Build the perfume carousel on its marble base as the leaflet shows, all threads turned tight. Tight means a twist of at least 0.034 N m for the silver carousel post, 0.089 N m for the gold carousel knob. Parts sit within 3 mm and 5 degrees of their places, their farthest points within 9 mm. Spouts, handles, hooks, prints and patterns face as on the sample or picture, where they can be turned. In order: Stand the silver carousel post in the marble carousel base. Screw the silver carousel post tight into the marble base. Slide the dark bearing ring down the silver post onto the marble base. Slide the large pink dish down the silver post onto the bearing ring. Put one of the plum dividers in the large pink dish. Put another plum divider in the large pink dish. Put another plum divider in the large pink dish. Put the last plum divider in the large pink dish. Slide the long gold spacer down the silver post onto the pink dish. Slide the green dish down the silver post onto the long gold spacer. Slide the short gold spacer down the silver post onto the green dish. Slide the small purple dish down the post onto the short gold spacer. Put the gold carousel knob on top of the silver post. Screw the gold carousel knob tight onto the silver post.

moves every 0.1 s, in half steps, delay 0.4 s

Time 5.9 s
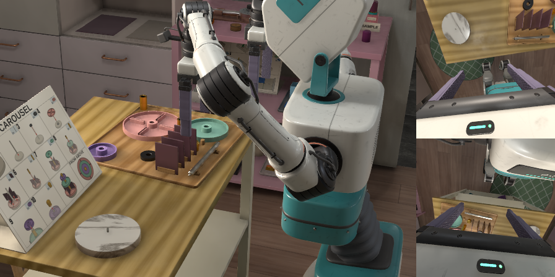C528 R537686682500600500469500405128e582636740 L494686627500600500532500595128e509632554

hold
R500496500 L500496500
R500484500e500484500 L500484500e500484500
R500468500e500466500 L500468500e500466500
R500456500e500456500 L500456500e500456500
R500448500e500454497 L500448500e501456501
R500448500e500456497 L500448500e501458501
R500458500e500460500 L500458500e500460500
R500462500e500460500 L500462500e500460500
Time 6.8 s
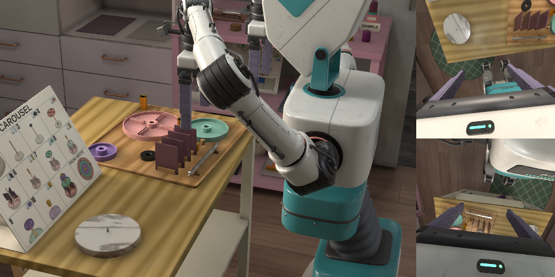C528 R537682682500600500469500405128e582632740 L494682627500600500531500595128e509629554

R500462500e500460500 L500462500e500460500
R500460500e500460500 L500460500e500460500
R500462500e500460500 L500462500e500460500
R500470500e500462503 L500468500e499462499
R500484500e499474504 L500482500e497472497
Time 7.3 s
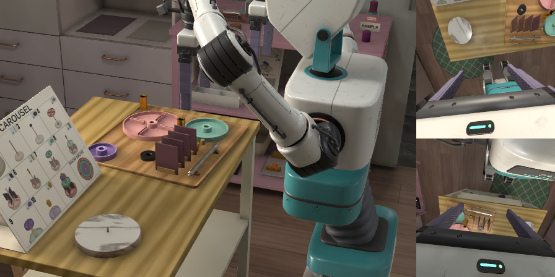C528 R537669682500600500469500405128e582620740 L494670627500600500532500595128e509617555

L500496500
hold
hold
hold
hold
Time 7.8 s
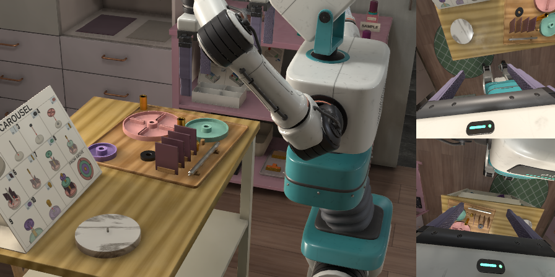C528 R537661682500600500469500405128e582611740 L495661627500600500531500595128e509607554

B500500503
B498500510
B496500519
B495500529
B494500538
R499500499 L499500499 B492500546
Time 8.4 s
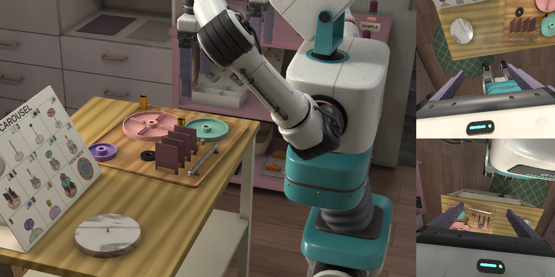C528 R536661682500600500469500405128e581611740 L494661627500600500531500595128e509607554

B490499554
B489499561
B489499567
L501500499 B488499572
R499500499 B487499575
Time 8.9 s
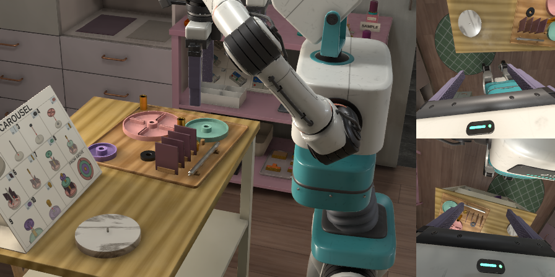C528 R532661673500600500483500402128e570610738 L498661613500600500517500598128e521607544

B486499578
B486499580
B486499580
B487499578
B487499576
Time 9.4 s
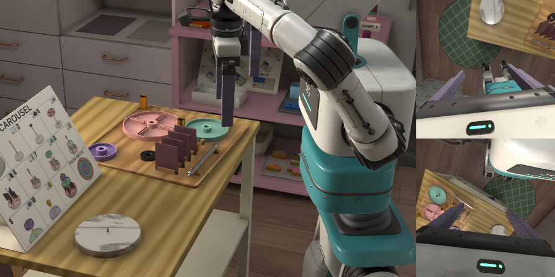C528 R528661656500600500510500400128e548610728 L512661588500600500490500600128e551607528

B487499574
B488500569
B489500564
B490499557
B491499550
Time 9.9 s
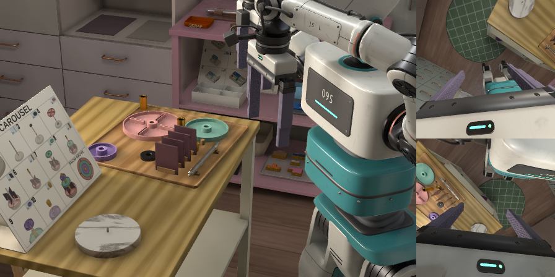C528 R529661635500600500539500408128e527610710 L534661566500600500461500592128e589607520

B493500542
B495500533
R500500500 L499500499 B496500524
L497500500 B497500514
R499500504 L497500503
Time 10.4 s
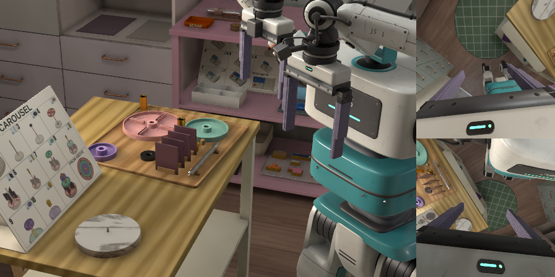C528 R534661621500600500558500419128e514610692 L554661554500600500442500581128e619607522

hold
hold
hold
hold
hold
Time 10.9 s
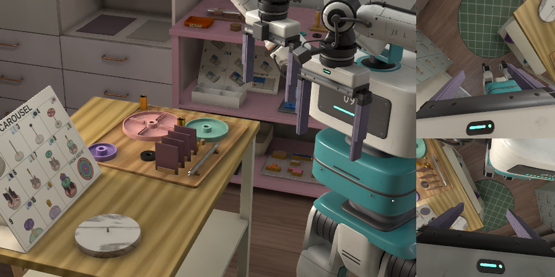C528 R536661617500600500563500423128e511610686 L560661552500600500437500577128e629607525

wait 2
R499500501500502500500
R493500504500508503500
R486502506501514504500
R479504510501520504500e511494514
R473504513501528507500e517492520
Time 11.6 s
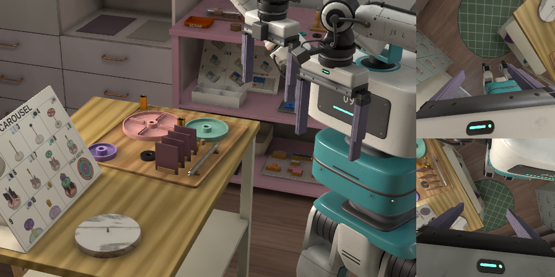C528 R536661618500600500563500422128e511611686 L560661552500600500437500578128e629607525

R467504518501536510500e518492524
R462502524500542511500e522494528
R455502528500546511500e525494534
R452504534499552513500e527494536
R450504541497558514500e528496540
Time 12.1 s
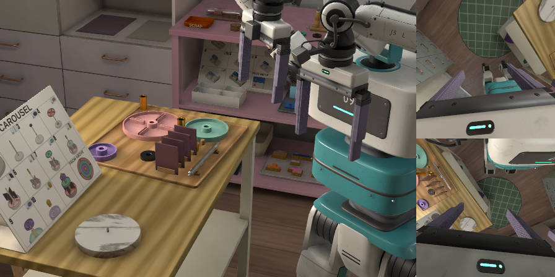C528 R530662620495600502547504412128e513609689 L560661552500600500437500578128e629607525

R449502548496564513500e532500544
R446502553496566513500e535502544
R447504558493570513500e536506545
R451508565491572511500e536510548
R454510570491574511500e536512548
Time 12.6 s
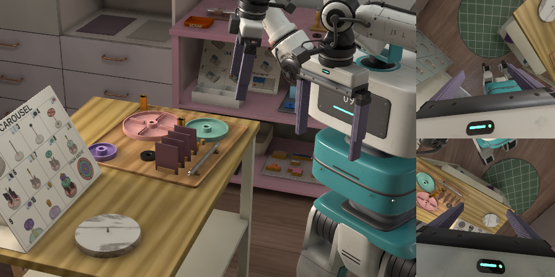C528 R518663629486599505498504400128e520608699 L560661552500600500437500578128e629607525

R459512572490574510500e536516548
R466516573489574508500e536522548
R471522573487576507500e534528548
R475526572489574506500e531530545
R480530568489572503500e529532541
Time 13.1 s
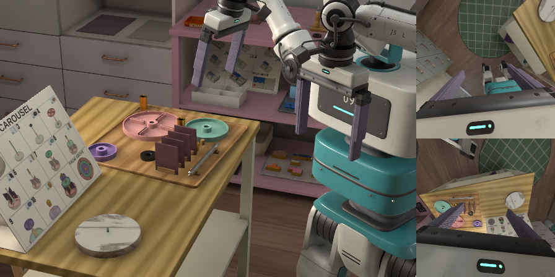C528 R505664645481598508440495420128e529611712 L560661552500600500437500578128e629607525

R485536562487570501500
R490540558487566501500
R495542552489562500500e520540534
R500544545492558497500e515538530
R503546537490554496500e511540526
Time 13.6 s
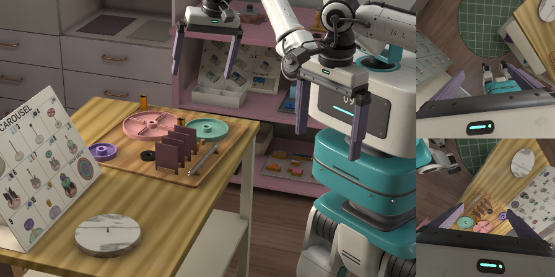C528 R496672666483598509402485486128e538619726 L560661552500600500437500578128e629607525

R504544530492550494500e510540524
R507542524492546494500e507538518
R507542518494542494500e504536516
R507538513494536494500e501534513
R507534510496532496500e500532511
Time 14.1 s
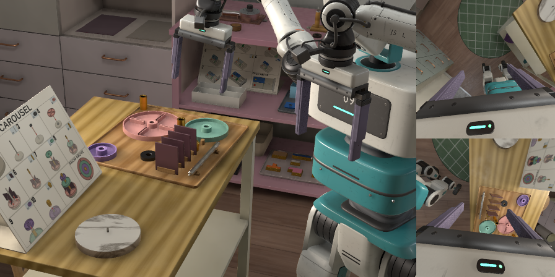C528 R496683678489599506408488538128e543631735 L560661552500600500437500578128e629607525

R507530507496528496500e500526508
R506526503497522494500e499520507
R504520501499516496500e496518504
R504514501499512499500e500514503
R503510500499510499500e500510503
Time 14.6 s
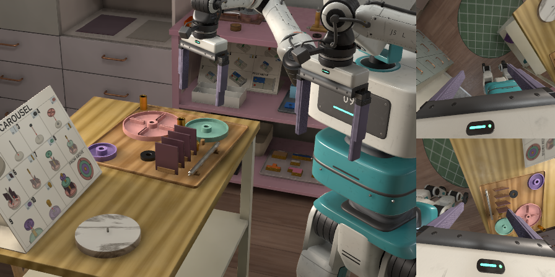C528 R498695683497600502431497572128e544641740 L560661552500600500437500578128e629607525

R503506500e499506501
hold
R500500500
hold
hold
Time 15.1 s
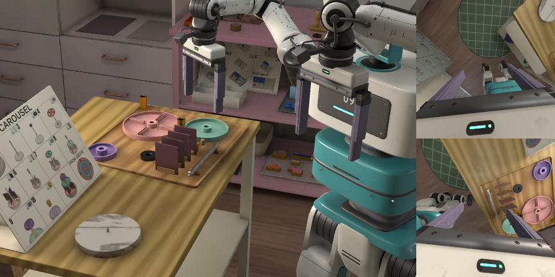C528 R499699683500600500441500581128e544646741 L560661552500600500437500578128e629607525

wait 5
R501510504501498499460
R501522507501496499460
R501532513503490497460
R503540517506484494460
R504548521506482492460
R503554523506480492460
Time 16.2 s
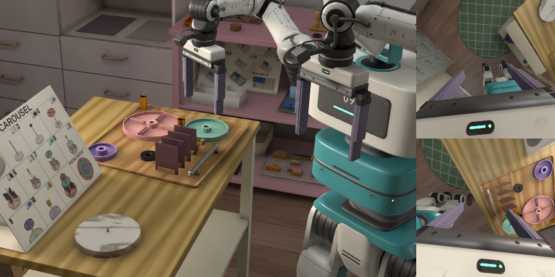C528 R499701683501600500440500580127e544646741 L560661552500600500437500578128e629607525

R503556525507478493469
R503558525510478493500
R503558525510478493500
R503556525509478494500
R501556524509478494500
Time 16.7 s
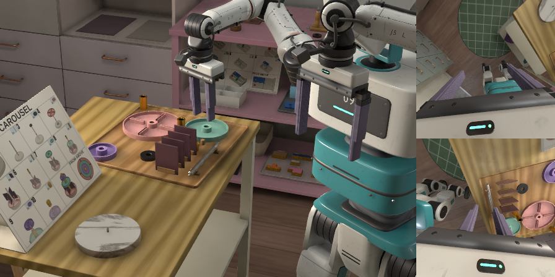C528 R500714689507600506428501570034e545646741 L560661552500600500437500578128e629607525

R503556523509478494500e482506496
R503552523510478496500e482508496
R503548523509480497500e483504494
R500544520506486497500e484504496
R500538517504492499500
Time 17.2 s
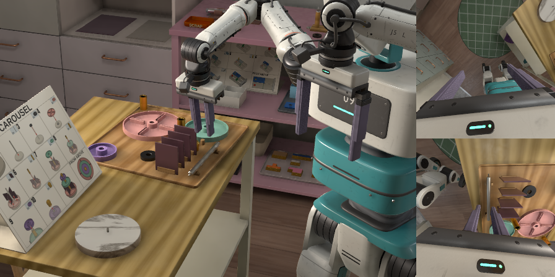C528 R500729696511598516415501553031e541645740 L560661552500600500437500578128e629607525

R500528511
R501518507
R500508503500500500500
hold
hold
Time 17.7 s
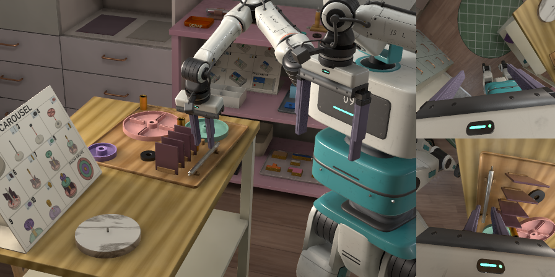C528 R501742701511597524409500541031e536647739 L560661552500600500437500578128e629607525

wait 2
R500512500
R500526500
R500540500
R500546500
R500538500
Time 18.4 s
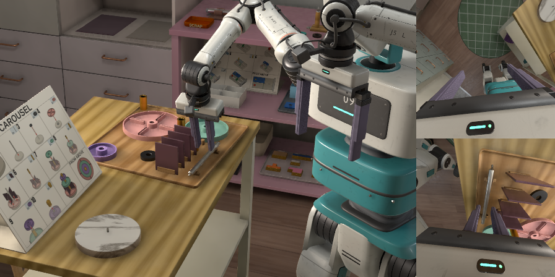C528 R501743702511596524409500541031e536647739 L560661552500600500437500578128e629607525

R500528500
R500514500
hold
hold
R500500500500500500469
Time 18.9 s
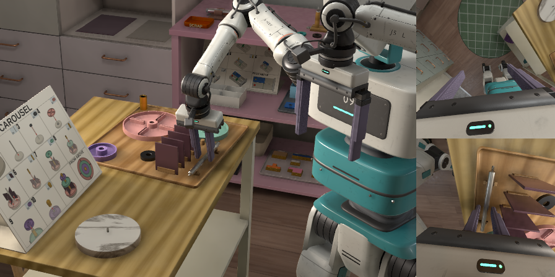C528 R501753702511596524409500541031e531649737 L560661552500600500437500578128e629607525

hold
hold
hold
hold
hold
hold
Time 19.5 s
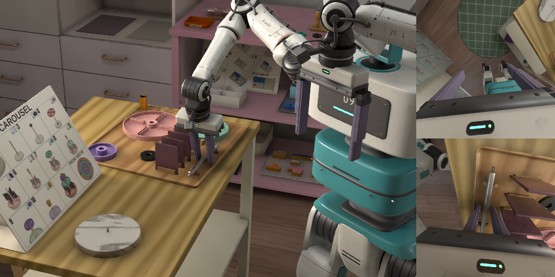C528 R501755702511596524409500541031e530649737 L560661552500600500437500578128e629607525

hold
R500480500
R497462494499500501500
R487450470493498504500
R475448443486498506500
R465456422477498508500
R460464408472496511500e493520501
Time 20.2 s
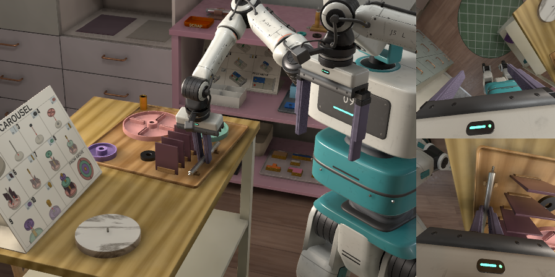C528 R501755702511596524409500541014e531649737 L560661552500600500437500578128e629607525

R458468401470496513500e486524500
R457468402470498513500e482526498
R451470405469498514500
R448470408469496514500
R444470409470496513500
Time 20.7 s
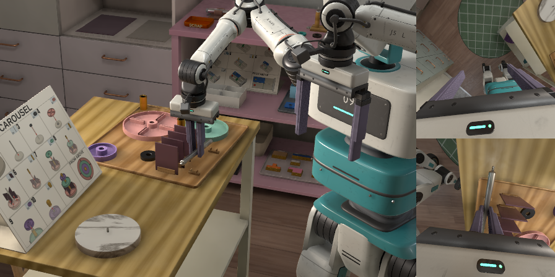C528 R495742688505599511408500539014e532650738 L560661552500600500437500578128e629607525

R440470411469496511500
R436470415467496513500
R433470418469496514500
R430470418469498514500
R428470419469498511500
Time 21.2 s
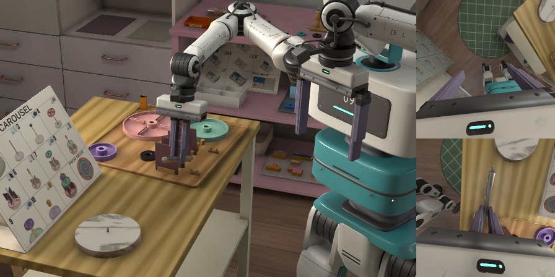C528 R480733659492598480407500536014e525657736 L560661552500600500437500578128e629607525

R427470423469496511500
R427472426470496513500
R433476434473498510500
R441480446479500507500
R456486462489500506500
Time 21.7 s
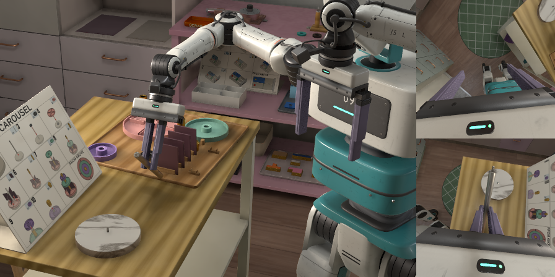C528 R462725635484586452405501532014e516662730 L560661552500600500437500578128e629607525

R473490476496500504500
R486494489
hold
hold
hold
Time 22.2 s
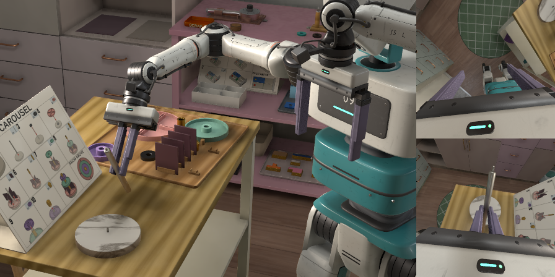C528 R446719620480573435405501530014e507668721 L560661552500600500437500578128e629607525

hold
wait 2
R500500494493500501500
R497504486484500504500
R494506477476500507500
R492508472469500511500
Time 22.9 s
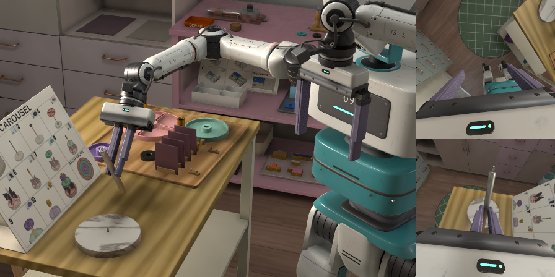C528 R444718617479572434405500530014e505669720 L560661552500600500437500578128e629607525

R492508469466500511500
R492508469466500511500
R490508470466500511500
R492508474469500511500
R492506480476500510500
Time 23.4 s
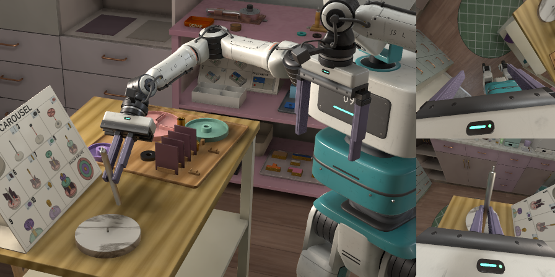C528 R442720612475556421405500530014e507669722 L560661552500600500437500578128e629607525

R494502486482500507500
R497504491487500504500
R497508497
R501512499
R501516499
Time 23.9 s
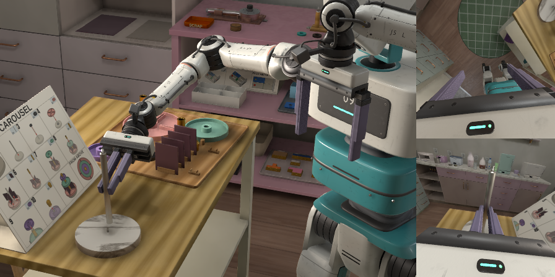C528 R440722605472530409405500530014e506676720 L560661552500600500437500578128e629607525

R500516500
R500514500
R500508500
hold
R501504501500500500500
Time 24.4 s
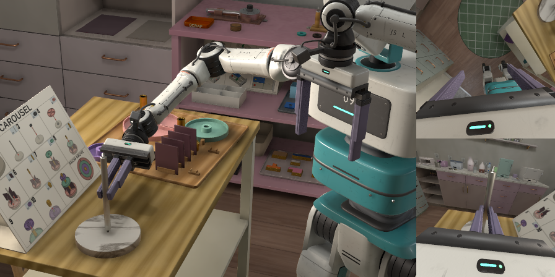C528 R440726604471526408405500530014e506681719 L560661552500600500437500578128e629607525

hold
R501504501500500500514
hold
R501502501500500500518
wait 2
R500498500
hold
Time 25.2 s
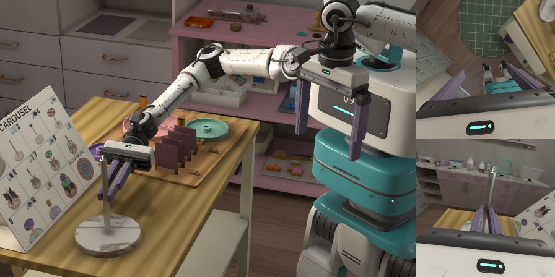C528 R440727604471526408405500530014e506682718 L560661552500600500437500578128e629607525

hold
R500496497504494499500
R501492499511488497500
R501490499518482496500
R501490501523478494500
R501488501525476495500
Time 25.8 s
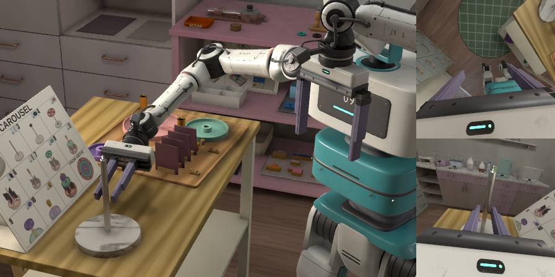C528 R440727604471526408405500530032e506682718 L560661552500600500437500578128e629607525

R501490501527476496500
R501490501528476497500
R503490503528476497500
R501488501528476500500
R501488501527476502500
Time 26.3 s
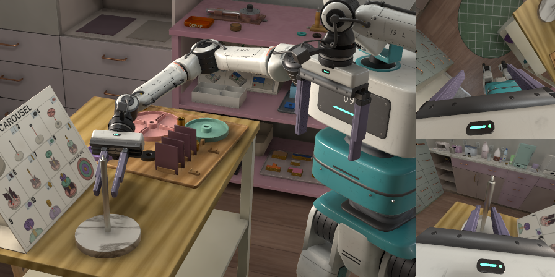C528 R440724604488542410401500513032e502677714 L560661552500600500437500578128e629607525

R503486500525476503500
R503488500527476504500
R501488501525474506500
R501488501525474506500
R501488501527476507500
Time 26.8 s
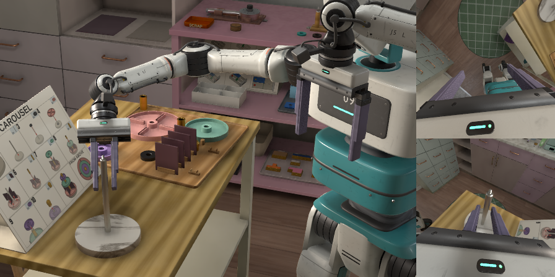C528 R441720605509566426401500488032e494675702 L560661552500600500437500578128e629607525

R501486501525476509500
R500486503524476510500
R500488503524476510500
R501486501524476513500
R501486501523476514500
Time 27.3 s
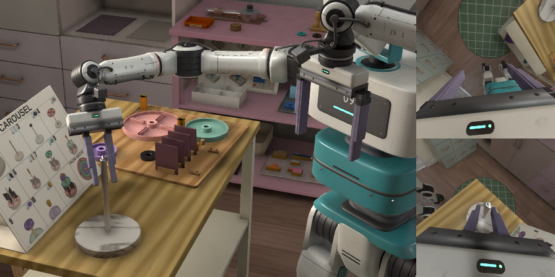C528 R441717605519581445406500467032e488670686 L560661552500600500437500578128e629607525

R499486501523476514500
R499486501523476514500
R499486501521476516500
R499486501520476517500
R499486501518474519500e504474487
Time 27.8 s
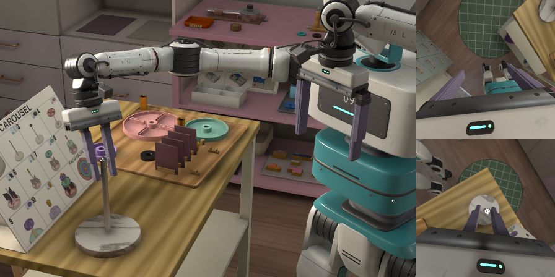C528 R441713606519593469416500446032e486663673 L560661552500600500437500578128e629607525

R500486503518476519500
R499488501514482514500
R500492500510486510500
R500498500506492506500
hold
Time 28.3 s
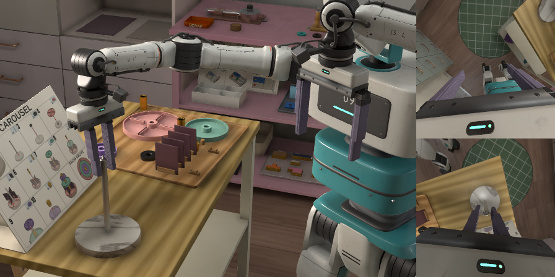C528 R441709606507600494433500426032e486656665 L560661552500600500437500578128e629607525

hold
R500500500500460500500
R500500500500420500500
R500500500500406500500
R500500500499404499500
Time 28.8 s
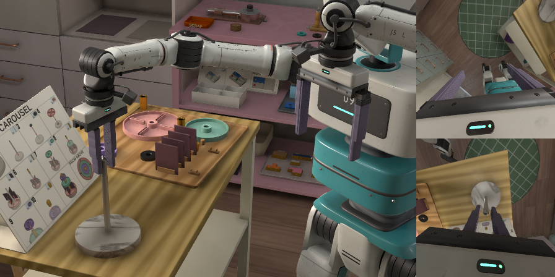C528 R440708606500600500439500421032e487654664 L560661552500600500437500578128e629607525

R501500501500404500500
R500500500500404500500
R500500500500404500500
R500500500500410500500
R500500500500444500500
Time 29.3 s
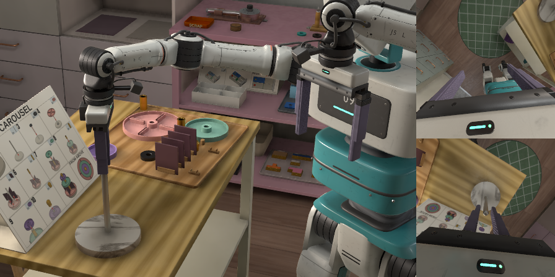C528 R440708606500600500501500400032e487654664 L560661552500600500437500578128e629607525

hold
R500500500500498500500
hold
hold
R499500499500500500492
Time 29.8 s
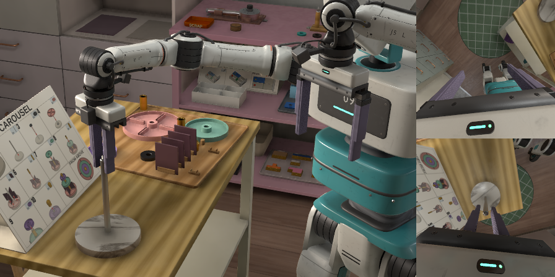C528 R441707607500600500572500430032e487654664 L560661552500600500437500578128e629607525

R499500496500500500481
hold
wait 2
R500500500500508500500
R500500500500544500500
R500500500500584500500
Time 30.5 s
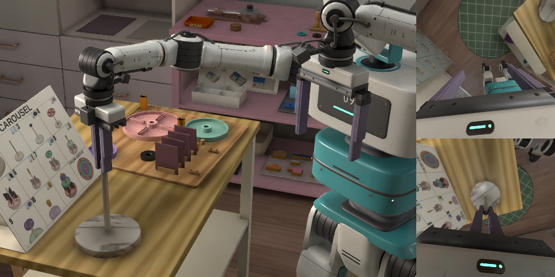C528 R440707606500600500572500431015e487654663 L560661552500600500437500578128e629607525

R500500500500602500500
R500500500500604500500
R500500500500604500500
R500500500500604500500
R500500497500606500500
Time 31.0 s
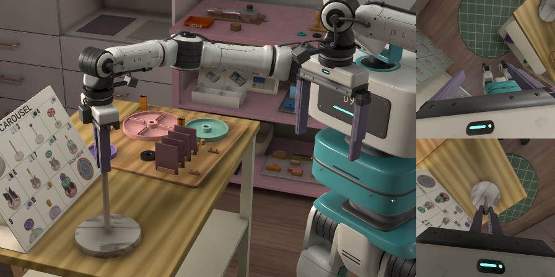C528 R440707606500600500546500411015e487654663 L560661552500600500437500578128e629607525

R500500497500606500500
R500500497500604500500
R500500497500604500500e503494503
R500500497500606500500
R500500497500606500500
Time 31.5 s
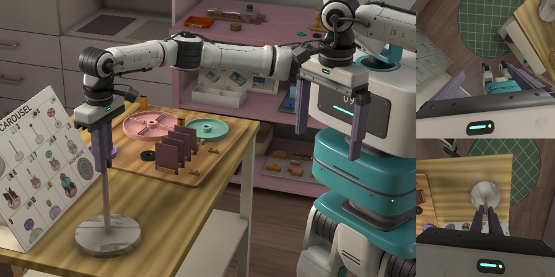C528 R440708606500600500450500413015e487655663 L560661552500600500437500578128e629607525

R500500497500604500500
R499500499500604500500
R499500499500604500500
R499500499500606500500
R499500499500606500500
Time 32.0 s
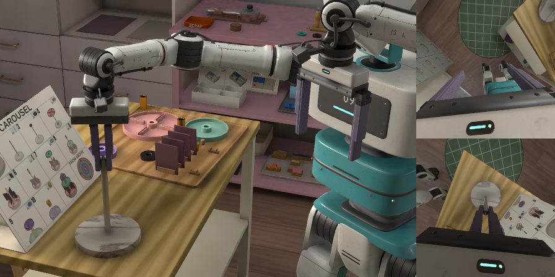C528 R440708606500600500400500495015e487654663 L560661552500600500437500578128e629607525

R499500499500604500500
R499500499500604500500
R499500499500606500500
R499500499500606500500
R499500499500604500500e501492501
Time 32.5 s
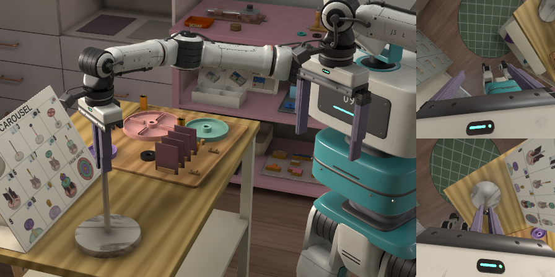C528 R440708606500600500441500581015e487654663 L560661552500600500437500578128e629607525

R499500499500604500500
R499500499500606500500
R499500499500606500500
R499500499500604500500
R499500499500604500500
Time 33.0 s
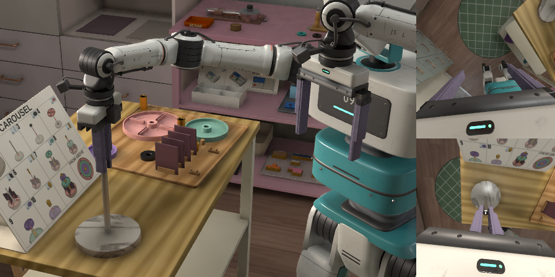C528 R440708606500600500545500590015e487654664 L560661552500600500437500578128e629607525

R500500500500606500500
R500500500500606500500
R499500499500598500500
R500500500500560500500
R500500500500520500500
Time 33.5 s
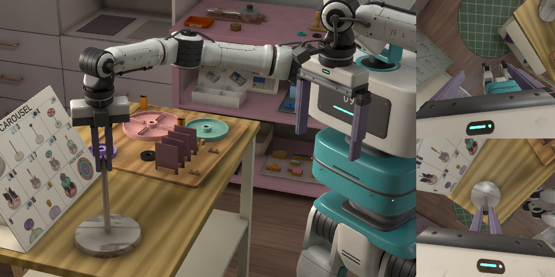C528 R440708606500600500599500511015e487653664 L560661552500600500437500578128e629607525

hold
R500500500500500500500
hold
R500500500500500500510
hold
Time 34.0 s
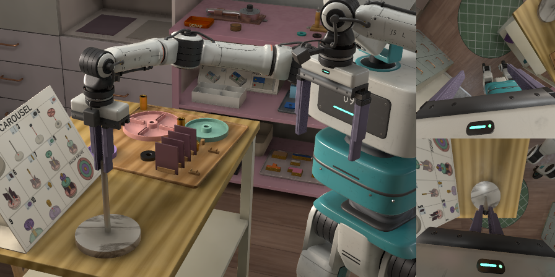C528 R440708606500600500590500455015e487653664 L560661552500600500437500578128e629607525

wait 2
R500500500500492500500
R500500500500456500500
R500500500500416500500
R500500500500398500500
R500500500500396500500
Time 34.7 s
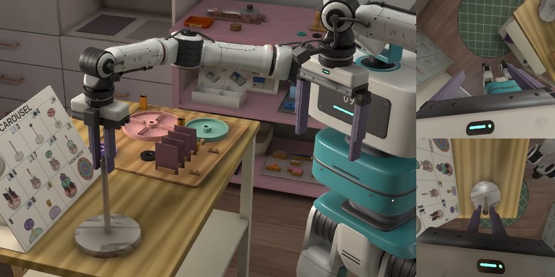C528 R440708606500600500590500455025e487653664 L560661552500600500437500578128e629607525

R500500500500394500500
R500500500500394500500
R500500500500394500500
R500500500500394500500
R500500500500394500500
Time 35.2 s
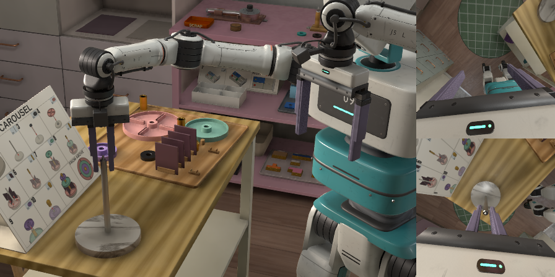C528 R440708606500600500597500526025e487654664 L560661552500600500437500578128e629607525

R500500500500396500500
R500500500499396501500
R500500500499394501500
R500500500500394500500
R500502500500394500500e501494501
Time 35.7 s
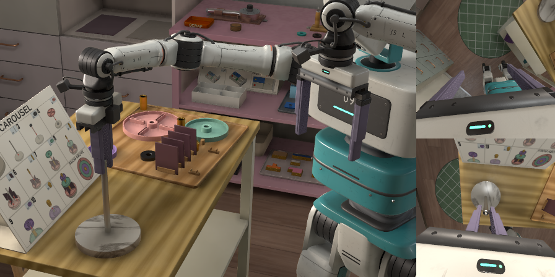C528 R440708606501600500530500596025e487654663 L560661552500600500437500578128e629607525

R499502499500394500500
R500498500500396500500
R500498500500396500500
R499500501500394500500
R500500500500394500500
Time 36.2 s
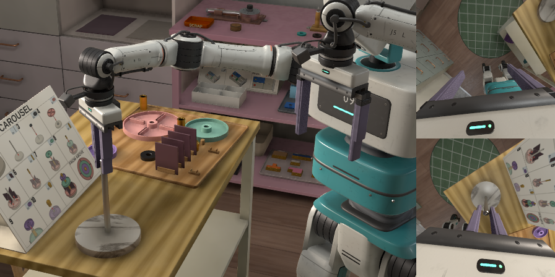C528 R440708606500600500436500577025e487654664 L560661552500600500437500578128e629607525

R500500500500394500500
R500500500500394500500
R500500500500396500500
R500500500500396500500
R500500500500394500500
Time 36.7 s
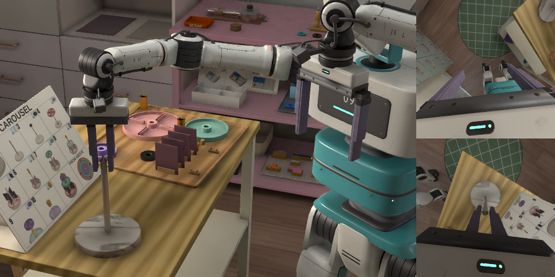C528 R440708606500600500400500497025e487654663 L560661552500600500437500578128e629607525

R500500500500394500500
R500502500500394500500
R500502500500394500500
R500500500500396500500
R500500500500396500500
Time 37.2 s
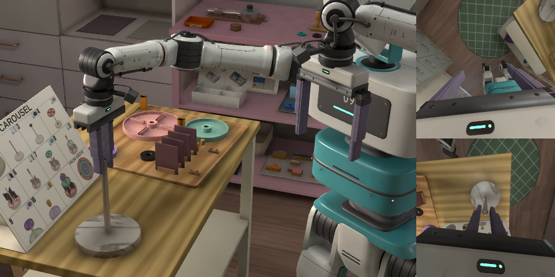C528 R440708606500600500457500410025e487654663 L560661552500600500437500578128e629607525

R500500500500402500500
R500500500500438500500
hold
hold
R500500500501500501489
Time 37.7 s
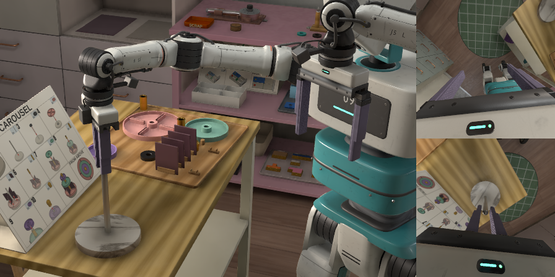C528 R440708606500600500553500415025e487655663 L560661552500600500437500578128e629607525

hold
hold
hold
hold
hold
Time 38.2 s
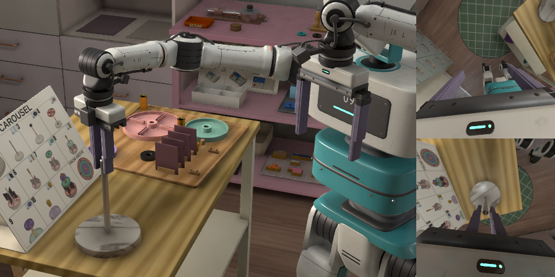C528 R440708606500600500574500432025e487655663 L560661552500600500437500578128e629607525

R500500500500508500500
R500500500500544500500
R500500500500584500500
R500500500500602500500
R500500500500604500500
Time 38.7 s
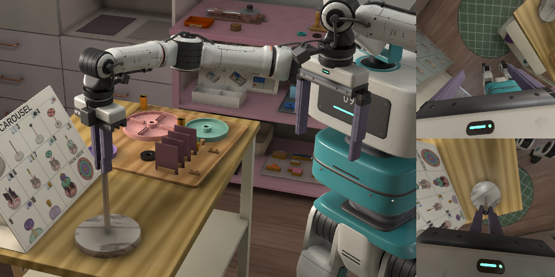C528 R440708606500600500574500432015e487655663 L560661552500600500437500578128e629607525

R501500499500606500500
R501500499500606500500
R501500499500604500500
R501500499500606500500
R501500499500606500500
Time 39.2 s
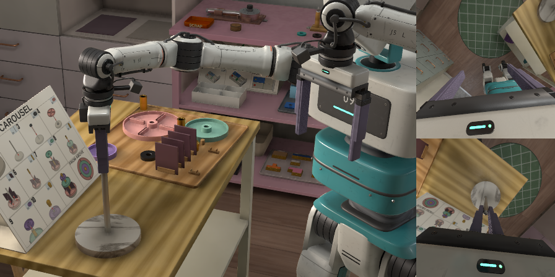C528 R440708606500600500500500400015e487655663 L560661552500600500437500578128e629607525

R500500497500604500500
R500500497500604500500
R500500497499606501500
R500500497499606501500
R500500497500606500500e500494497
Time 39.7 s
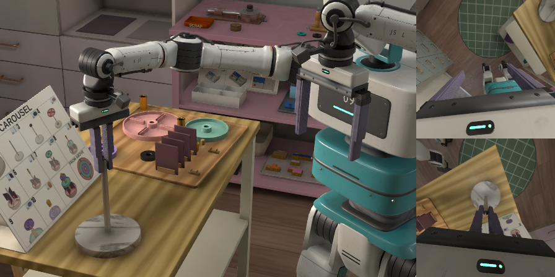C528 R440708606500600500416500446015e487655663 L560661552500600500437500578128e629607525

R500500497500606500500
R499500496500606500500
R497500497500604500500
R497500497499604501500
R499500499499606501500
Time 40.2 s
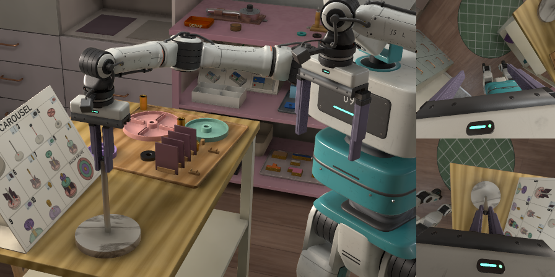C528 R440708606500600500405500532015e487655663 L560661552500600500437500578128e629607525

R499500499500606500500
R499500499500606500500
R499500499500606500500
R499500499500606500500
R499500499501604501500
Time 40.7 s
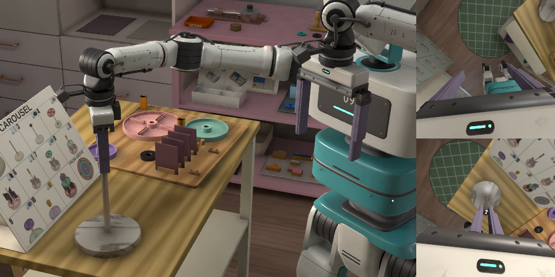C528 R441708606500600500486500599015e487655663 L560661552500600500437500578128e629607525

R497500500501604501500
R499500499500606500500e501492501
R499500499500606500500
R500500500500606500500
R500500500500606500500
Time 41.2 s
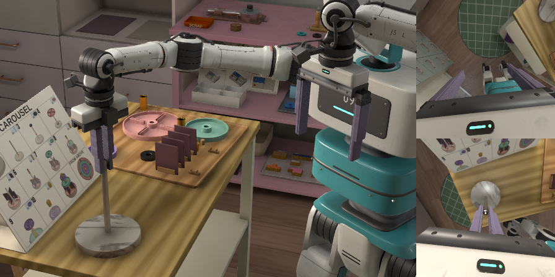C528 R440708606500600500575500566015e487655663 L560661552500600500437500578128e629607525

R500500500500598500500
R500500500500560500500
R500500500500522500500
hold
hold
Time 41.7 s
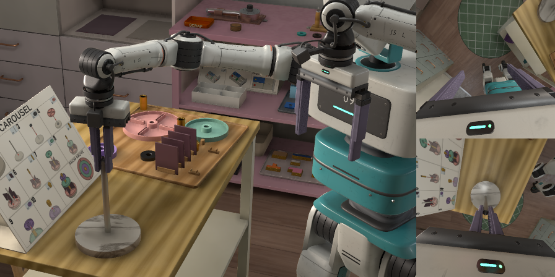C528 R440708606500600500598500481015e487654664 L560661552500600500437500578128e629607525

R500500500500498500510
hold
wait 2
R500500500500492500500
R500500500500456500500
R500500500500416500500
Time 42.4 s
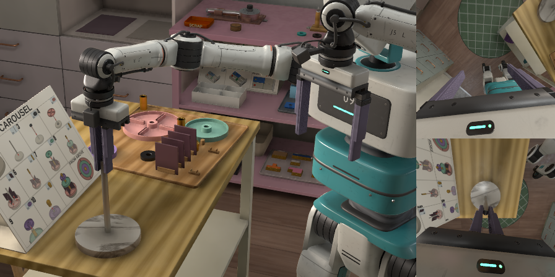C528 R440708606500600500590500455015e487654664 L560661552500600500437500578128e629607525

R500500500500398500500
R500500500500396500500
R500500500500394500500
R500500500500394500500
R500500500500394500500
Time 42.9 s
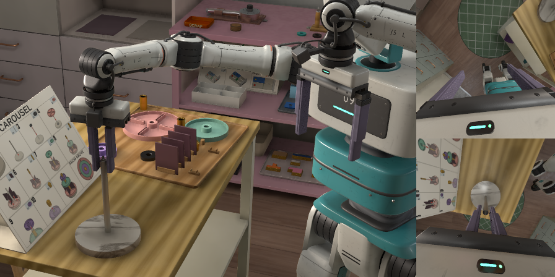C528 R440708606500600500599500487025e487655664 L560661552500600500437500578128e629607525

R500500500499394501500
R499500501499394501500
R499500501500396500500
R500500500500396500500
R500500497500394500500
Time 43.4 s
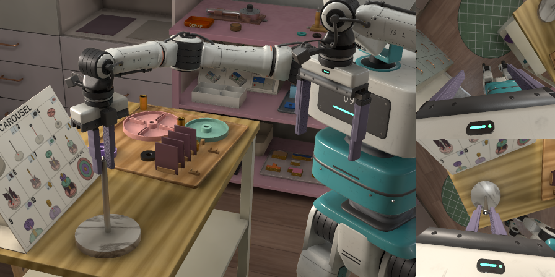C528 R440708606501600500564499576025e487655663 L560661552500600500437500578128e629607525

R500500500499394501500
R500500500499394501500
R500500500500394500500
R500500500500394500500
R500500500500394500500
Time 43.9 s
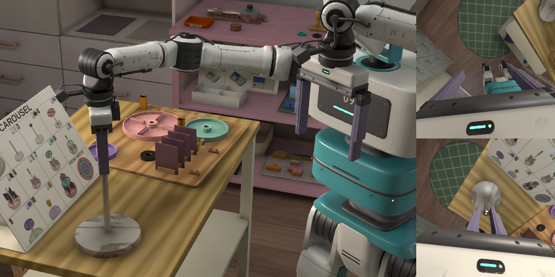C528 R440708606501600500480500598025e487655663 L560661552500600500437500578128e629607525

R500500500500396500500
R500500500500396500500
R500500500500394500500
R500500500500394500500
R500500500500394500500
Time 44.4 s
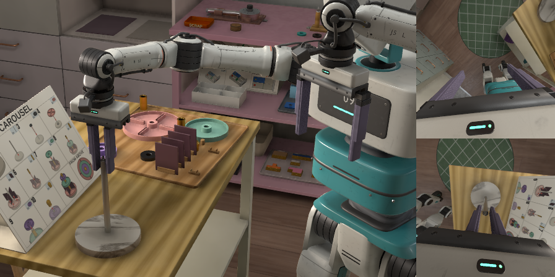C528 R440708606500600500407500536025e487655663 L560661552500600500437500578128e629607525

R500500500500394500500
R500500500500394500500
R500500500500394500500
R500500500500396500500
R500500500500396500500
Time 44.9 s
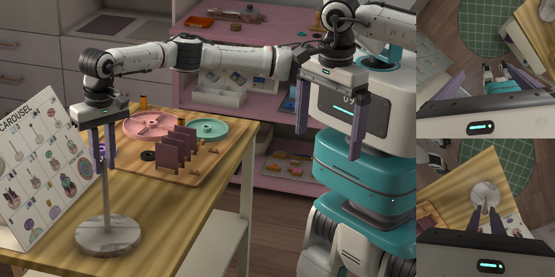C528 R440708606500600500426500433025e486656663 L560661552500600500437500578128e629607525

R500500500500394500500
R500500500500394500500
R500500500500404500489
R501500501500440500500e501490504
R500500503500486500500
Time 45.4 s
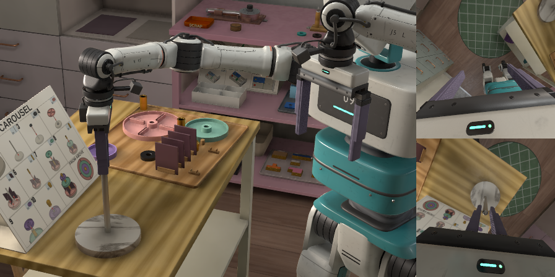C528 R440708606500600500516500401025e486656663 L560661552500600500437500578128e629607525

R499498501499540501500
R499500499500584500500
R499500499500602500500
R499500499500604500500
R499500499500606500500e503494503
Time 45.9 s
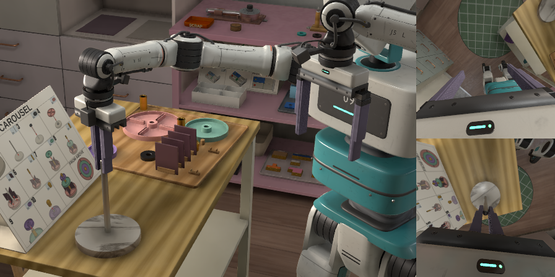C528 R440708606501600500573500432016e487655664 L560661552500600500437500578128e629607525

R500500500500606500500
R500500500500606500500
R499500499500606500500
R499500499500604500500
R499500499500604500500
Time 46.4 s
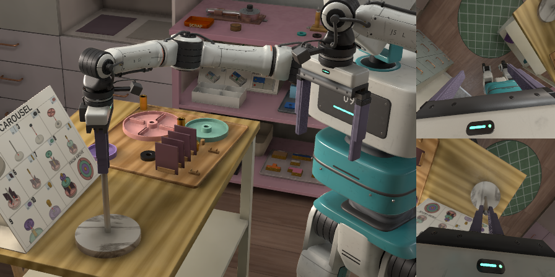C528 R440708606500600500491500400015e487654664 L560661552500600500437500578128e629607525

R499500499500606500500
R499500499500606500500
R499500499500606500500
R499500499500606500500
R499500499500606500500
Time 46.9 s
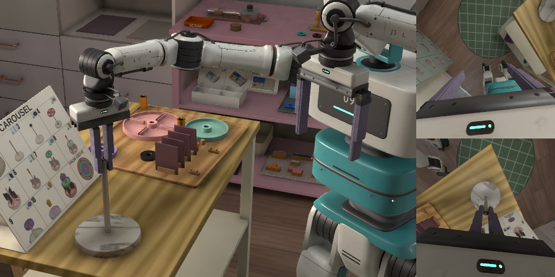C528 R440708606500600500416500445015e487654663 L560661552500600500437500578128e629607525

R499500499500604500500
R499500499500604500500e501492501
R499500499500606500500
R499500499500606500500
R499500499500606500500
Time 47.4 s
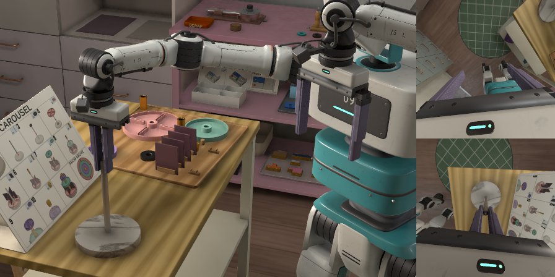C528 R440708606500600500413500550015e487654663 L560661552500600500437500578128e629607525

R499500499500606500500
R499500499500606500500
R499500499500604500500
R499500499500604500500
R499500499500606500500
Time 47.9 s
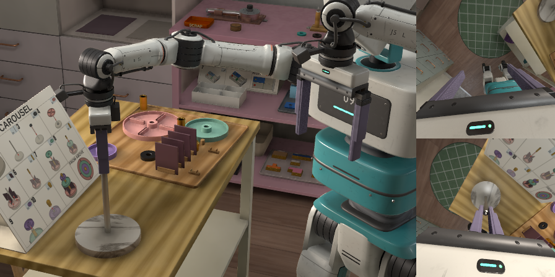C528 R440708606500600500495500600015e487653664 L560661552500600500437500578128e629607525

R499500499500606500500
R499500499500606500500
R499500499500606500500
R499500499500606500500
R499500499500598500500e501492499
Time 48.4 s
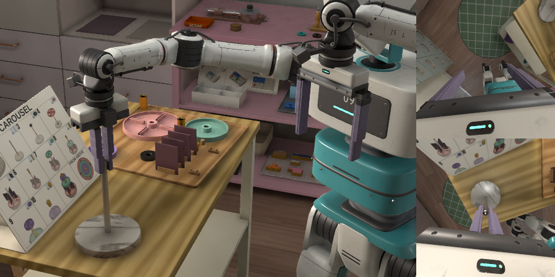C528 R440708606500600500581500558015e487653664 L560661552500600500437500578128e629607525

R500500500500560500500
R500500500500520500500
hold
R499500499500500500500
hold
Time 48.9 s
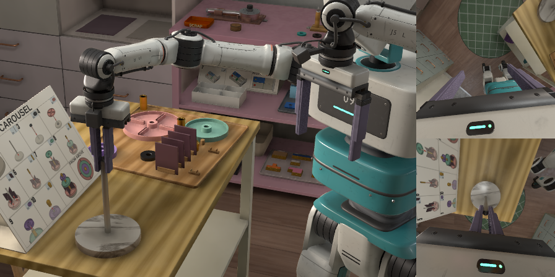C528 R440708606500600500593500465015e487653664 L560661552500600500437500577128e629607525

hold
R500500500500500500510
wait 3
R500500500500492500500
R500500500500456500500
R500500500500416500500
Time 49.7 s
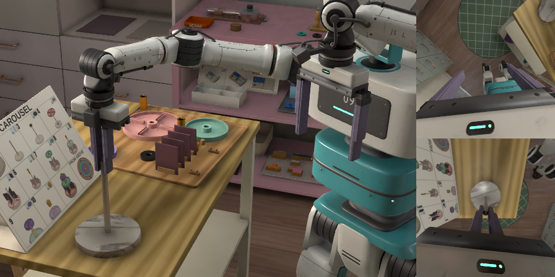C528 R440708606500600500590500456015e487652664 L560661552500600500437500578128e629607525

R500500500500398500500
R500500500500394500500
R500500500500394500500
R500500500500396500500
R500500500501396501500
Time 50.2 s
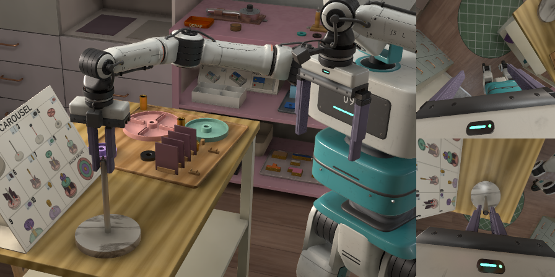C528 R440708606500600500599500487025e487652664 L560661552500600500437500578128e629607525

R500500500499394501500
R500500500500394500500
R500500500500394500500
R500500497500394500500
R500500500500396500500
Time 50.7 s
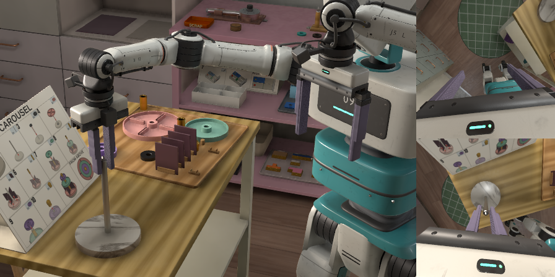C528 R440708606500600500565500576025e487653663 L560661552500600500437500578128e629607525

R500500500500396500500
R499500501500394500500
R500500500500394500500
R500500500500396500500
R500500500500396500500
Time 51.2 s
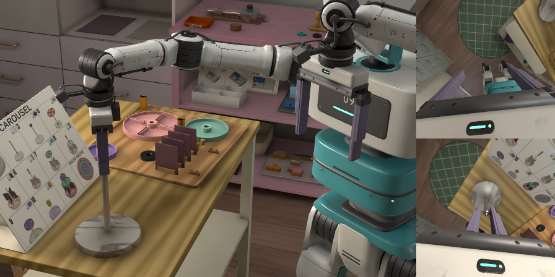C528 R440708606500600500471500596025e487654663 L560661552500600500437500578128e629607525

R500500500500394500500e500494500
R500500500500394500500
R500500500499394499500
R500500500499394499500
R500500500500396500500
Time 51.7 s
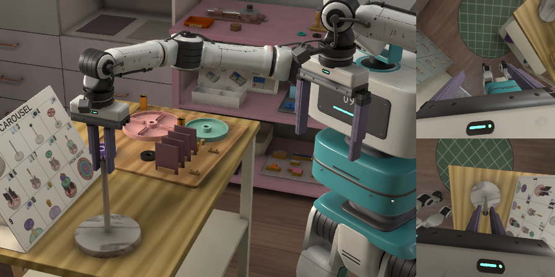C528 R440708606500600500404500527025e487654663 L560661552500600500437500578128e629607525

R500500500500396500500
R500500500500394500500
R500500500500394500500
R500500500500394500500
R500500500500396500500
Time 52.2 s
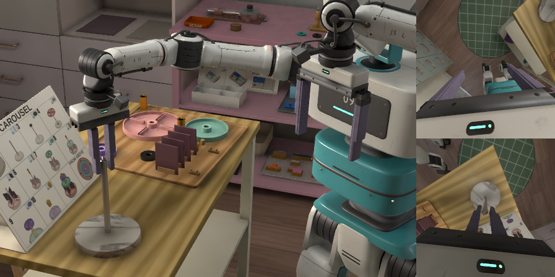C528 R440708606500600500425500434025e487654663 L560661552500600500437500578128e629607525

R500500500500396500500
R500500500500394500500
R500500500500402500500
R500500500500440500500
R500500500500478500500
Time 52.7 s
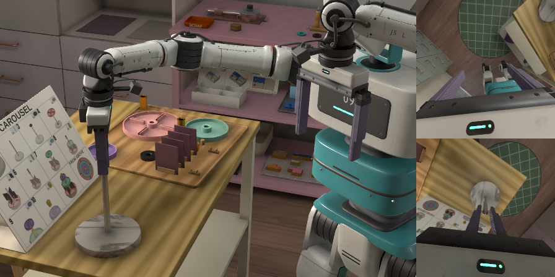C528 R440708606500600500515500401025e487654663 L560661552500600500437500578128e629607525

hold
R500500500500500500489
hold
hold
hold
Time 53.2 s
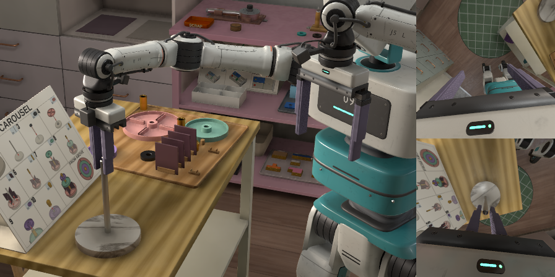C528 R440708606501600500574500433025e487655663 L560661552500600500437500578128e629607525

R500500500500508500497
R500500500500546500500
R500500500500584500500
R500500500500602500496
R500500500500604500509
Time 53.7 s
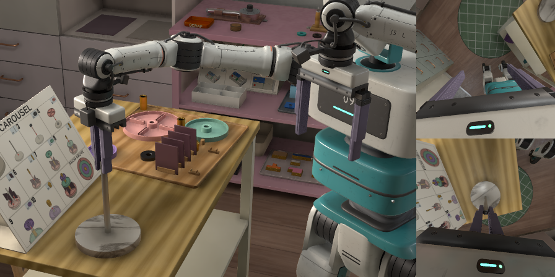C528 R440708606501600500574500433015e487655663 L560661552500600500437500578128e629607525

R501500499500604500500
R501500499500606500500e500490500
R501500499500606500500
R501500499500606500500
R500500497500606500500
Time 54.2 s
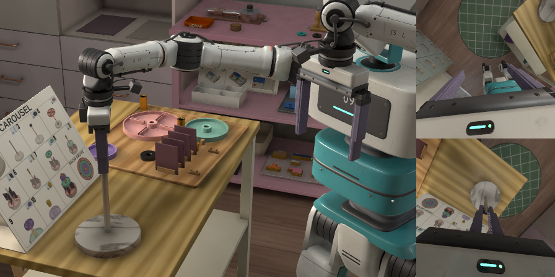C528 R440708606500600500500500400014e487655663 L560661552500600500437500578128e629607525

R500500497500604500500
R500500497500604500500
R500500497500606500500
R500500497500606500500
R500500497500606500500
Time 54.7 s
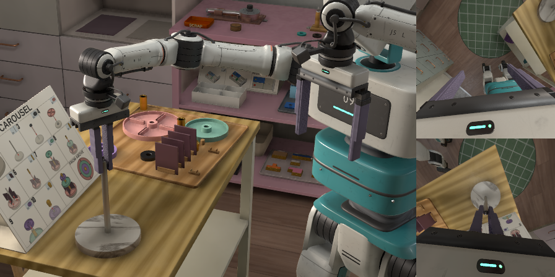C528 R440708606500600500421500438015e487654664 L560661552500600500437500578128e629607525

R500500497500604500500
R499500496500604500500
R497500497500606500500
R497500497499606501500
R497500497499606501500
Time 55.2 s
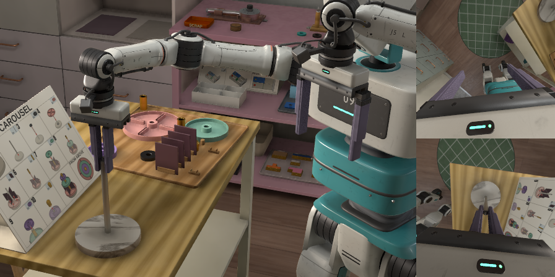C528 R440708606500600500409500542015e487654664 L560661552500600500437500578128e629607525

R497500497500606500500
R497500497500606500500
R499500499500606500500
R497500500500604500500
R497500500500604500500
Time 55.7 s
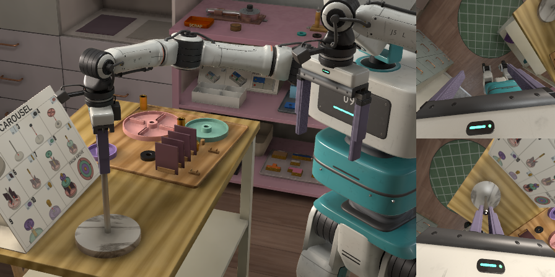C528 R441708606500600500486500599015e487654664 L560661552500600500437500578128e629607525

R497500500501606501500e500492497
R497500500501606501500
R499500499500606500500
R500500497500606500500
R500500497500606500500
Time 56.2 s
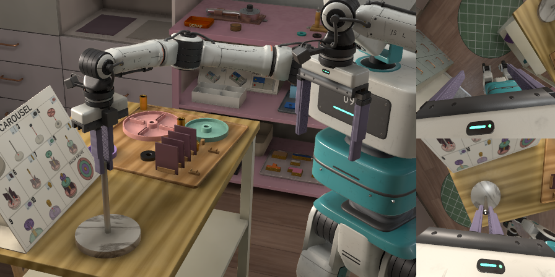C528 R440708606500600500576500566015e487654664 L560661552500600500437500578128e629607525

R499502499500598500500
R500502500500562500500
hold
R500500500500504500500
hold
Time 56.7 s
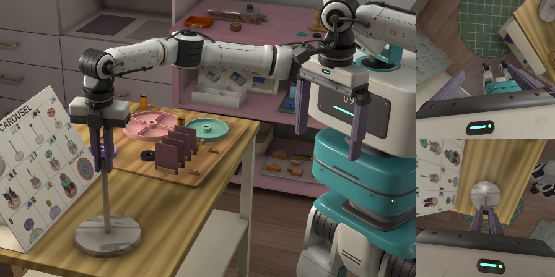C528 R440708606500600500596500472015e487653663 L560661552500600500437500578128e629607525

hold
R500500500500500500510
hold
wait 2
R500500500500492500500
R500500500500456500500
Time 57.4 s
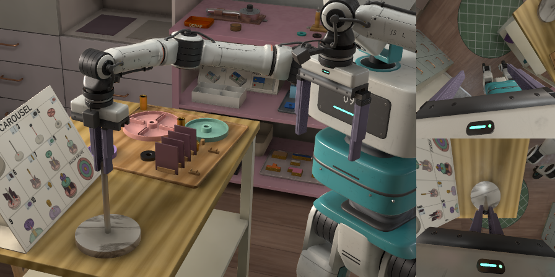C528 R440708606500600500589500455015e487653663 L560661552500600500437500578128e629607525

R500500500500416500500
R500500500500398500500
R500500500500396500500
R500500500500396500500
R499500501500394500500
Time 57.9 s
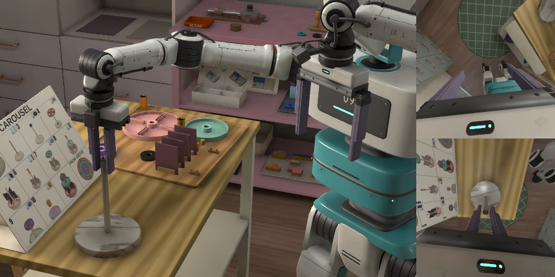C528 R440708606500600500595500469025e487653663 L560661552500600500437500578128e629607525

R499500501500394500500
R500500500500396500500
R500500500500396500500
R500500500500394500500
R500500500500394500500
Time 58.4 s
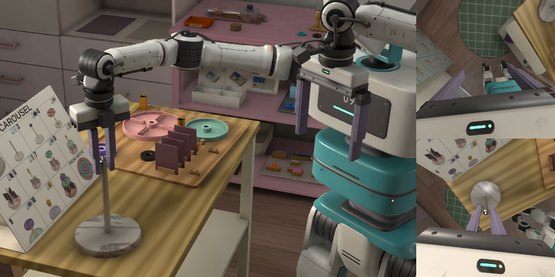C528 R440708606500600500585500553025e487654663 L560661552500600500437500578128e629607525

R500500500500394500500
R500500500500394500500
R500500500499396499500
R500502500499396499500e501492501
R500502500500394500500
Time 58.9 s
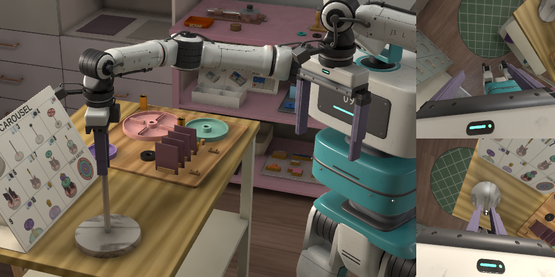C528 R440708606500600500491500600025e487654663 L560661552500600500437500578128e629607525

R500498500499394501500
R501498499500394500500
R500500500500396500500
R500500500500396500500
R499500501500394500500
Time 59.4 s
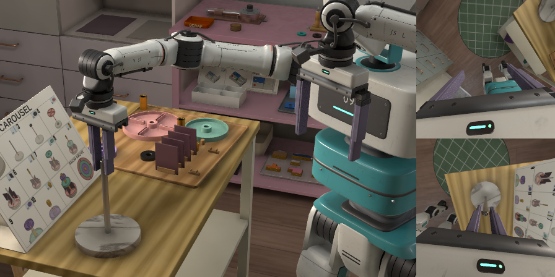C528 R440709606500600500411500546025e487653663 L560661552500600500437500578128e629607525

R500500500500394500500
R500500500500396500500
R500500500500396500500
R500500500500394500500
R500500500500394500500
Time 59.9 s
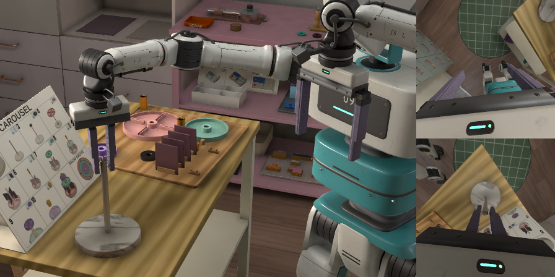C528 R440708606500600500413500450025e487654664 L560661552500600500437500578128e629607525

R500500500500394500500
R500500500500394500500
R500502500500396500500
R500502500500402500500
R500500500500438500500
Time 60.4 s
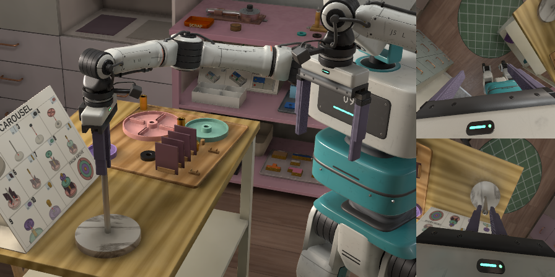C528 R440708606500600500485500401025e487654663 L560661552500600500437500578128e629607525

hold
hold
R500500500500500500489
hold
hold
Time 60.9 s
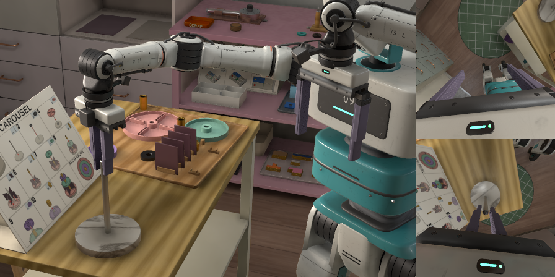C528 R440709606501600500571500429025e487655663 L560661552500600500437500578128e629607525

hold
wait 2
R500500500500508500500
R500500500500546500500
R500500500500586500500
R500500500500604500500
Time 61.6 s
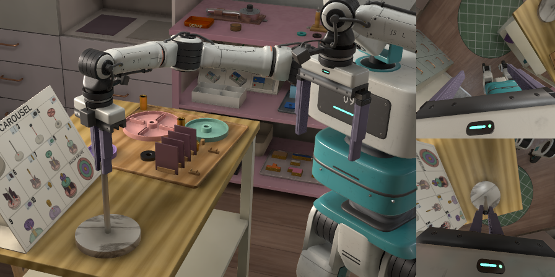C528 R440708606501600500573500432015e487655663 L560661552500600500437500578128e629607525

R501500499500608500500
R501500499500608500500
R501500499499608499500e500492500
R501500499499608499500
R501500499500608500500
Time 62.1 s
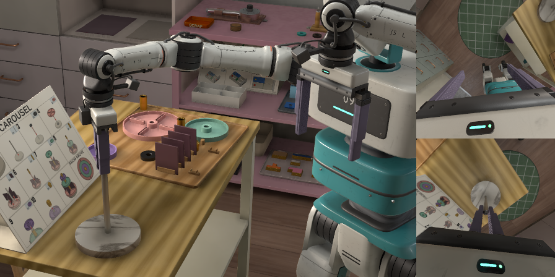C528 R440708606500600500528500404015e487655663 L560661552500600500437500578128e629607525

R500500497500608500500
R499500499500608500500
R499500499500608500500
R499500499500608500500
R500500500500608500500
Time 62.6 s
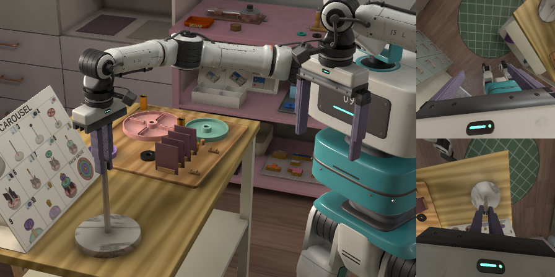C528 R440709606500600500433500426015e487654664 L560661552500600500437500578128e629607525

R500500500500608500500
R499500501500608500500
R500502500500608500500
R500502500500608500500
R500502500500608500500
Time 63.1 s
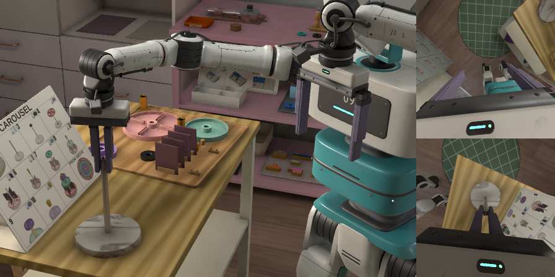C528 R440708606500600500402500519015e487654664 L560661552500600500437500578128e629607525

R500500500500608500500
R501500499499608499500e501492501
R501500499499608499500
R501500499500608500500
R501500499500608500500
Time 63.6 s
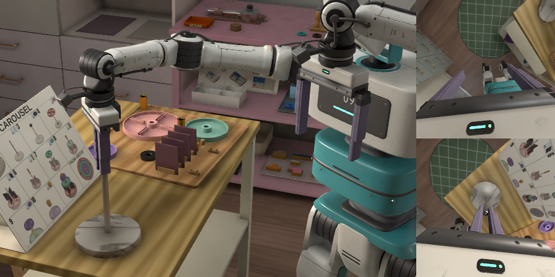C528 R440709606500600500455500589015e487654664 L560661552500600500437500578128e629607525

R501500499499608499500
R499500499499608499500
R499500499500608500500
R499500499500608500500
R499500499500602500500
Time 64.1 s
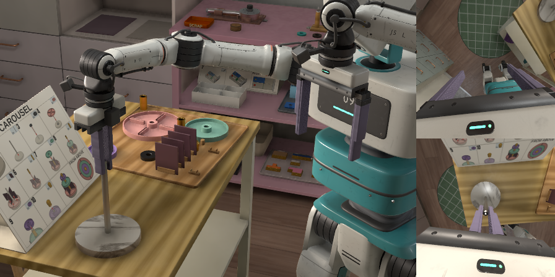C528 R440709606500600500561500579015e487653664 L560661552500600500437500578128e629607525

R499500499500564500500
hold
hold
R499500501500500500492
R499500501500500500493
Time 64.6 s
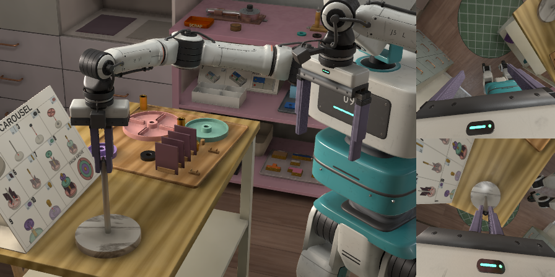C528 R440709606500600500600500491015e487653664 L560661552500600500437500578128e629607525

R499500501500500500493
hold
hold
hold
hold
hold
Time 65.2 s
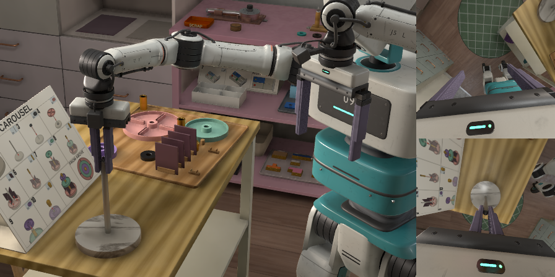C528 R440709606500600500598500482014e487653664 L560661552500600500437500578128e629607525

R499500501500514500500
R499500501500528500500
R499500501500532500500
R500500500500532500500
R500500500500522500500
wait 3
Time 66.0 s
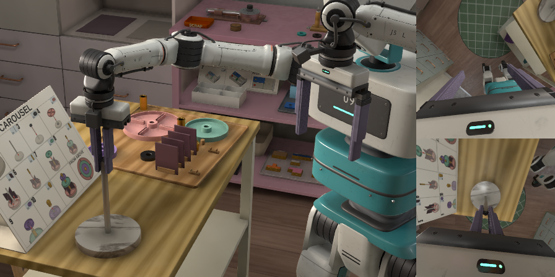C528 R440709606500600500595500470014e487653664 L560661552500600500437500578128e629607525

hold
R499500499500502500510
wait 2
R500502500
R501500501500478500500
R501500501500440500500
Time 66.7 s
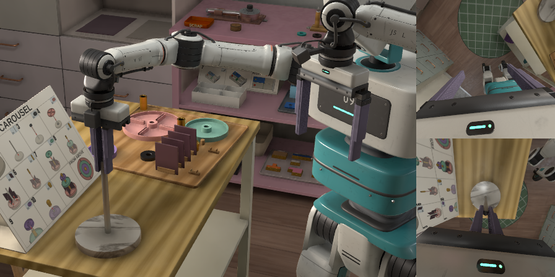C528 R440709606500600500591500459014e487653664 L560661552500600500437500578128e629607525

R500500500500414500500
R499500499500406500500
R500500500500404500500
R500500500500402500500
R500500500500404500500
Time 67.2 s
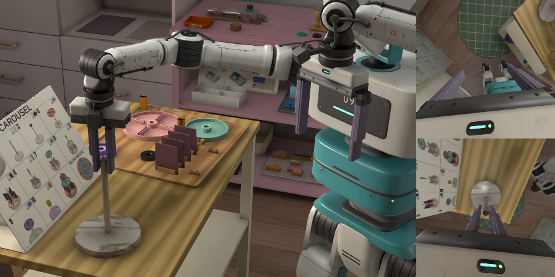C528 R440709606500600500599500487024e487653664 L560661552500600500437500578128e629607525

R500500500501404501500
R500500500501426501500
R500500500500464500500
hold
hold
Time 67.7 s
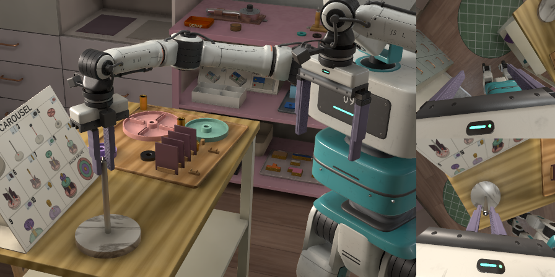C528 R440709606501600500571500570024e487654663 L560661552500600500437500578128e629607525

R500500500500502500490
hold
hold
hold
R500500500499524501500
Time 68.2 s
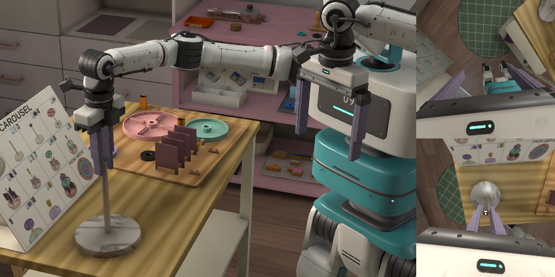C528 R440709606500600500551500586024e487654663 L560661552500600500437500578128e629607525

R500500500500566500500
R499500499500596500500e501492499
R499500499500606500500
R499500499500608500500
R500500497500608500500
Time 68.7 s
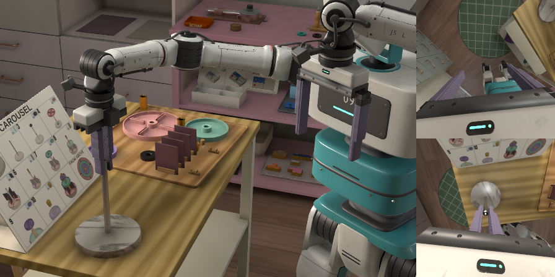C528 R440709606500600500558500582015e487654664 L560661552500600500437500578128e629607525

R500500497500584500500
R499500499500540500500
hold
hold
R497500500500500500492
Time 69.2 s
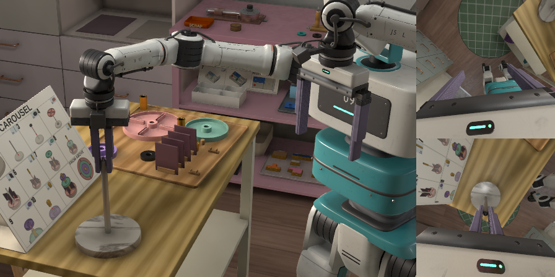C528 R440709606500600500600500499015e487653664 L560661552500600500437500578128e629607525

R499500501500500500493
R499500501499500501493
hold
hold
hold
hold
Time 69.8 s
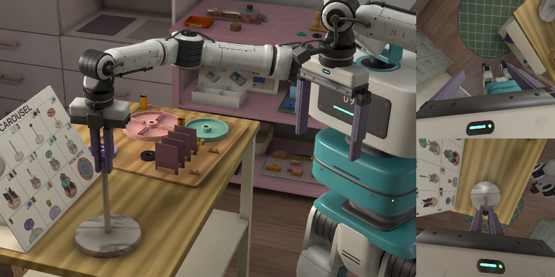C528 R440709606500600500598500481014e487653663 L560661552500600500437500578128e629607525

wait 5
R497500500500514500500
R497500500500528500500
R499500501500532500500
R500500500500532500500
R500500500500522500500
hold
hold
hold
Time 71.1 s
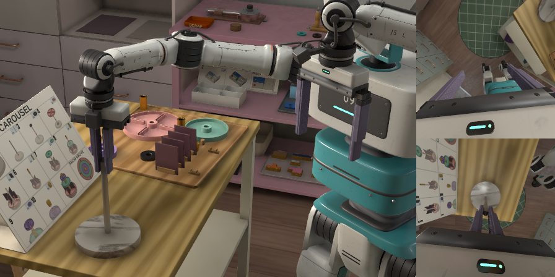C528 R440709606500600500594500467014e487653664 L560661552500600500437500578128e629607525

hold
R497500500500502500517
hold
hold
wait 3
R503500500500476500500
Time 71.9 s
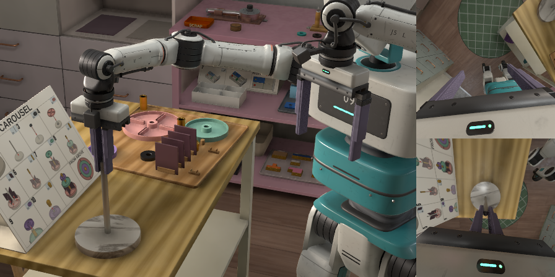C528 R440709606500600500591500459014e487653663 L560661552500600500437500578128e629607525

R501500499500432500500
R500500500500402500500
R500500500500392500500
R500500500500390500500
R500500500500390500500
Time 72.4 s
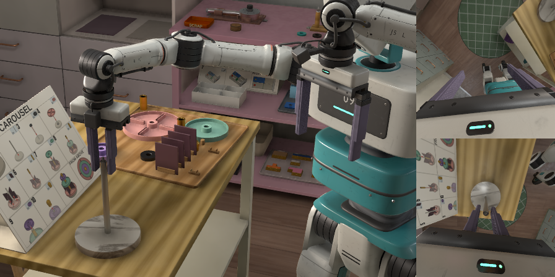C528 R440709606500600500594500465031e487653664 L560661552500600500437500578128e629607525

R500500500500390500500
R500500500500390500500
R500500500500390500500
R500500500500390500500
R500500500500390500500
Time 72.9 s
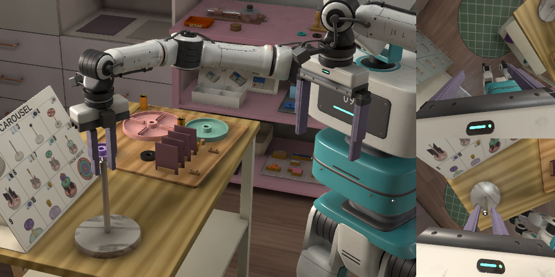C528 R440709606500600500574500567031e487654663 L560661552500600500437500578128e629607525

R500500500500392500500
R500500500499416499500
R500500500499460499500
R500500500500490500500
hold
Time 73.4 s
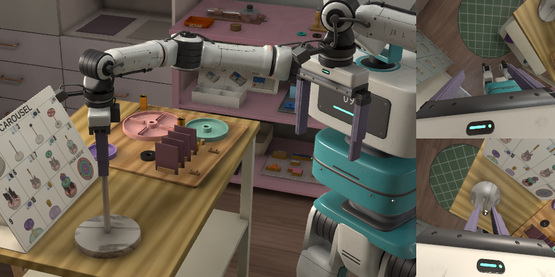C528 R440709606500600501490499599031e487654663 L560661552500600500437500578128e629607525

hold
R500482500
R503464503
R523466514499496501500e503480534
R542482529497492506535
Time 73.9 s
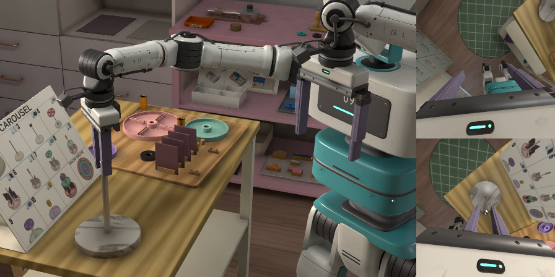C528 R440709606500600500453500588031e487654663 L560661552500600500437500578128e629607525

R546504550494482508500
R542520565491472511500
R524526578490468513500
R505526585489468511500
R491524588490468510500
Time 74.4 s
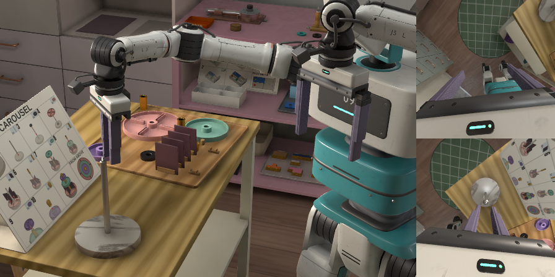C528 R445703609498600499450500587031e487651671 L560661552500600500437500578128e629607525

R482522588489468511500
R482522588487470510500
R485522588486470508500
R490524586486468508500
R492524586486468508500
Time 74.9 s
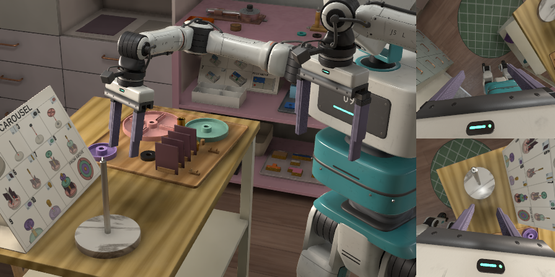C528 R449709633487598486426500567066e494658702 L560661552500600500437500578128e629607525

R499526585486468508500
R505528585486468508500
R512528584486468506500
R515530584484468504500e548514531 Le501500501
R519532582484468504500
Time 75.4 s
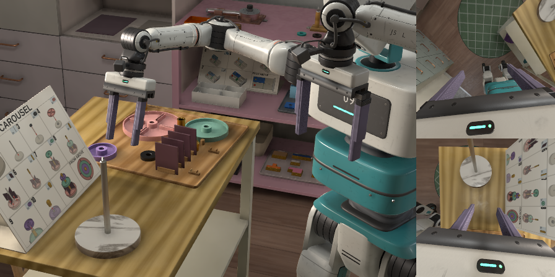C528 R445716657486594469409500542066e510664724 L560661552500600500437500578128e629607525

R524534581483468503500
R528534579484468501500
R529534581484468501500
R531536579483468500500
R531538577484468498500
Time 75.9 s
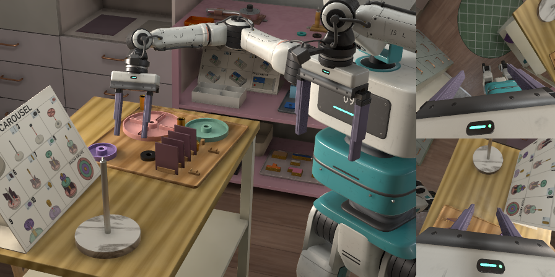C528 R449724680493587451401500514066e524667736 L560661552500600500437500578128e629607525

R525544565489474500500
R518550550493482499500
R510544530
R503534511
R500520503501498501500
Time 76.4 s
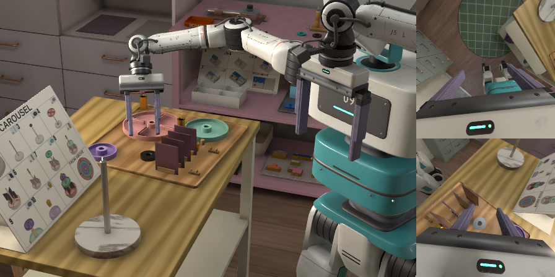C528 R456733699509579439401500487066e525667736 L560661552500600500437500578128e629607525

hold
hold
hold
hold
R500512500
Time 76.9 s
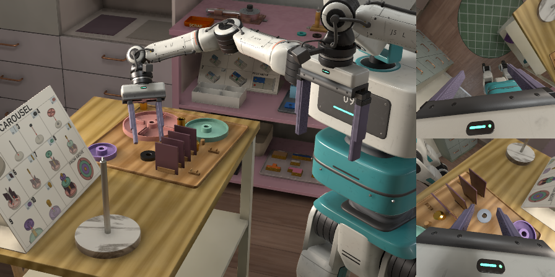C528 R459743707514576437402500478066e519668732 L560661552500600500437500578128e629607525

R500526500
R500538500
R499544501
R499538501
R499528501
R500514500
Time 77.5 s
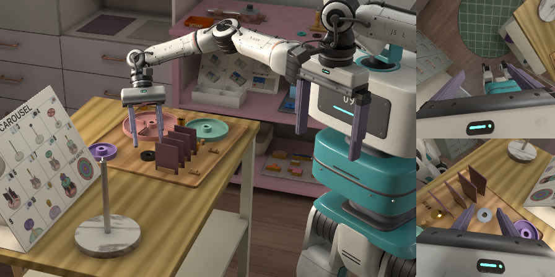C528 R459747707514576437402500478066e518668731 L560661552500600500437500578128e629607525

R500504500
hold
R500500500500500500460
R500500500500500500460
R500500500500500500460
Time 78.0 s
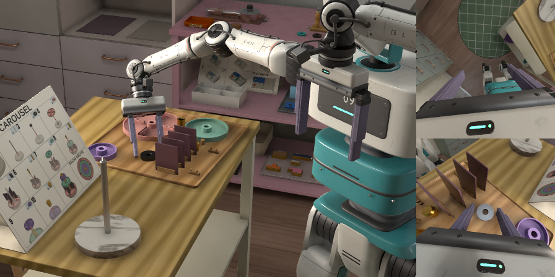C528 R459754707514577437402500478066e513668727 L560661552500600500437500578128e629607525

hold
R500500500500500500460
R500500500500500500490
R500500500500500500490
R500500500500500500490
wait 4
R500480500
R499460496500502500500
R490444476500504500500
R478436452500506500500
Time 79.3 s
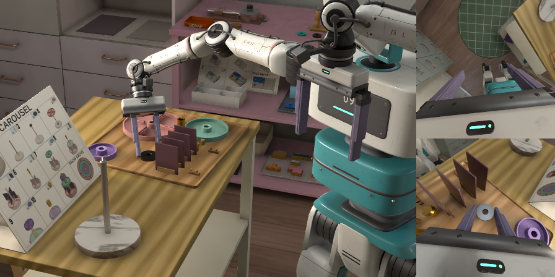C528 R459754707514577437402500478050e513668727 L560661552500600500437500578128e629607525

R465438433500510500500
R460446422499512499500
R458448418497512500500
R458448418499514501500
R462448416499514501500
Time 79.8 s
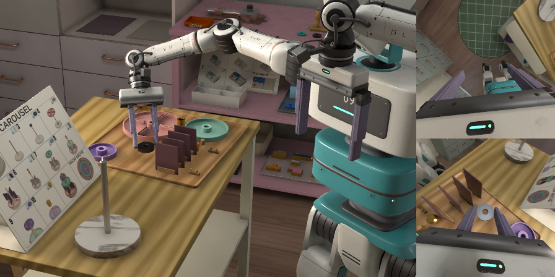C528 R457745703513577437402500480050e518667732 L560661552500600500437500578128e629607525

R464448415500514500500
R468450414500514500500
R474450414499514499500
R478450412497514500500
R482450411499514501500
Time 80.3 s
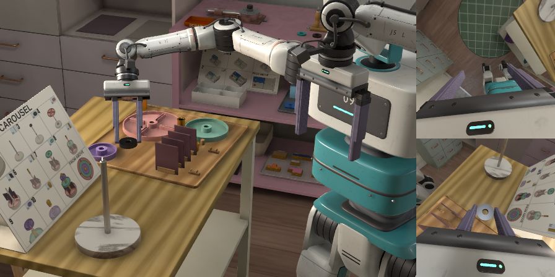C528 R446728679504577436400500493050e517666730 L560661552500600500437500578128e629607525

R488452408500514500500
R492452409500514500500
R496452408499514501500
R499454408499514501500
R502454408499514499500
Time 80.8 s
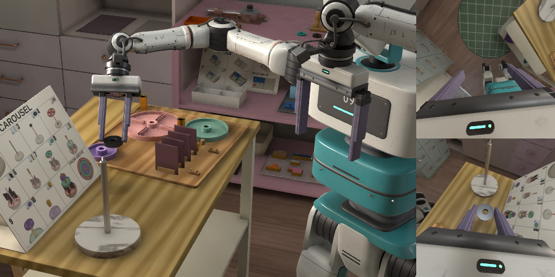C528 R439715655496577436400500506050e511665726 L560661552500600500437500578128e629607525

R502454408499514499500
R505456408500514500500
R505458408500514500500
R503462415499510501500
R503476429499506501500e478480460
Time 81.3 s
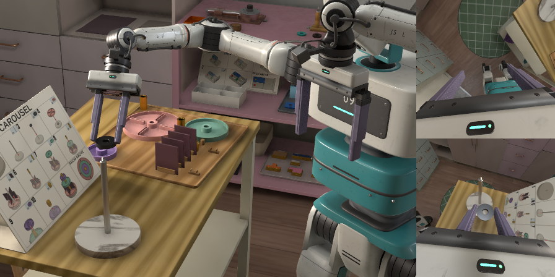C528 R438702630488577437402500519050e504663718 L560661552500600500437500578128e629607525

R503500458
R502516482499502499500
R501518496
hold
hold
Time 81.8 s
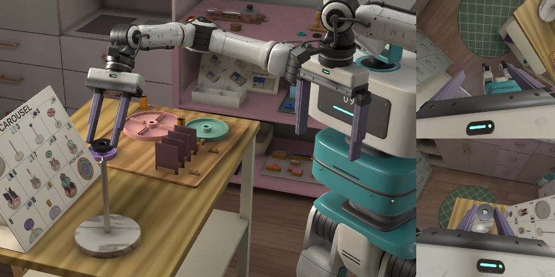C528 R439692606481577439404500529050e496658706 L560661552500600500437500578128e629607525

hold
hold
R500510503
R500518503
R500524500
R500526500
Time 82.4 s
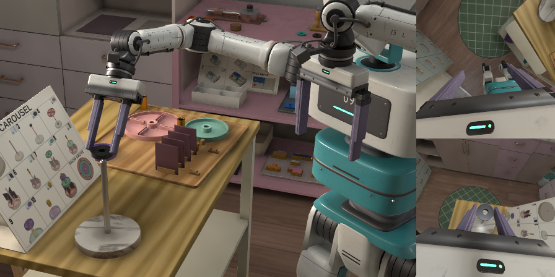C528 R440694604481577439405500530050e495658705 L560661552500600500437500578128e629607525

R500534500
R500546500
R500562500
R499576501
R499582501
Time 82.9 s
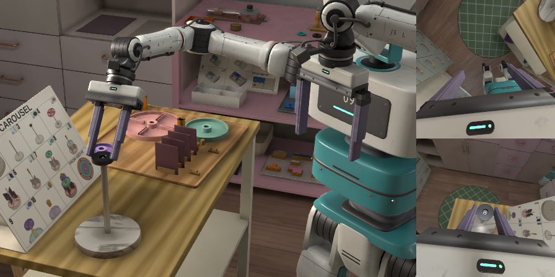C528 R440699604481577439405500530050e495660706 L560661552500600500437500578128e629607525

R500582500
R500582500
R500582500
R500582500e496514493
R500580500e494512489
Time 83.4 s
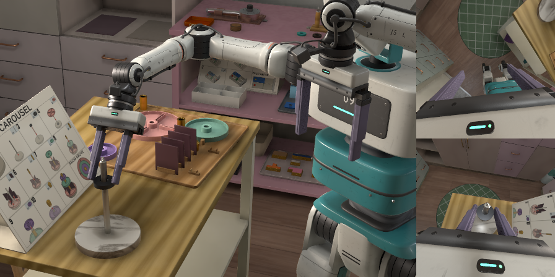C528 R440717604481577439405500530050e496664707 L560661552500600500437500578128e629607525

R499572499
R499562501
R499542501
R499524501
R499510499
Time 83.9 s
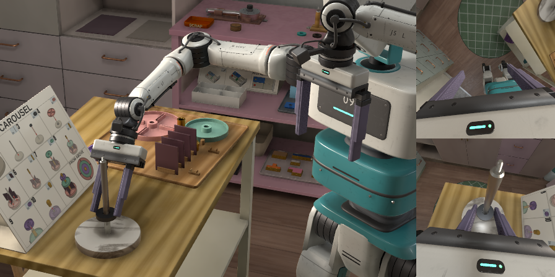C528 R440740604481577439405500530050e495669704 L560661552500600500437500578128e629607525

hold
hold
hold
R499502499500500500510
R499502499500500500507
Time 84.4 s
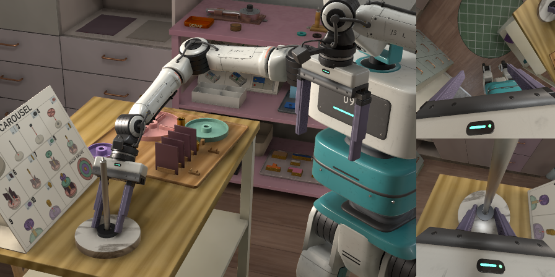C528 R440750604481577439405500530050e494672702 L560661552500600500437500578128e629607525

hold
hold
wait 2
R501498501500500500503
hold
hold
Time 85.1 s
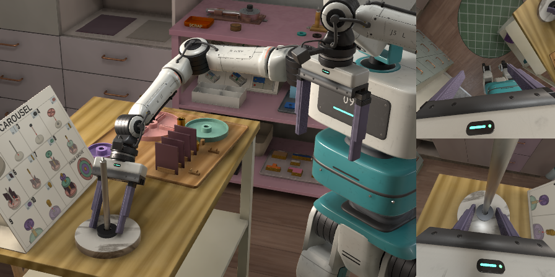C528 R439751604481577439405500530058e494672702 L560661552500600500437500578128e629607525

hold
hold
hold
R500480500
R500462506
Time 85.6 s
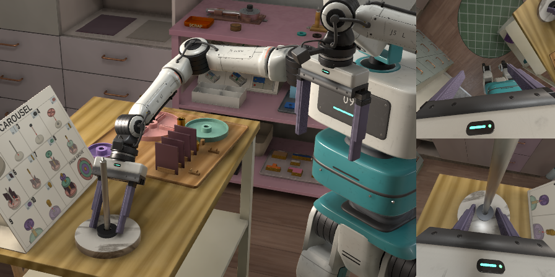C528 R439750604481577439405500530060e494672702 L560661552500600500437500578128e629607525

R503460537500504500500
R504470572500508500485
R504484595500512500500
R504498603500516500500
R504504606500518500500
R505502608500516500500
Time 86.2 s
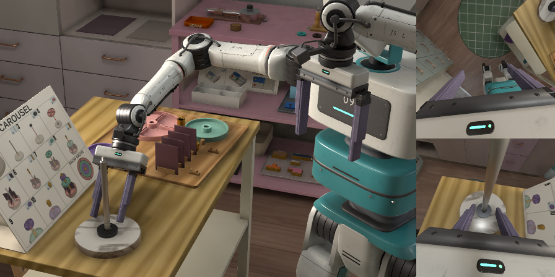C528 R440744610479577439405500532060e496670706 L560661552500600500437500578128e629607525

R505502608500516500500
R505504608499518499500
R505504608500518500500
R506502609501518499500
R508500608501518499500
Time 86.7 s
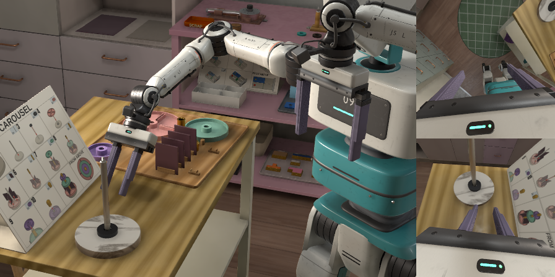C528 R440742635471577443411500545045e510667725 L560661552500600500437500578128e629607525

R508500608500518500500e561496533
R511500608500518500500
R513500608500518500500
R516502608501518499500
R513498608500518500500
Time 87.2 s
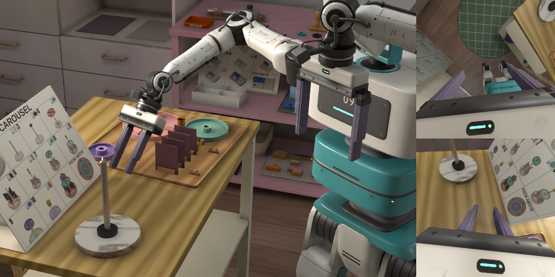C528 R442743668461577449421500561045e527663737 L560661552500600500437500578128e629607525

R513498608500518500500
R516498608500518500500e554512512
R519498608500518500500
R519498608500518500500
R518498606501518499500
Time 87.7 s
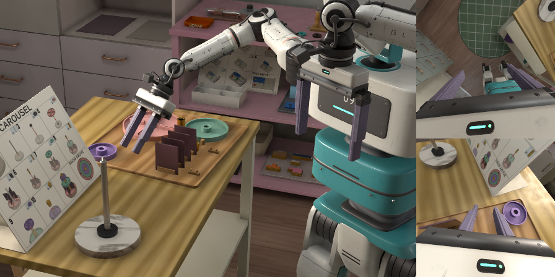C528 R445743695453576456431500573045e544663744 L560661552500600500437500578128e629607525

R518496606501518499500
R519496608500518500500
R521496606500518500500
R519498596500514500500e514518500
R516498585503508500500e510522499
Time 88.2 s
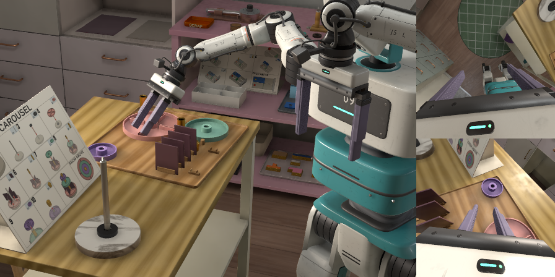C528 R450742728446577465446500584045e557665746 L560661552500600500437500578128e629607525

R511498562503504500500e497514500
R508498540500502500500
R504500518
hold
hold
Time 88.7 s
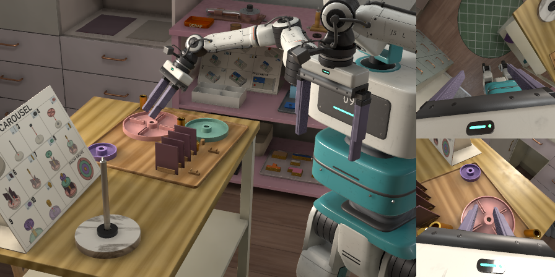C528 R455741754442577472456500590045e562670746 L560661552500600500437500578128e629607525

hold
hold
R500512500
R500524500
R497538500
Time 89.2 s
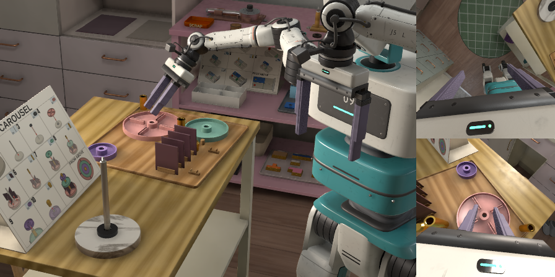C528 R456741757442576472457500590045e561671746 L560661552500600500437500578128e629607525

R499544501
R500538500
R500526500
R500514500
hold
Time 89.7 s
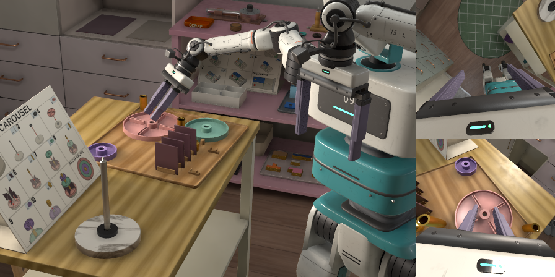C528 R455747757442576472457500590045e560673746 L560661552500600500437500578128e629607525

hold
R501500501501500499460
R501500501501500499460
R500500500500500500460
hold
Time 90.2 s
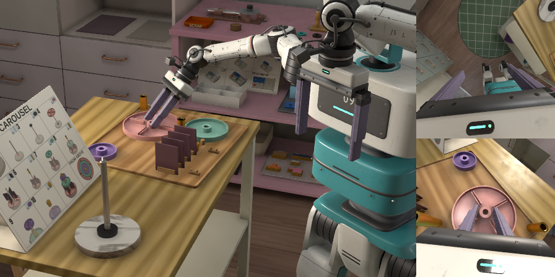C528 R456752757442576472457500590045e559676745 L560661552500600500437500578128e629607525

R500500500500500500465
hold
hold
hold
hold
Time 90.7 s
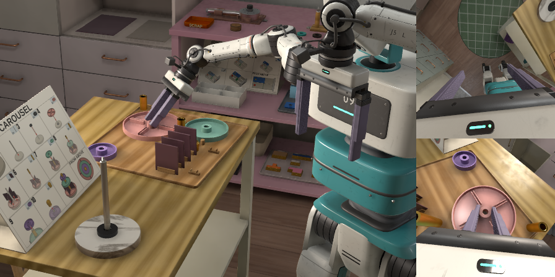C528 R456752757442577472457500590033e559676745 L560661552500600500437500578128e629607525

hold
R500480500
R500458497
R493430482
R488416462
R481422438
R475436421e503458500
R469448409e496466499
R470454406499498501500e486464497
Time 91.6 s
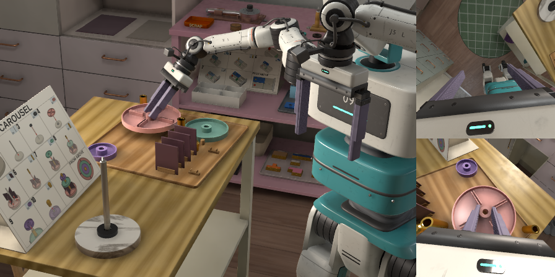C528 R455744756443577473457500590033e560671746 L560661552500600500437500578128e629607525

R470458406
R471460405
R470458404
R471458405499498501500
R474458405
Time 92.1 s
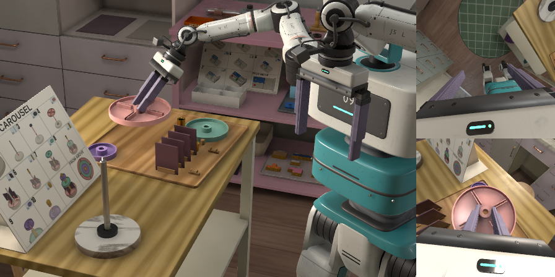C528 R448727732443577473457500590033e560657746 L560661552500600500437500578128e629607525

R475458404e463476488
R479458402
R481458404
R484458401499498501500
R487458401
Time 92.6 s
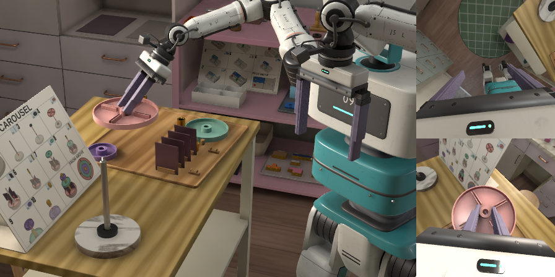C528 R440717708443577472456500590033e550646743 L560661552500600500437500578128e629607525

R489460401e449514486
R492460398
R495460398
R498462398497498500500
R499462397
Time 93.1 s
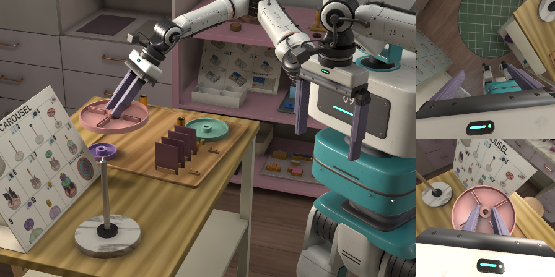C528 R436706679443577472456499590033e538642738 L560661552500600500437500578128e629607525

R501462398499498501500
R504464398
R504464398e409606407
R505464397
R508462394499498501500
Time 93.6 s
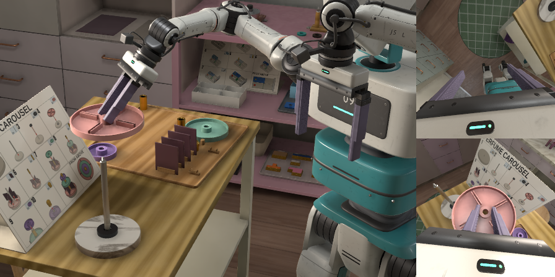C528 R435696651443578472455500589033e519654731 L560661552500600500437500578128e629607525

R511468394
R509474398
R508498411499498501500
R508522431
R504534462
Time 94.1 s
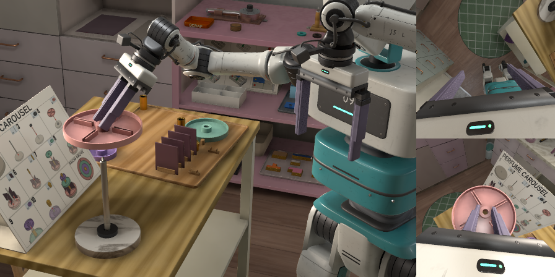C528 R436688626443577472455500589033e495677704 L560661552500600500437500578128e629607525

R501532487
R503518500
hold
hold
hold
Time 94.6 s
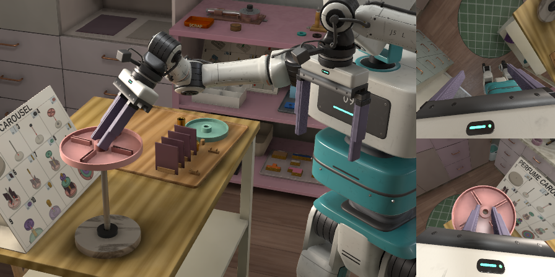C528 R438691605443577471454500589033e489681685 L560661552500600500437500578128e629607525

hold
R500508500
R500518500499500501500
R501524501
R501526501
R500542500
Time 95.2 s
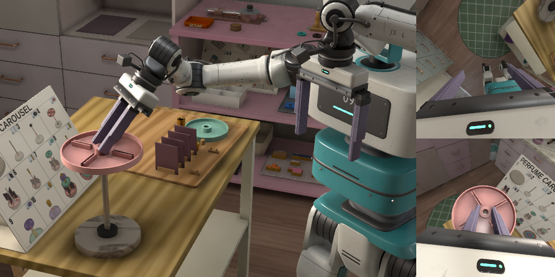C528 R438693605443577471454500589033e490682686 L560661552500600500437500578128e629607525

R500562500
R500576500
R499582501
R500588500
R499588501
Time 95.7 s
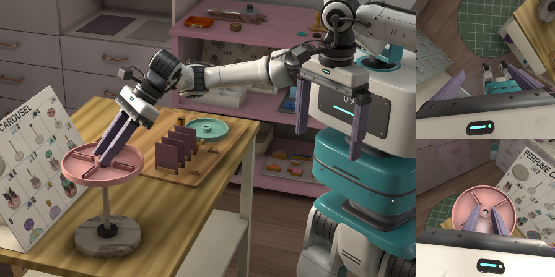C528 R438701605443576470454500589033e491685689 L560661552500600500437500578128e629607525

R499588501
R499584501
R500580500
R500570500
R500548500
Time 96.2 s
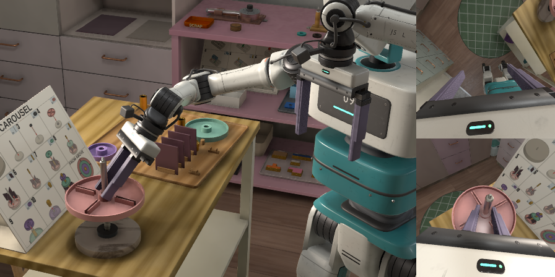C528 R438727605443576470454500589033e496693695 L560661552500600500437500578128e629607525

R500526500
R499508501
hold
hold
R499502501500500500510
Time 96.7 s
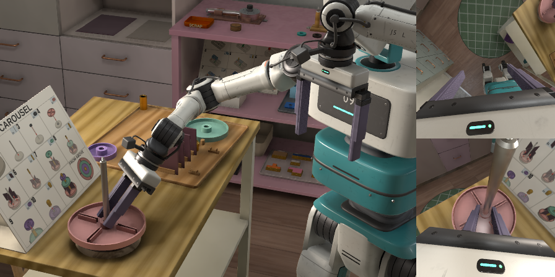C528 R438745605443576470454500589033e499699696 L560661552500600500437500578128e629607525

R497500500500500500504
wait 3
R503502500
R503502500500500500504
hold
hold
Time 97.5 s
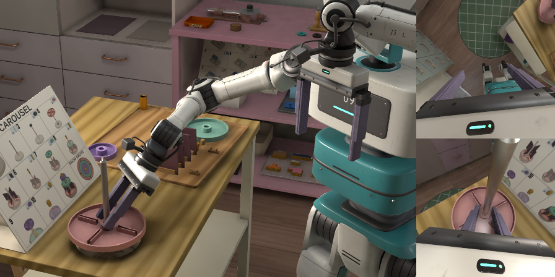C528 R438745605443576470454500589037e500699696 L560661552500600500437500578128e629607525

hold
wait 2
R501480499
R506460503500498500500
R530458513503488497500
R552470524504478493486
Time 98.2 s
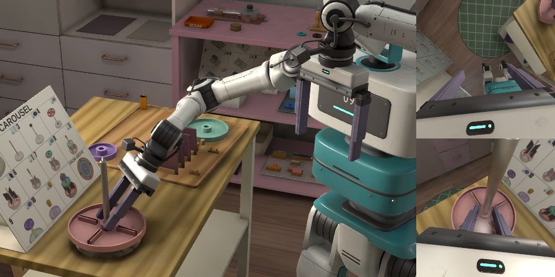C528 R438746605443576470454500589041e500700696 L560661552500600500437500578128e629607525

R552480536506470492500
R542488543506466492500
R532492550507464490500
R525490554509464492500
R522488557509464492500
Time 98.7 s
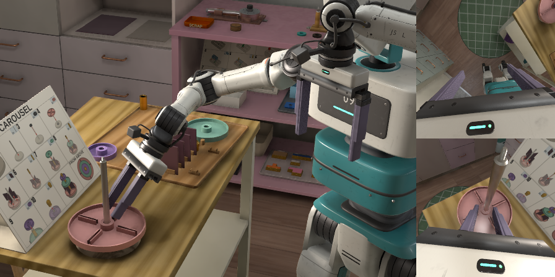C528 R444738608447578467446500584041e500694702 L560661552500600500437500578128e629607525

R521488555509464492500
R519488557510464493500
R519488557510464493500
R522486557510464493500
R521486558510464496500
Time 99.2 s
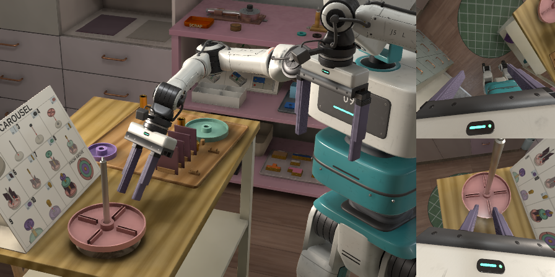C528 R453735621466584458422499562037e506677719 L560661552500600500437500578128e629607525

R521488558511464497500
R522492560511464497500
R522492560511464497500
R522492560511464497500
R522492560513464499500
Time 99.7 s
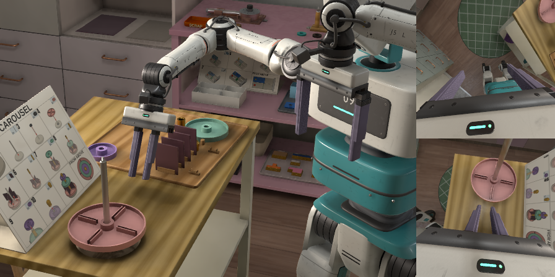C528 R458731637485589457405500533027e512662727 L560661552500600500437500578128e629607525

R522494562513464499500
R522496562511464500500e517484509
R522496562513464501500
R524496561511464503500
R524496561511464503500
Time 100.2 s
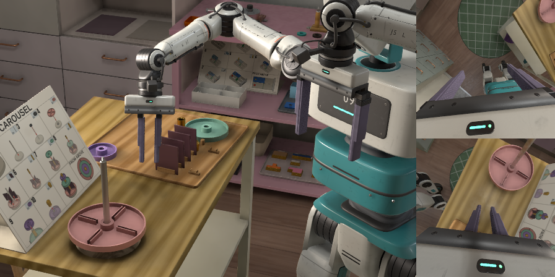C528 R464728654500594465400500499027e517654730 L560661552500600500437500578128e629607525

R522496560511464503500
R521496561511464503500
R521498561511464506500
R521498561510464507500
R522498560510464507500
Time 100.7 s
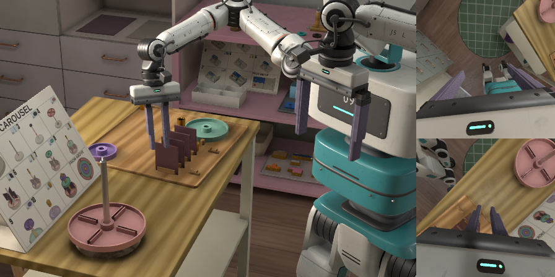C528 R470727671508597476406499466027e523647732 L560661552500600500437500578128e629607525

R522498560508466506500
R522500560508466506500
R521500561510464507500
R522500560508464509500
R522500560507466510500
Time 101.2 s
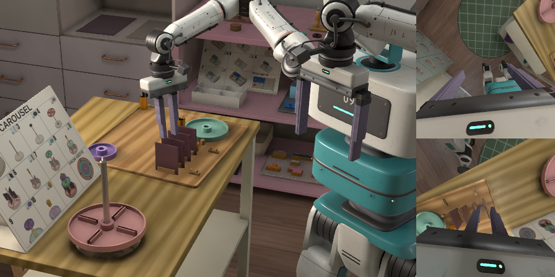C528 R475726686509599487421499438027e531640734 L560661552500600500437500578128e629607525

R522500562506470509500
R524500564504476504500
R521500552503486503500
R514500537
R507500518
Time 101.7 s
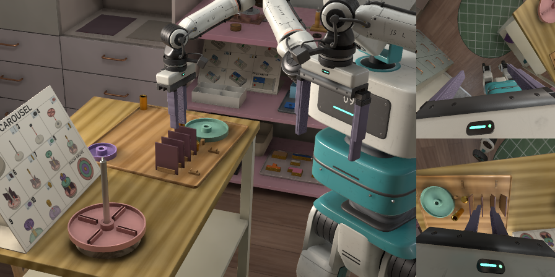C528 R482726704503600498449499414027e544633737 L560661552500600500437500578128e629607525

R503500506
hold
R500500500
hold
hold
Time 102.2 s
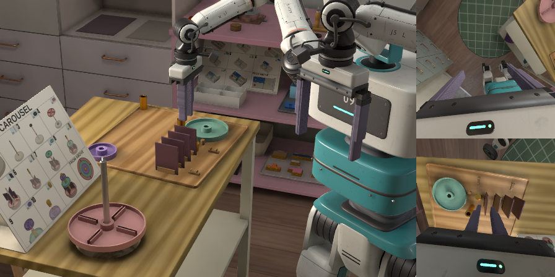C528 R486726716500600500459500409027e553631738 L560661552500600500437500578128e629607525

R500516500500498500500
R500534500
R500548500
R500554500
R500548500
R500536500
R500518500
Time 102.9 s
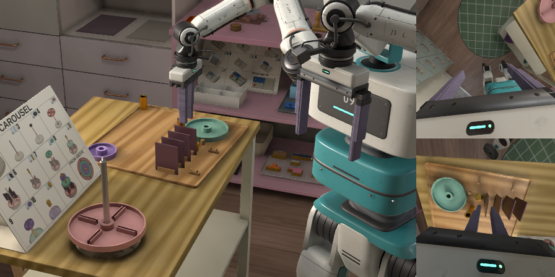C528 R486730716500600500460500408027e552632738 L560661552500600500437500578128e629607525

hold
R500500500
R500500500500500500472
hold
hold
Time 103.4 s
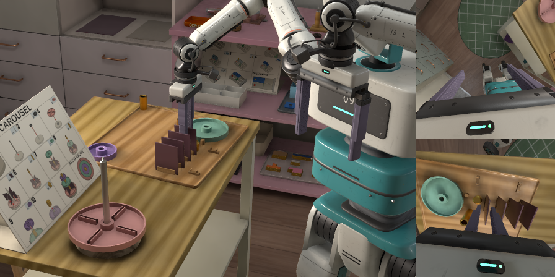C528 R486741716500600500460500408027e547635738 L560661552500600500437500578128e629607525

hold
hold
hold
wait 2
R500480500
R494464503
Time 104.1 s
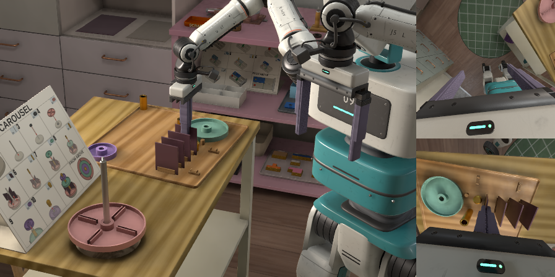C528 R486741716500600500460500408002e547635738 L560661552500600500437500578128e629607525

R469464514
R436476526
R414496532
R404508528
R404504499
R410496468e429554485
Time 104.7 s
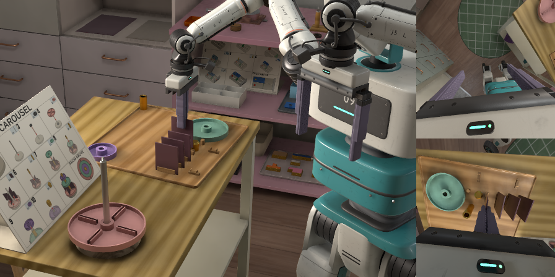C528 R481734718500600500460500408002e548634738 L560661552500600500437500578128e629607525

R423488442
R435482423
R447480412
R454480408
R458480406
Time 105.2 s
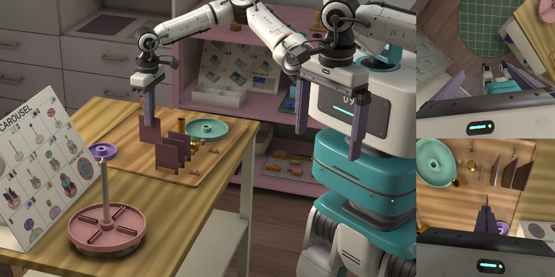C528 R459734719501600500460500408002e529646735 L560661552500600500437500578128e629607525

R462480405
R465480402
R467482401500502500500e442552430
R470486401e447540423
R471486399
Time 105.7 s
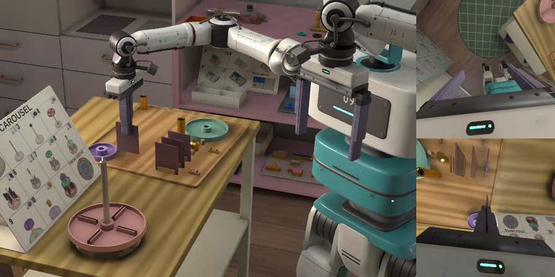C528 R444729695500600500460500408002e512663727 L560661552500600500437500578128e629607525

R475490401
R477490399
R479492397
R482494397e471490419
R485496397e476482422
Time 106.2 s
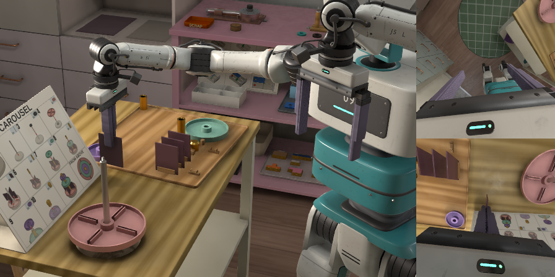C528 R435724665501600500459500409002e497677706 L560661552500600500437500578128e629606525

R485496397e482484416
R485498397e489488409
R487500398
R488504408
R489510424
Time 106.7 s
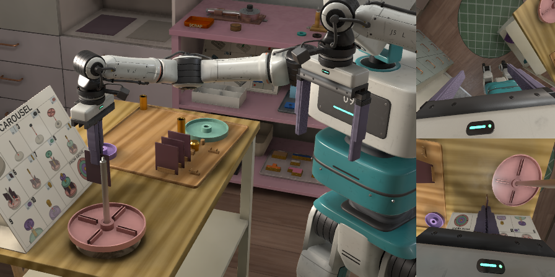C528 R431722637501600500459501409002e488676683 L560661552500600500437500578128e629607525

R493518453
R496524482
R497518497
hold
R500500500
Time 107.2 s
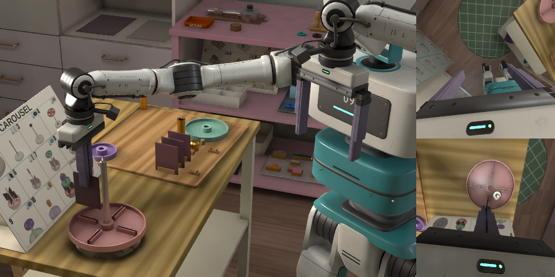C528 R428724613501600500459501409002e487671657 L560661552500600500437500578128e629607525

hold
hold
R501508499
R501514499
R500518500
R500518500
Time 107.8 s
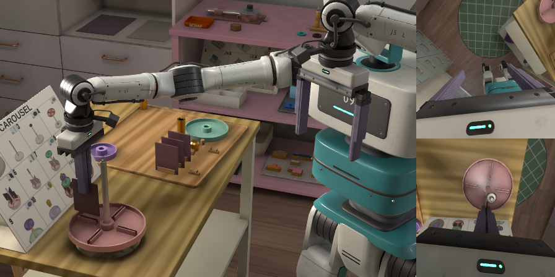C528 R427727612500600500459500409002e487672655 L560661552500600500437500578128e629607525

R500516500
R500514500
R500514500
R500512500
R500508500
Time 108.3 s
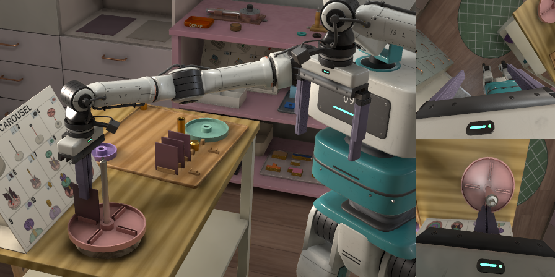C528 R427731611500600500459500409002e487674655 L560661552500600500437500578128e629607525

hold
hold
hold
R500502500500500500513
R500502500500500500516
hold
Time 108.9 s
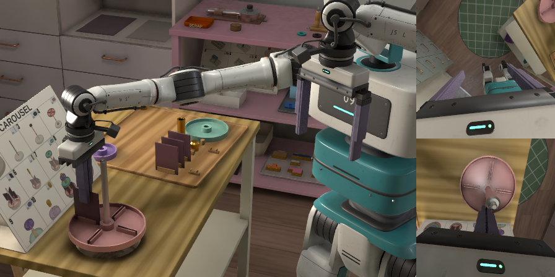C528 R427733611500600500459500409002e488675655 L560661552500600500437500578128e629607525

hold
hold
R500498500
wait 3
R500480500
R501456501
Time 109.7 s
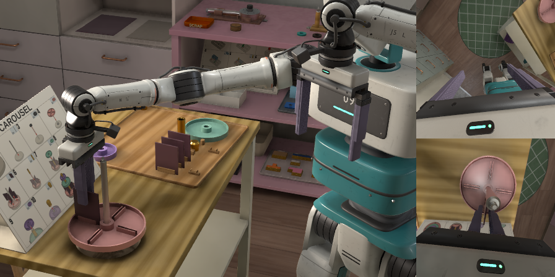C528 R427733611500600500459500409018e488675655 L560661552500600500437500578128e629607525

R507432510
R514422523500500500510
R529442553
R543472578
R552500592e509510632
R555516592e519494633
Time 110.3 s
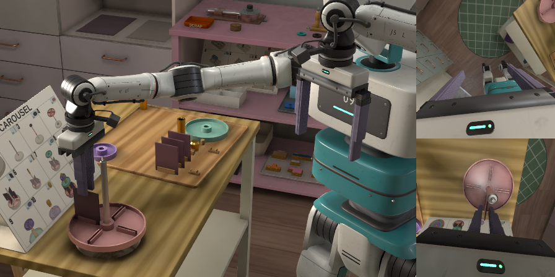C528 R428724612500600500459500409018e487672657 L560661552500600500437500578128e629607525

R559526591e530496625
R557526589
R555522592500502497500
R555518592
R556516591
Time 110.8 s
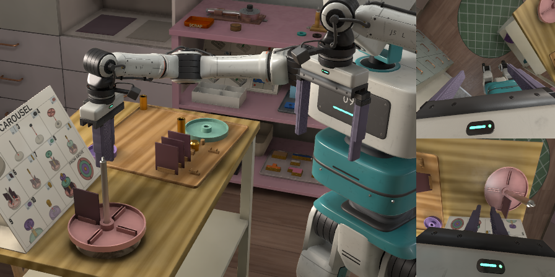C528 R439718632499600500459499409028e488672686 L560661552500600500437500578128e629607525

R556512591
R555510592
R555506592
R555504592
R556504591
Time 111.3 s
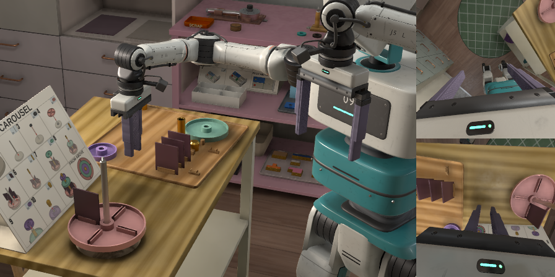C528 R454723657499600500458500409028e501670715 L560661552500600500437500578128e629607525

R555504589
R553504591
R548504585
R542504574
R531504554
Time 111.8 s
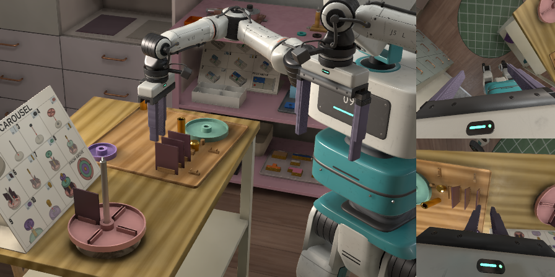C528 R469725683499600500458500409028e524657735 L560661552500600500437500578128e629607525

R518504535
R508502517
hold
R499500501
hold
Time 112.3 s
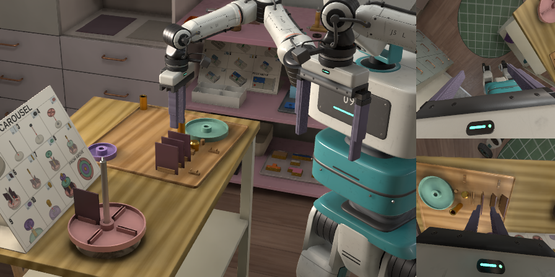C528 R481726704500600500458499409028e545648742 L560661552500600500437500578128e629607525

hold
hold
R500516500
R500534500
R500548500
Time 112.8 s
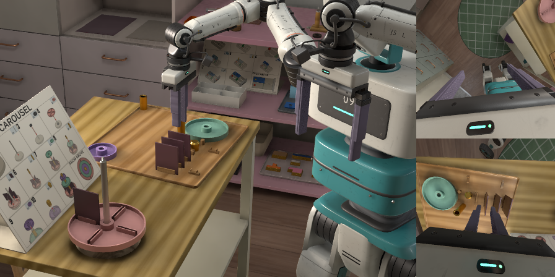C528 R482726706500600500458500409028e547647742 L560661552500600500437500578128e629607525

R500554500
R500548500
R500534500
R500518500
hold
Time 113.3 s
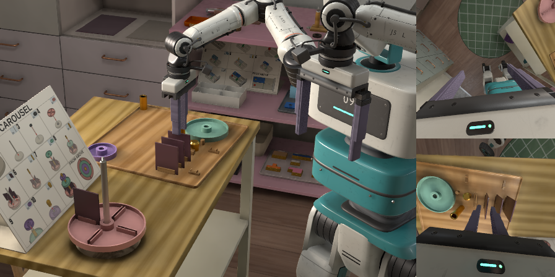C528 R482733706500600500458500409028e545647742 L560661552500600500437500578128e629607525

hold
R500500500500500500472
hold
hold
hold
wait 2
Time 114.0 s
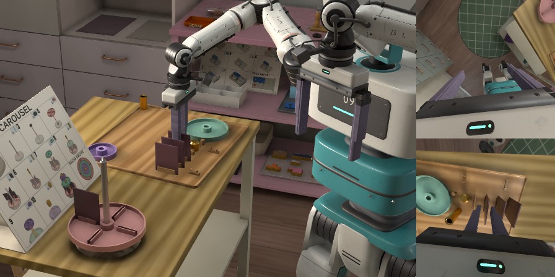C528 R482741706500600500458500409028e543648741 L560661552500600500437500578128e629607525

hold
hold
R500478500
R499454499e517500506
R503428492
R507408482
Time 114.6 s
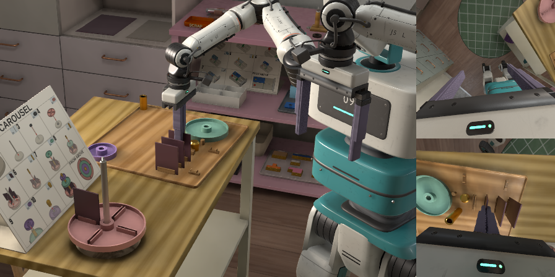C528 R482741706500600500458500409002e543648741 L560661552500600500437500578128e629607525

R516408462
R523420441500504500500
R530440420500514500500
R535460407499524499500e460508491
R536478400499530499500e442520487
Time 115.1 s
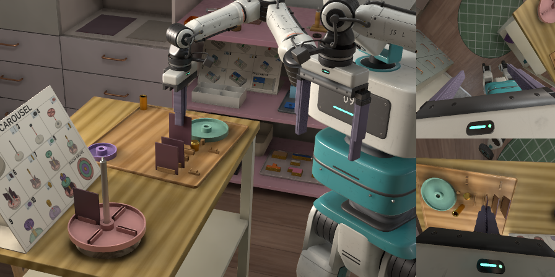C528 R483723703500600500458500409002e546647742 L560661552500600500437500578128e629607525

R532486396499534499500e427524480
R525488394499536499500e407536468
R518490393499536499500
R508492391499538499500
R498494390499538499500
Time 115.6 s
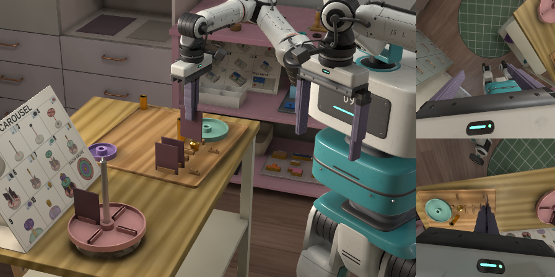C528 R491711683499600501444500417002e539648740 L560661552500600500437500578128e629607525

R487496390497538500500e388586383
R477498391499536501500e412552379
R464500395499536501500e434520391
R454506399499536501500e451500405
R445510405499536501500e464484421
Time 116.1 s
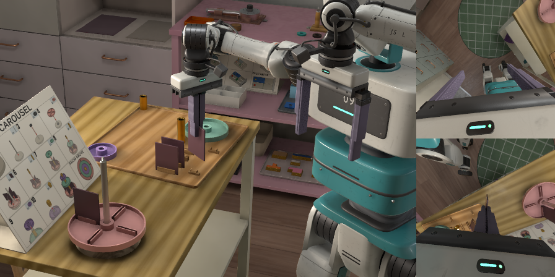C528 R494708650501600500417501444002e508666722 L560661552500600500437500578128e629607525

R437512410499536501500e472470426
R431514413499536501500e479464436
R427516417497538503500e482462433
R424516420497538503500e488468431 Le500502500
R421516423497536503500
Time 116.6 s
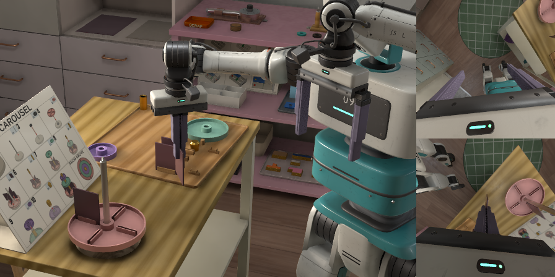C528 R483709623501600501403501475002e490672693 L560661552500600500437500578128e629607525

R418518426497536503500
R414522433497536503500
R406524453499536501500
R401528474499534501500
R408536495497526503500
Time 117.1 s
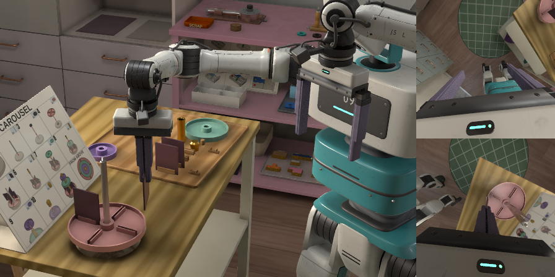C528 R463713601501600501400501510002e486663672 L560661552500600500437500578128e629607525

R418540508499518504500
R446542511499510504500
R475538505
R490524504
R497510503
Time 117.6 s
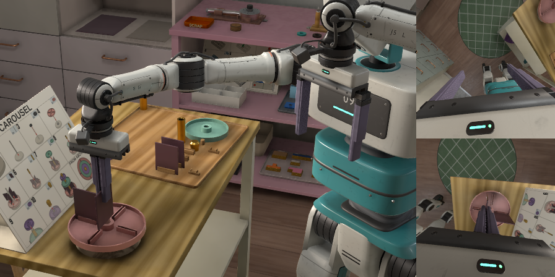C528 R440721592501600501408501539002e489663648 L560661552500600500437500578128e629607525

hold
hold
hold
R499506501
R499514501
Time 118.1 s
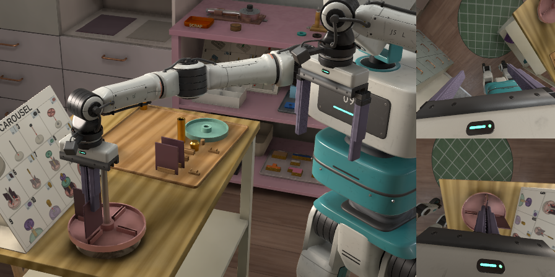C528 R435727593500600500409500541002e490665643 L560661552500600500437500578128e629607525

R499518501
R499518501
R500516500
R500516500500502500500
R500516500
R500512500
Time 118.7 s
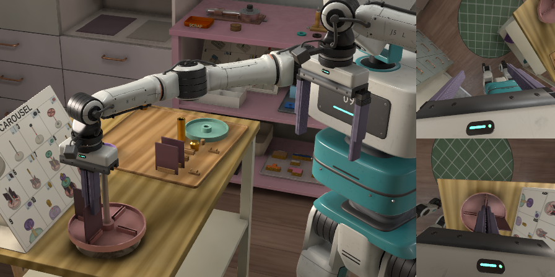C528 R434729593500600500409500541002e490666644 L560661552500600500437500578128e629607525

hold
hold
hold
R500502500500500500513
R500502500500500500516
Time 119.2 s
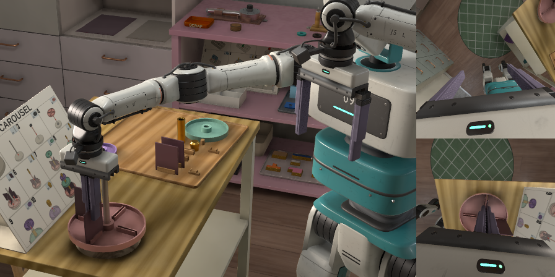C528 R434733593500600500409500542002e490668644 L560661552500600500437500578128e629607525

hold
hold
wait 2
R500498500
hold
hold
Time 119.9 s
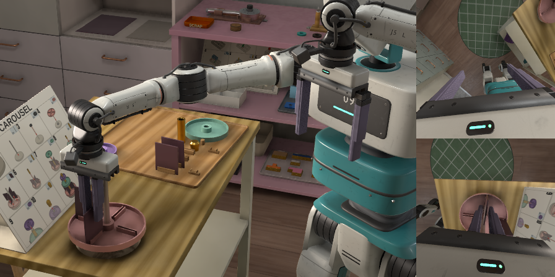C528 R434734593500600500409500542018e490668644 L560661552500600500437500578128e629607525

hold
R500478500
R500454500
R499426501500504500500
R499406504500510500510
R500394511500522500500
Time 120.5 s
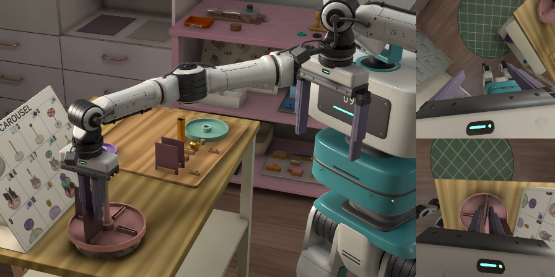C528 R434733593500600500409500542018e490668644 L560661552500600500437500578128e629607525

R497394523500532500500
R491404545500538500500
R487422566501538499500
R488450588501538499500
R492478600500538500500
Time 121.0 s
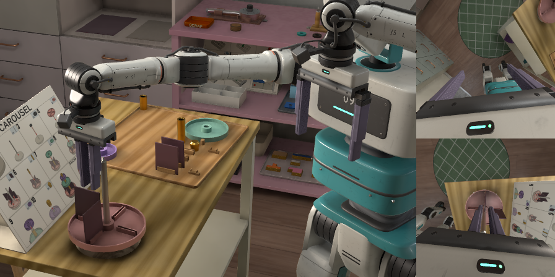C528 R434709595499600500415500553018e491657643 L560661552500600500437500578128e629607525

R508502608500538500500
R525516605499538499500
R540526598499538499500e505524633
R552534592500538497500e519520627
R557538587500538497500
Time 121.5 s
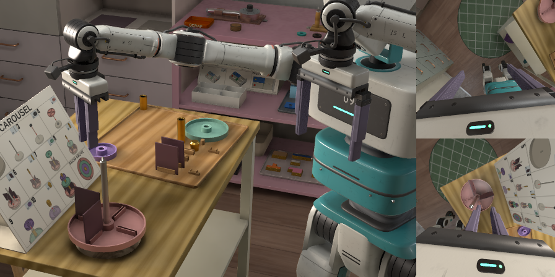C528 R431694617499600500439500580028e488650657 L560661552500600500437500578128e629607525

R559542582501538499500
R560544581501538499500
R560542581500538497500
R560540584500538497500
R559542585500536497500
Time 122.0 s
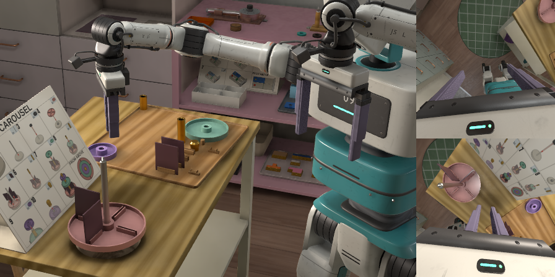C528 R442701641499600500469500595028e490657694 L560661552500600500437500578128e629606525

R557540584499536499500
R557538584499538499500
R557538587500538497500
R555536587501536499500e583504559
R548532582501528499500e582506549
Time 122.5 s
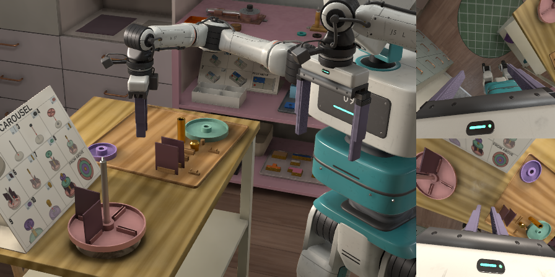C528 R460714666499600500508500600028e505663720 L560661552500600500437500578128e629606525

R541526572500520500500
R529520555
R520514537501502499500
R510506518
hold
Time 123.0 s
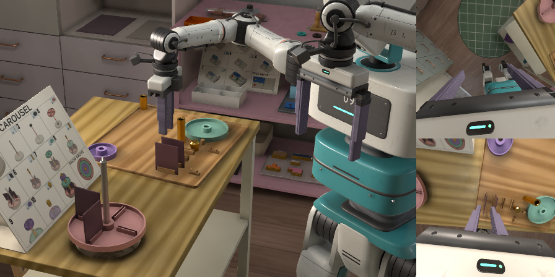C528 R474724689500600500538500592028e528664738 L560661552500600500437500578128e629607525

hold
hold
hold
R499516501
R499534501500502500500
R500550500
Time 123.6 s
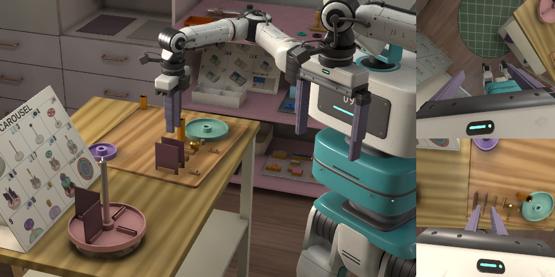C528 R478726696500600500541500591028e537664742 L560661552500600500437500578128e629607525

R499554499
R500548500e497506500
R500534500
R500518500
R500506500
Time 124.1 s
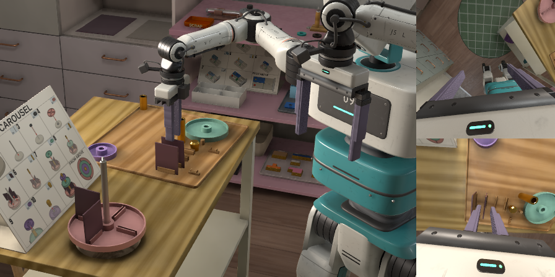C528 R477734696500600500542500591028e537663742 L560661552500600500437500578128e629607525

hold
R500500500500500500472
hold
hold
hold
hold
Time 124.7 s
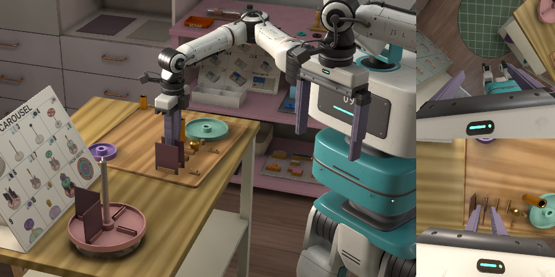C528 R477741696500600500542500591028e537664741 L560661552500600500437500578128e629607525

hold
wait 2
R500478500
R499454499
R499428493
R499408484
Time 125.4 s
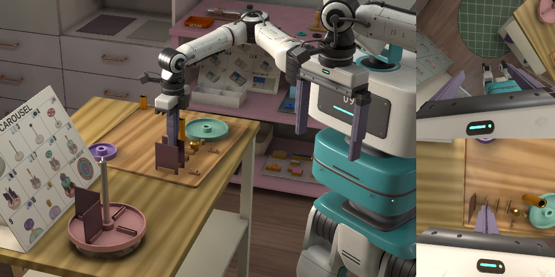C528 R477741696500600500542500591002e537664741 L560661552500600500437500578128e629607525

R497404463
R496414442e445508478
R492436421
R489456404
R489476395499500499500
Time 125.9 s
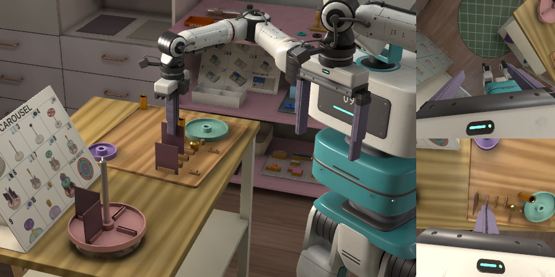C528 R477726695500600500542500591002e536664741 L560661552500600500437500578128e629607525

R489492392
R488502391
R484506392
R479508394
R475510395
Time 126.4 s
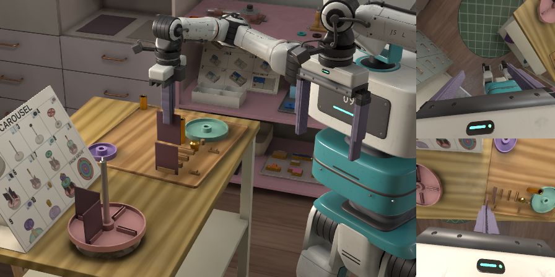C528 R475710675500600501542499591002e517664731 L560661552500600500437500578128e629607525

R471514397e447498415
R467518398e454494411
R460520399
R457522402
R454524405
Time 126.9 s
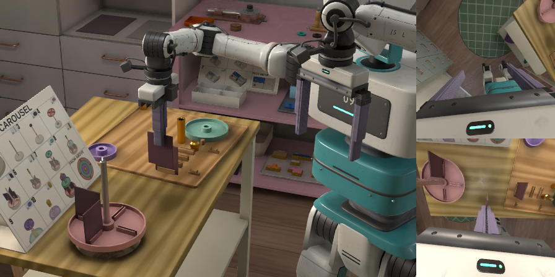C528 R471711646501600500542499591002e498664710 L560661552500600500437500578128e629607525

R453528409
R457530416
R462532430
R475534457
R487532484
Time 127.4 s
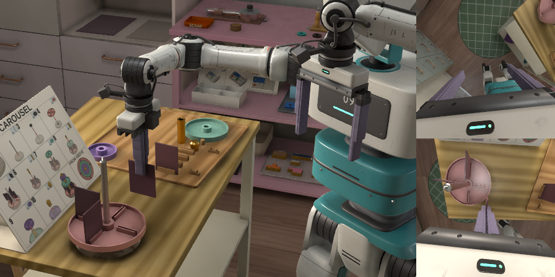C528 R460717615501600500542499591002e487664684 L560661552500600500437500578128e629607525

R496518499
hold
hold
hold
hold
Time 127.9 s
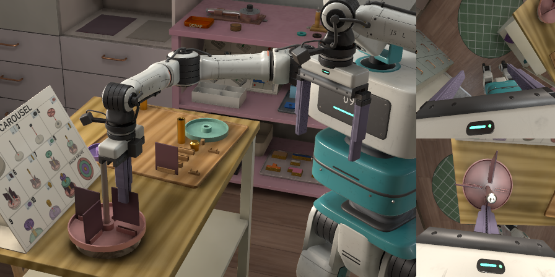C528 R453725600501600500542499591002e486667667 L560661552500600500437500578128e629607525

R500508500
R500516500
R500518500
R500516500
R500516500
R500516500
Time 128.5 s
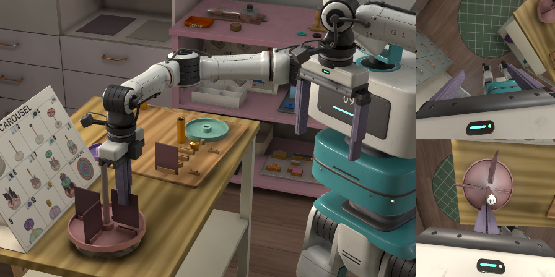C528 R453727600500600500542500591002e486667667 L560661552500600500437500578128e629607525

R500516500
R500512500
R500506500
hold
hold
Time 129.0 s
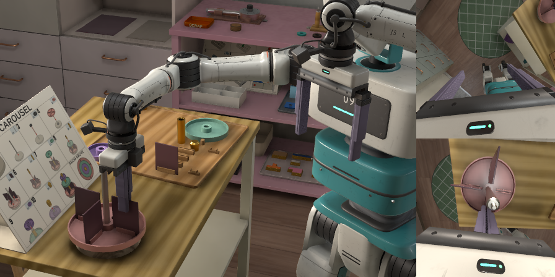C528 R453732600500600500542500591002e486669667 L560661552500600500437500578128e629607525

R500504500500500500513
R500502500500500500516
hold
hold
hold
hold
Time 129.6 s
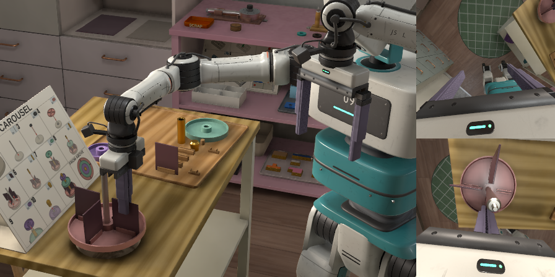C528 R453733600500600500542500591002e486670667 L560661552500600500437500578128e629607525

hold
hold
R500478500
R500454503
R504428513
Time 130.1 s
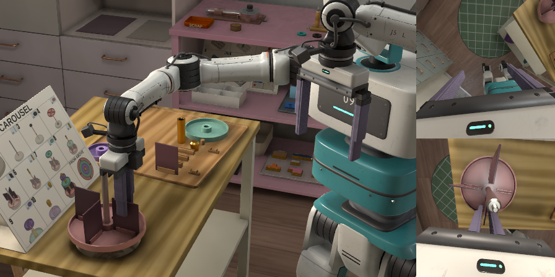C528 R453733600500600500542500591018e486670667 L560661552500600500437500578128e629607525

R508418531500500500509
R514436562
R522468591
R525494605
R526510606
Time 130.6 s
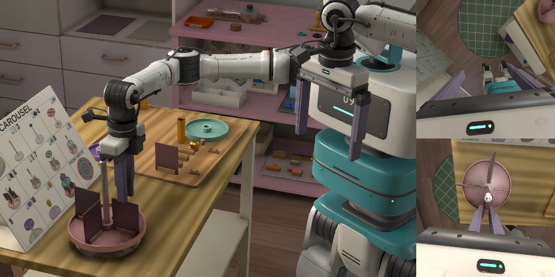C528 R453724601500600500542500591018e486666668 L560661552500600500437500578128e629607525

R528516608
R528518608
R526518606
R526518606501498499500
R526518606
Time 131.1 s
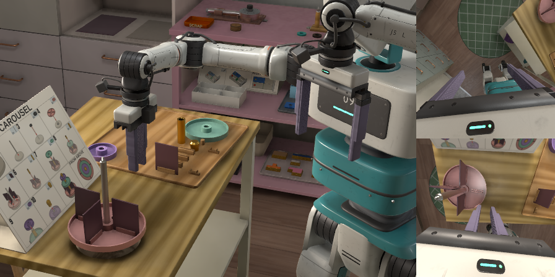C528 R459717628499600500542501591027e489665692 L560661552500600500437500578128e629607525

R526518606
R526518606
R526516603
R525514596
R521514586e566494544
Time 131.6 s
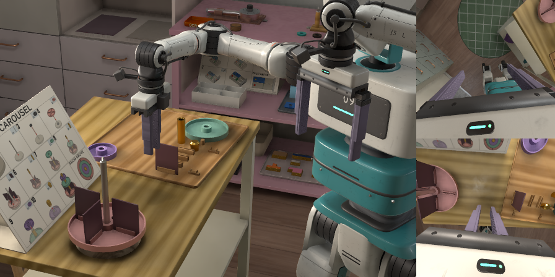C528 R466721657499600500541501591027e504665718 L560661552500600500437500578128e629607525

R515512564e548500529
R510506541
R504502518
R500502506
hold
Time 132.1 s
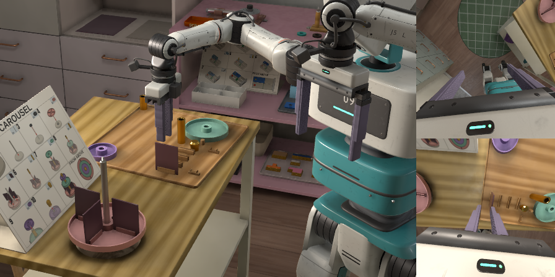C528 R472725681500600500541500591027e524663735 L560661552500600500437500578128e629607525

R500500500
hold
hold
hold
R500516500
R500534500
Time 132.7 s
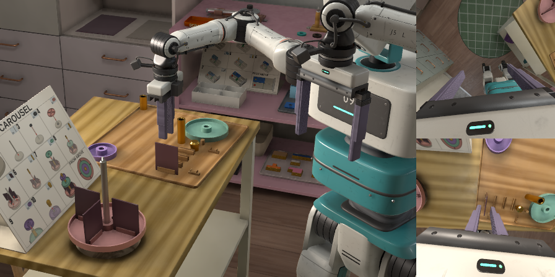C528 R473726687500600500541500591027e528663738 L560661552500600500437500578128e629607525

R500548500
R501554499
R501548499
R500536500
R500518500
hold
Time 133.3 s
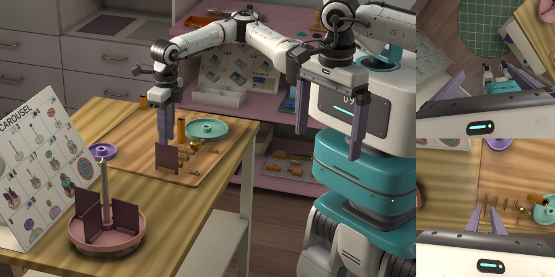C528 R473733687500600500541500591027e528662738 L560661552500600500437500578128e629607525

R500500500
R500500500500500500473
hold
hold
hold
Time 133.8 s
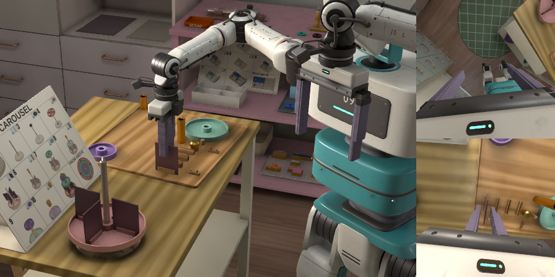C528 R473741687500600500541500591027e528662737 L560661552500600500437500578128e629607525

hold
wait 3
R500478500
R497458497500498500500
R490456476500486500500
R482464453500472500500
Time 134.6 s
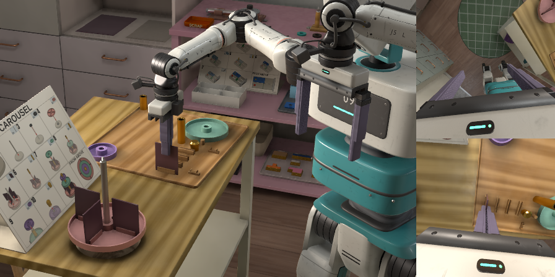C528 R473741687500600500541500591002e528662737 L560661552500600500437500578128e629607525

R476476445501466499500
R476486445500464500500
R478490446500462500500
R478490446500462500500
R478492443500462500500
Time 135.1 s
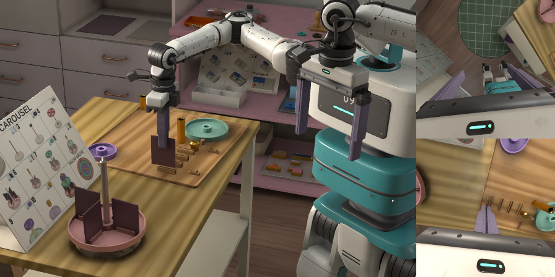C528 R471731680500600500528500596002e524663735 L560661552500600500437500578128e629607525

R478492443499462501500
R476492445499462501500
R476490445499462501500
R476490445500462500500
R478492446500462500500e462498453
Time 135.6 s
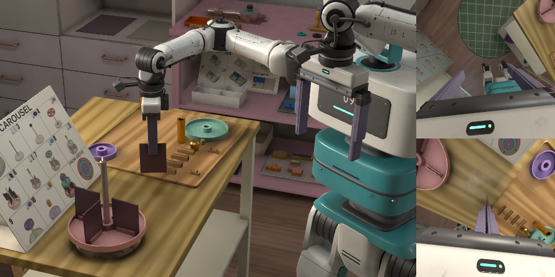C528 R464729665500600500492500600002e510665725 L560661552500600500437500578128e629607525

R478492446499462501500e466498455
R476490445499462501500e468498453
R478490443500464500500
R478490443500464500500
R478492446499462501500
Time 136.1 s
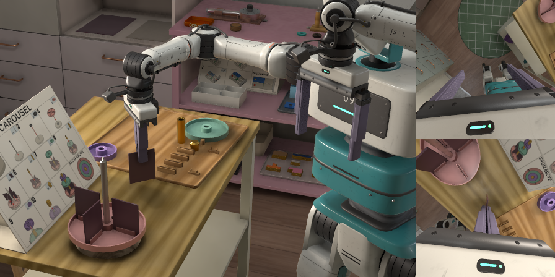C528 R458726649500600500456500590002e500666713 L560661552500600500437500578128e629606525

R478492446500462503500
R476490445500462503500
R476492445499462501500
R478498443500466500500
R479506448500472500500
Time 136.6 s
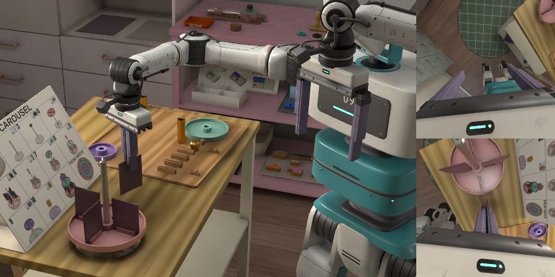C528 R452724634500600500427500569002e492666699 L560661552500600500437500578128e629607525

R485518465499484501500
R493526484499494501500
R497518497
R500506500
hold
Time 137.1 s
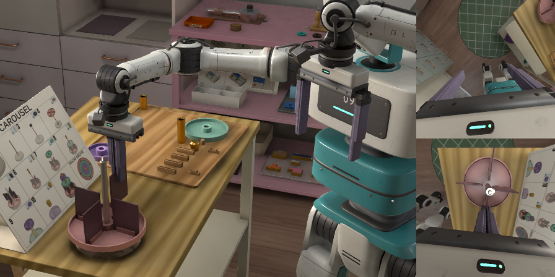C528 R446724619500600500410500543002e487666683 L560661552500600500437500578128e629607525

hold
hold
R501506499
R501514499
R501518499
R501516501
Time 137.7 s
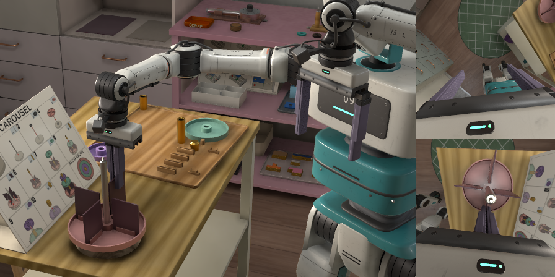C528 R446727618500600500409500542002e487667681 L560661552500600500437500578128e629607525

R501516501
R500516500
R500516500
R500512500
R500506500
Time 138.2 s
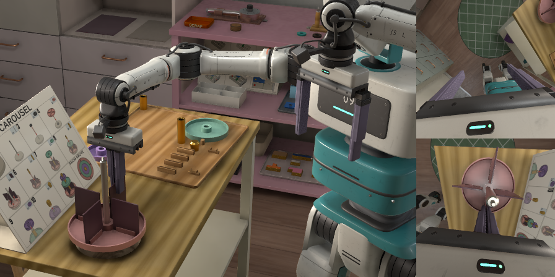C528 R446730618500600500409500542002e487668681 L560661552500600500437500578128e629607525

hold
hold
R500502500500500500513
R500502500500500500516
hold
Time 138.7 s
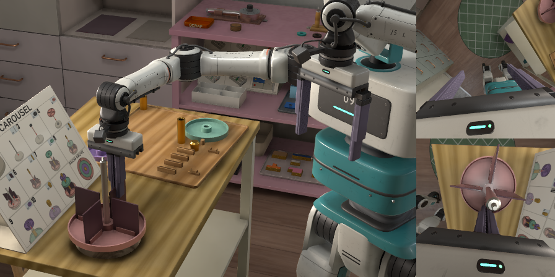C528 R446733618500600500409500542002e487669681 L560661552500600500437500578128e629607525

hold
hold
R500498500
hold
hold
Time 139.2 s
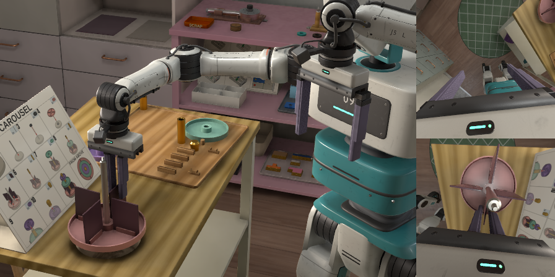C528 R446733618500600500409500542018e487669681 L560661552500600500437500578128e629607525

hold
hold
R500480500
R501462504
R508452526
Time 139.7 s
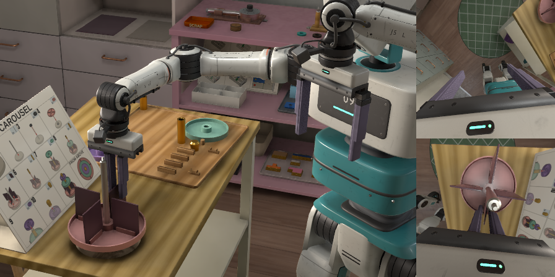C528 R446733618500600500409500542018e487669681 L560661552500600500437500578128e629607525

R515454552496498501520
R521468575491494503500
R526486592490490504500
R530496596487488504500
R532502595487490504500
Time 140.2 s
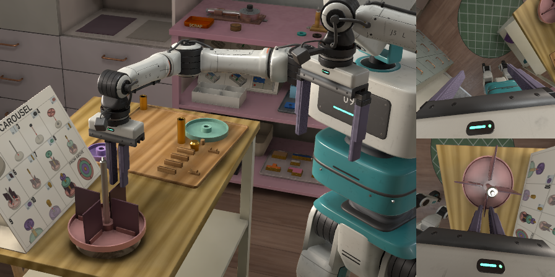C528 R447725622499600499409500542018e487667684 L560661552500600500437500578128e629607525

R530504594487490504500
R532504595487490501500
R532504595487490501500
R530506596487490504500
R530506596487490504500e591492564
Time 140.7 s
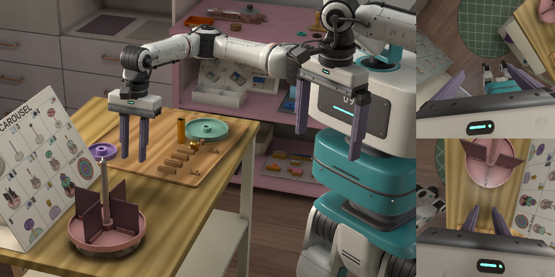C528 R455722647495599488406499533038e500666713 L560661552500600500437500578128e629607525

R532504595487490501500e590498552
R532504595487488501500e590498543
R532506598487488501500e583500533
R532504595486490503500e575506525
R532504595487490501500
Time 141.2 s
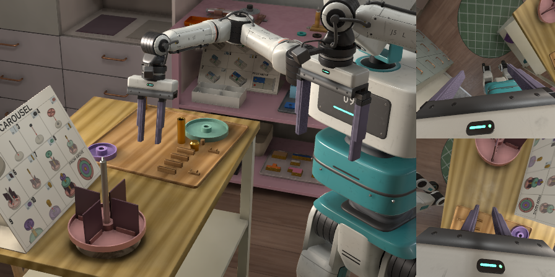C528 R462724671493597476403499525038e524663735 L560661552500600500437500578128e629607525

R532504595487488501500
R532504595487488501500
R533504596487490501500e538512507
R533504594487490501500e525514503
R529504586492492500500e510512501
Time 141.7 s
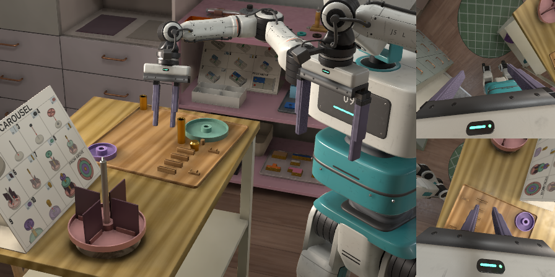C528 R472725700495592461401500514038e546664744 L560661552500600500437500578128e629607525

R525504577494494500500
R518502555
R512502535
R507502518
hold
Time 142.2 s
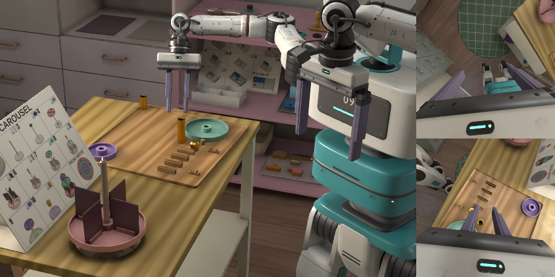C528 R480726725497587451400500505038e556667746 L560661552500600500437500578128e629607525

hold
hold
hold
R499512501
R499524501
R499538501
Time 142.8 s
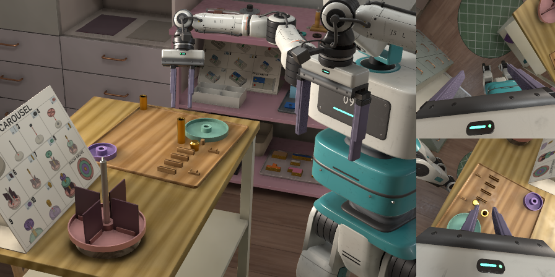C528 R482726732498586450400500505038e556667746 L560661552500600500437500578128e629607525

R499544501
R500538500
R500528500
R500514500
R500504500
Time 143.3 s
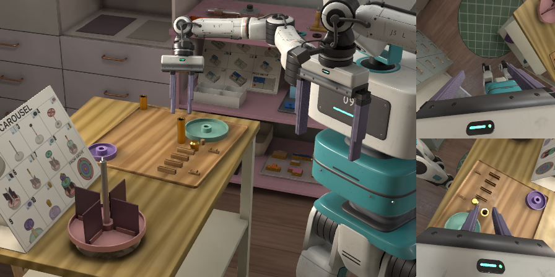C528 R482732732498587450400500505038e556668746 L560661552500600500437500578128e629607525

hold
R501500501500500500462
hold
R500500500
hold
hold
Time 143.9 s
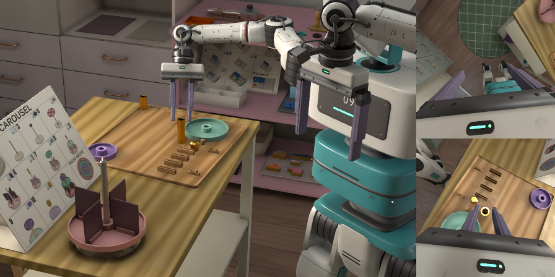C528 R482737732498587450400500505038e555669746 L560661552500600500437500578128e629607525

hold
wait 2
R500480500
R499458496e506494500
R494440480e499488501
R486430460500498500500e494486500
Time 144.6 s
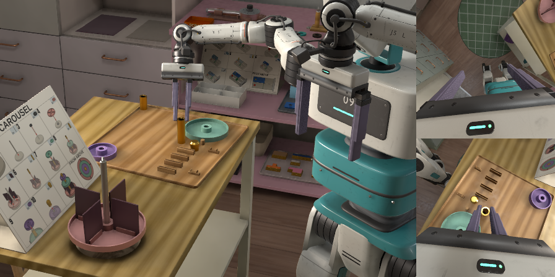C528 R482737732498587450400500505024e555669746 L560661552500600500437500578128e629607525

R478438435500496500500
R472454415500494500500
R470462406499492499500
R468460405497494500500
R468460405499494501500
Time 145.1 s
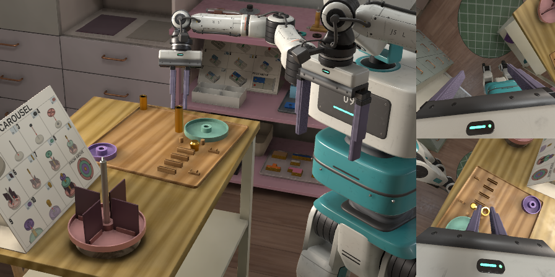C528 R480723726498587451400500504024e555667746 L560661552500600500437500578128e629607525

R468462405499494501500e449498488
R470462406499494499500e442502484
R470462406499494499500e439504481
R470462406499492501500
R467460406499492501500
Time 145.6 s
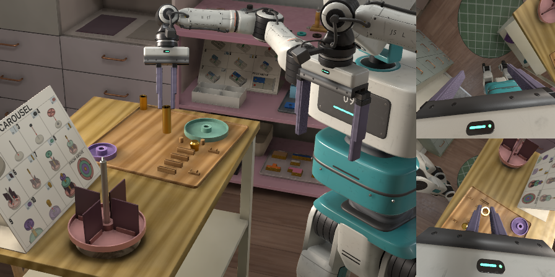C528 R472712700501587451400500497024e546664744 L560661552500600500437500578128e629607525

R467460406500494500500
R470462406500494500500
R470462406499494501500
R470460406499494501500
R470460406499494501500
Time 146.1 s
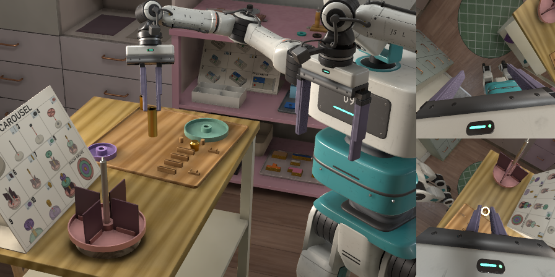C528 R463702674505587451400501491024e528664738 L560661552500600500437500578128e629607525

R467462406499494501500
R468462408500494500500
R470460406500494500500
R468462405499494501500e448478413
R468462405499494501500e455472409
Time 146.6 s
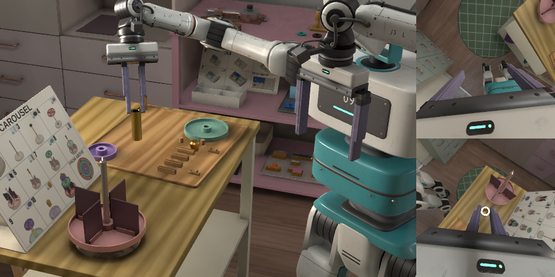C528 R455691648508587451401500485024e508663723 L560661552500600500437500578128e629607525

R470460406499494501500e462468405
R468462408500494503500
R471470416500496503500
R475482426
R483504455499500501500
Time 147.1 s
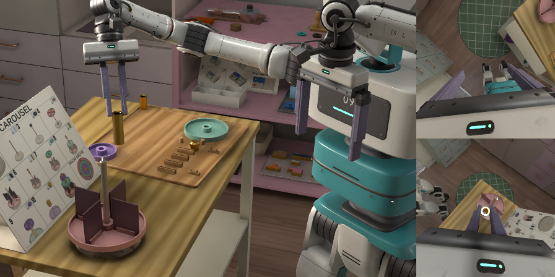C528 R447680622512587451402501478024e492658698 L560661552500600500437500578128e629607525

R492520480
R496518496
hold
hold
hold
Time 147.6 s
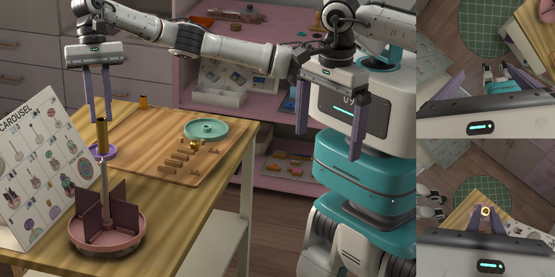C528 R441676604512587452403500476024e487651675 L560661552500600500437500578128e629607525

hold
R500510503
R500520503
R500524503
R501526501
R500536500
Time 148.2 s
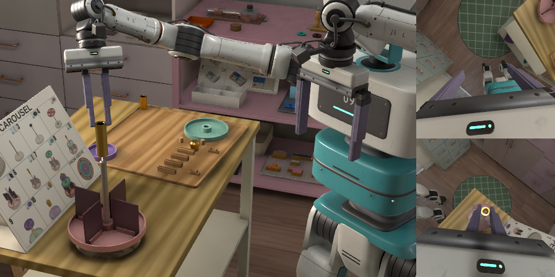C528 R441678604512586451403500476024e487652676 L560661552500600500437500578128e629607525

R500548500
R500564500
R500578500
R500584500
R500584500
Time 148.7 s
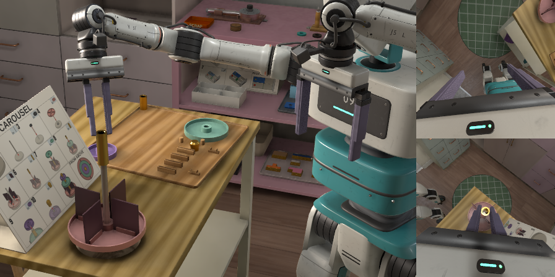C528 R441684604512587451403500476024e487656679 L560661552500600500437500578128e629607525

R500584500
R500582500
R500576500
R500564500
R500544500
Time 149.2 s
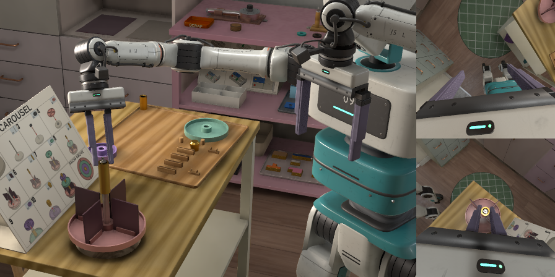C528 R441706604512586451403500476024e487666685 L560661552500600500437500578128e629607525

R500526500
R500510500
hold
hold
R500502500500500500510
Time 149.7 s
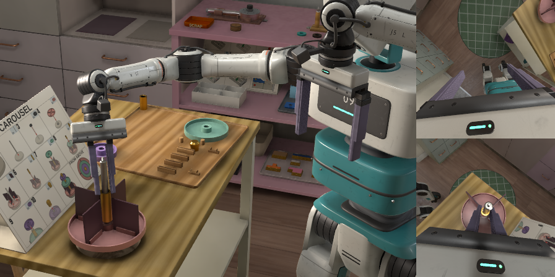C528 R441725604512586451403500476024e488673687 L560661552500600500437500578128e629607525

R500502500500500500506
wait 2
R499500499
hold
R500498500500500500503
hold
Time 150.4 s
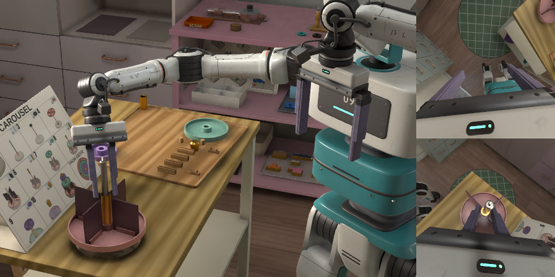C528 R441726604512586451403500476034e488674687 L560661552500600500437500578128e629607525

hold
hold
hold
hold
R500480500
R500462506
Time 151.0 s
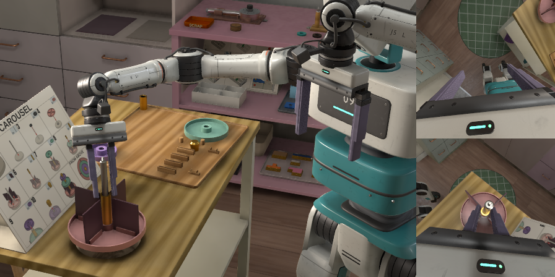C528 R441726604512586451403500476032e488674687 L560661552500600500437500578128e629607525

R497462537
R495474572500502500517
R498492595500504500500
R505506602501506499500
R513512602501506499500
R525514599500504500500
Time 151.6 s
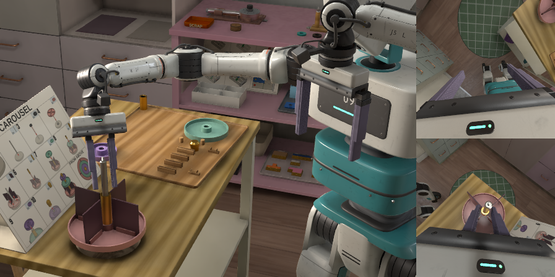C528 R440720607512586451403500476033e489672689 L560661552500600500437500578128e629607525

R535516598500504500500
R542516596501506499500
R545516594501506499500
R549518592501506499500
R549518592501506499500
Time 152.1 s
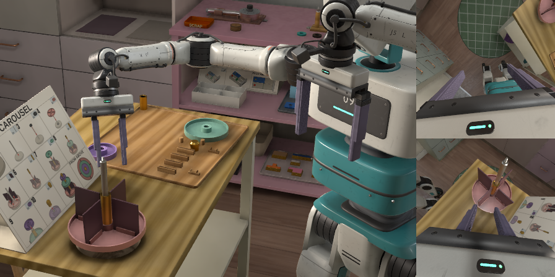C528 R442720632510587451402500480050e498670710 L560661552500600500437500578128e629607525

R549516592501506499500e573470554
R550516591501504499500
R550516591500504500500
R549518592501506499500
R549518592501506499500
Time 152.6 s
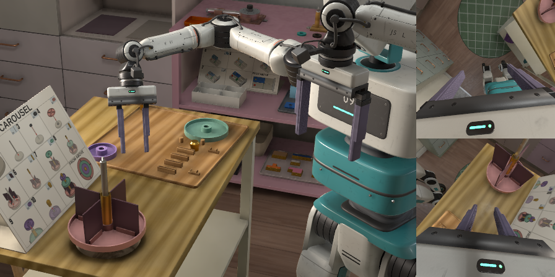C528 R454725658507587451401500486050e516662730 L560661552500600500437500578128e629607525

R549518592501506499500e566482522
R549516592501506499500e564492519
R550516591501504499500
R549518592503504500500
R549518592503506500500
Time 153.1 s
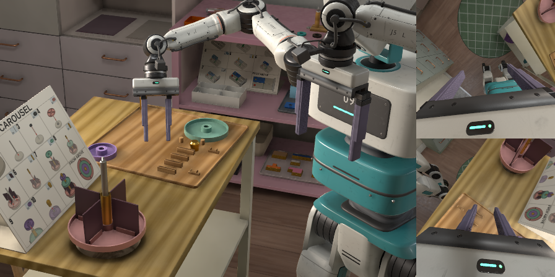C528 R468730686504587452400500492050e536654740 L560661552500600500437500578128e629607525

R549516592501506499500
R549516592501506499500
R549518592500506500500
R549518592500506500500
R547516591503506500500e528514503
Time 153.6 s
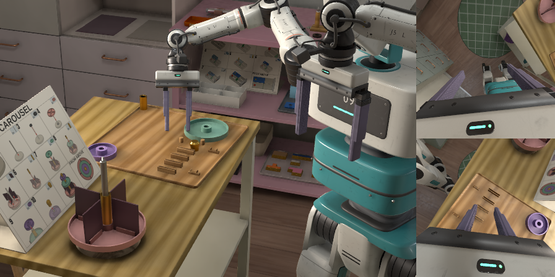C528 R480734709501588452400500497050e552652744 L560661552500600500437500578128e629607525

R545516582
R541514572501502499500
R528510554
R518506535
R508504517
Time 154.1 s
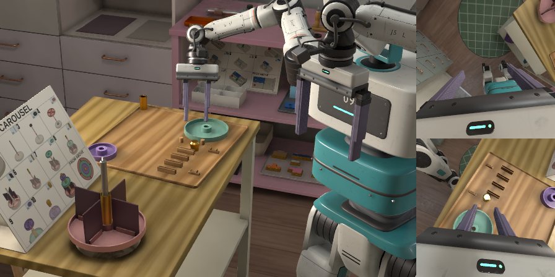C528 R495739737498588453400500504050e562654745 L560661552500600500437500578128e629607525

hold
hold
hold
hold
R500512500
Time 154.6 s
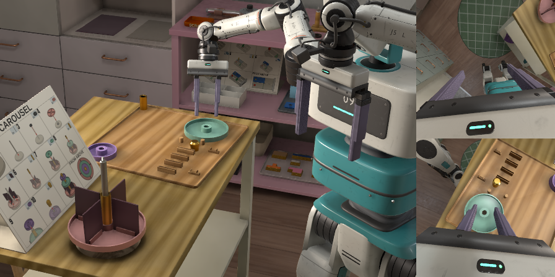C528 R502742750498588453400500504050e564656746 L560661552500600500437500578128e629607525

R500524500
R500538500
R500546500
R500538500
R501526501
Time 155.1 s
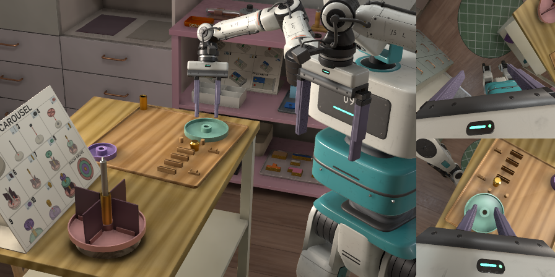C528 R502743750498588453400500504050e563657746 L560661552500600500437500578128e629607525

R501514501
R500504500
hold
R500500500500500500460
R500500500500500500460
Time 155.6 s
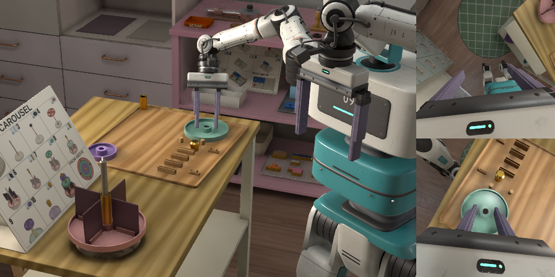C528 R502753750498588453400500504050e561661746 L560661552500600500437500578128e629607525

R500500500500500500460
R500500500500500500462
hold
hold
hold
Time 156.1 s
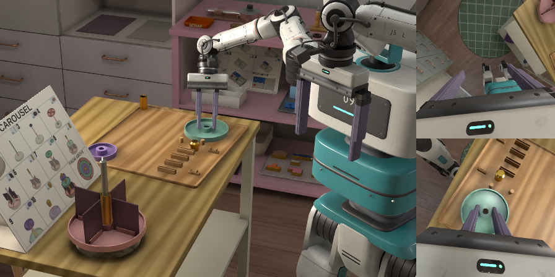C528 R502753750498588453400500504034e561662746 L560661552500600500437500578128e629607525

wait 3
R500480500
R497458497
R483442474
R468434450500502500500
R455436435500504500500
R450444426499504501500e494478497
R447448420497504500500
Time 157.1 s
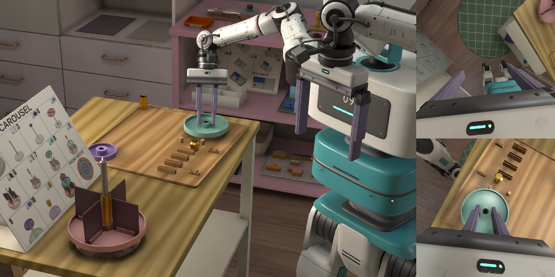C528 R501749750498588453400500504034e562659746 L560661552500600500437500578128e629607525

R447448420497506500500
R448448422499506501500
R448446422499506501500
R448448422
R447450420499504501500
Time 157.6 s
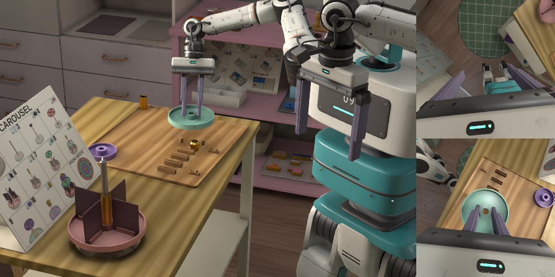C528 R488731730497589454400501508034e561651745 L560661552500600500437500578128e629607525

R448452419499506501500
R451452419499506501500
R454454416499504501500e453504493
R454456413500504500500
R455458412499506501500
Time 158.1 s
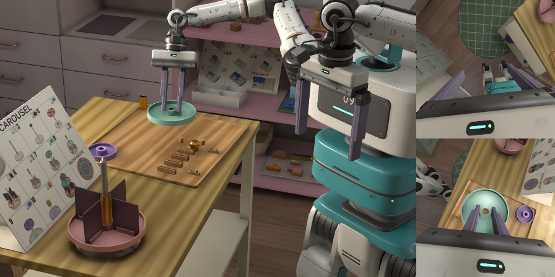C528 R474718708494589454401500513034e553645743 L560661552500600500437500578128e629607525

R458460409497506500500
R460462408497506500500
R461466406
R464468404499504501500
R467470404499506501500
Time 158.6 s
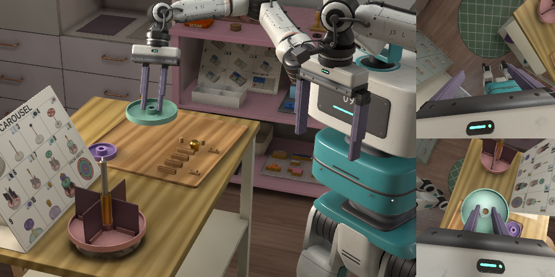C528 R463707687492589455401500517034e540645740 L560661552500600500437500578128e629607525

R470472401499506501500
R471476399499506501500
R472480398
R474480397499504501500e414578399
R475480395499506501500e430540401
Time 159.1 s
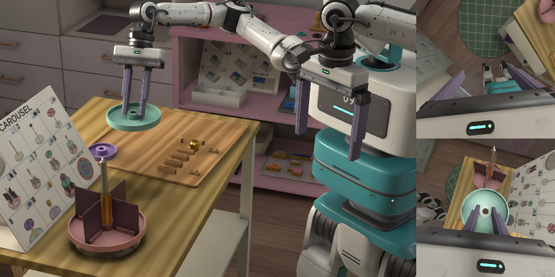C528 R452697658490589455403500522034e521653732 L560661552500600500437500578128e629607525

R477478394499506501500
R478480395499504501500
R478484398499504501500
R479490408
R484498421499502501500
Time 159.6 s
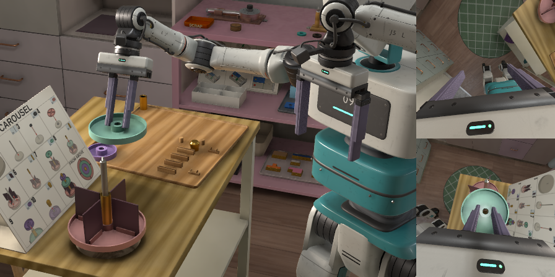C528 R445692630487589455404500527034e497674708 L560661552500600500437500578128e629607525

R489512452
R496522482
R500516497
hold
R501500501
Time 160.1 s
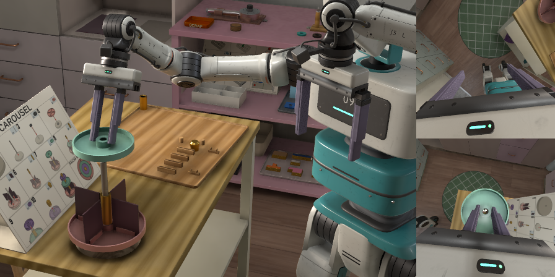C528 R440690605486589456405500530034e488674684 L560661552500600500437500578128e629607525

hold
hold
hold
R500508500
R500516500
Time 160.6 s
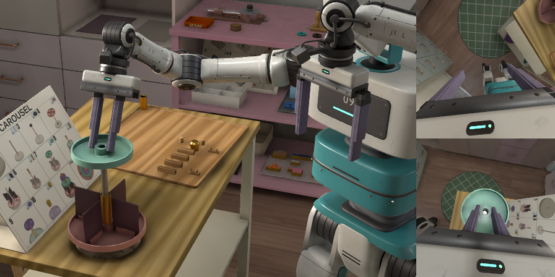C528 R440693604486588455405500530034e488676683 L560661552500600500437500578128e629607525

R500522500499500499500
R500524500
R501532501
R500542500
R499566499
R500572500
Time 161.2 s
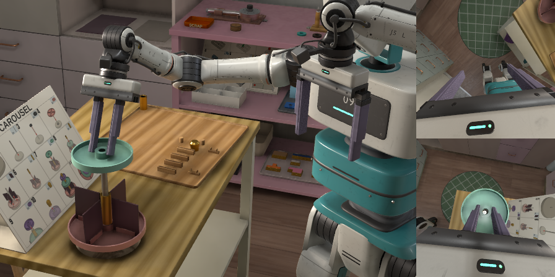C528 R440697604486588455405500530034e488677684 L560661552500600500437500578128e629607525

R500570500
R500558500
R500540500
R500522500
R500508500
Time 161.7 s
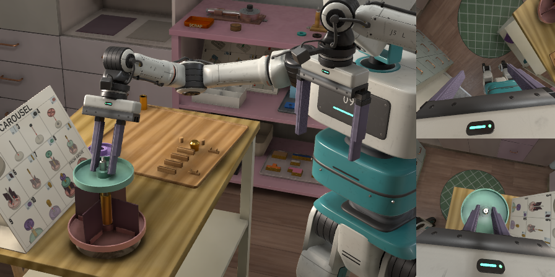C528 R440709604486588455405501530034e491683688 L560661552500600500437500578128e629607525

hold
hold
R500500500500500500510
R500500500500500500507
hold
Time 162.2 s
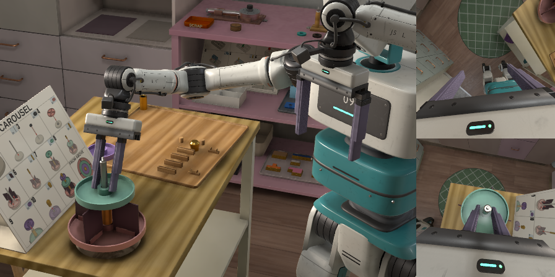C528 R440721604486588455405501530034e492687691 L560661552500600500437500578128e629607525

hold
hold
hold
R500500500500500500504
hold
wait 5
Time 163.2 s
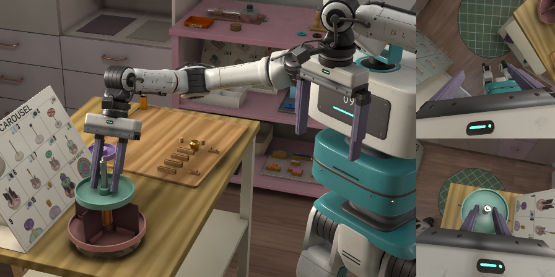C528 R440721604486588455405500530041e492687691 L560661552500600500437500578128e629607525

R500480500
R503460506
R517452531500504500500
R529456561500510500497
R529472589500518500500
R523490603500524500500
R513504608499526499500
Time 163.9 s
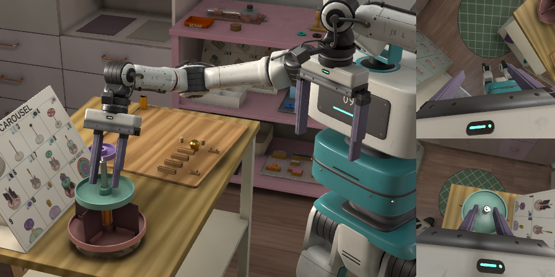C528 R440717605486588455405500530045e492685690 L560661552500600500437500578128e629607525

R508512608500528497500
R502514607501528499500
R499516607501526499500
R499516610500528500500
R499516610500528500500
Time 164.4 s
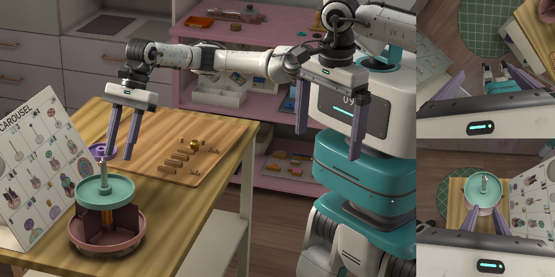C528 R446711628477588458412500547042e502676715 L560661552500600500437500578128e629607525

R499514610500528500500
R499516610501528499500
R498516612501528499500
R499516610500528500500
R501516612500528500500
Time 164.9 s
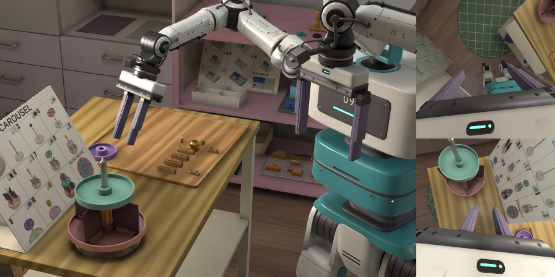C528 R446715655468588465426500567042e523648732 L560661552500600500437500578128e629607525

R501518612501528499500
R499518610503528500500
R501516609503528500500
R501516612501528499500
R502516610500528500500
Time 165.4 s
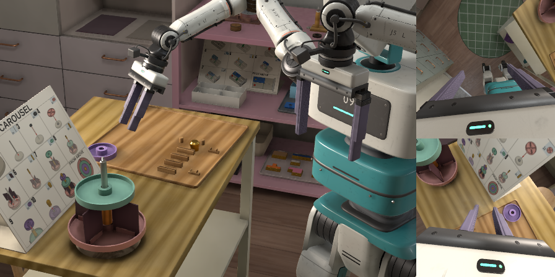C528 R445719685460588474446501584042e537637736 L560661552500600500437500578128e629607525

R501516609500528500500
R502516610501528499500
R501516612503528500500
R502518610503528500500
R502518610500528500500
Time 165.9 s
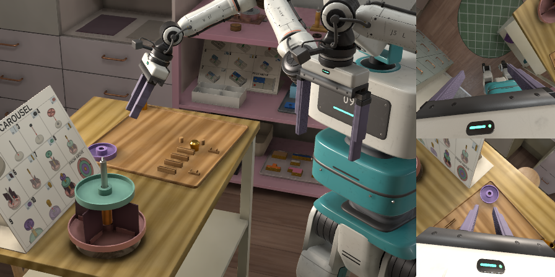C528 R445724719455588486473501596042e544635737 L560661552500600500437500578128e629607525

R502516610500528500500
R502516610503528500500
R502516610503528500500e484530507
R502516610500528500500
R504516609500526500500
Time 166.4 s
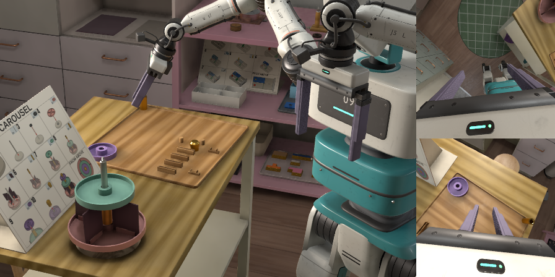C528 R445729749453588499499501600042e545639739 L560661552500600500437500578128e629607525

R504516600501520499500
R502514588503512500500
R501510564503506500500
R500506542
R498502521
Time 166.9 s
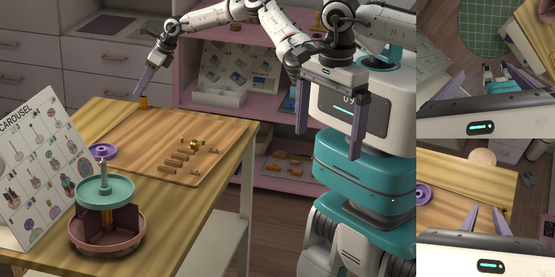C528 R446733780454588510524501597042e540648741 L560661552500600500437500578128e629607525

R499500507
hold
hold
hold
R500514500
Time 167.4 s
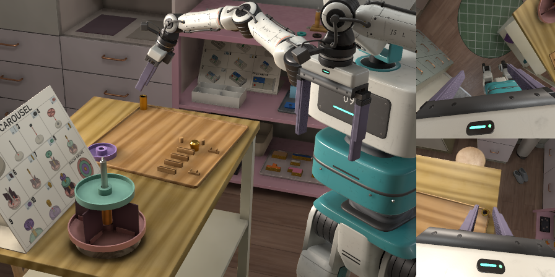C528 R446736795455588514530500595042e532658739 L560661552500600500437500578128e629607525

R501530501
R500544500
R500550500
R497542500
R500530500
R501514501
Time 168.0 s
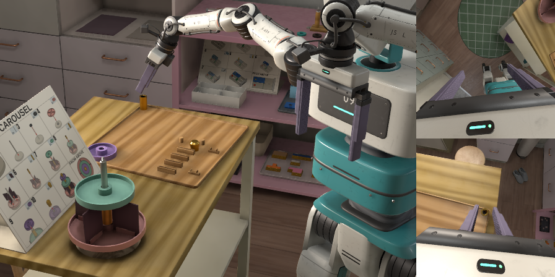C528 R446739795455588514530500595042e531659739 L560661552500600500437500578128e629607525

R500504500
hold
R500500500500500500460
R500500500500500500460
R500500500500500500460
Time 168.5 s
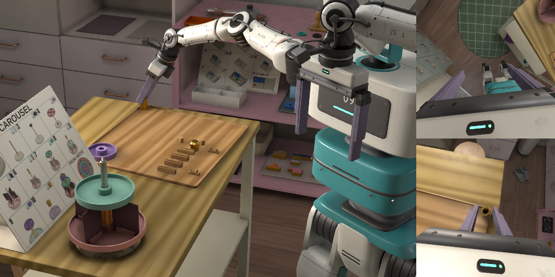C528 R446748795455588514530500595042e529665738 L560661552500600500437500578128e629607525

R500500500500500500471
hold
hold
hold
hold
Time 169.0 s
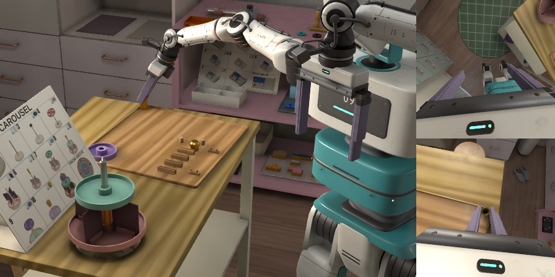C528 R446749795455588514530500595024e529665738 L560661552500600500437500578128e629607525

hold
R500480500
R500462494
R495454466500498500500
R485454433500494500500
R477464408500486500500e530450504
R474474397499480501500
R474480394499478501500
R475482395497478500500
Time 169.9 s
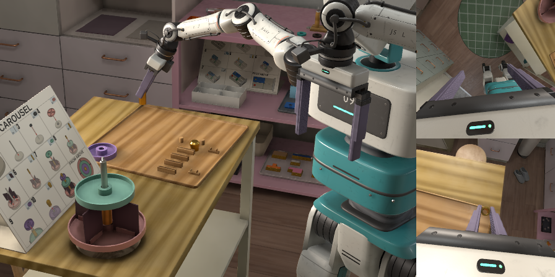C528 R445741790455588514529499596024e532658739 L560661552500600500437500578128e629607525

R474482394497478500500
R474480394499478501500
R475480392500478500500
R479480394499478499500
R482478394497476500500e494498497
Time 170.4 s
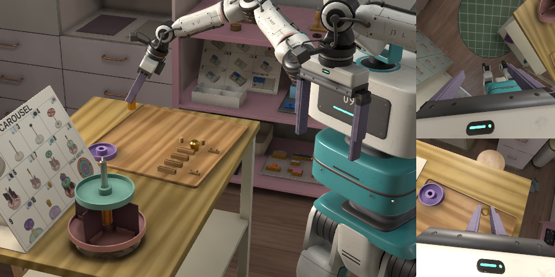C528 R438734762454588505511500599024e537647739 L560661552500600500437500578128e629607525

R482476394499476501500e493502499
R485474394500478500500
R488474394499478499500
R491472394497478500500
R494470394499478501500
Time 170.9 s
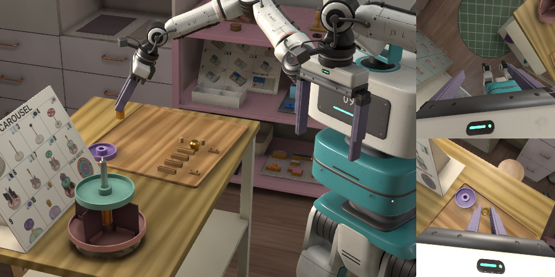C528 R433728733453588495489500599024e535642737 L560661552500600500437500578128e629607525

R495470395500478500500
R498468395500478500500
R498466395500478500500
R501466395500478500500
R504466395497478500500
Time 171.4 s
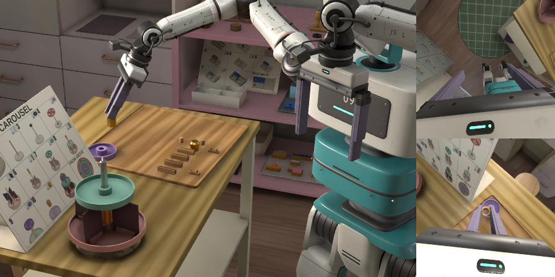C528 R430720704455588486469500595024e531642735 L560661552500600500437500578128e629607525

R505464397497478500500e458550486
R508464397500476500500
R509462395500476500500
R509464398500478500500
R511462400497480500500
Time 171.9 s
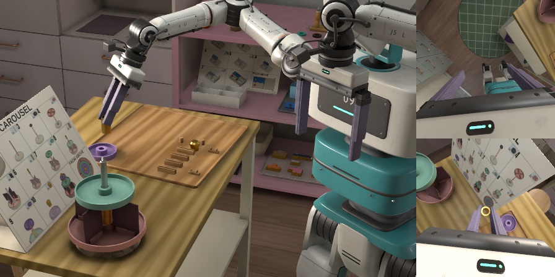C528 R431711675459588477450500587024e522648732 L560661552500600500437500578128e629607525

R511462400499480499500
R511462397500478500500
R512462395501478501500
R513462397501478501500
R512460398500478500500
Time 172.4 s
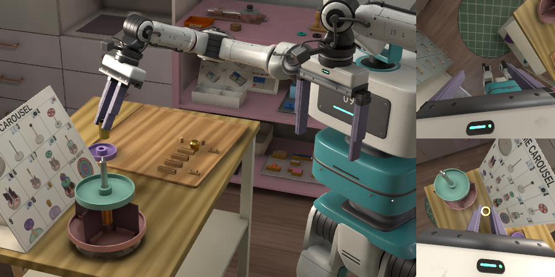C528 R434701649465588469434500575024e506671720 L560661552500600500437500578128e629607525

R512462401500480500500
R511470408499486501500
R509482421499492501500e485482445
R506502449e493486476
R502518479e500498503
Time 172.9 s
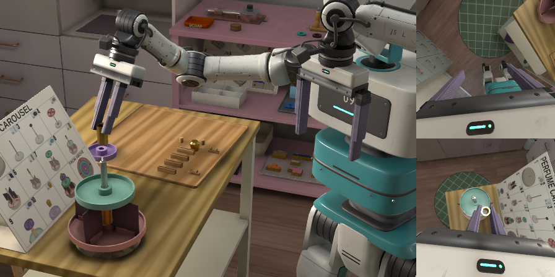C528 R437690621472589463420500560024e491678693 L560661552500600500437500578128e629607525

R500516497497498500500
hold
R500500500
hold
hold
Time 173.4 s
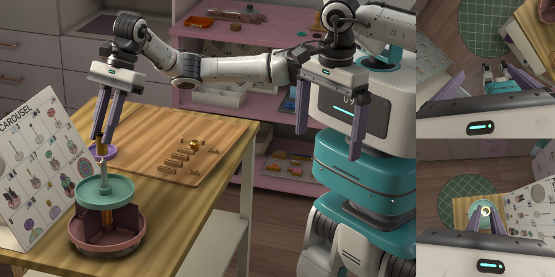C528 R439689604474588461416500554024e487674681 L560661552500600500437500578128e629607525

hold
R500510500
R500522500
R501528501
R500528500
R500540500
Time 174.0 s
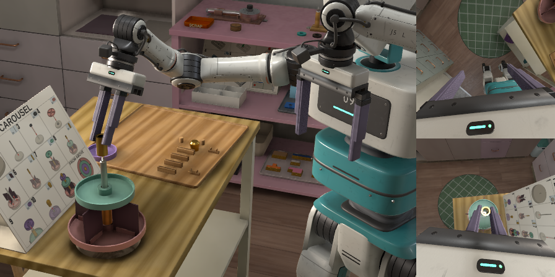C528 R439689604475588460416500554024e488675682 L560661552500600500437500578128e629607525

R500556500
R500568500
R500566500
R500550500
R500528500
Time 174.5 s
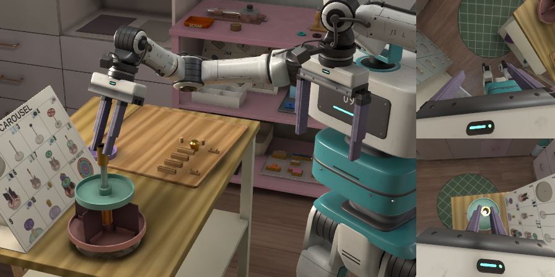C528 R439697604475588460416500554024e489679685 L560661552500600500437500578128e629607525

R500512500
hold
hold
hold
R500502500501500499510
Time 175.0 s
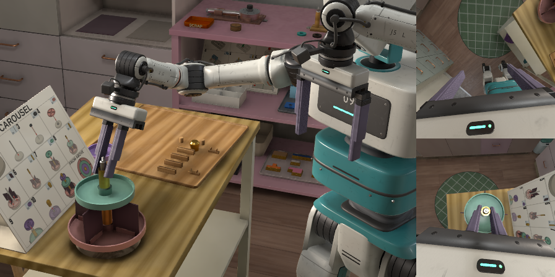C528 R439711604475588460416500554024e491684689 L560661552500600500437500578128e629607525

R500502500501500499508
hold
hold
hold
hold
R500498500500500500503
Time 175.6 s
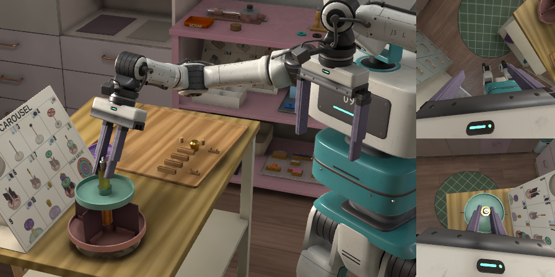C528 R439711604475588461416500554034e491684689 L560661552500600500437500578128e629607525

hold
hold
hold
hold
hold
R500480500
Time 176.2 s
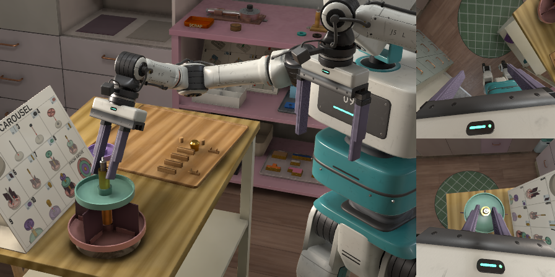C528 R439711604475589461416500554035e491684689 L560661552500600500437500578128e629607525

R503462506
R518466533
R531486565500500500512
R529510589
R521526601
R515534603
R511536602
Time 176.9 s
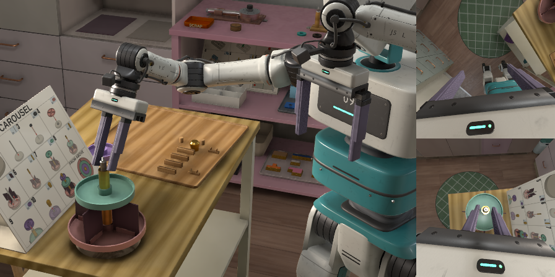C528 R441706607475589461416500554035e491682691 L560661552500600500437500578128e629607525

R508536602
R504534600
R495534600
R485536605
R478536603
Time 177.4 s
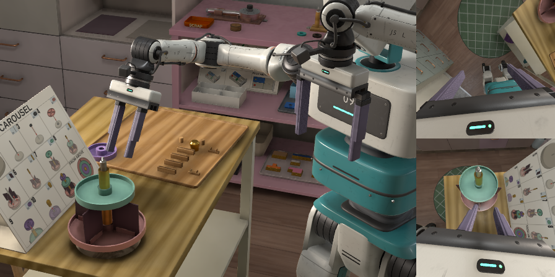C528 R446711631475588461416500554047e505672719 L560661552500600500437500578128e629607525

R472536600
R470538597
R465538596
R461538594
R460538593
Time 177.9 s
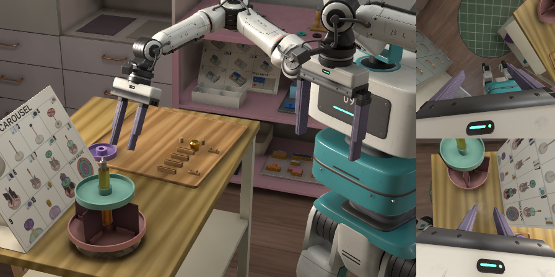C528 R444722662475588460416500554047e521649731 L560661552500600500437500578128e629607525

R457538593
R454536590
R457534585
R461530575501502501500
R471522556
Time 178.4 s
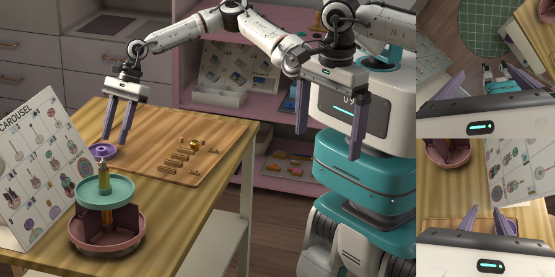C528 R435731686475588460416501553047e520652732 L560661552500600500437500578128e629607525

R480514537
R490506518
hold
hold
hold
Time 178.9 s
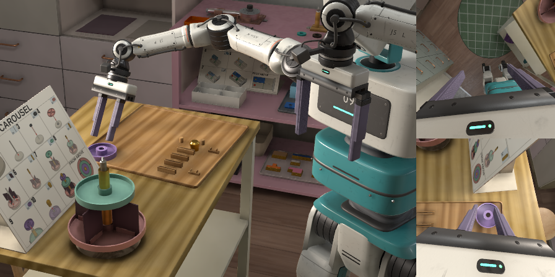C528 R423740708475588460416501554047e512664727 L560661552500600500437500578128e629607525

hold
R499512501
R499526501
R500540500
R500546500
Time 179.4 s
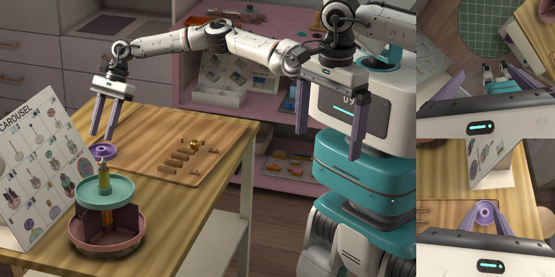C528 R422742711475588460416500554047e511666726 L560661552500600500437500578128e629607525

R500538500
R500526500
R501514501
hold
hold
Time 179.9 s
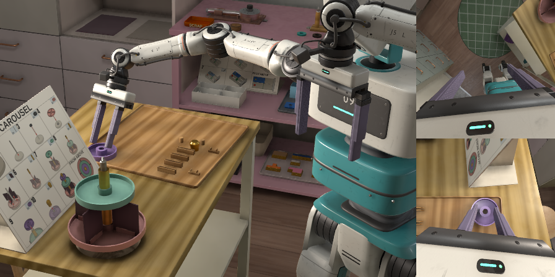C528 R422749711475588461416500554047e510669724 L560661552500600500437500578128e629607525

R499500499500500500460
R499500499500500500460
R500500500500500500460
hold
R500500500500500500490
R500500500500500500490
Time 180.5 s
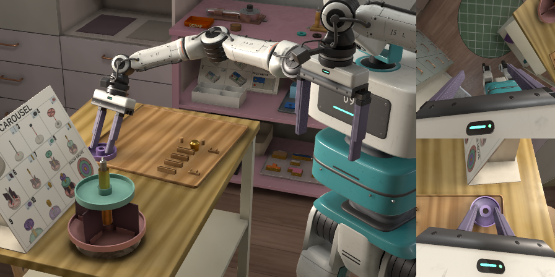C528 R422753711475588461416500554047e509671724 L560661552500600500437500578128e629607525

R500500500500500500490
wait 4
R500480500
R501458496
R509438475
R519430451
R526430432
R532434421
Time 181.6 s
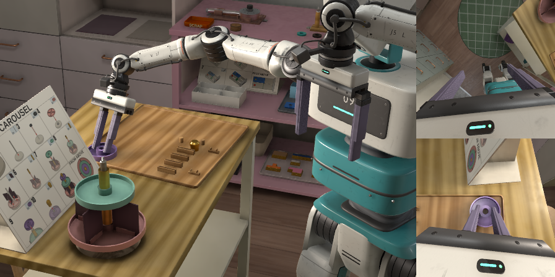C528 R422753711475588461416500554033e509670724 L560661552500600500437500578128e629607525

R533438417e528468517
R532440415e523474511
R532440415e514478506
R530442417
R529442415
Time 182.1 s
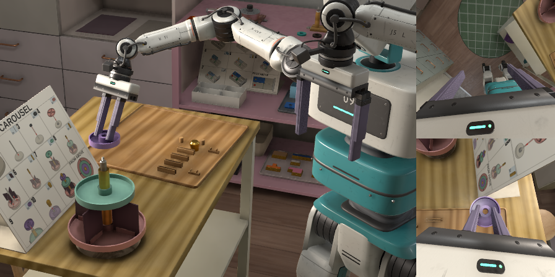C528 R426736700474589461416499554033e517656730 L560661552500600500437500578128e629607525

R526444412
R523446410
R520448407499498499500
R516452405
R511454405
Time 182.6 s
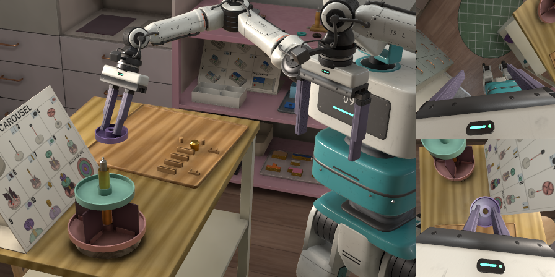C528 R436718674474589461416499554033e521651732 L560661552500600500437500578128e629607525

R506456404e427600432
R502458402
R496462400
R494466397
R494468397
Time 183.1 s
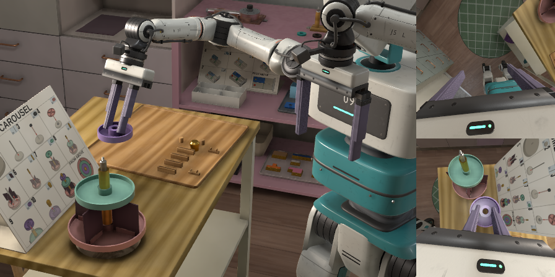C528 R441704649475589461415500553033e510665725 L560661552500600500437500578128e629607525

R494470400
R492476407
R493486419
R496504450
R499520479
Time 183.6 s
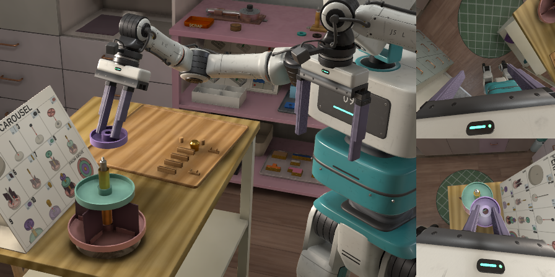C528 R441694622476589461416500554033e493678697 L560661552500600500437500578128e629607525

R500518497
hold
hold
hold
hold
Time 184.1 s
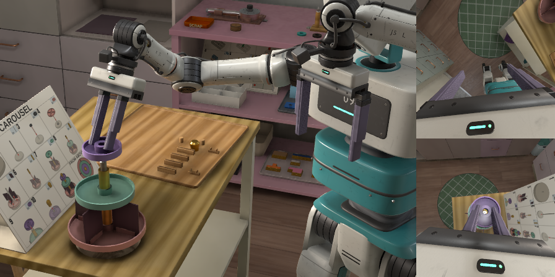C528 R439693604475589461416500554033e488678682 L560661552500600500437500578128e629607525

R500508500
R500516500
R500520500
R500520500
R500520500
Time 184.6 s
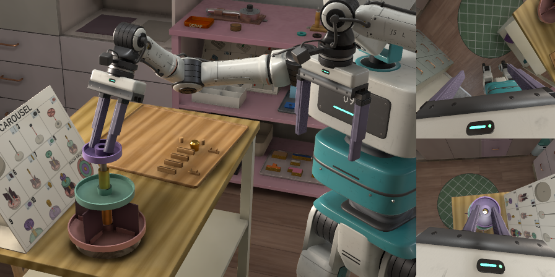C528 R439694604475588460416500553033e488678682 L560661552500600500437500578128e629607525

R500518500
R500522500
R499522499
R500516500
R500514500
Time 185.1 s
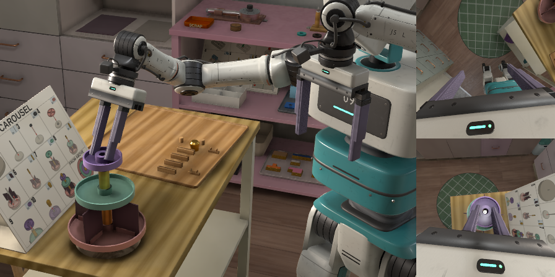C528 R439699604475588460416500553033e489681684 L560661552500600500437500578128e629607525

hold
hold
R499502499500500500510
R499502499500500500506
hold
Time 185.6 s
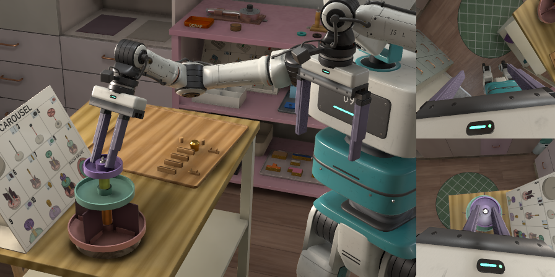C528 R439704604475588460415500553033e490683686 L560661552500600500437500578128e629607525

hold
hold
R501498501500500500503
hold
R500500500
hold
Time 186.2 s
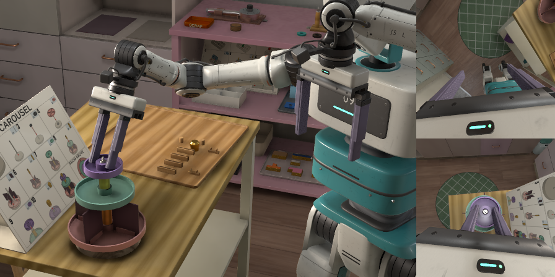C528 R439704604475588461415500553039e490683686 L560661552500600500437500578128e629607525

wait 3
R500480500
R501462504
R514458526501500499500
R527466553504498499504
R535492575507496496500
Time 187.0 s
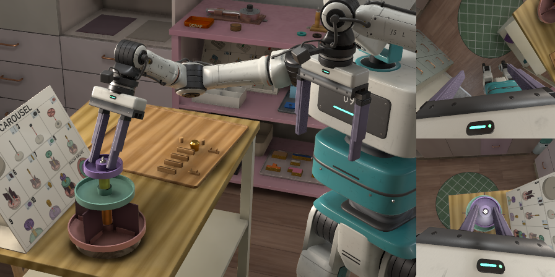C528 R439704604475588461416500553042e490683686 L560661552500600500437500578128e629607525

R540522587509494494500
R542538591510494493500
R542540591510494493500
R543540589510492493500
R543540589511492492500
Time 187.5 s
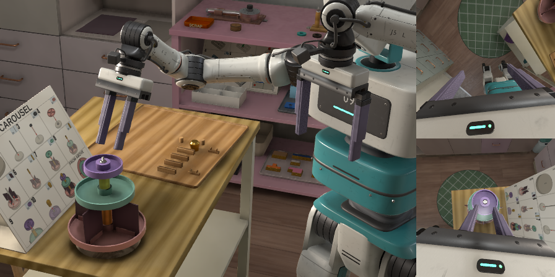C528 R444696615477590463415500552042e491679692 L560661552500600500437500578128e629607525

R543538589511494492500
R543538589511494494500
R543538589511494494500
R542536591510494493500
R540536592510494493500
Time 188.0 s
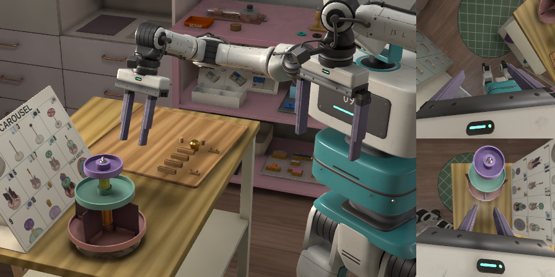C528 R454706637483594469412500547046e504673718 L560661552500600500437500578128e629607525

R540538592511494494500
R542538591511494494500
R542538591511494494500
R542538591511494494500
R540538589513494496500e545480509
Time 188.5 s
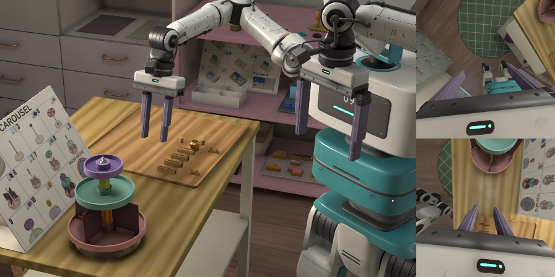C528 R467717664490597479409500542046e525645733 L560661552500600500437500577128e629607525

R540538589513494496500
R542538591511494494500
R542538591511494494500
R540536589513494496500
R536532582511494497500
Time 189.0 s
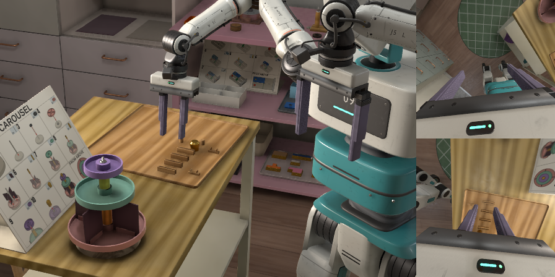C528 R477727687495599488407500537046e540635736 L560661552500600500437500578128e629607525

R532528570
R522522551
R514514531
R507506516501500499500
hold
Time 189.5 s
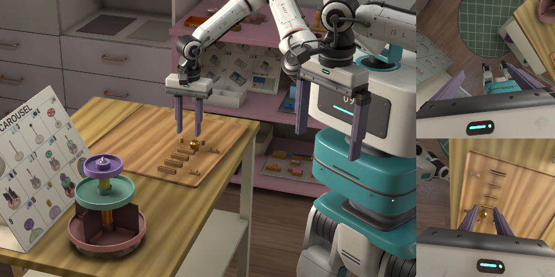C528 R489738714500600499405500531046e549630737 L560661552500600500437500578128e629607525

hold
hold
hold
R500514500
R501528501
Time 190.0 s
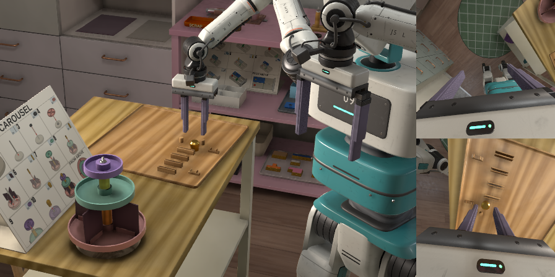C528 R493742722500600500405500530046e552630737 L560661552500600500437500578128e629607525

R501542501
R500548500e477522506
R500542500
R500528500
R500514500
R500504500
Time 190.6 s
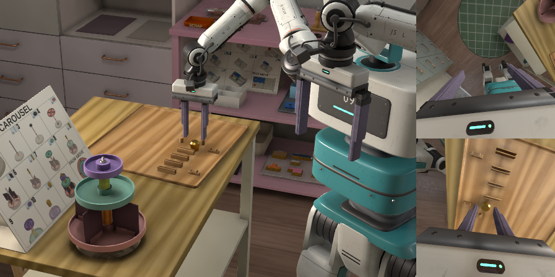C528 R493747722500600500405500530046e549632737 L560661552500600500437500578128e629607525

hold
R500500500500500500460
R500500500500500500460
R500500500500500500460
hold
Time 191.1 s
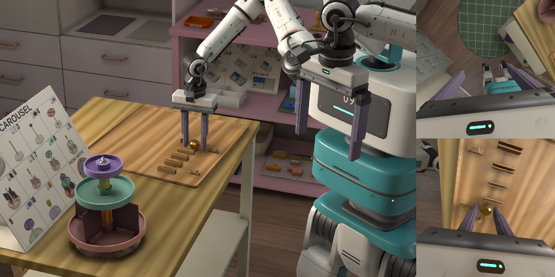C528 R493754722500600500405500530046e545635738 L560661552500600500437500578128e629607525

R500500500500500500470
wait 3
R500480500
R496458496500498500500
R478444480500492500500
R459440462500484500500
R444448449500474500500
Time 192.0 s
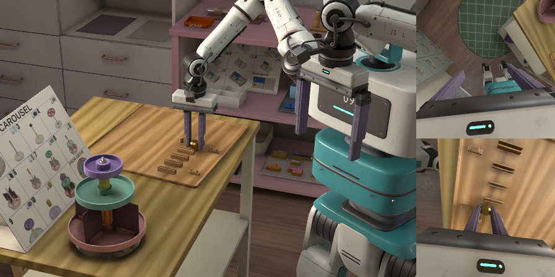C528 R493754722500600500405500530029e545635738 L560661552500600500437500578128e629607525

R435460440500466500500
R431466436500464500500e445536498
R430466437500464500500e442542495
R431466439500464500500e442542493
R434466439500462500500e436548487
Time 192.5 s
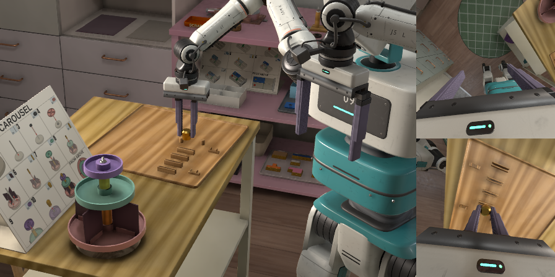C528 R485740714500600500402500518029e545633737 L560661552500600500437500578128e629607525

R433466437499462501500e435556483
R433466437500464503500
R435466435501464501500
R437466433500464500500
R440466430500464500500
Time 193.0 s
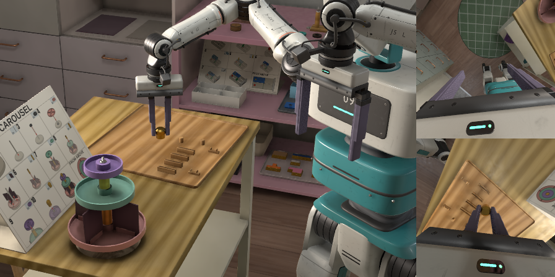C528 R466730697501600500401501483029e528645735 L560661552500600500437500578128e629607525

R444464429501464501500
R451462425500462503500e433552412
R457462419500462503500e443510416
R461460418501464501500e451486419
R467460415501464501500e457470422
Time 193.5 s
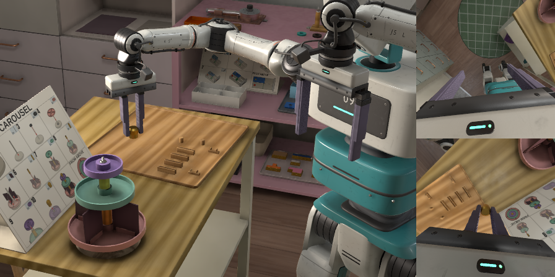C528 R449721679501600500413501450029e508668722 L560661552500600500437500578128e629607525

R474462414500462503500e467462432
R482462411499462501500e472454435
R492460409499464501500e481450438 Le499500501
R501460409499464501500e485448439
R506462410499464501500e489452438
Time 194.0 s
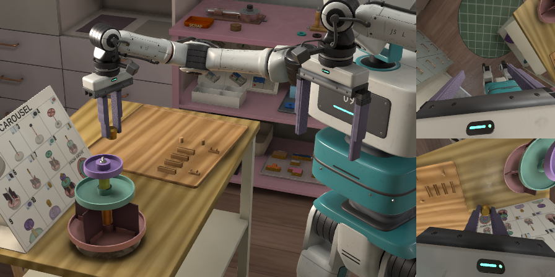C528 R438710656501600501436501423029e492672698 L560661552500600500437500578128e629606525

R510464411500464500500e493454433
R513464411500464500500e499454434
R513464408499464501500e502460428
R512472412499472501500e505472425
R512482424500482500500
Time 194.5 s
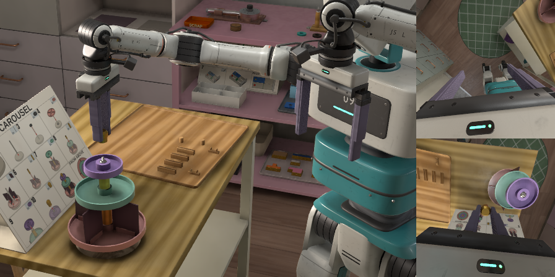C528 R436700632500600500467500406029e487658680 L560661552500600500437500578128e629607525

R506502452500492500500
R502518482499490501500
R500518497497458500500
R500508500499420499500
R500500500500404500500
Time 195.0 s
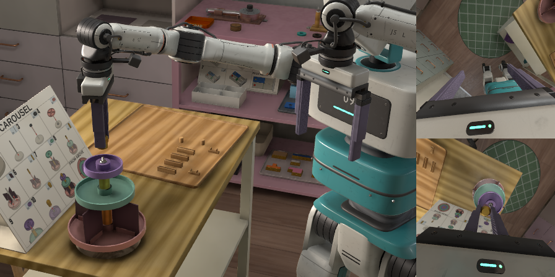C528 R440692608500600501494501400029e488649660 L560661552500600500437500578128e629607525

R500498500501408501500
R500498500501442501500
R500500500
hold
R500500500500500500500
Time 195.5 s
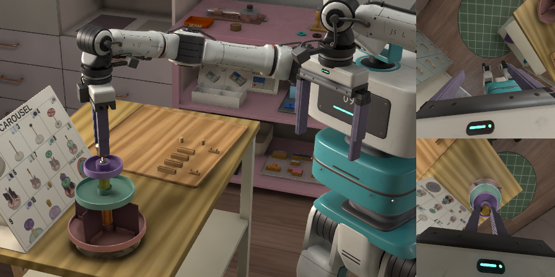C528 R440695606500600500536499407029e488650659 L560661552500600500437500578128e629607525

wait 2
R500508500
R500518500
R500520500
R500516500
hold
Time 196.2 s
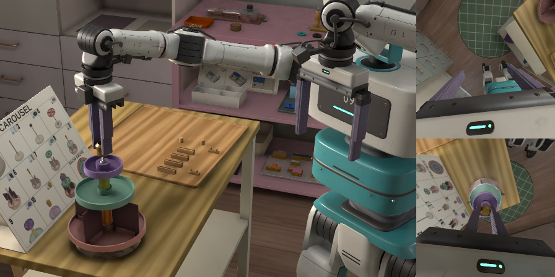C528 R440694605500600500566500425029e488650659 L560661552500600500437500578128e629607525

hold
hold
hold
hold
hold
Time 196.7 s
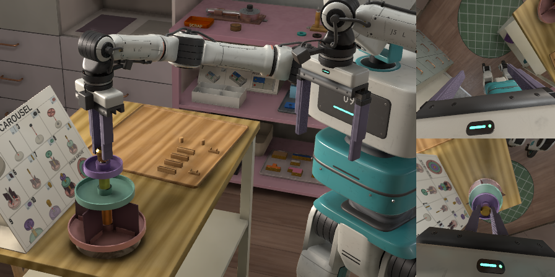C528 R440698606500600500565500424029e487652660 L560661552500600500437500578128e629607525

R499502499499542499500
R499502499499586499500
R500502497500602500500
R500502497500604500500
R500502497499604499500
R500502497499604499500
R500502497500604500500
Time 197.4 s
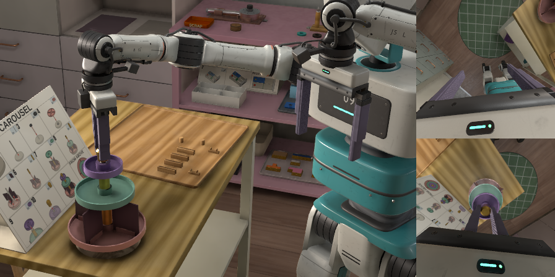C528 R440698606500600500539500408029e487652660 L560661552500600500437500578128e629607525

R500502497500604500500
R500502497497604500500
R500502497499604501500
R500502497500604500500
R500502497497604500500
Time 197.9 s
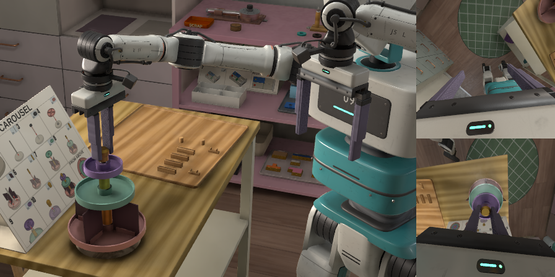C528 R440698606500600501436501423029e487652659 L560661552500600500437500578128e629607525

R500502497499604501500
R500502497500602500500
R499502499500602500500
R499502499499604501500
R499502499500604500500
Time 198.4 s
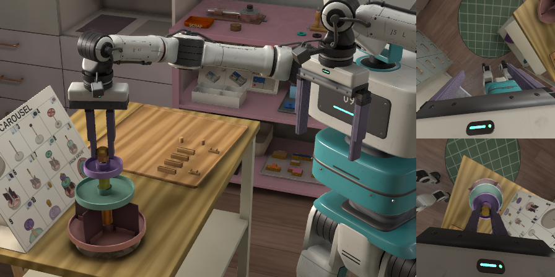C528 R440698606500600500401500511029e487653660 L560661552500600500437500578128e629607525

R497502497500604500500
R500502497500604500500
R499502499500604500500
R499502499500604500500
R499502499500604500500
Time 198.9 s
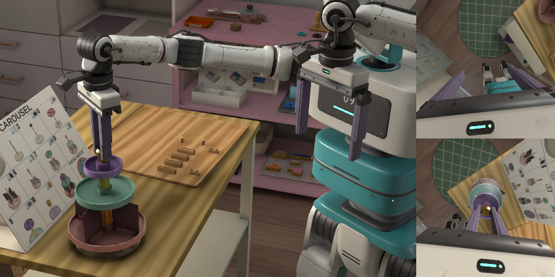C528 R440698606501600500454500589029e487653659 L560661552500600500437500578128e629607525

R499502499500604500500
R499502499500604500500
R499502499500604500500
R499502499500604500500
R499502499500604500500
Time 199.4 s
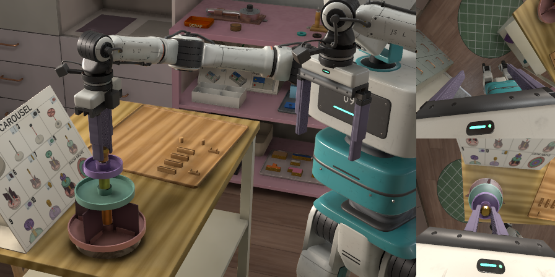C528 R440698606500600500548500587029e487654659 L560661552500600500437500578128e629607525

R499502499500604500500
R499502499500604500500
R499502499500596500500
R499502499500560500500
hold
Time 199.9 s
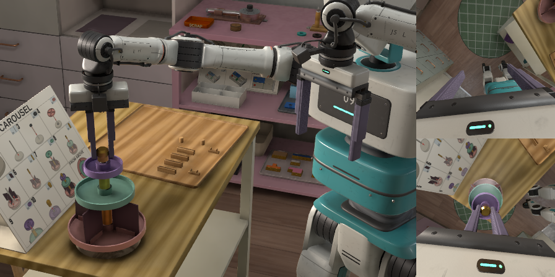C528 R440698606500600500600500508029e487654659 L560661552500600500437500578128e629607525

hold
R499502499500500500500
hold
R499502499500500500511
hold
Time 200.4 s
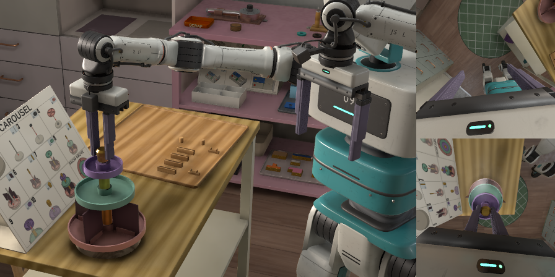C528 R440698606500600500588500453029e487655659 L560661552500600500437500578128e629607525

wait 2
R501500501500492500500
R501500501500454500500
R500500500500416500500
R499500499500398500500
R500498500500394500500
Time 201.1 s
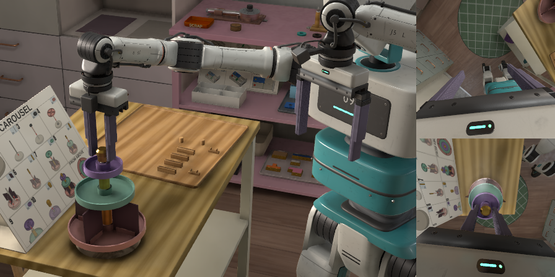C528 R440699605500600500588500453040e487655659 L560661552500600500437500578128e629607525

R500498500500394500500
R500500500500396500500
R500500500500396500500
R500500500500394500500
R500500500500394500500
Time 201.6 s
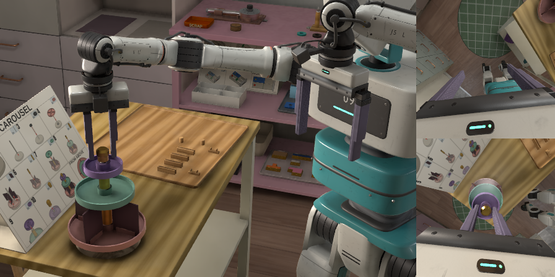C528 R440698605500600500594500533040e487654659 L560661552500600500437500578128e629607525

R500500500500394500500
R500500500500394500500
R500500500500396500500
R500500500500396500500
R500500500500394500500
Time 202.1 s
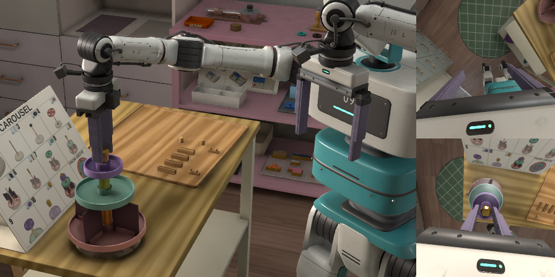C528 R440698605500600500533500595040e487654659 L560661552500600500437500578128e629607525

R500500500500394500500
R500500500500396500500
R500500500499396499500
R500500500499394499500
R500500500500394500500
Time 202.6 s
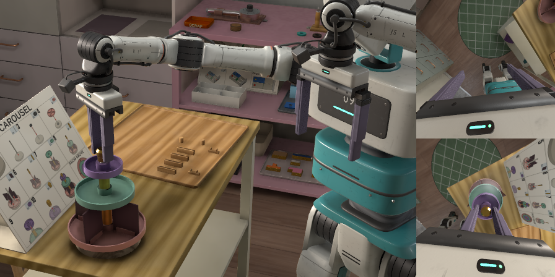C528 R440698605500600500430500572040e487653659 L560661552500600500437500578128e629607525

R500500500500394500500
R500500500500396500500
R500500500500396500500
R500500500500394500500
R500500500500394500500
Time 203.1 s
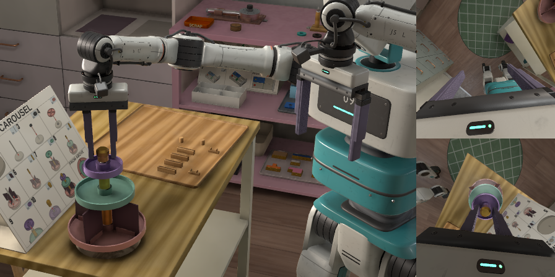C528 R440698605500600500402500480040e487653660 L560661552500600500437500578128e629607525

R500500500500396500500
R500500500500396500500
R500500500500394500500
R500500500500394500500
R500500500500394500500
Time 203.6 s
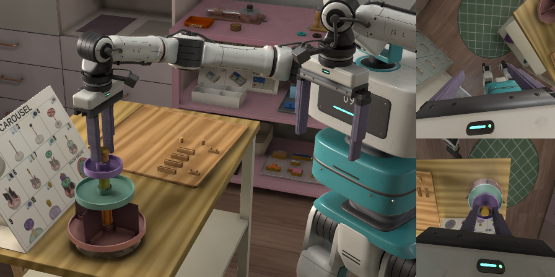C528 R440698605500600500454500411040e487653660 L560661552500600500437500578128e629607525

R500500500500402500500
R500500500500440500500
R500500500500480500500
hold
R500500500500500500488
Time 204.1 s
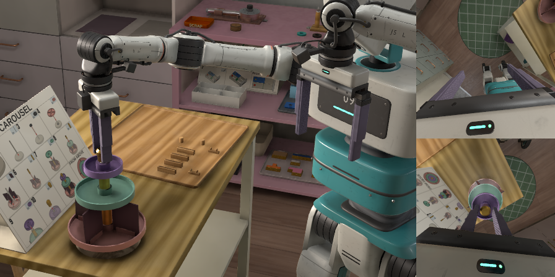C528 R440699605500600500550500413040e487653660 L560661552500600500437500578128e629607525

hold
hold
hold
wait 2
R500500500500508500500
R500500500500544500500
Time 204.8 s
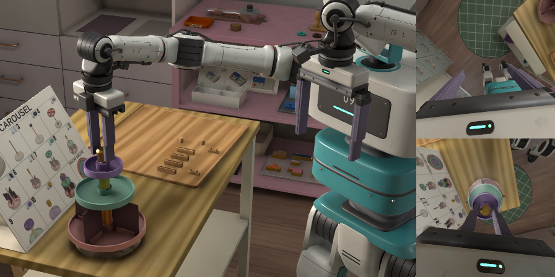C528 R440698605500600500571500430032e487653660 L560661552500600500437500578128e629607525

R500500500500584500500
R501500499500602500500
R501500499500604500500
R501500499500606500500
R501500499500606500500
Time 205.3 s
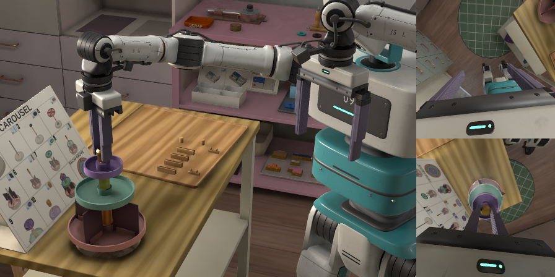C528 R440699606500600500553500415030e487653660 L560661552500600500437500578128e629607525

R500500497500604500500
R500500497500604500500
R500500497500606500500
R500500497500606500500
R500500497500606500500
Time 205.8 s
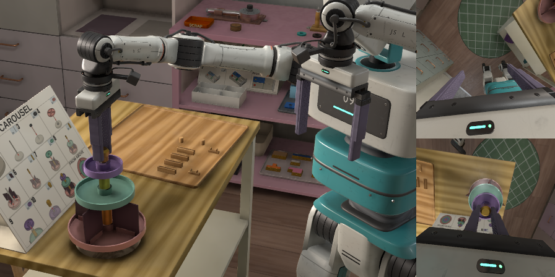C528 R440699606500600500458500409030e487653660 L560661552500600500437500578128e629607525

R500500497500606500500
R500500497500606500500
R499500496500604500500
R499500496500604500500
R499500496499606501500
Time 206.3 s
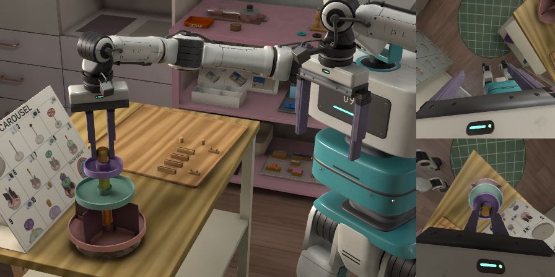C528 R440699606500600500401500487030e487653660 L560661552500600500437500578128e629607525

R499500496499606501500
R497500497499606501500e500494503
R497500497500606500500
R497500497500606500500
R497500497499606501500
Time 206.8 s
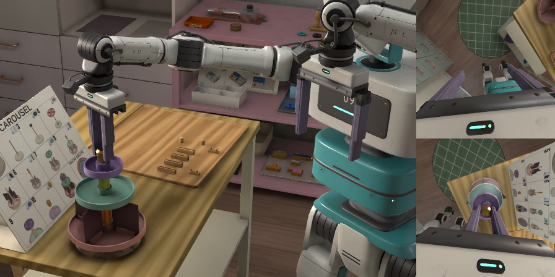C528 R441699606500600500435500576030e487654660 L560661552500600500437500578128e629607525

R497500497500604503500
R497500497500604500500
R499500499500606500500
R499500499500606500500
R499500499500606500500
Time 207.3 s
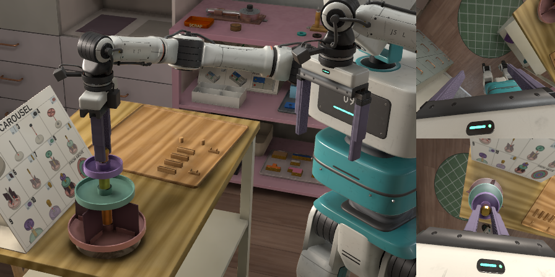C528 R441699606500600500529500596030e487653660 L560661552500600500437500578128e629607525

R499500499500606500500
R499500499500606500500
R500500500500606500500
R500500500500598500500
R500500500500560500500
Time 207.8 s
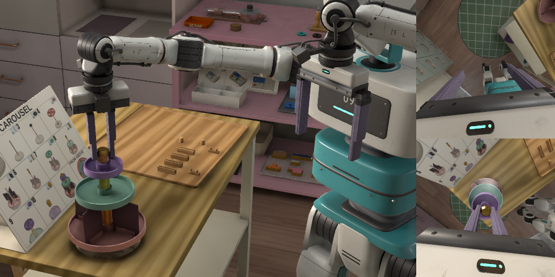C528 R440699605500600500596500527030e487654660 L560661552500600500437500578128e629607525

R500500500500522500500
hold
hold
R500500500500498500510
hold
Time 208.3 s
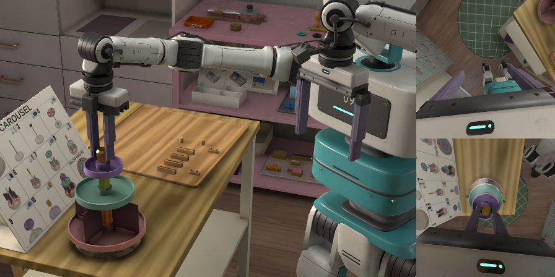C528 R440699605500600500588500452030e487654660 L560661552500600500437500578128e629607525

hold
hold
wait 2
R500500500500494500500
R500500500500456500500
R500500500500416500500
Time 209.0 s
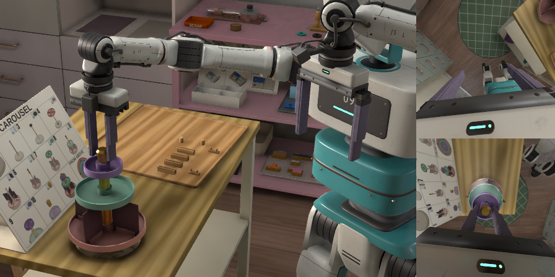C528 R440699605500600500588500452040e487654660 L560661552500600500437500578128e629607525

R500500500500398500500
R500500500500394500500
R500500500500394500500
R500500500500394500500
R500500500500394500500
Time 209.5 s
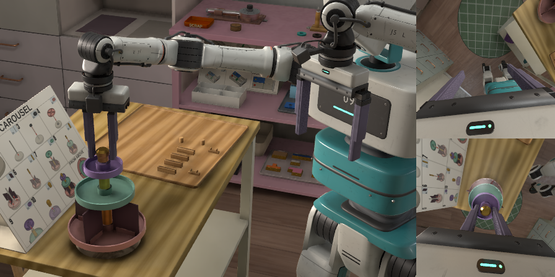C528 R440699605500600500600500493040e487654660 L560661552500600500437500578128e629607525

R500500500500394500500
R500500500500394500500
R500500500500394500500
R500500500500396500500
R500500500499396501500
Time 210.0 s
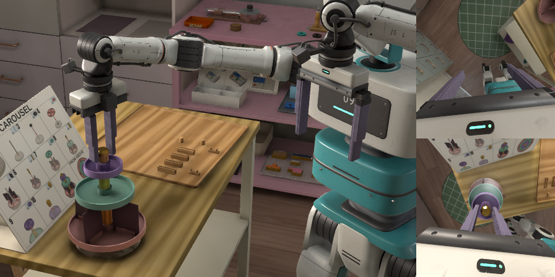C528 R440699606500600500559500580040e487654660 L560661552500600500437500578128e629607525

R500500500499394501500
R500500500500394500500
R499500499500394500500
R500500500500394500500
R500500500500394500500
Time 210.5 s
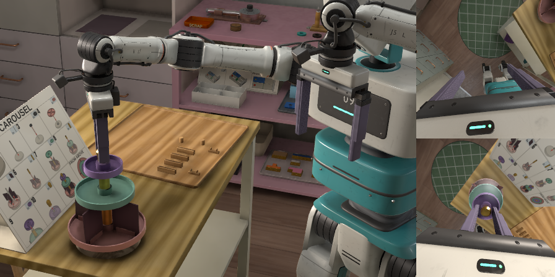C528 R440699605500600500474500597040e487653660 L560661552500600500437500578128e629607525

R500500500500394500500
R500500500500396500500
R500500500500396500500
R500500500500394500500
R500500500500394500500
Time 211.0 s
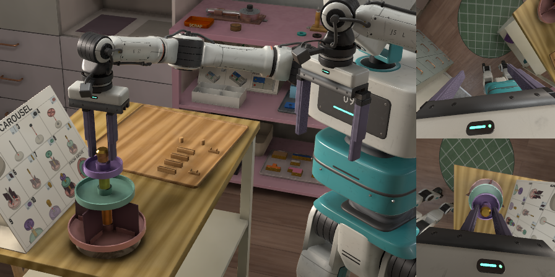C528 R440699605500600500402500520040e487653660 L560661552500600500437500578128e629607525

R500500500500394500500
R500500500500394500500
R500500500500394500500
R500498500500394500500
R500498500500394500500
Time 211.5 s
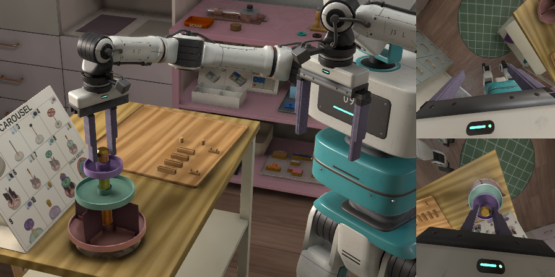C528 R440699605500600500430500428040e487653660 L560661552500600500437500578128e629607525

R500500500500396500500
R500500500500396500500
R499500501500402500500
R500502503500440500500
R501502501500480500500
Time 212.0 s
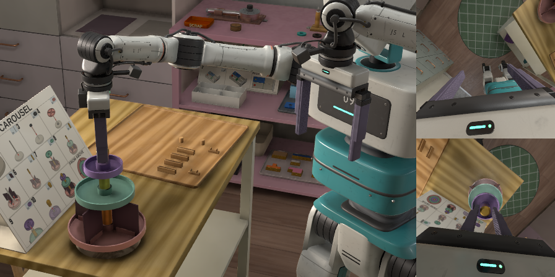C528 R440699605500600500523500403040e487653660 L560661552500600500437500578128e629607525

R500500500
R500500500500500500489
R500500500
hold
hold
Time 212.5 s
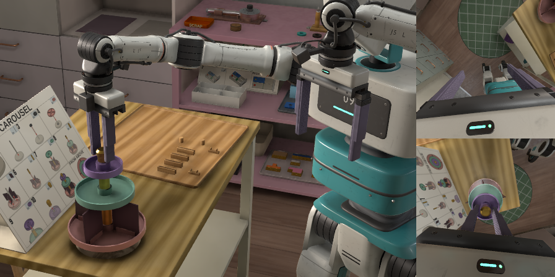C528 R440699606500600500572500430040e487653660 L560661552500600500437500578128e629607525

hold
hold
R499500499500506500500
R500500497500544500500
R500500497500584500500
R499500499500600500500
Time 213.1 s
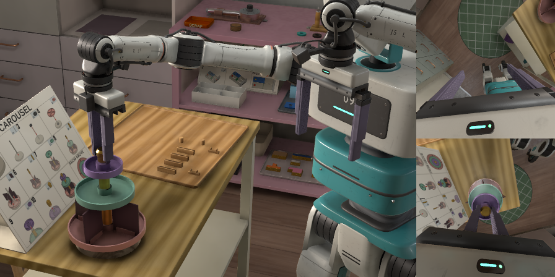C528 R440699606500600500572500430030e487653660 L560661552500600500437500578128e629607525

R499500499500604500500
R499500499500606500500
R500500497500606500500
R500500497500606500500
R499500499500606500500
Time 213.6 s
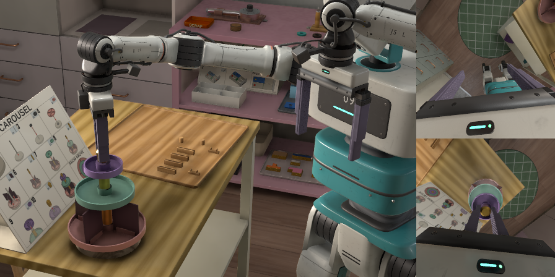C528 R440699606500600500518500402030e487653660 L560661552500600500437500578128e629607525

R499500499500606500500
R500500497500604500500
R500500497500604500500
R499500499500606500500
R500500497500606500500
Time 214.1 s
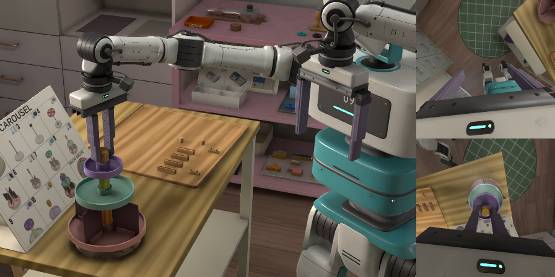C528 R440699606500600500434500425030e487653660 L560661552500600500437500578128e629607525

R500500497500606500500
R500500497500606500500
R500500497500604500500
R500500497500604500500
R499500499500606500500
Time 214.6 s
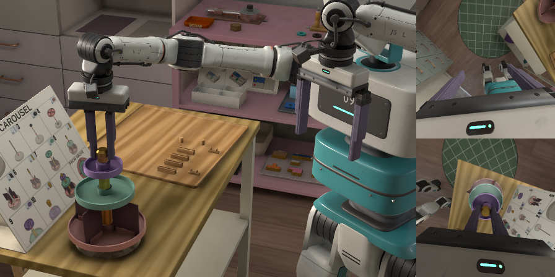C528 R440699606500600500403500525030e487654660 L560661552500600500437500578128e629607525

R499500499500606500500
R500500497500606500500
R500500497500606500500
R499500499500604500500
R499500499501604501500
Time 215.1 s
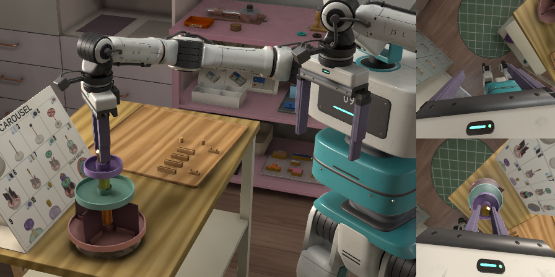C528 R440699606501600500469500595030e487654659 L560661552500600500437500578128e629607525

R499500499501606501500
R500500497500606500500
R500500497499606501500
R500500497500606500500
R499500499500604500500
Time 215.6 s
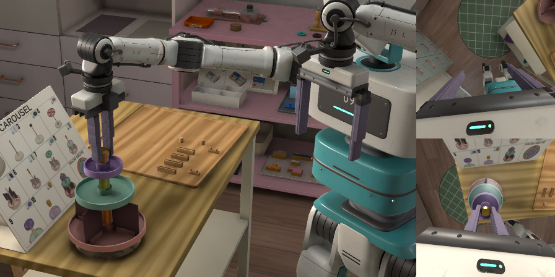C528 R440699606500600500555500584030e487655659 L560661552500600500437500578128e629607525

R499500499500604500500
R499500499500598500500
R500500497500562500500
hold
hold
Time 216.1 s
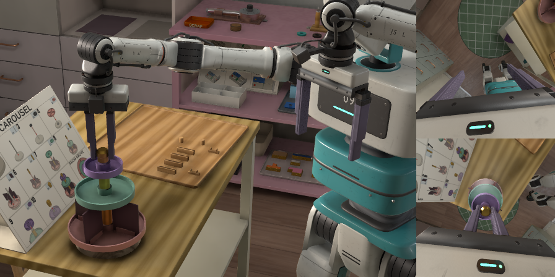C528 R440699606500600500599500489030e487655659 L560661552500600500437500578128e629607525

hold
R499498499499500501509
hold
hold
R500500497500498500500
hold
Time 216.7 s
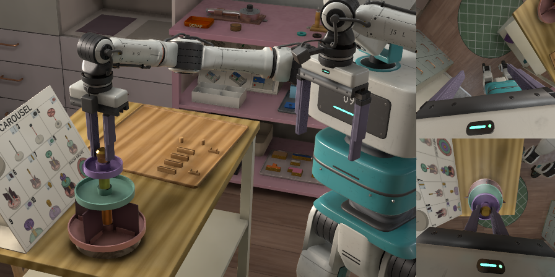C528 R440699606500600501588500453030e487655659 L560661552500600500437500578128e629607525

R500500500
R500500503500476500500
R500500503500434500500
R500500500500404500500
R500500500500396500500
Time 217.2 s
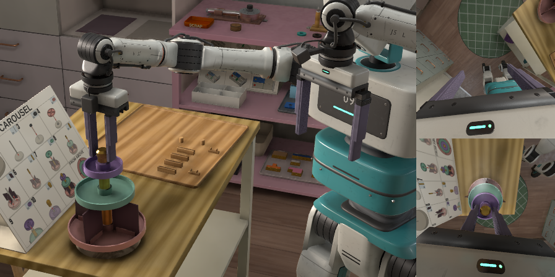C528 R440699605500600500588500453039e487655659 L560661552500600500437500578128e629607525

R500500500500394500500
R500500500500394500500
R499500499500394500500
R499500499500396500500
R500500500500396500500
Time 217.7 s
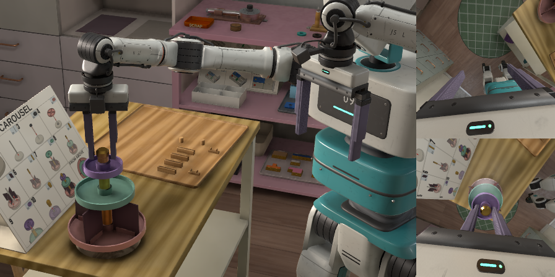C528 R440699605500600500599500514039e487655659 L560661552500600500437500578128e629607525

R500500500500394500500
R500498500499394501500
R500498500499394501500
R500500500500396500500
R500500500500396500500
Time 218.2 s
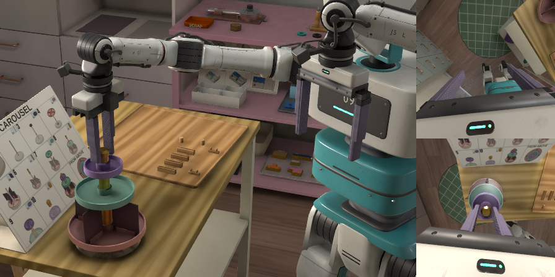C528 R440699605500600500542499591039e487654659 L560661552500600500437500578128e629607525

R500500500500394500500
R500500500500394500500
R500500500500396500500
R500500500500396500500
R500500500500394500500
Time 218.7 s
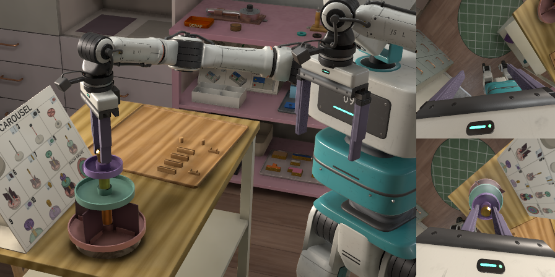C528 R440699605500600500455500589039e487654660 L560661552500600500437500578128e629607525

R500500500500394500500
R500500500500394500500
R500500500500396500500
R500500500500396500500
R500500500500394500500
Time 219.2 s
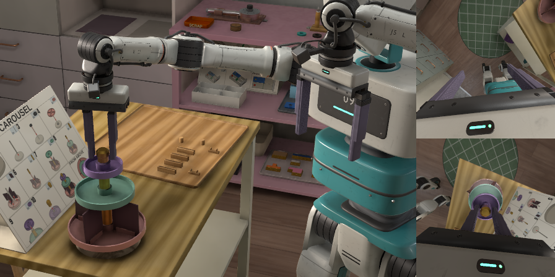C528 R440699605500600500400500500039e487654660 L560661552500600500437500578128e629607525

R500500500500394500500
R500500500500396500500
R500500500501396501500
R500500500501394501500
R500500500500394500500
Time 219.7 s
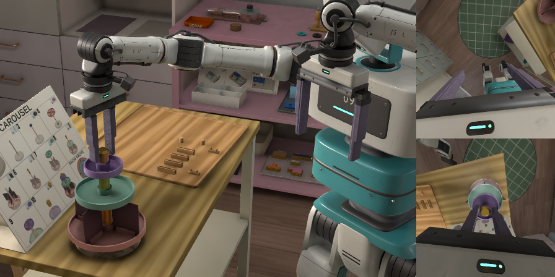C528 R440699605500600500446500416039e487653660 L560661552500600500437500578128e629607525

R500500500500396500500
R500500500500418500500
R500500500500460500500
hold
hold
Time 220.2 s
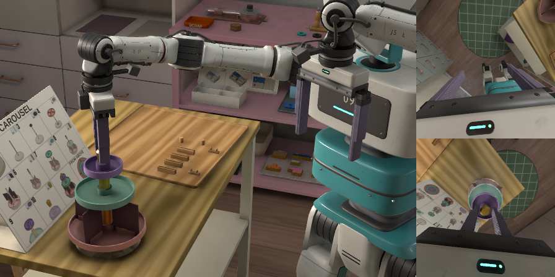C528 R440699605500600500541500409039e487653660 L560661552500600500437500578128e629607525

R500500500500500500489
hold
hold
hold
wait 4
R500500500500524500500
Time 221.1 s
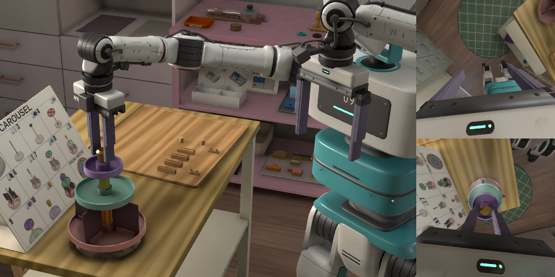C528 R440699605500600500572500430039e487653660 L560661552500600500437500578128e629607525

R500500500500568500500
R500500500500596500500
R501500499500604500500
R501500499500606500500
R501500499500606500500
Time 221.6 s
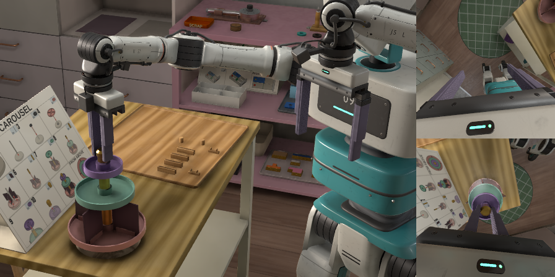C528 R440699606500600500566500425030e487653660 L560661552500600500437500578128e629607525

R501500499500604500500
R501500499500604500500
R500500497500606500500
R500500497499606499500
R501500496499606499500
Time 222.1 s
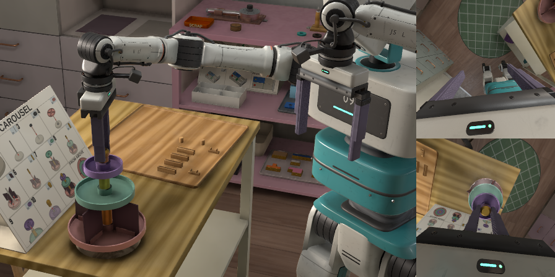C528 R440699606500600500476500403030e487653660 L560661552500600500437500578128e629607525

R501500496500606500500
R500500497500604500500
R499500496500604500500
R499500496499606501500
R499500496499606501500
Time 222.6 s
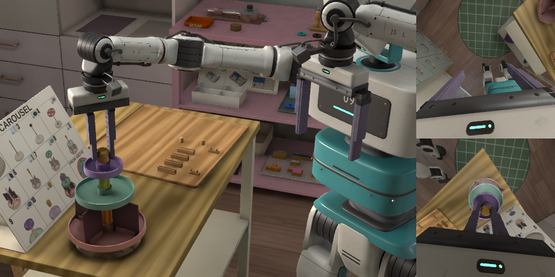C528 R440699606500600500405500467030e487654660 L560661552500600500437500578128e629607525

R499500496499606501500
R499500496500606500500
R497500497500604500500e501494499
R497500497499604501500
R497500497499606501500
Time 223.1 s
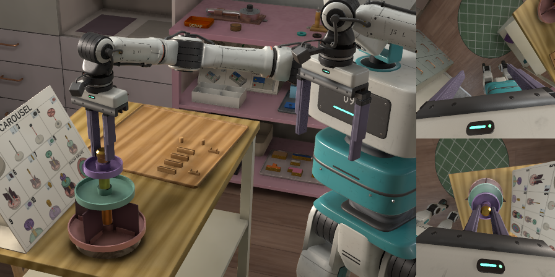C528 R440699606500600500421500562030e487654660 L560661552500600500437500578128e629607525

R497500497500606500500
R497500497500606500500
R499500499500606500500
R499500499501606501500
R497500500501606501500
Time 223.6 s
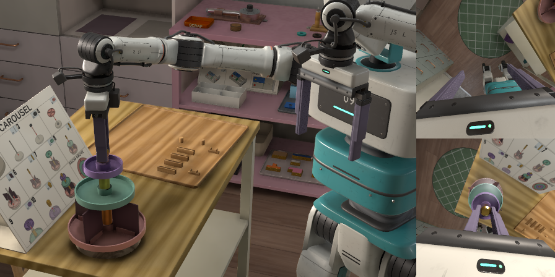C528 R441699606500600500509500600030e487654660 L560661552500600500437500578128e629607525

R499500499500606500500
R499500499500606500500
R499500499500606500500
R500500500500608500500
R500500503500584500500
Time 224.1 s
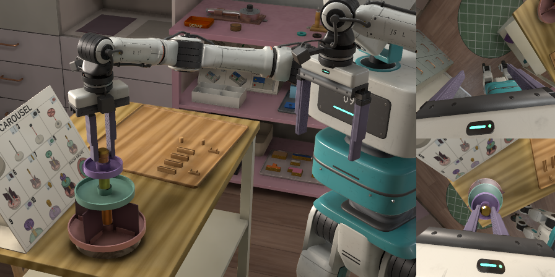C528 R440699605500600500589500546031e487654659 L560661552500600500437500578128e629607525

R500502503500542500500
hold
hold
hold
R500502500500500500510
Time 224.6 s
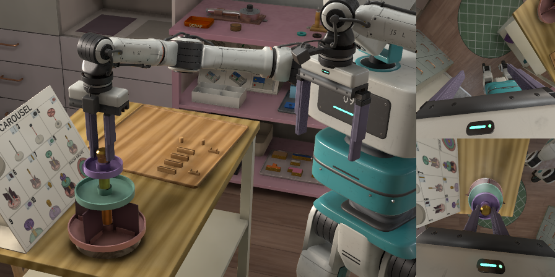C528 R440699605500600500590500457030e487655659 L560661552500600500437500578128e629607525

hold
hold
hold
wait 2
R500498500500476500500
R500498500500434500500
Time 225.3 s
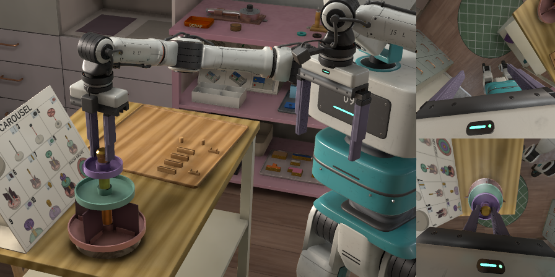C528 R440699606500600500588500452040e487655660 L560661552500600500437500578128e629607525

R501500499500404500500
R500500500500396500500
R500500500500394500500
R500500500500394500500
R499500499500394500500
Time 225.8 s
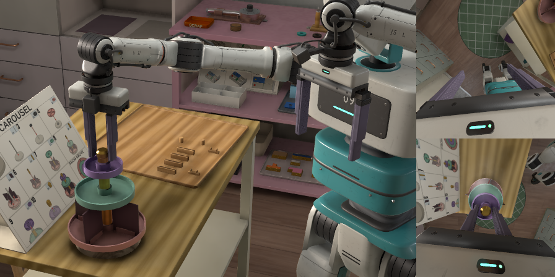C528 R440699606500600500596500474040e487655660 L560661552500600500437500578128e629607525

R499498499500394500500
R500498500500396500500
R500500500500396500500
R500500500499394501500
R500500500499394501500
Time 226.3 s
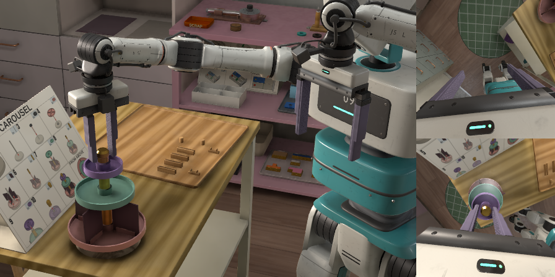C528 R440699605500600500574500567040e487654659 L560661552500600500437500578128e629607525

R500500503500394500500
R500500500500394500500
R501500499500394500500
R500500500500396500500
R500500500500396500500
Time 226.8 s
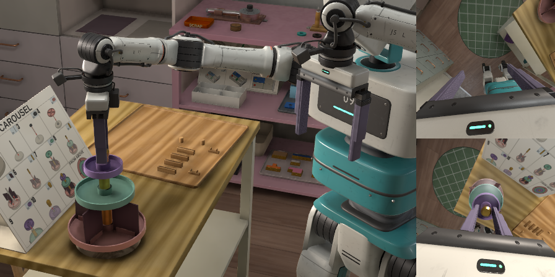C528 R440699605500600500484500599040e487654660 L560661552500600500437500578128e629607525

R500500500500394500500
R500500500500394500500
R500500500500394500500
R500500500500394500500
R500500500500396500500
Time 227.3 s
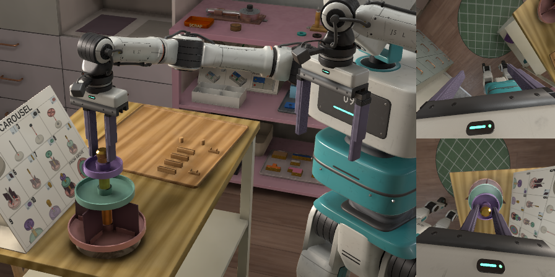C528 R440699606500600500413500549040e487654660 L560661552500600500437500578128e629607525

R500500500500396500500
R500500500500394500500
R500500500500394500500
R500500500500394500500
R500500500500394500500
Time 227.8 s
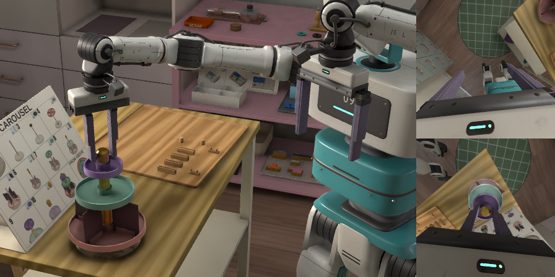C528 R440699605500600500412500452040e487653660 L560661552500600500437500578128e629607525

R500500500500396500500
R500500500500396500500
R500500500500394500500
R500500500500418500500
R500500500500460500500
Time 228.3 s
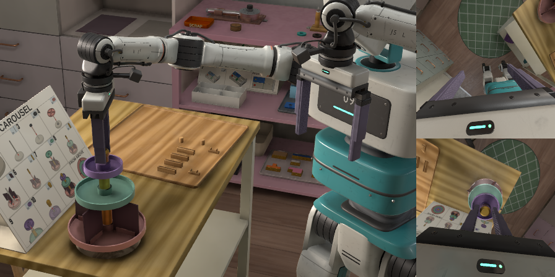C528 R440699605500600500503500400040e487653660 L560661552500600500437500578128e629607525

hold
hold
R499500499500502500485
hold
R500500500
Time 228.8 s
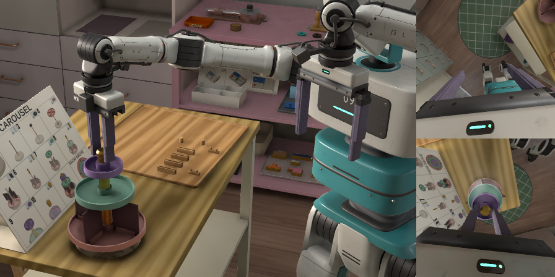C528 R440699606500600500572500430040e487653660 L560661552500600500437500578128e629607525

hold
hold
hold
R500500500500522500500
R500500500500562500500
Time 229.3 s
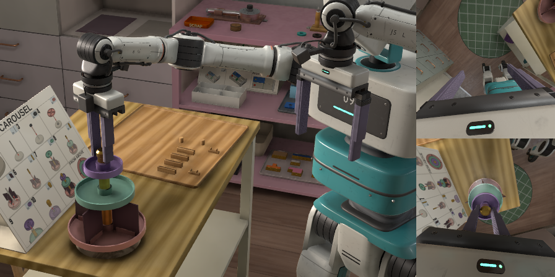C528 R440699605500600500571500430033e487653660 L560661552500600500437500578128e629607525

R500500500500590500500
R501500499500602500500
R501500499500604500500
R501500499500604500500
R501500499500602500500
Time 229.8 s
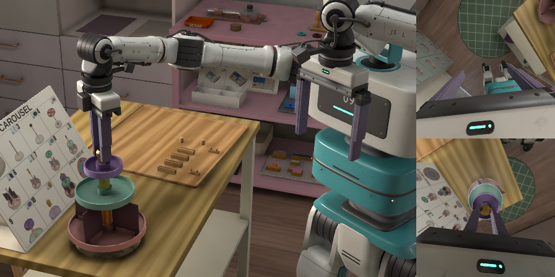C528 R440699605500600500556500417030e487653660 L560661552500600500437500578128e629607525

R500500497500602500500
R500500497500602500500
R500500497499602501500
R500500497499604501500
R499500499500604500500
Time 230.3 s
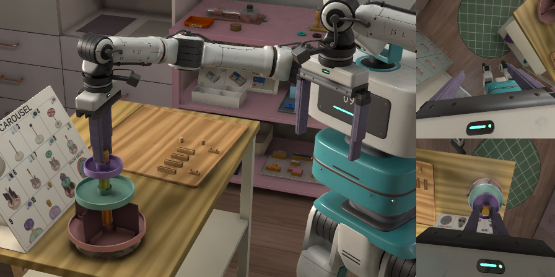C528 R440699606500600501457501410030e487653660 L560661552500600500437500578128e629607525

R497502500500604500500
R497502500500604500500
R499502501500602500500
R500502500500604500500
R500502500500604500500
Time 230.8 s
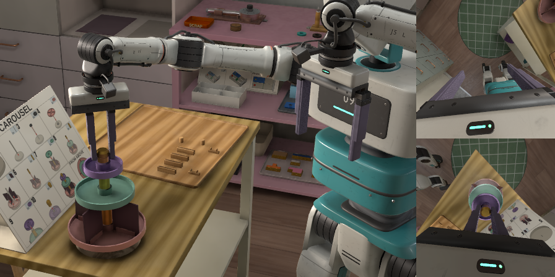C528 R440699605500600501402500481030e487654659 L560661552500600500437500578128e629607525

R501500501500602500500
R501500501500592500500
R501500499500576500500
R501500499500558500500
R500500497500540500500
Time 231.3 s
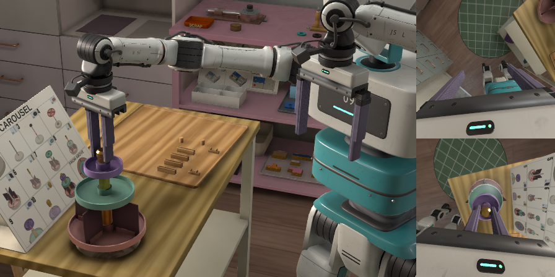C528 R440699605500600500428500569030e487654659 L560661552500600500437500578128e629607525

R500500497500532500500
R501500499500530500500
R501500499500530500500
R500500497500530500500
R500500497500530500500
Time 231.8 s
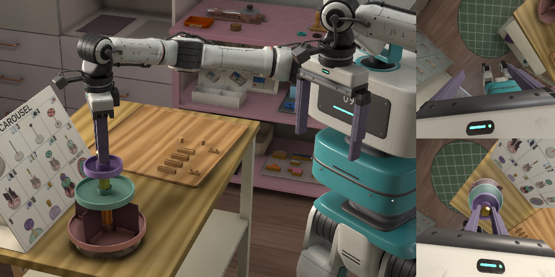C528 R440699606500600500475500597029e487654660 L560661552500600500437500578128e629607525

R501500499499530499500
R501500499497530500500
R500500497499530501500
R500500497500530500500
R500500497500530500500
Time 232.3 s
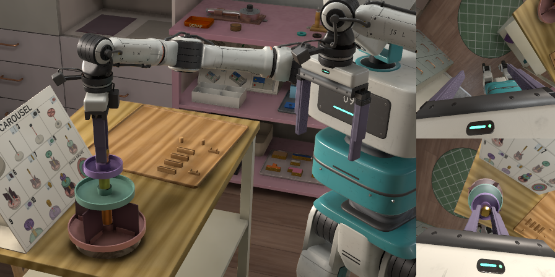C528 R440699606500600501499499600030e487655659 L560661552500600500437500578128e629607525

R500500497500528500500
R500500497500528500500
R500500497500524500500
hold
hold
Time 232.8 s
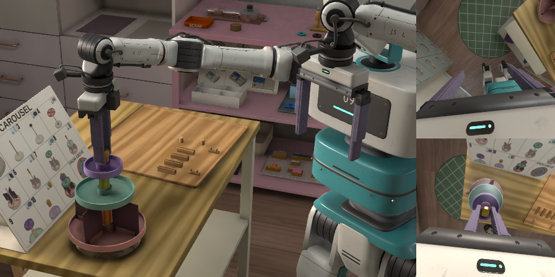C528 R440699606500600500525500597030e487655660 L560661552500600500437500578128e629607525

R500500497499502499531
hold
hold
hold
hold
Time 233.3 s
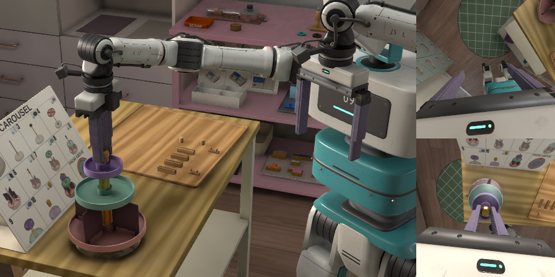C528 R440699606500600500539500592029e487655659 L560661552500600500437500578128e629607525

hold
R500498500
R500484500
R500464500
R500442500
R501430501
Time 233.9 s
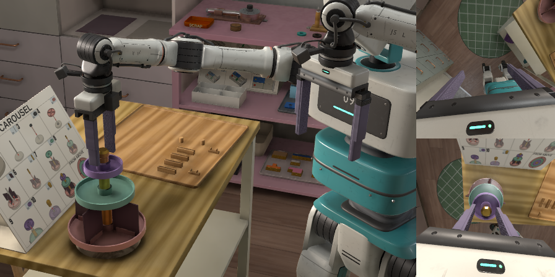C528 R440699605501600500539500592060e487655659 L560661552500600500437500578128e629607525

R501438501
R500456500
R500478500
hold
R499500501
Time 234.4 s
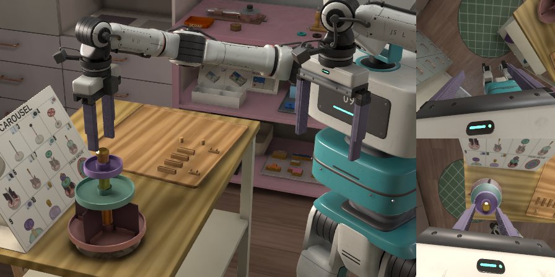C528 R440690605501600500539500592060e489648655 L560661552500600500437500578128e629607525

hold
hold
hold
hold
hold
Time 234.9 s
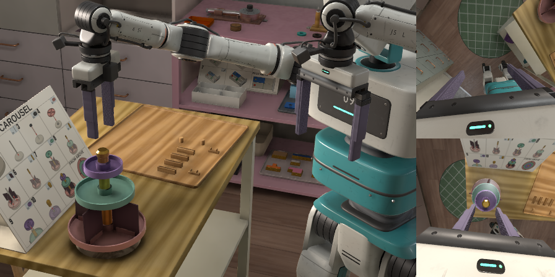C528 R440682605501600500539500592060e490644652 L560661552500600500437500578128e629607525

hold
hold
hold
hold
hold
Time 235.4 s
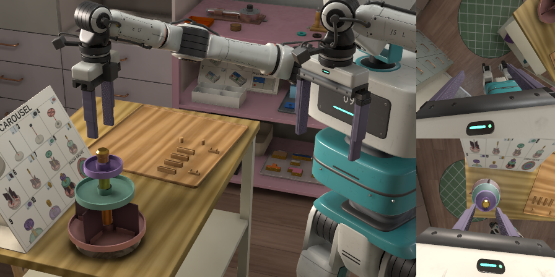C528 R440682606501600500539500592060e490644652 L560661552500600500437500578128e629607525

hold
hold
hold
hold
hold
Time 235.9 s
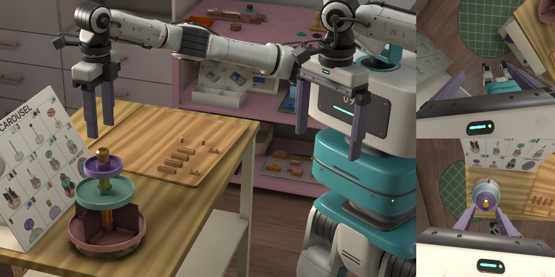C528 R440682605501600500539500592060e490644652 L560661552500600500437500578128e629607525

done
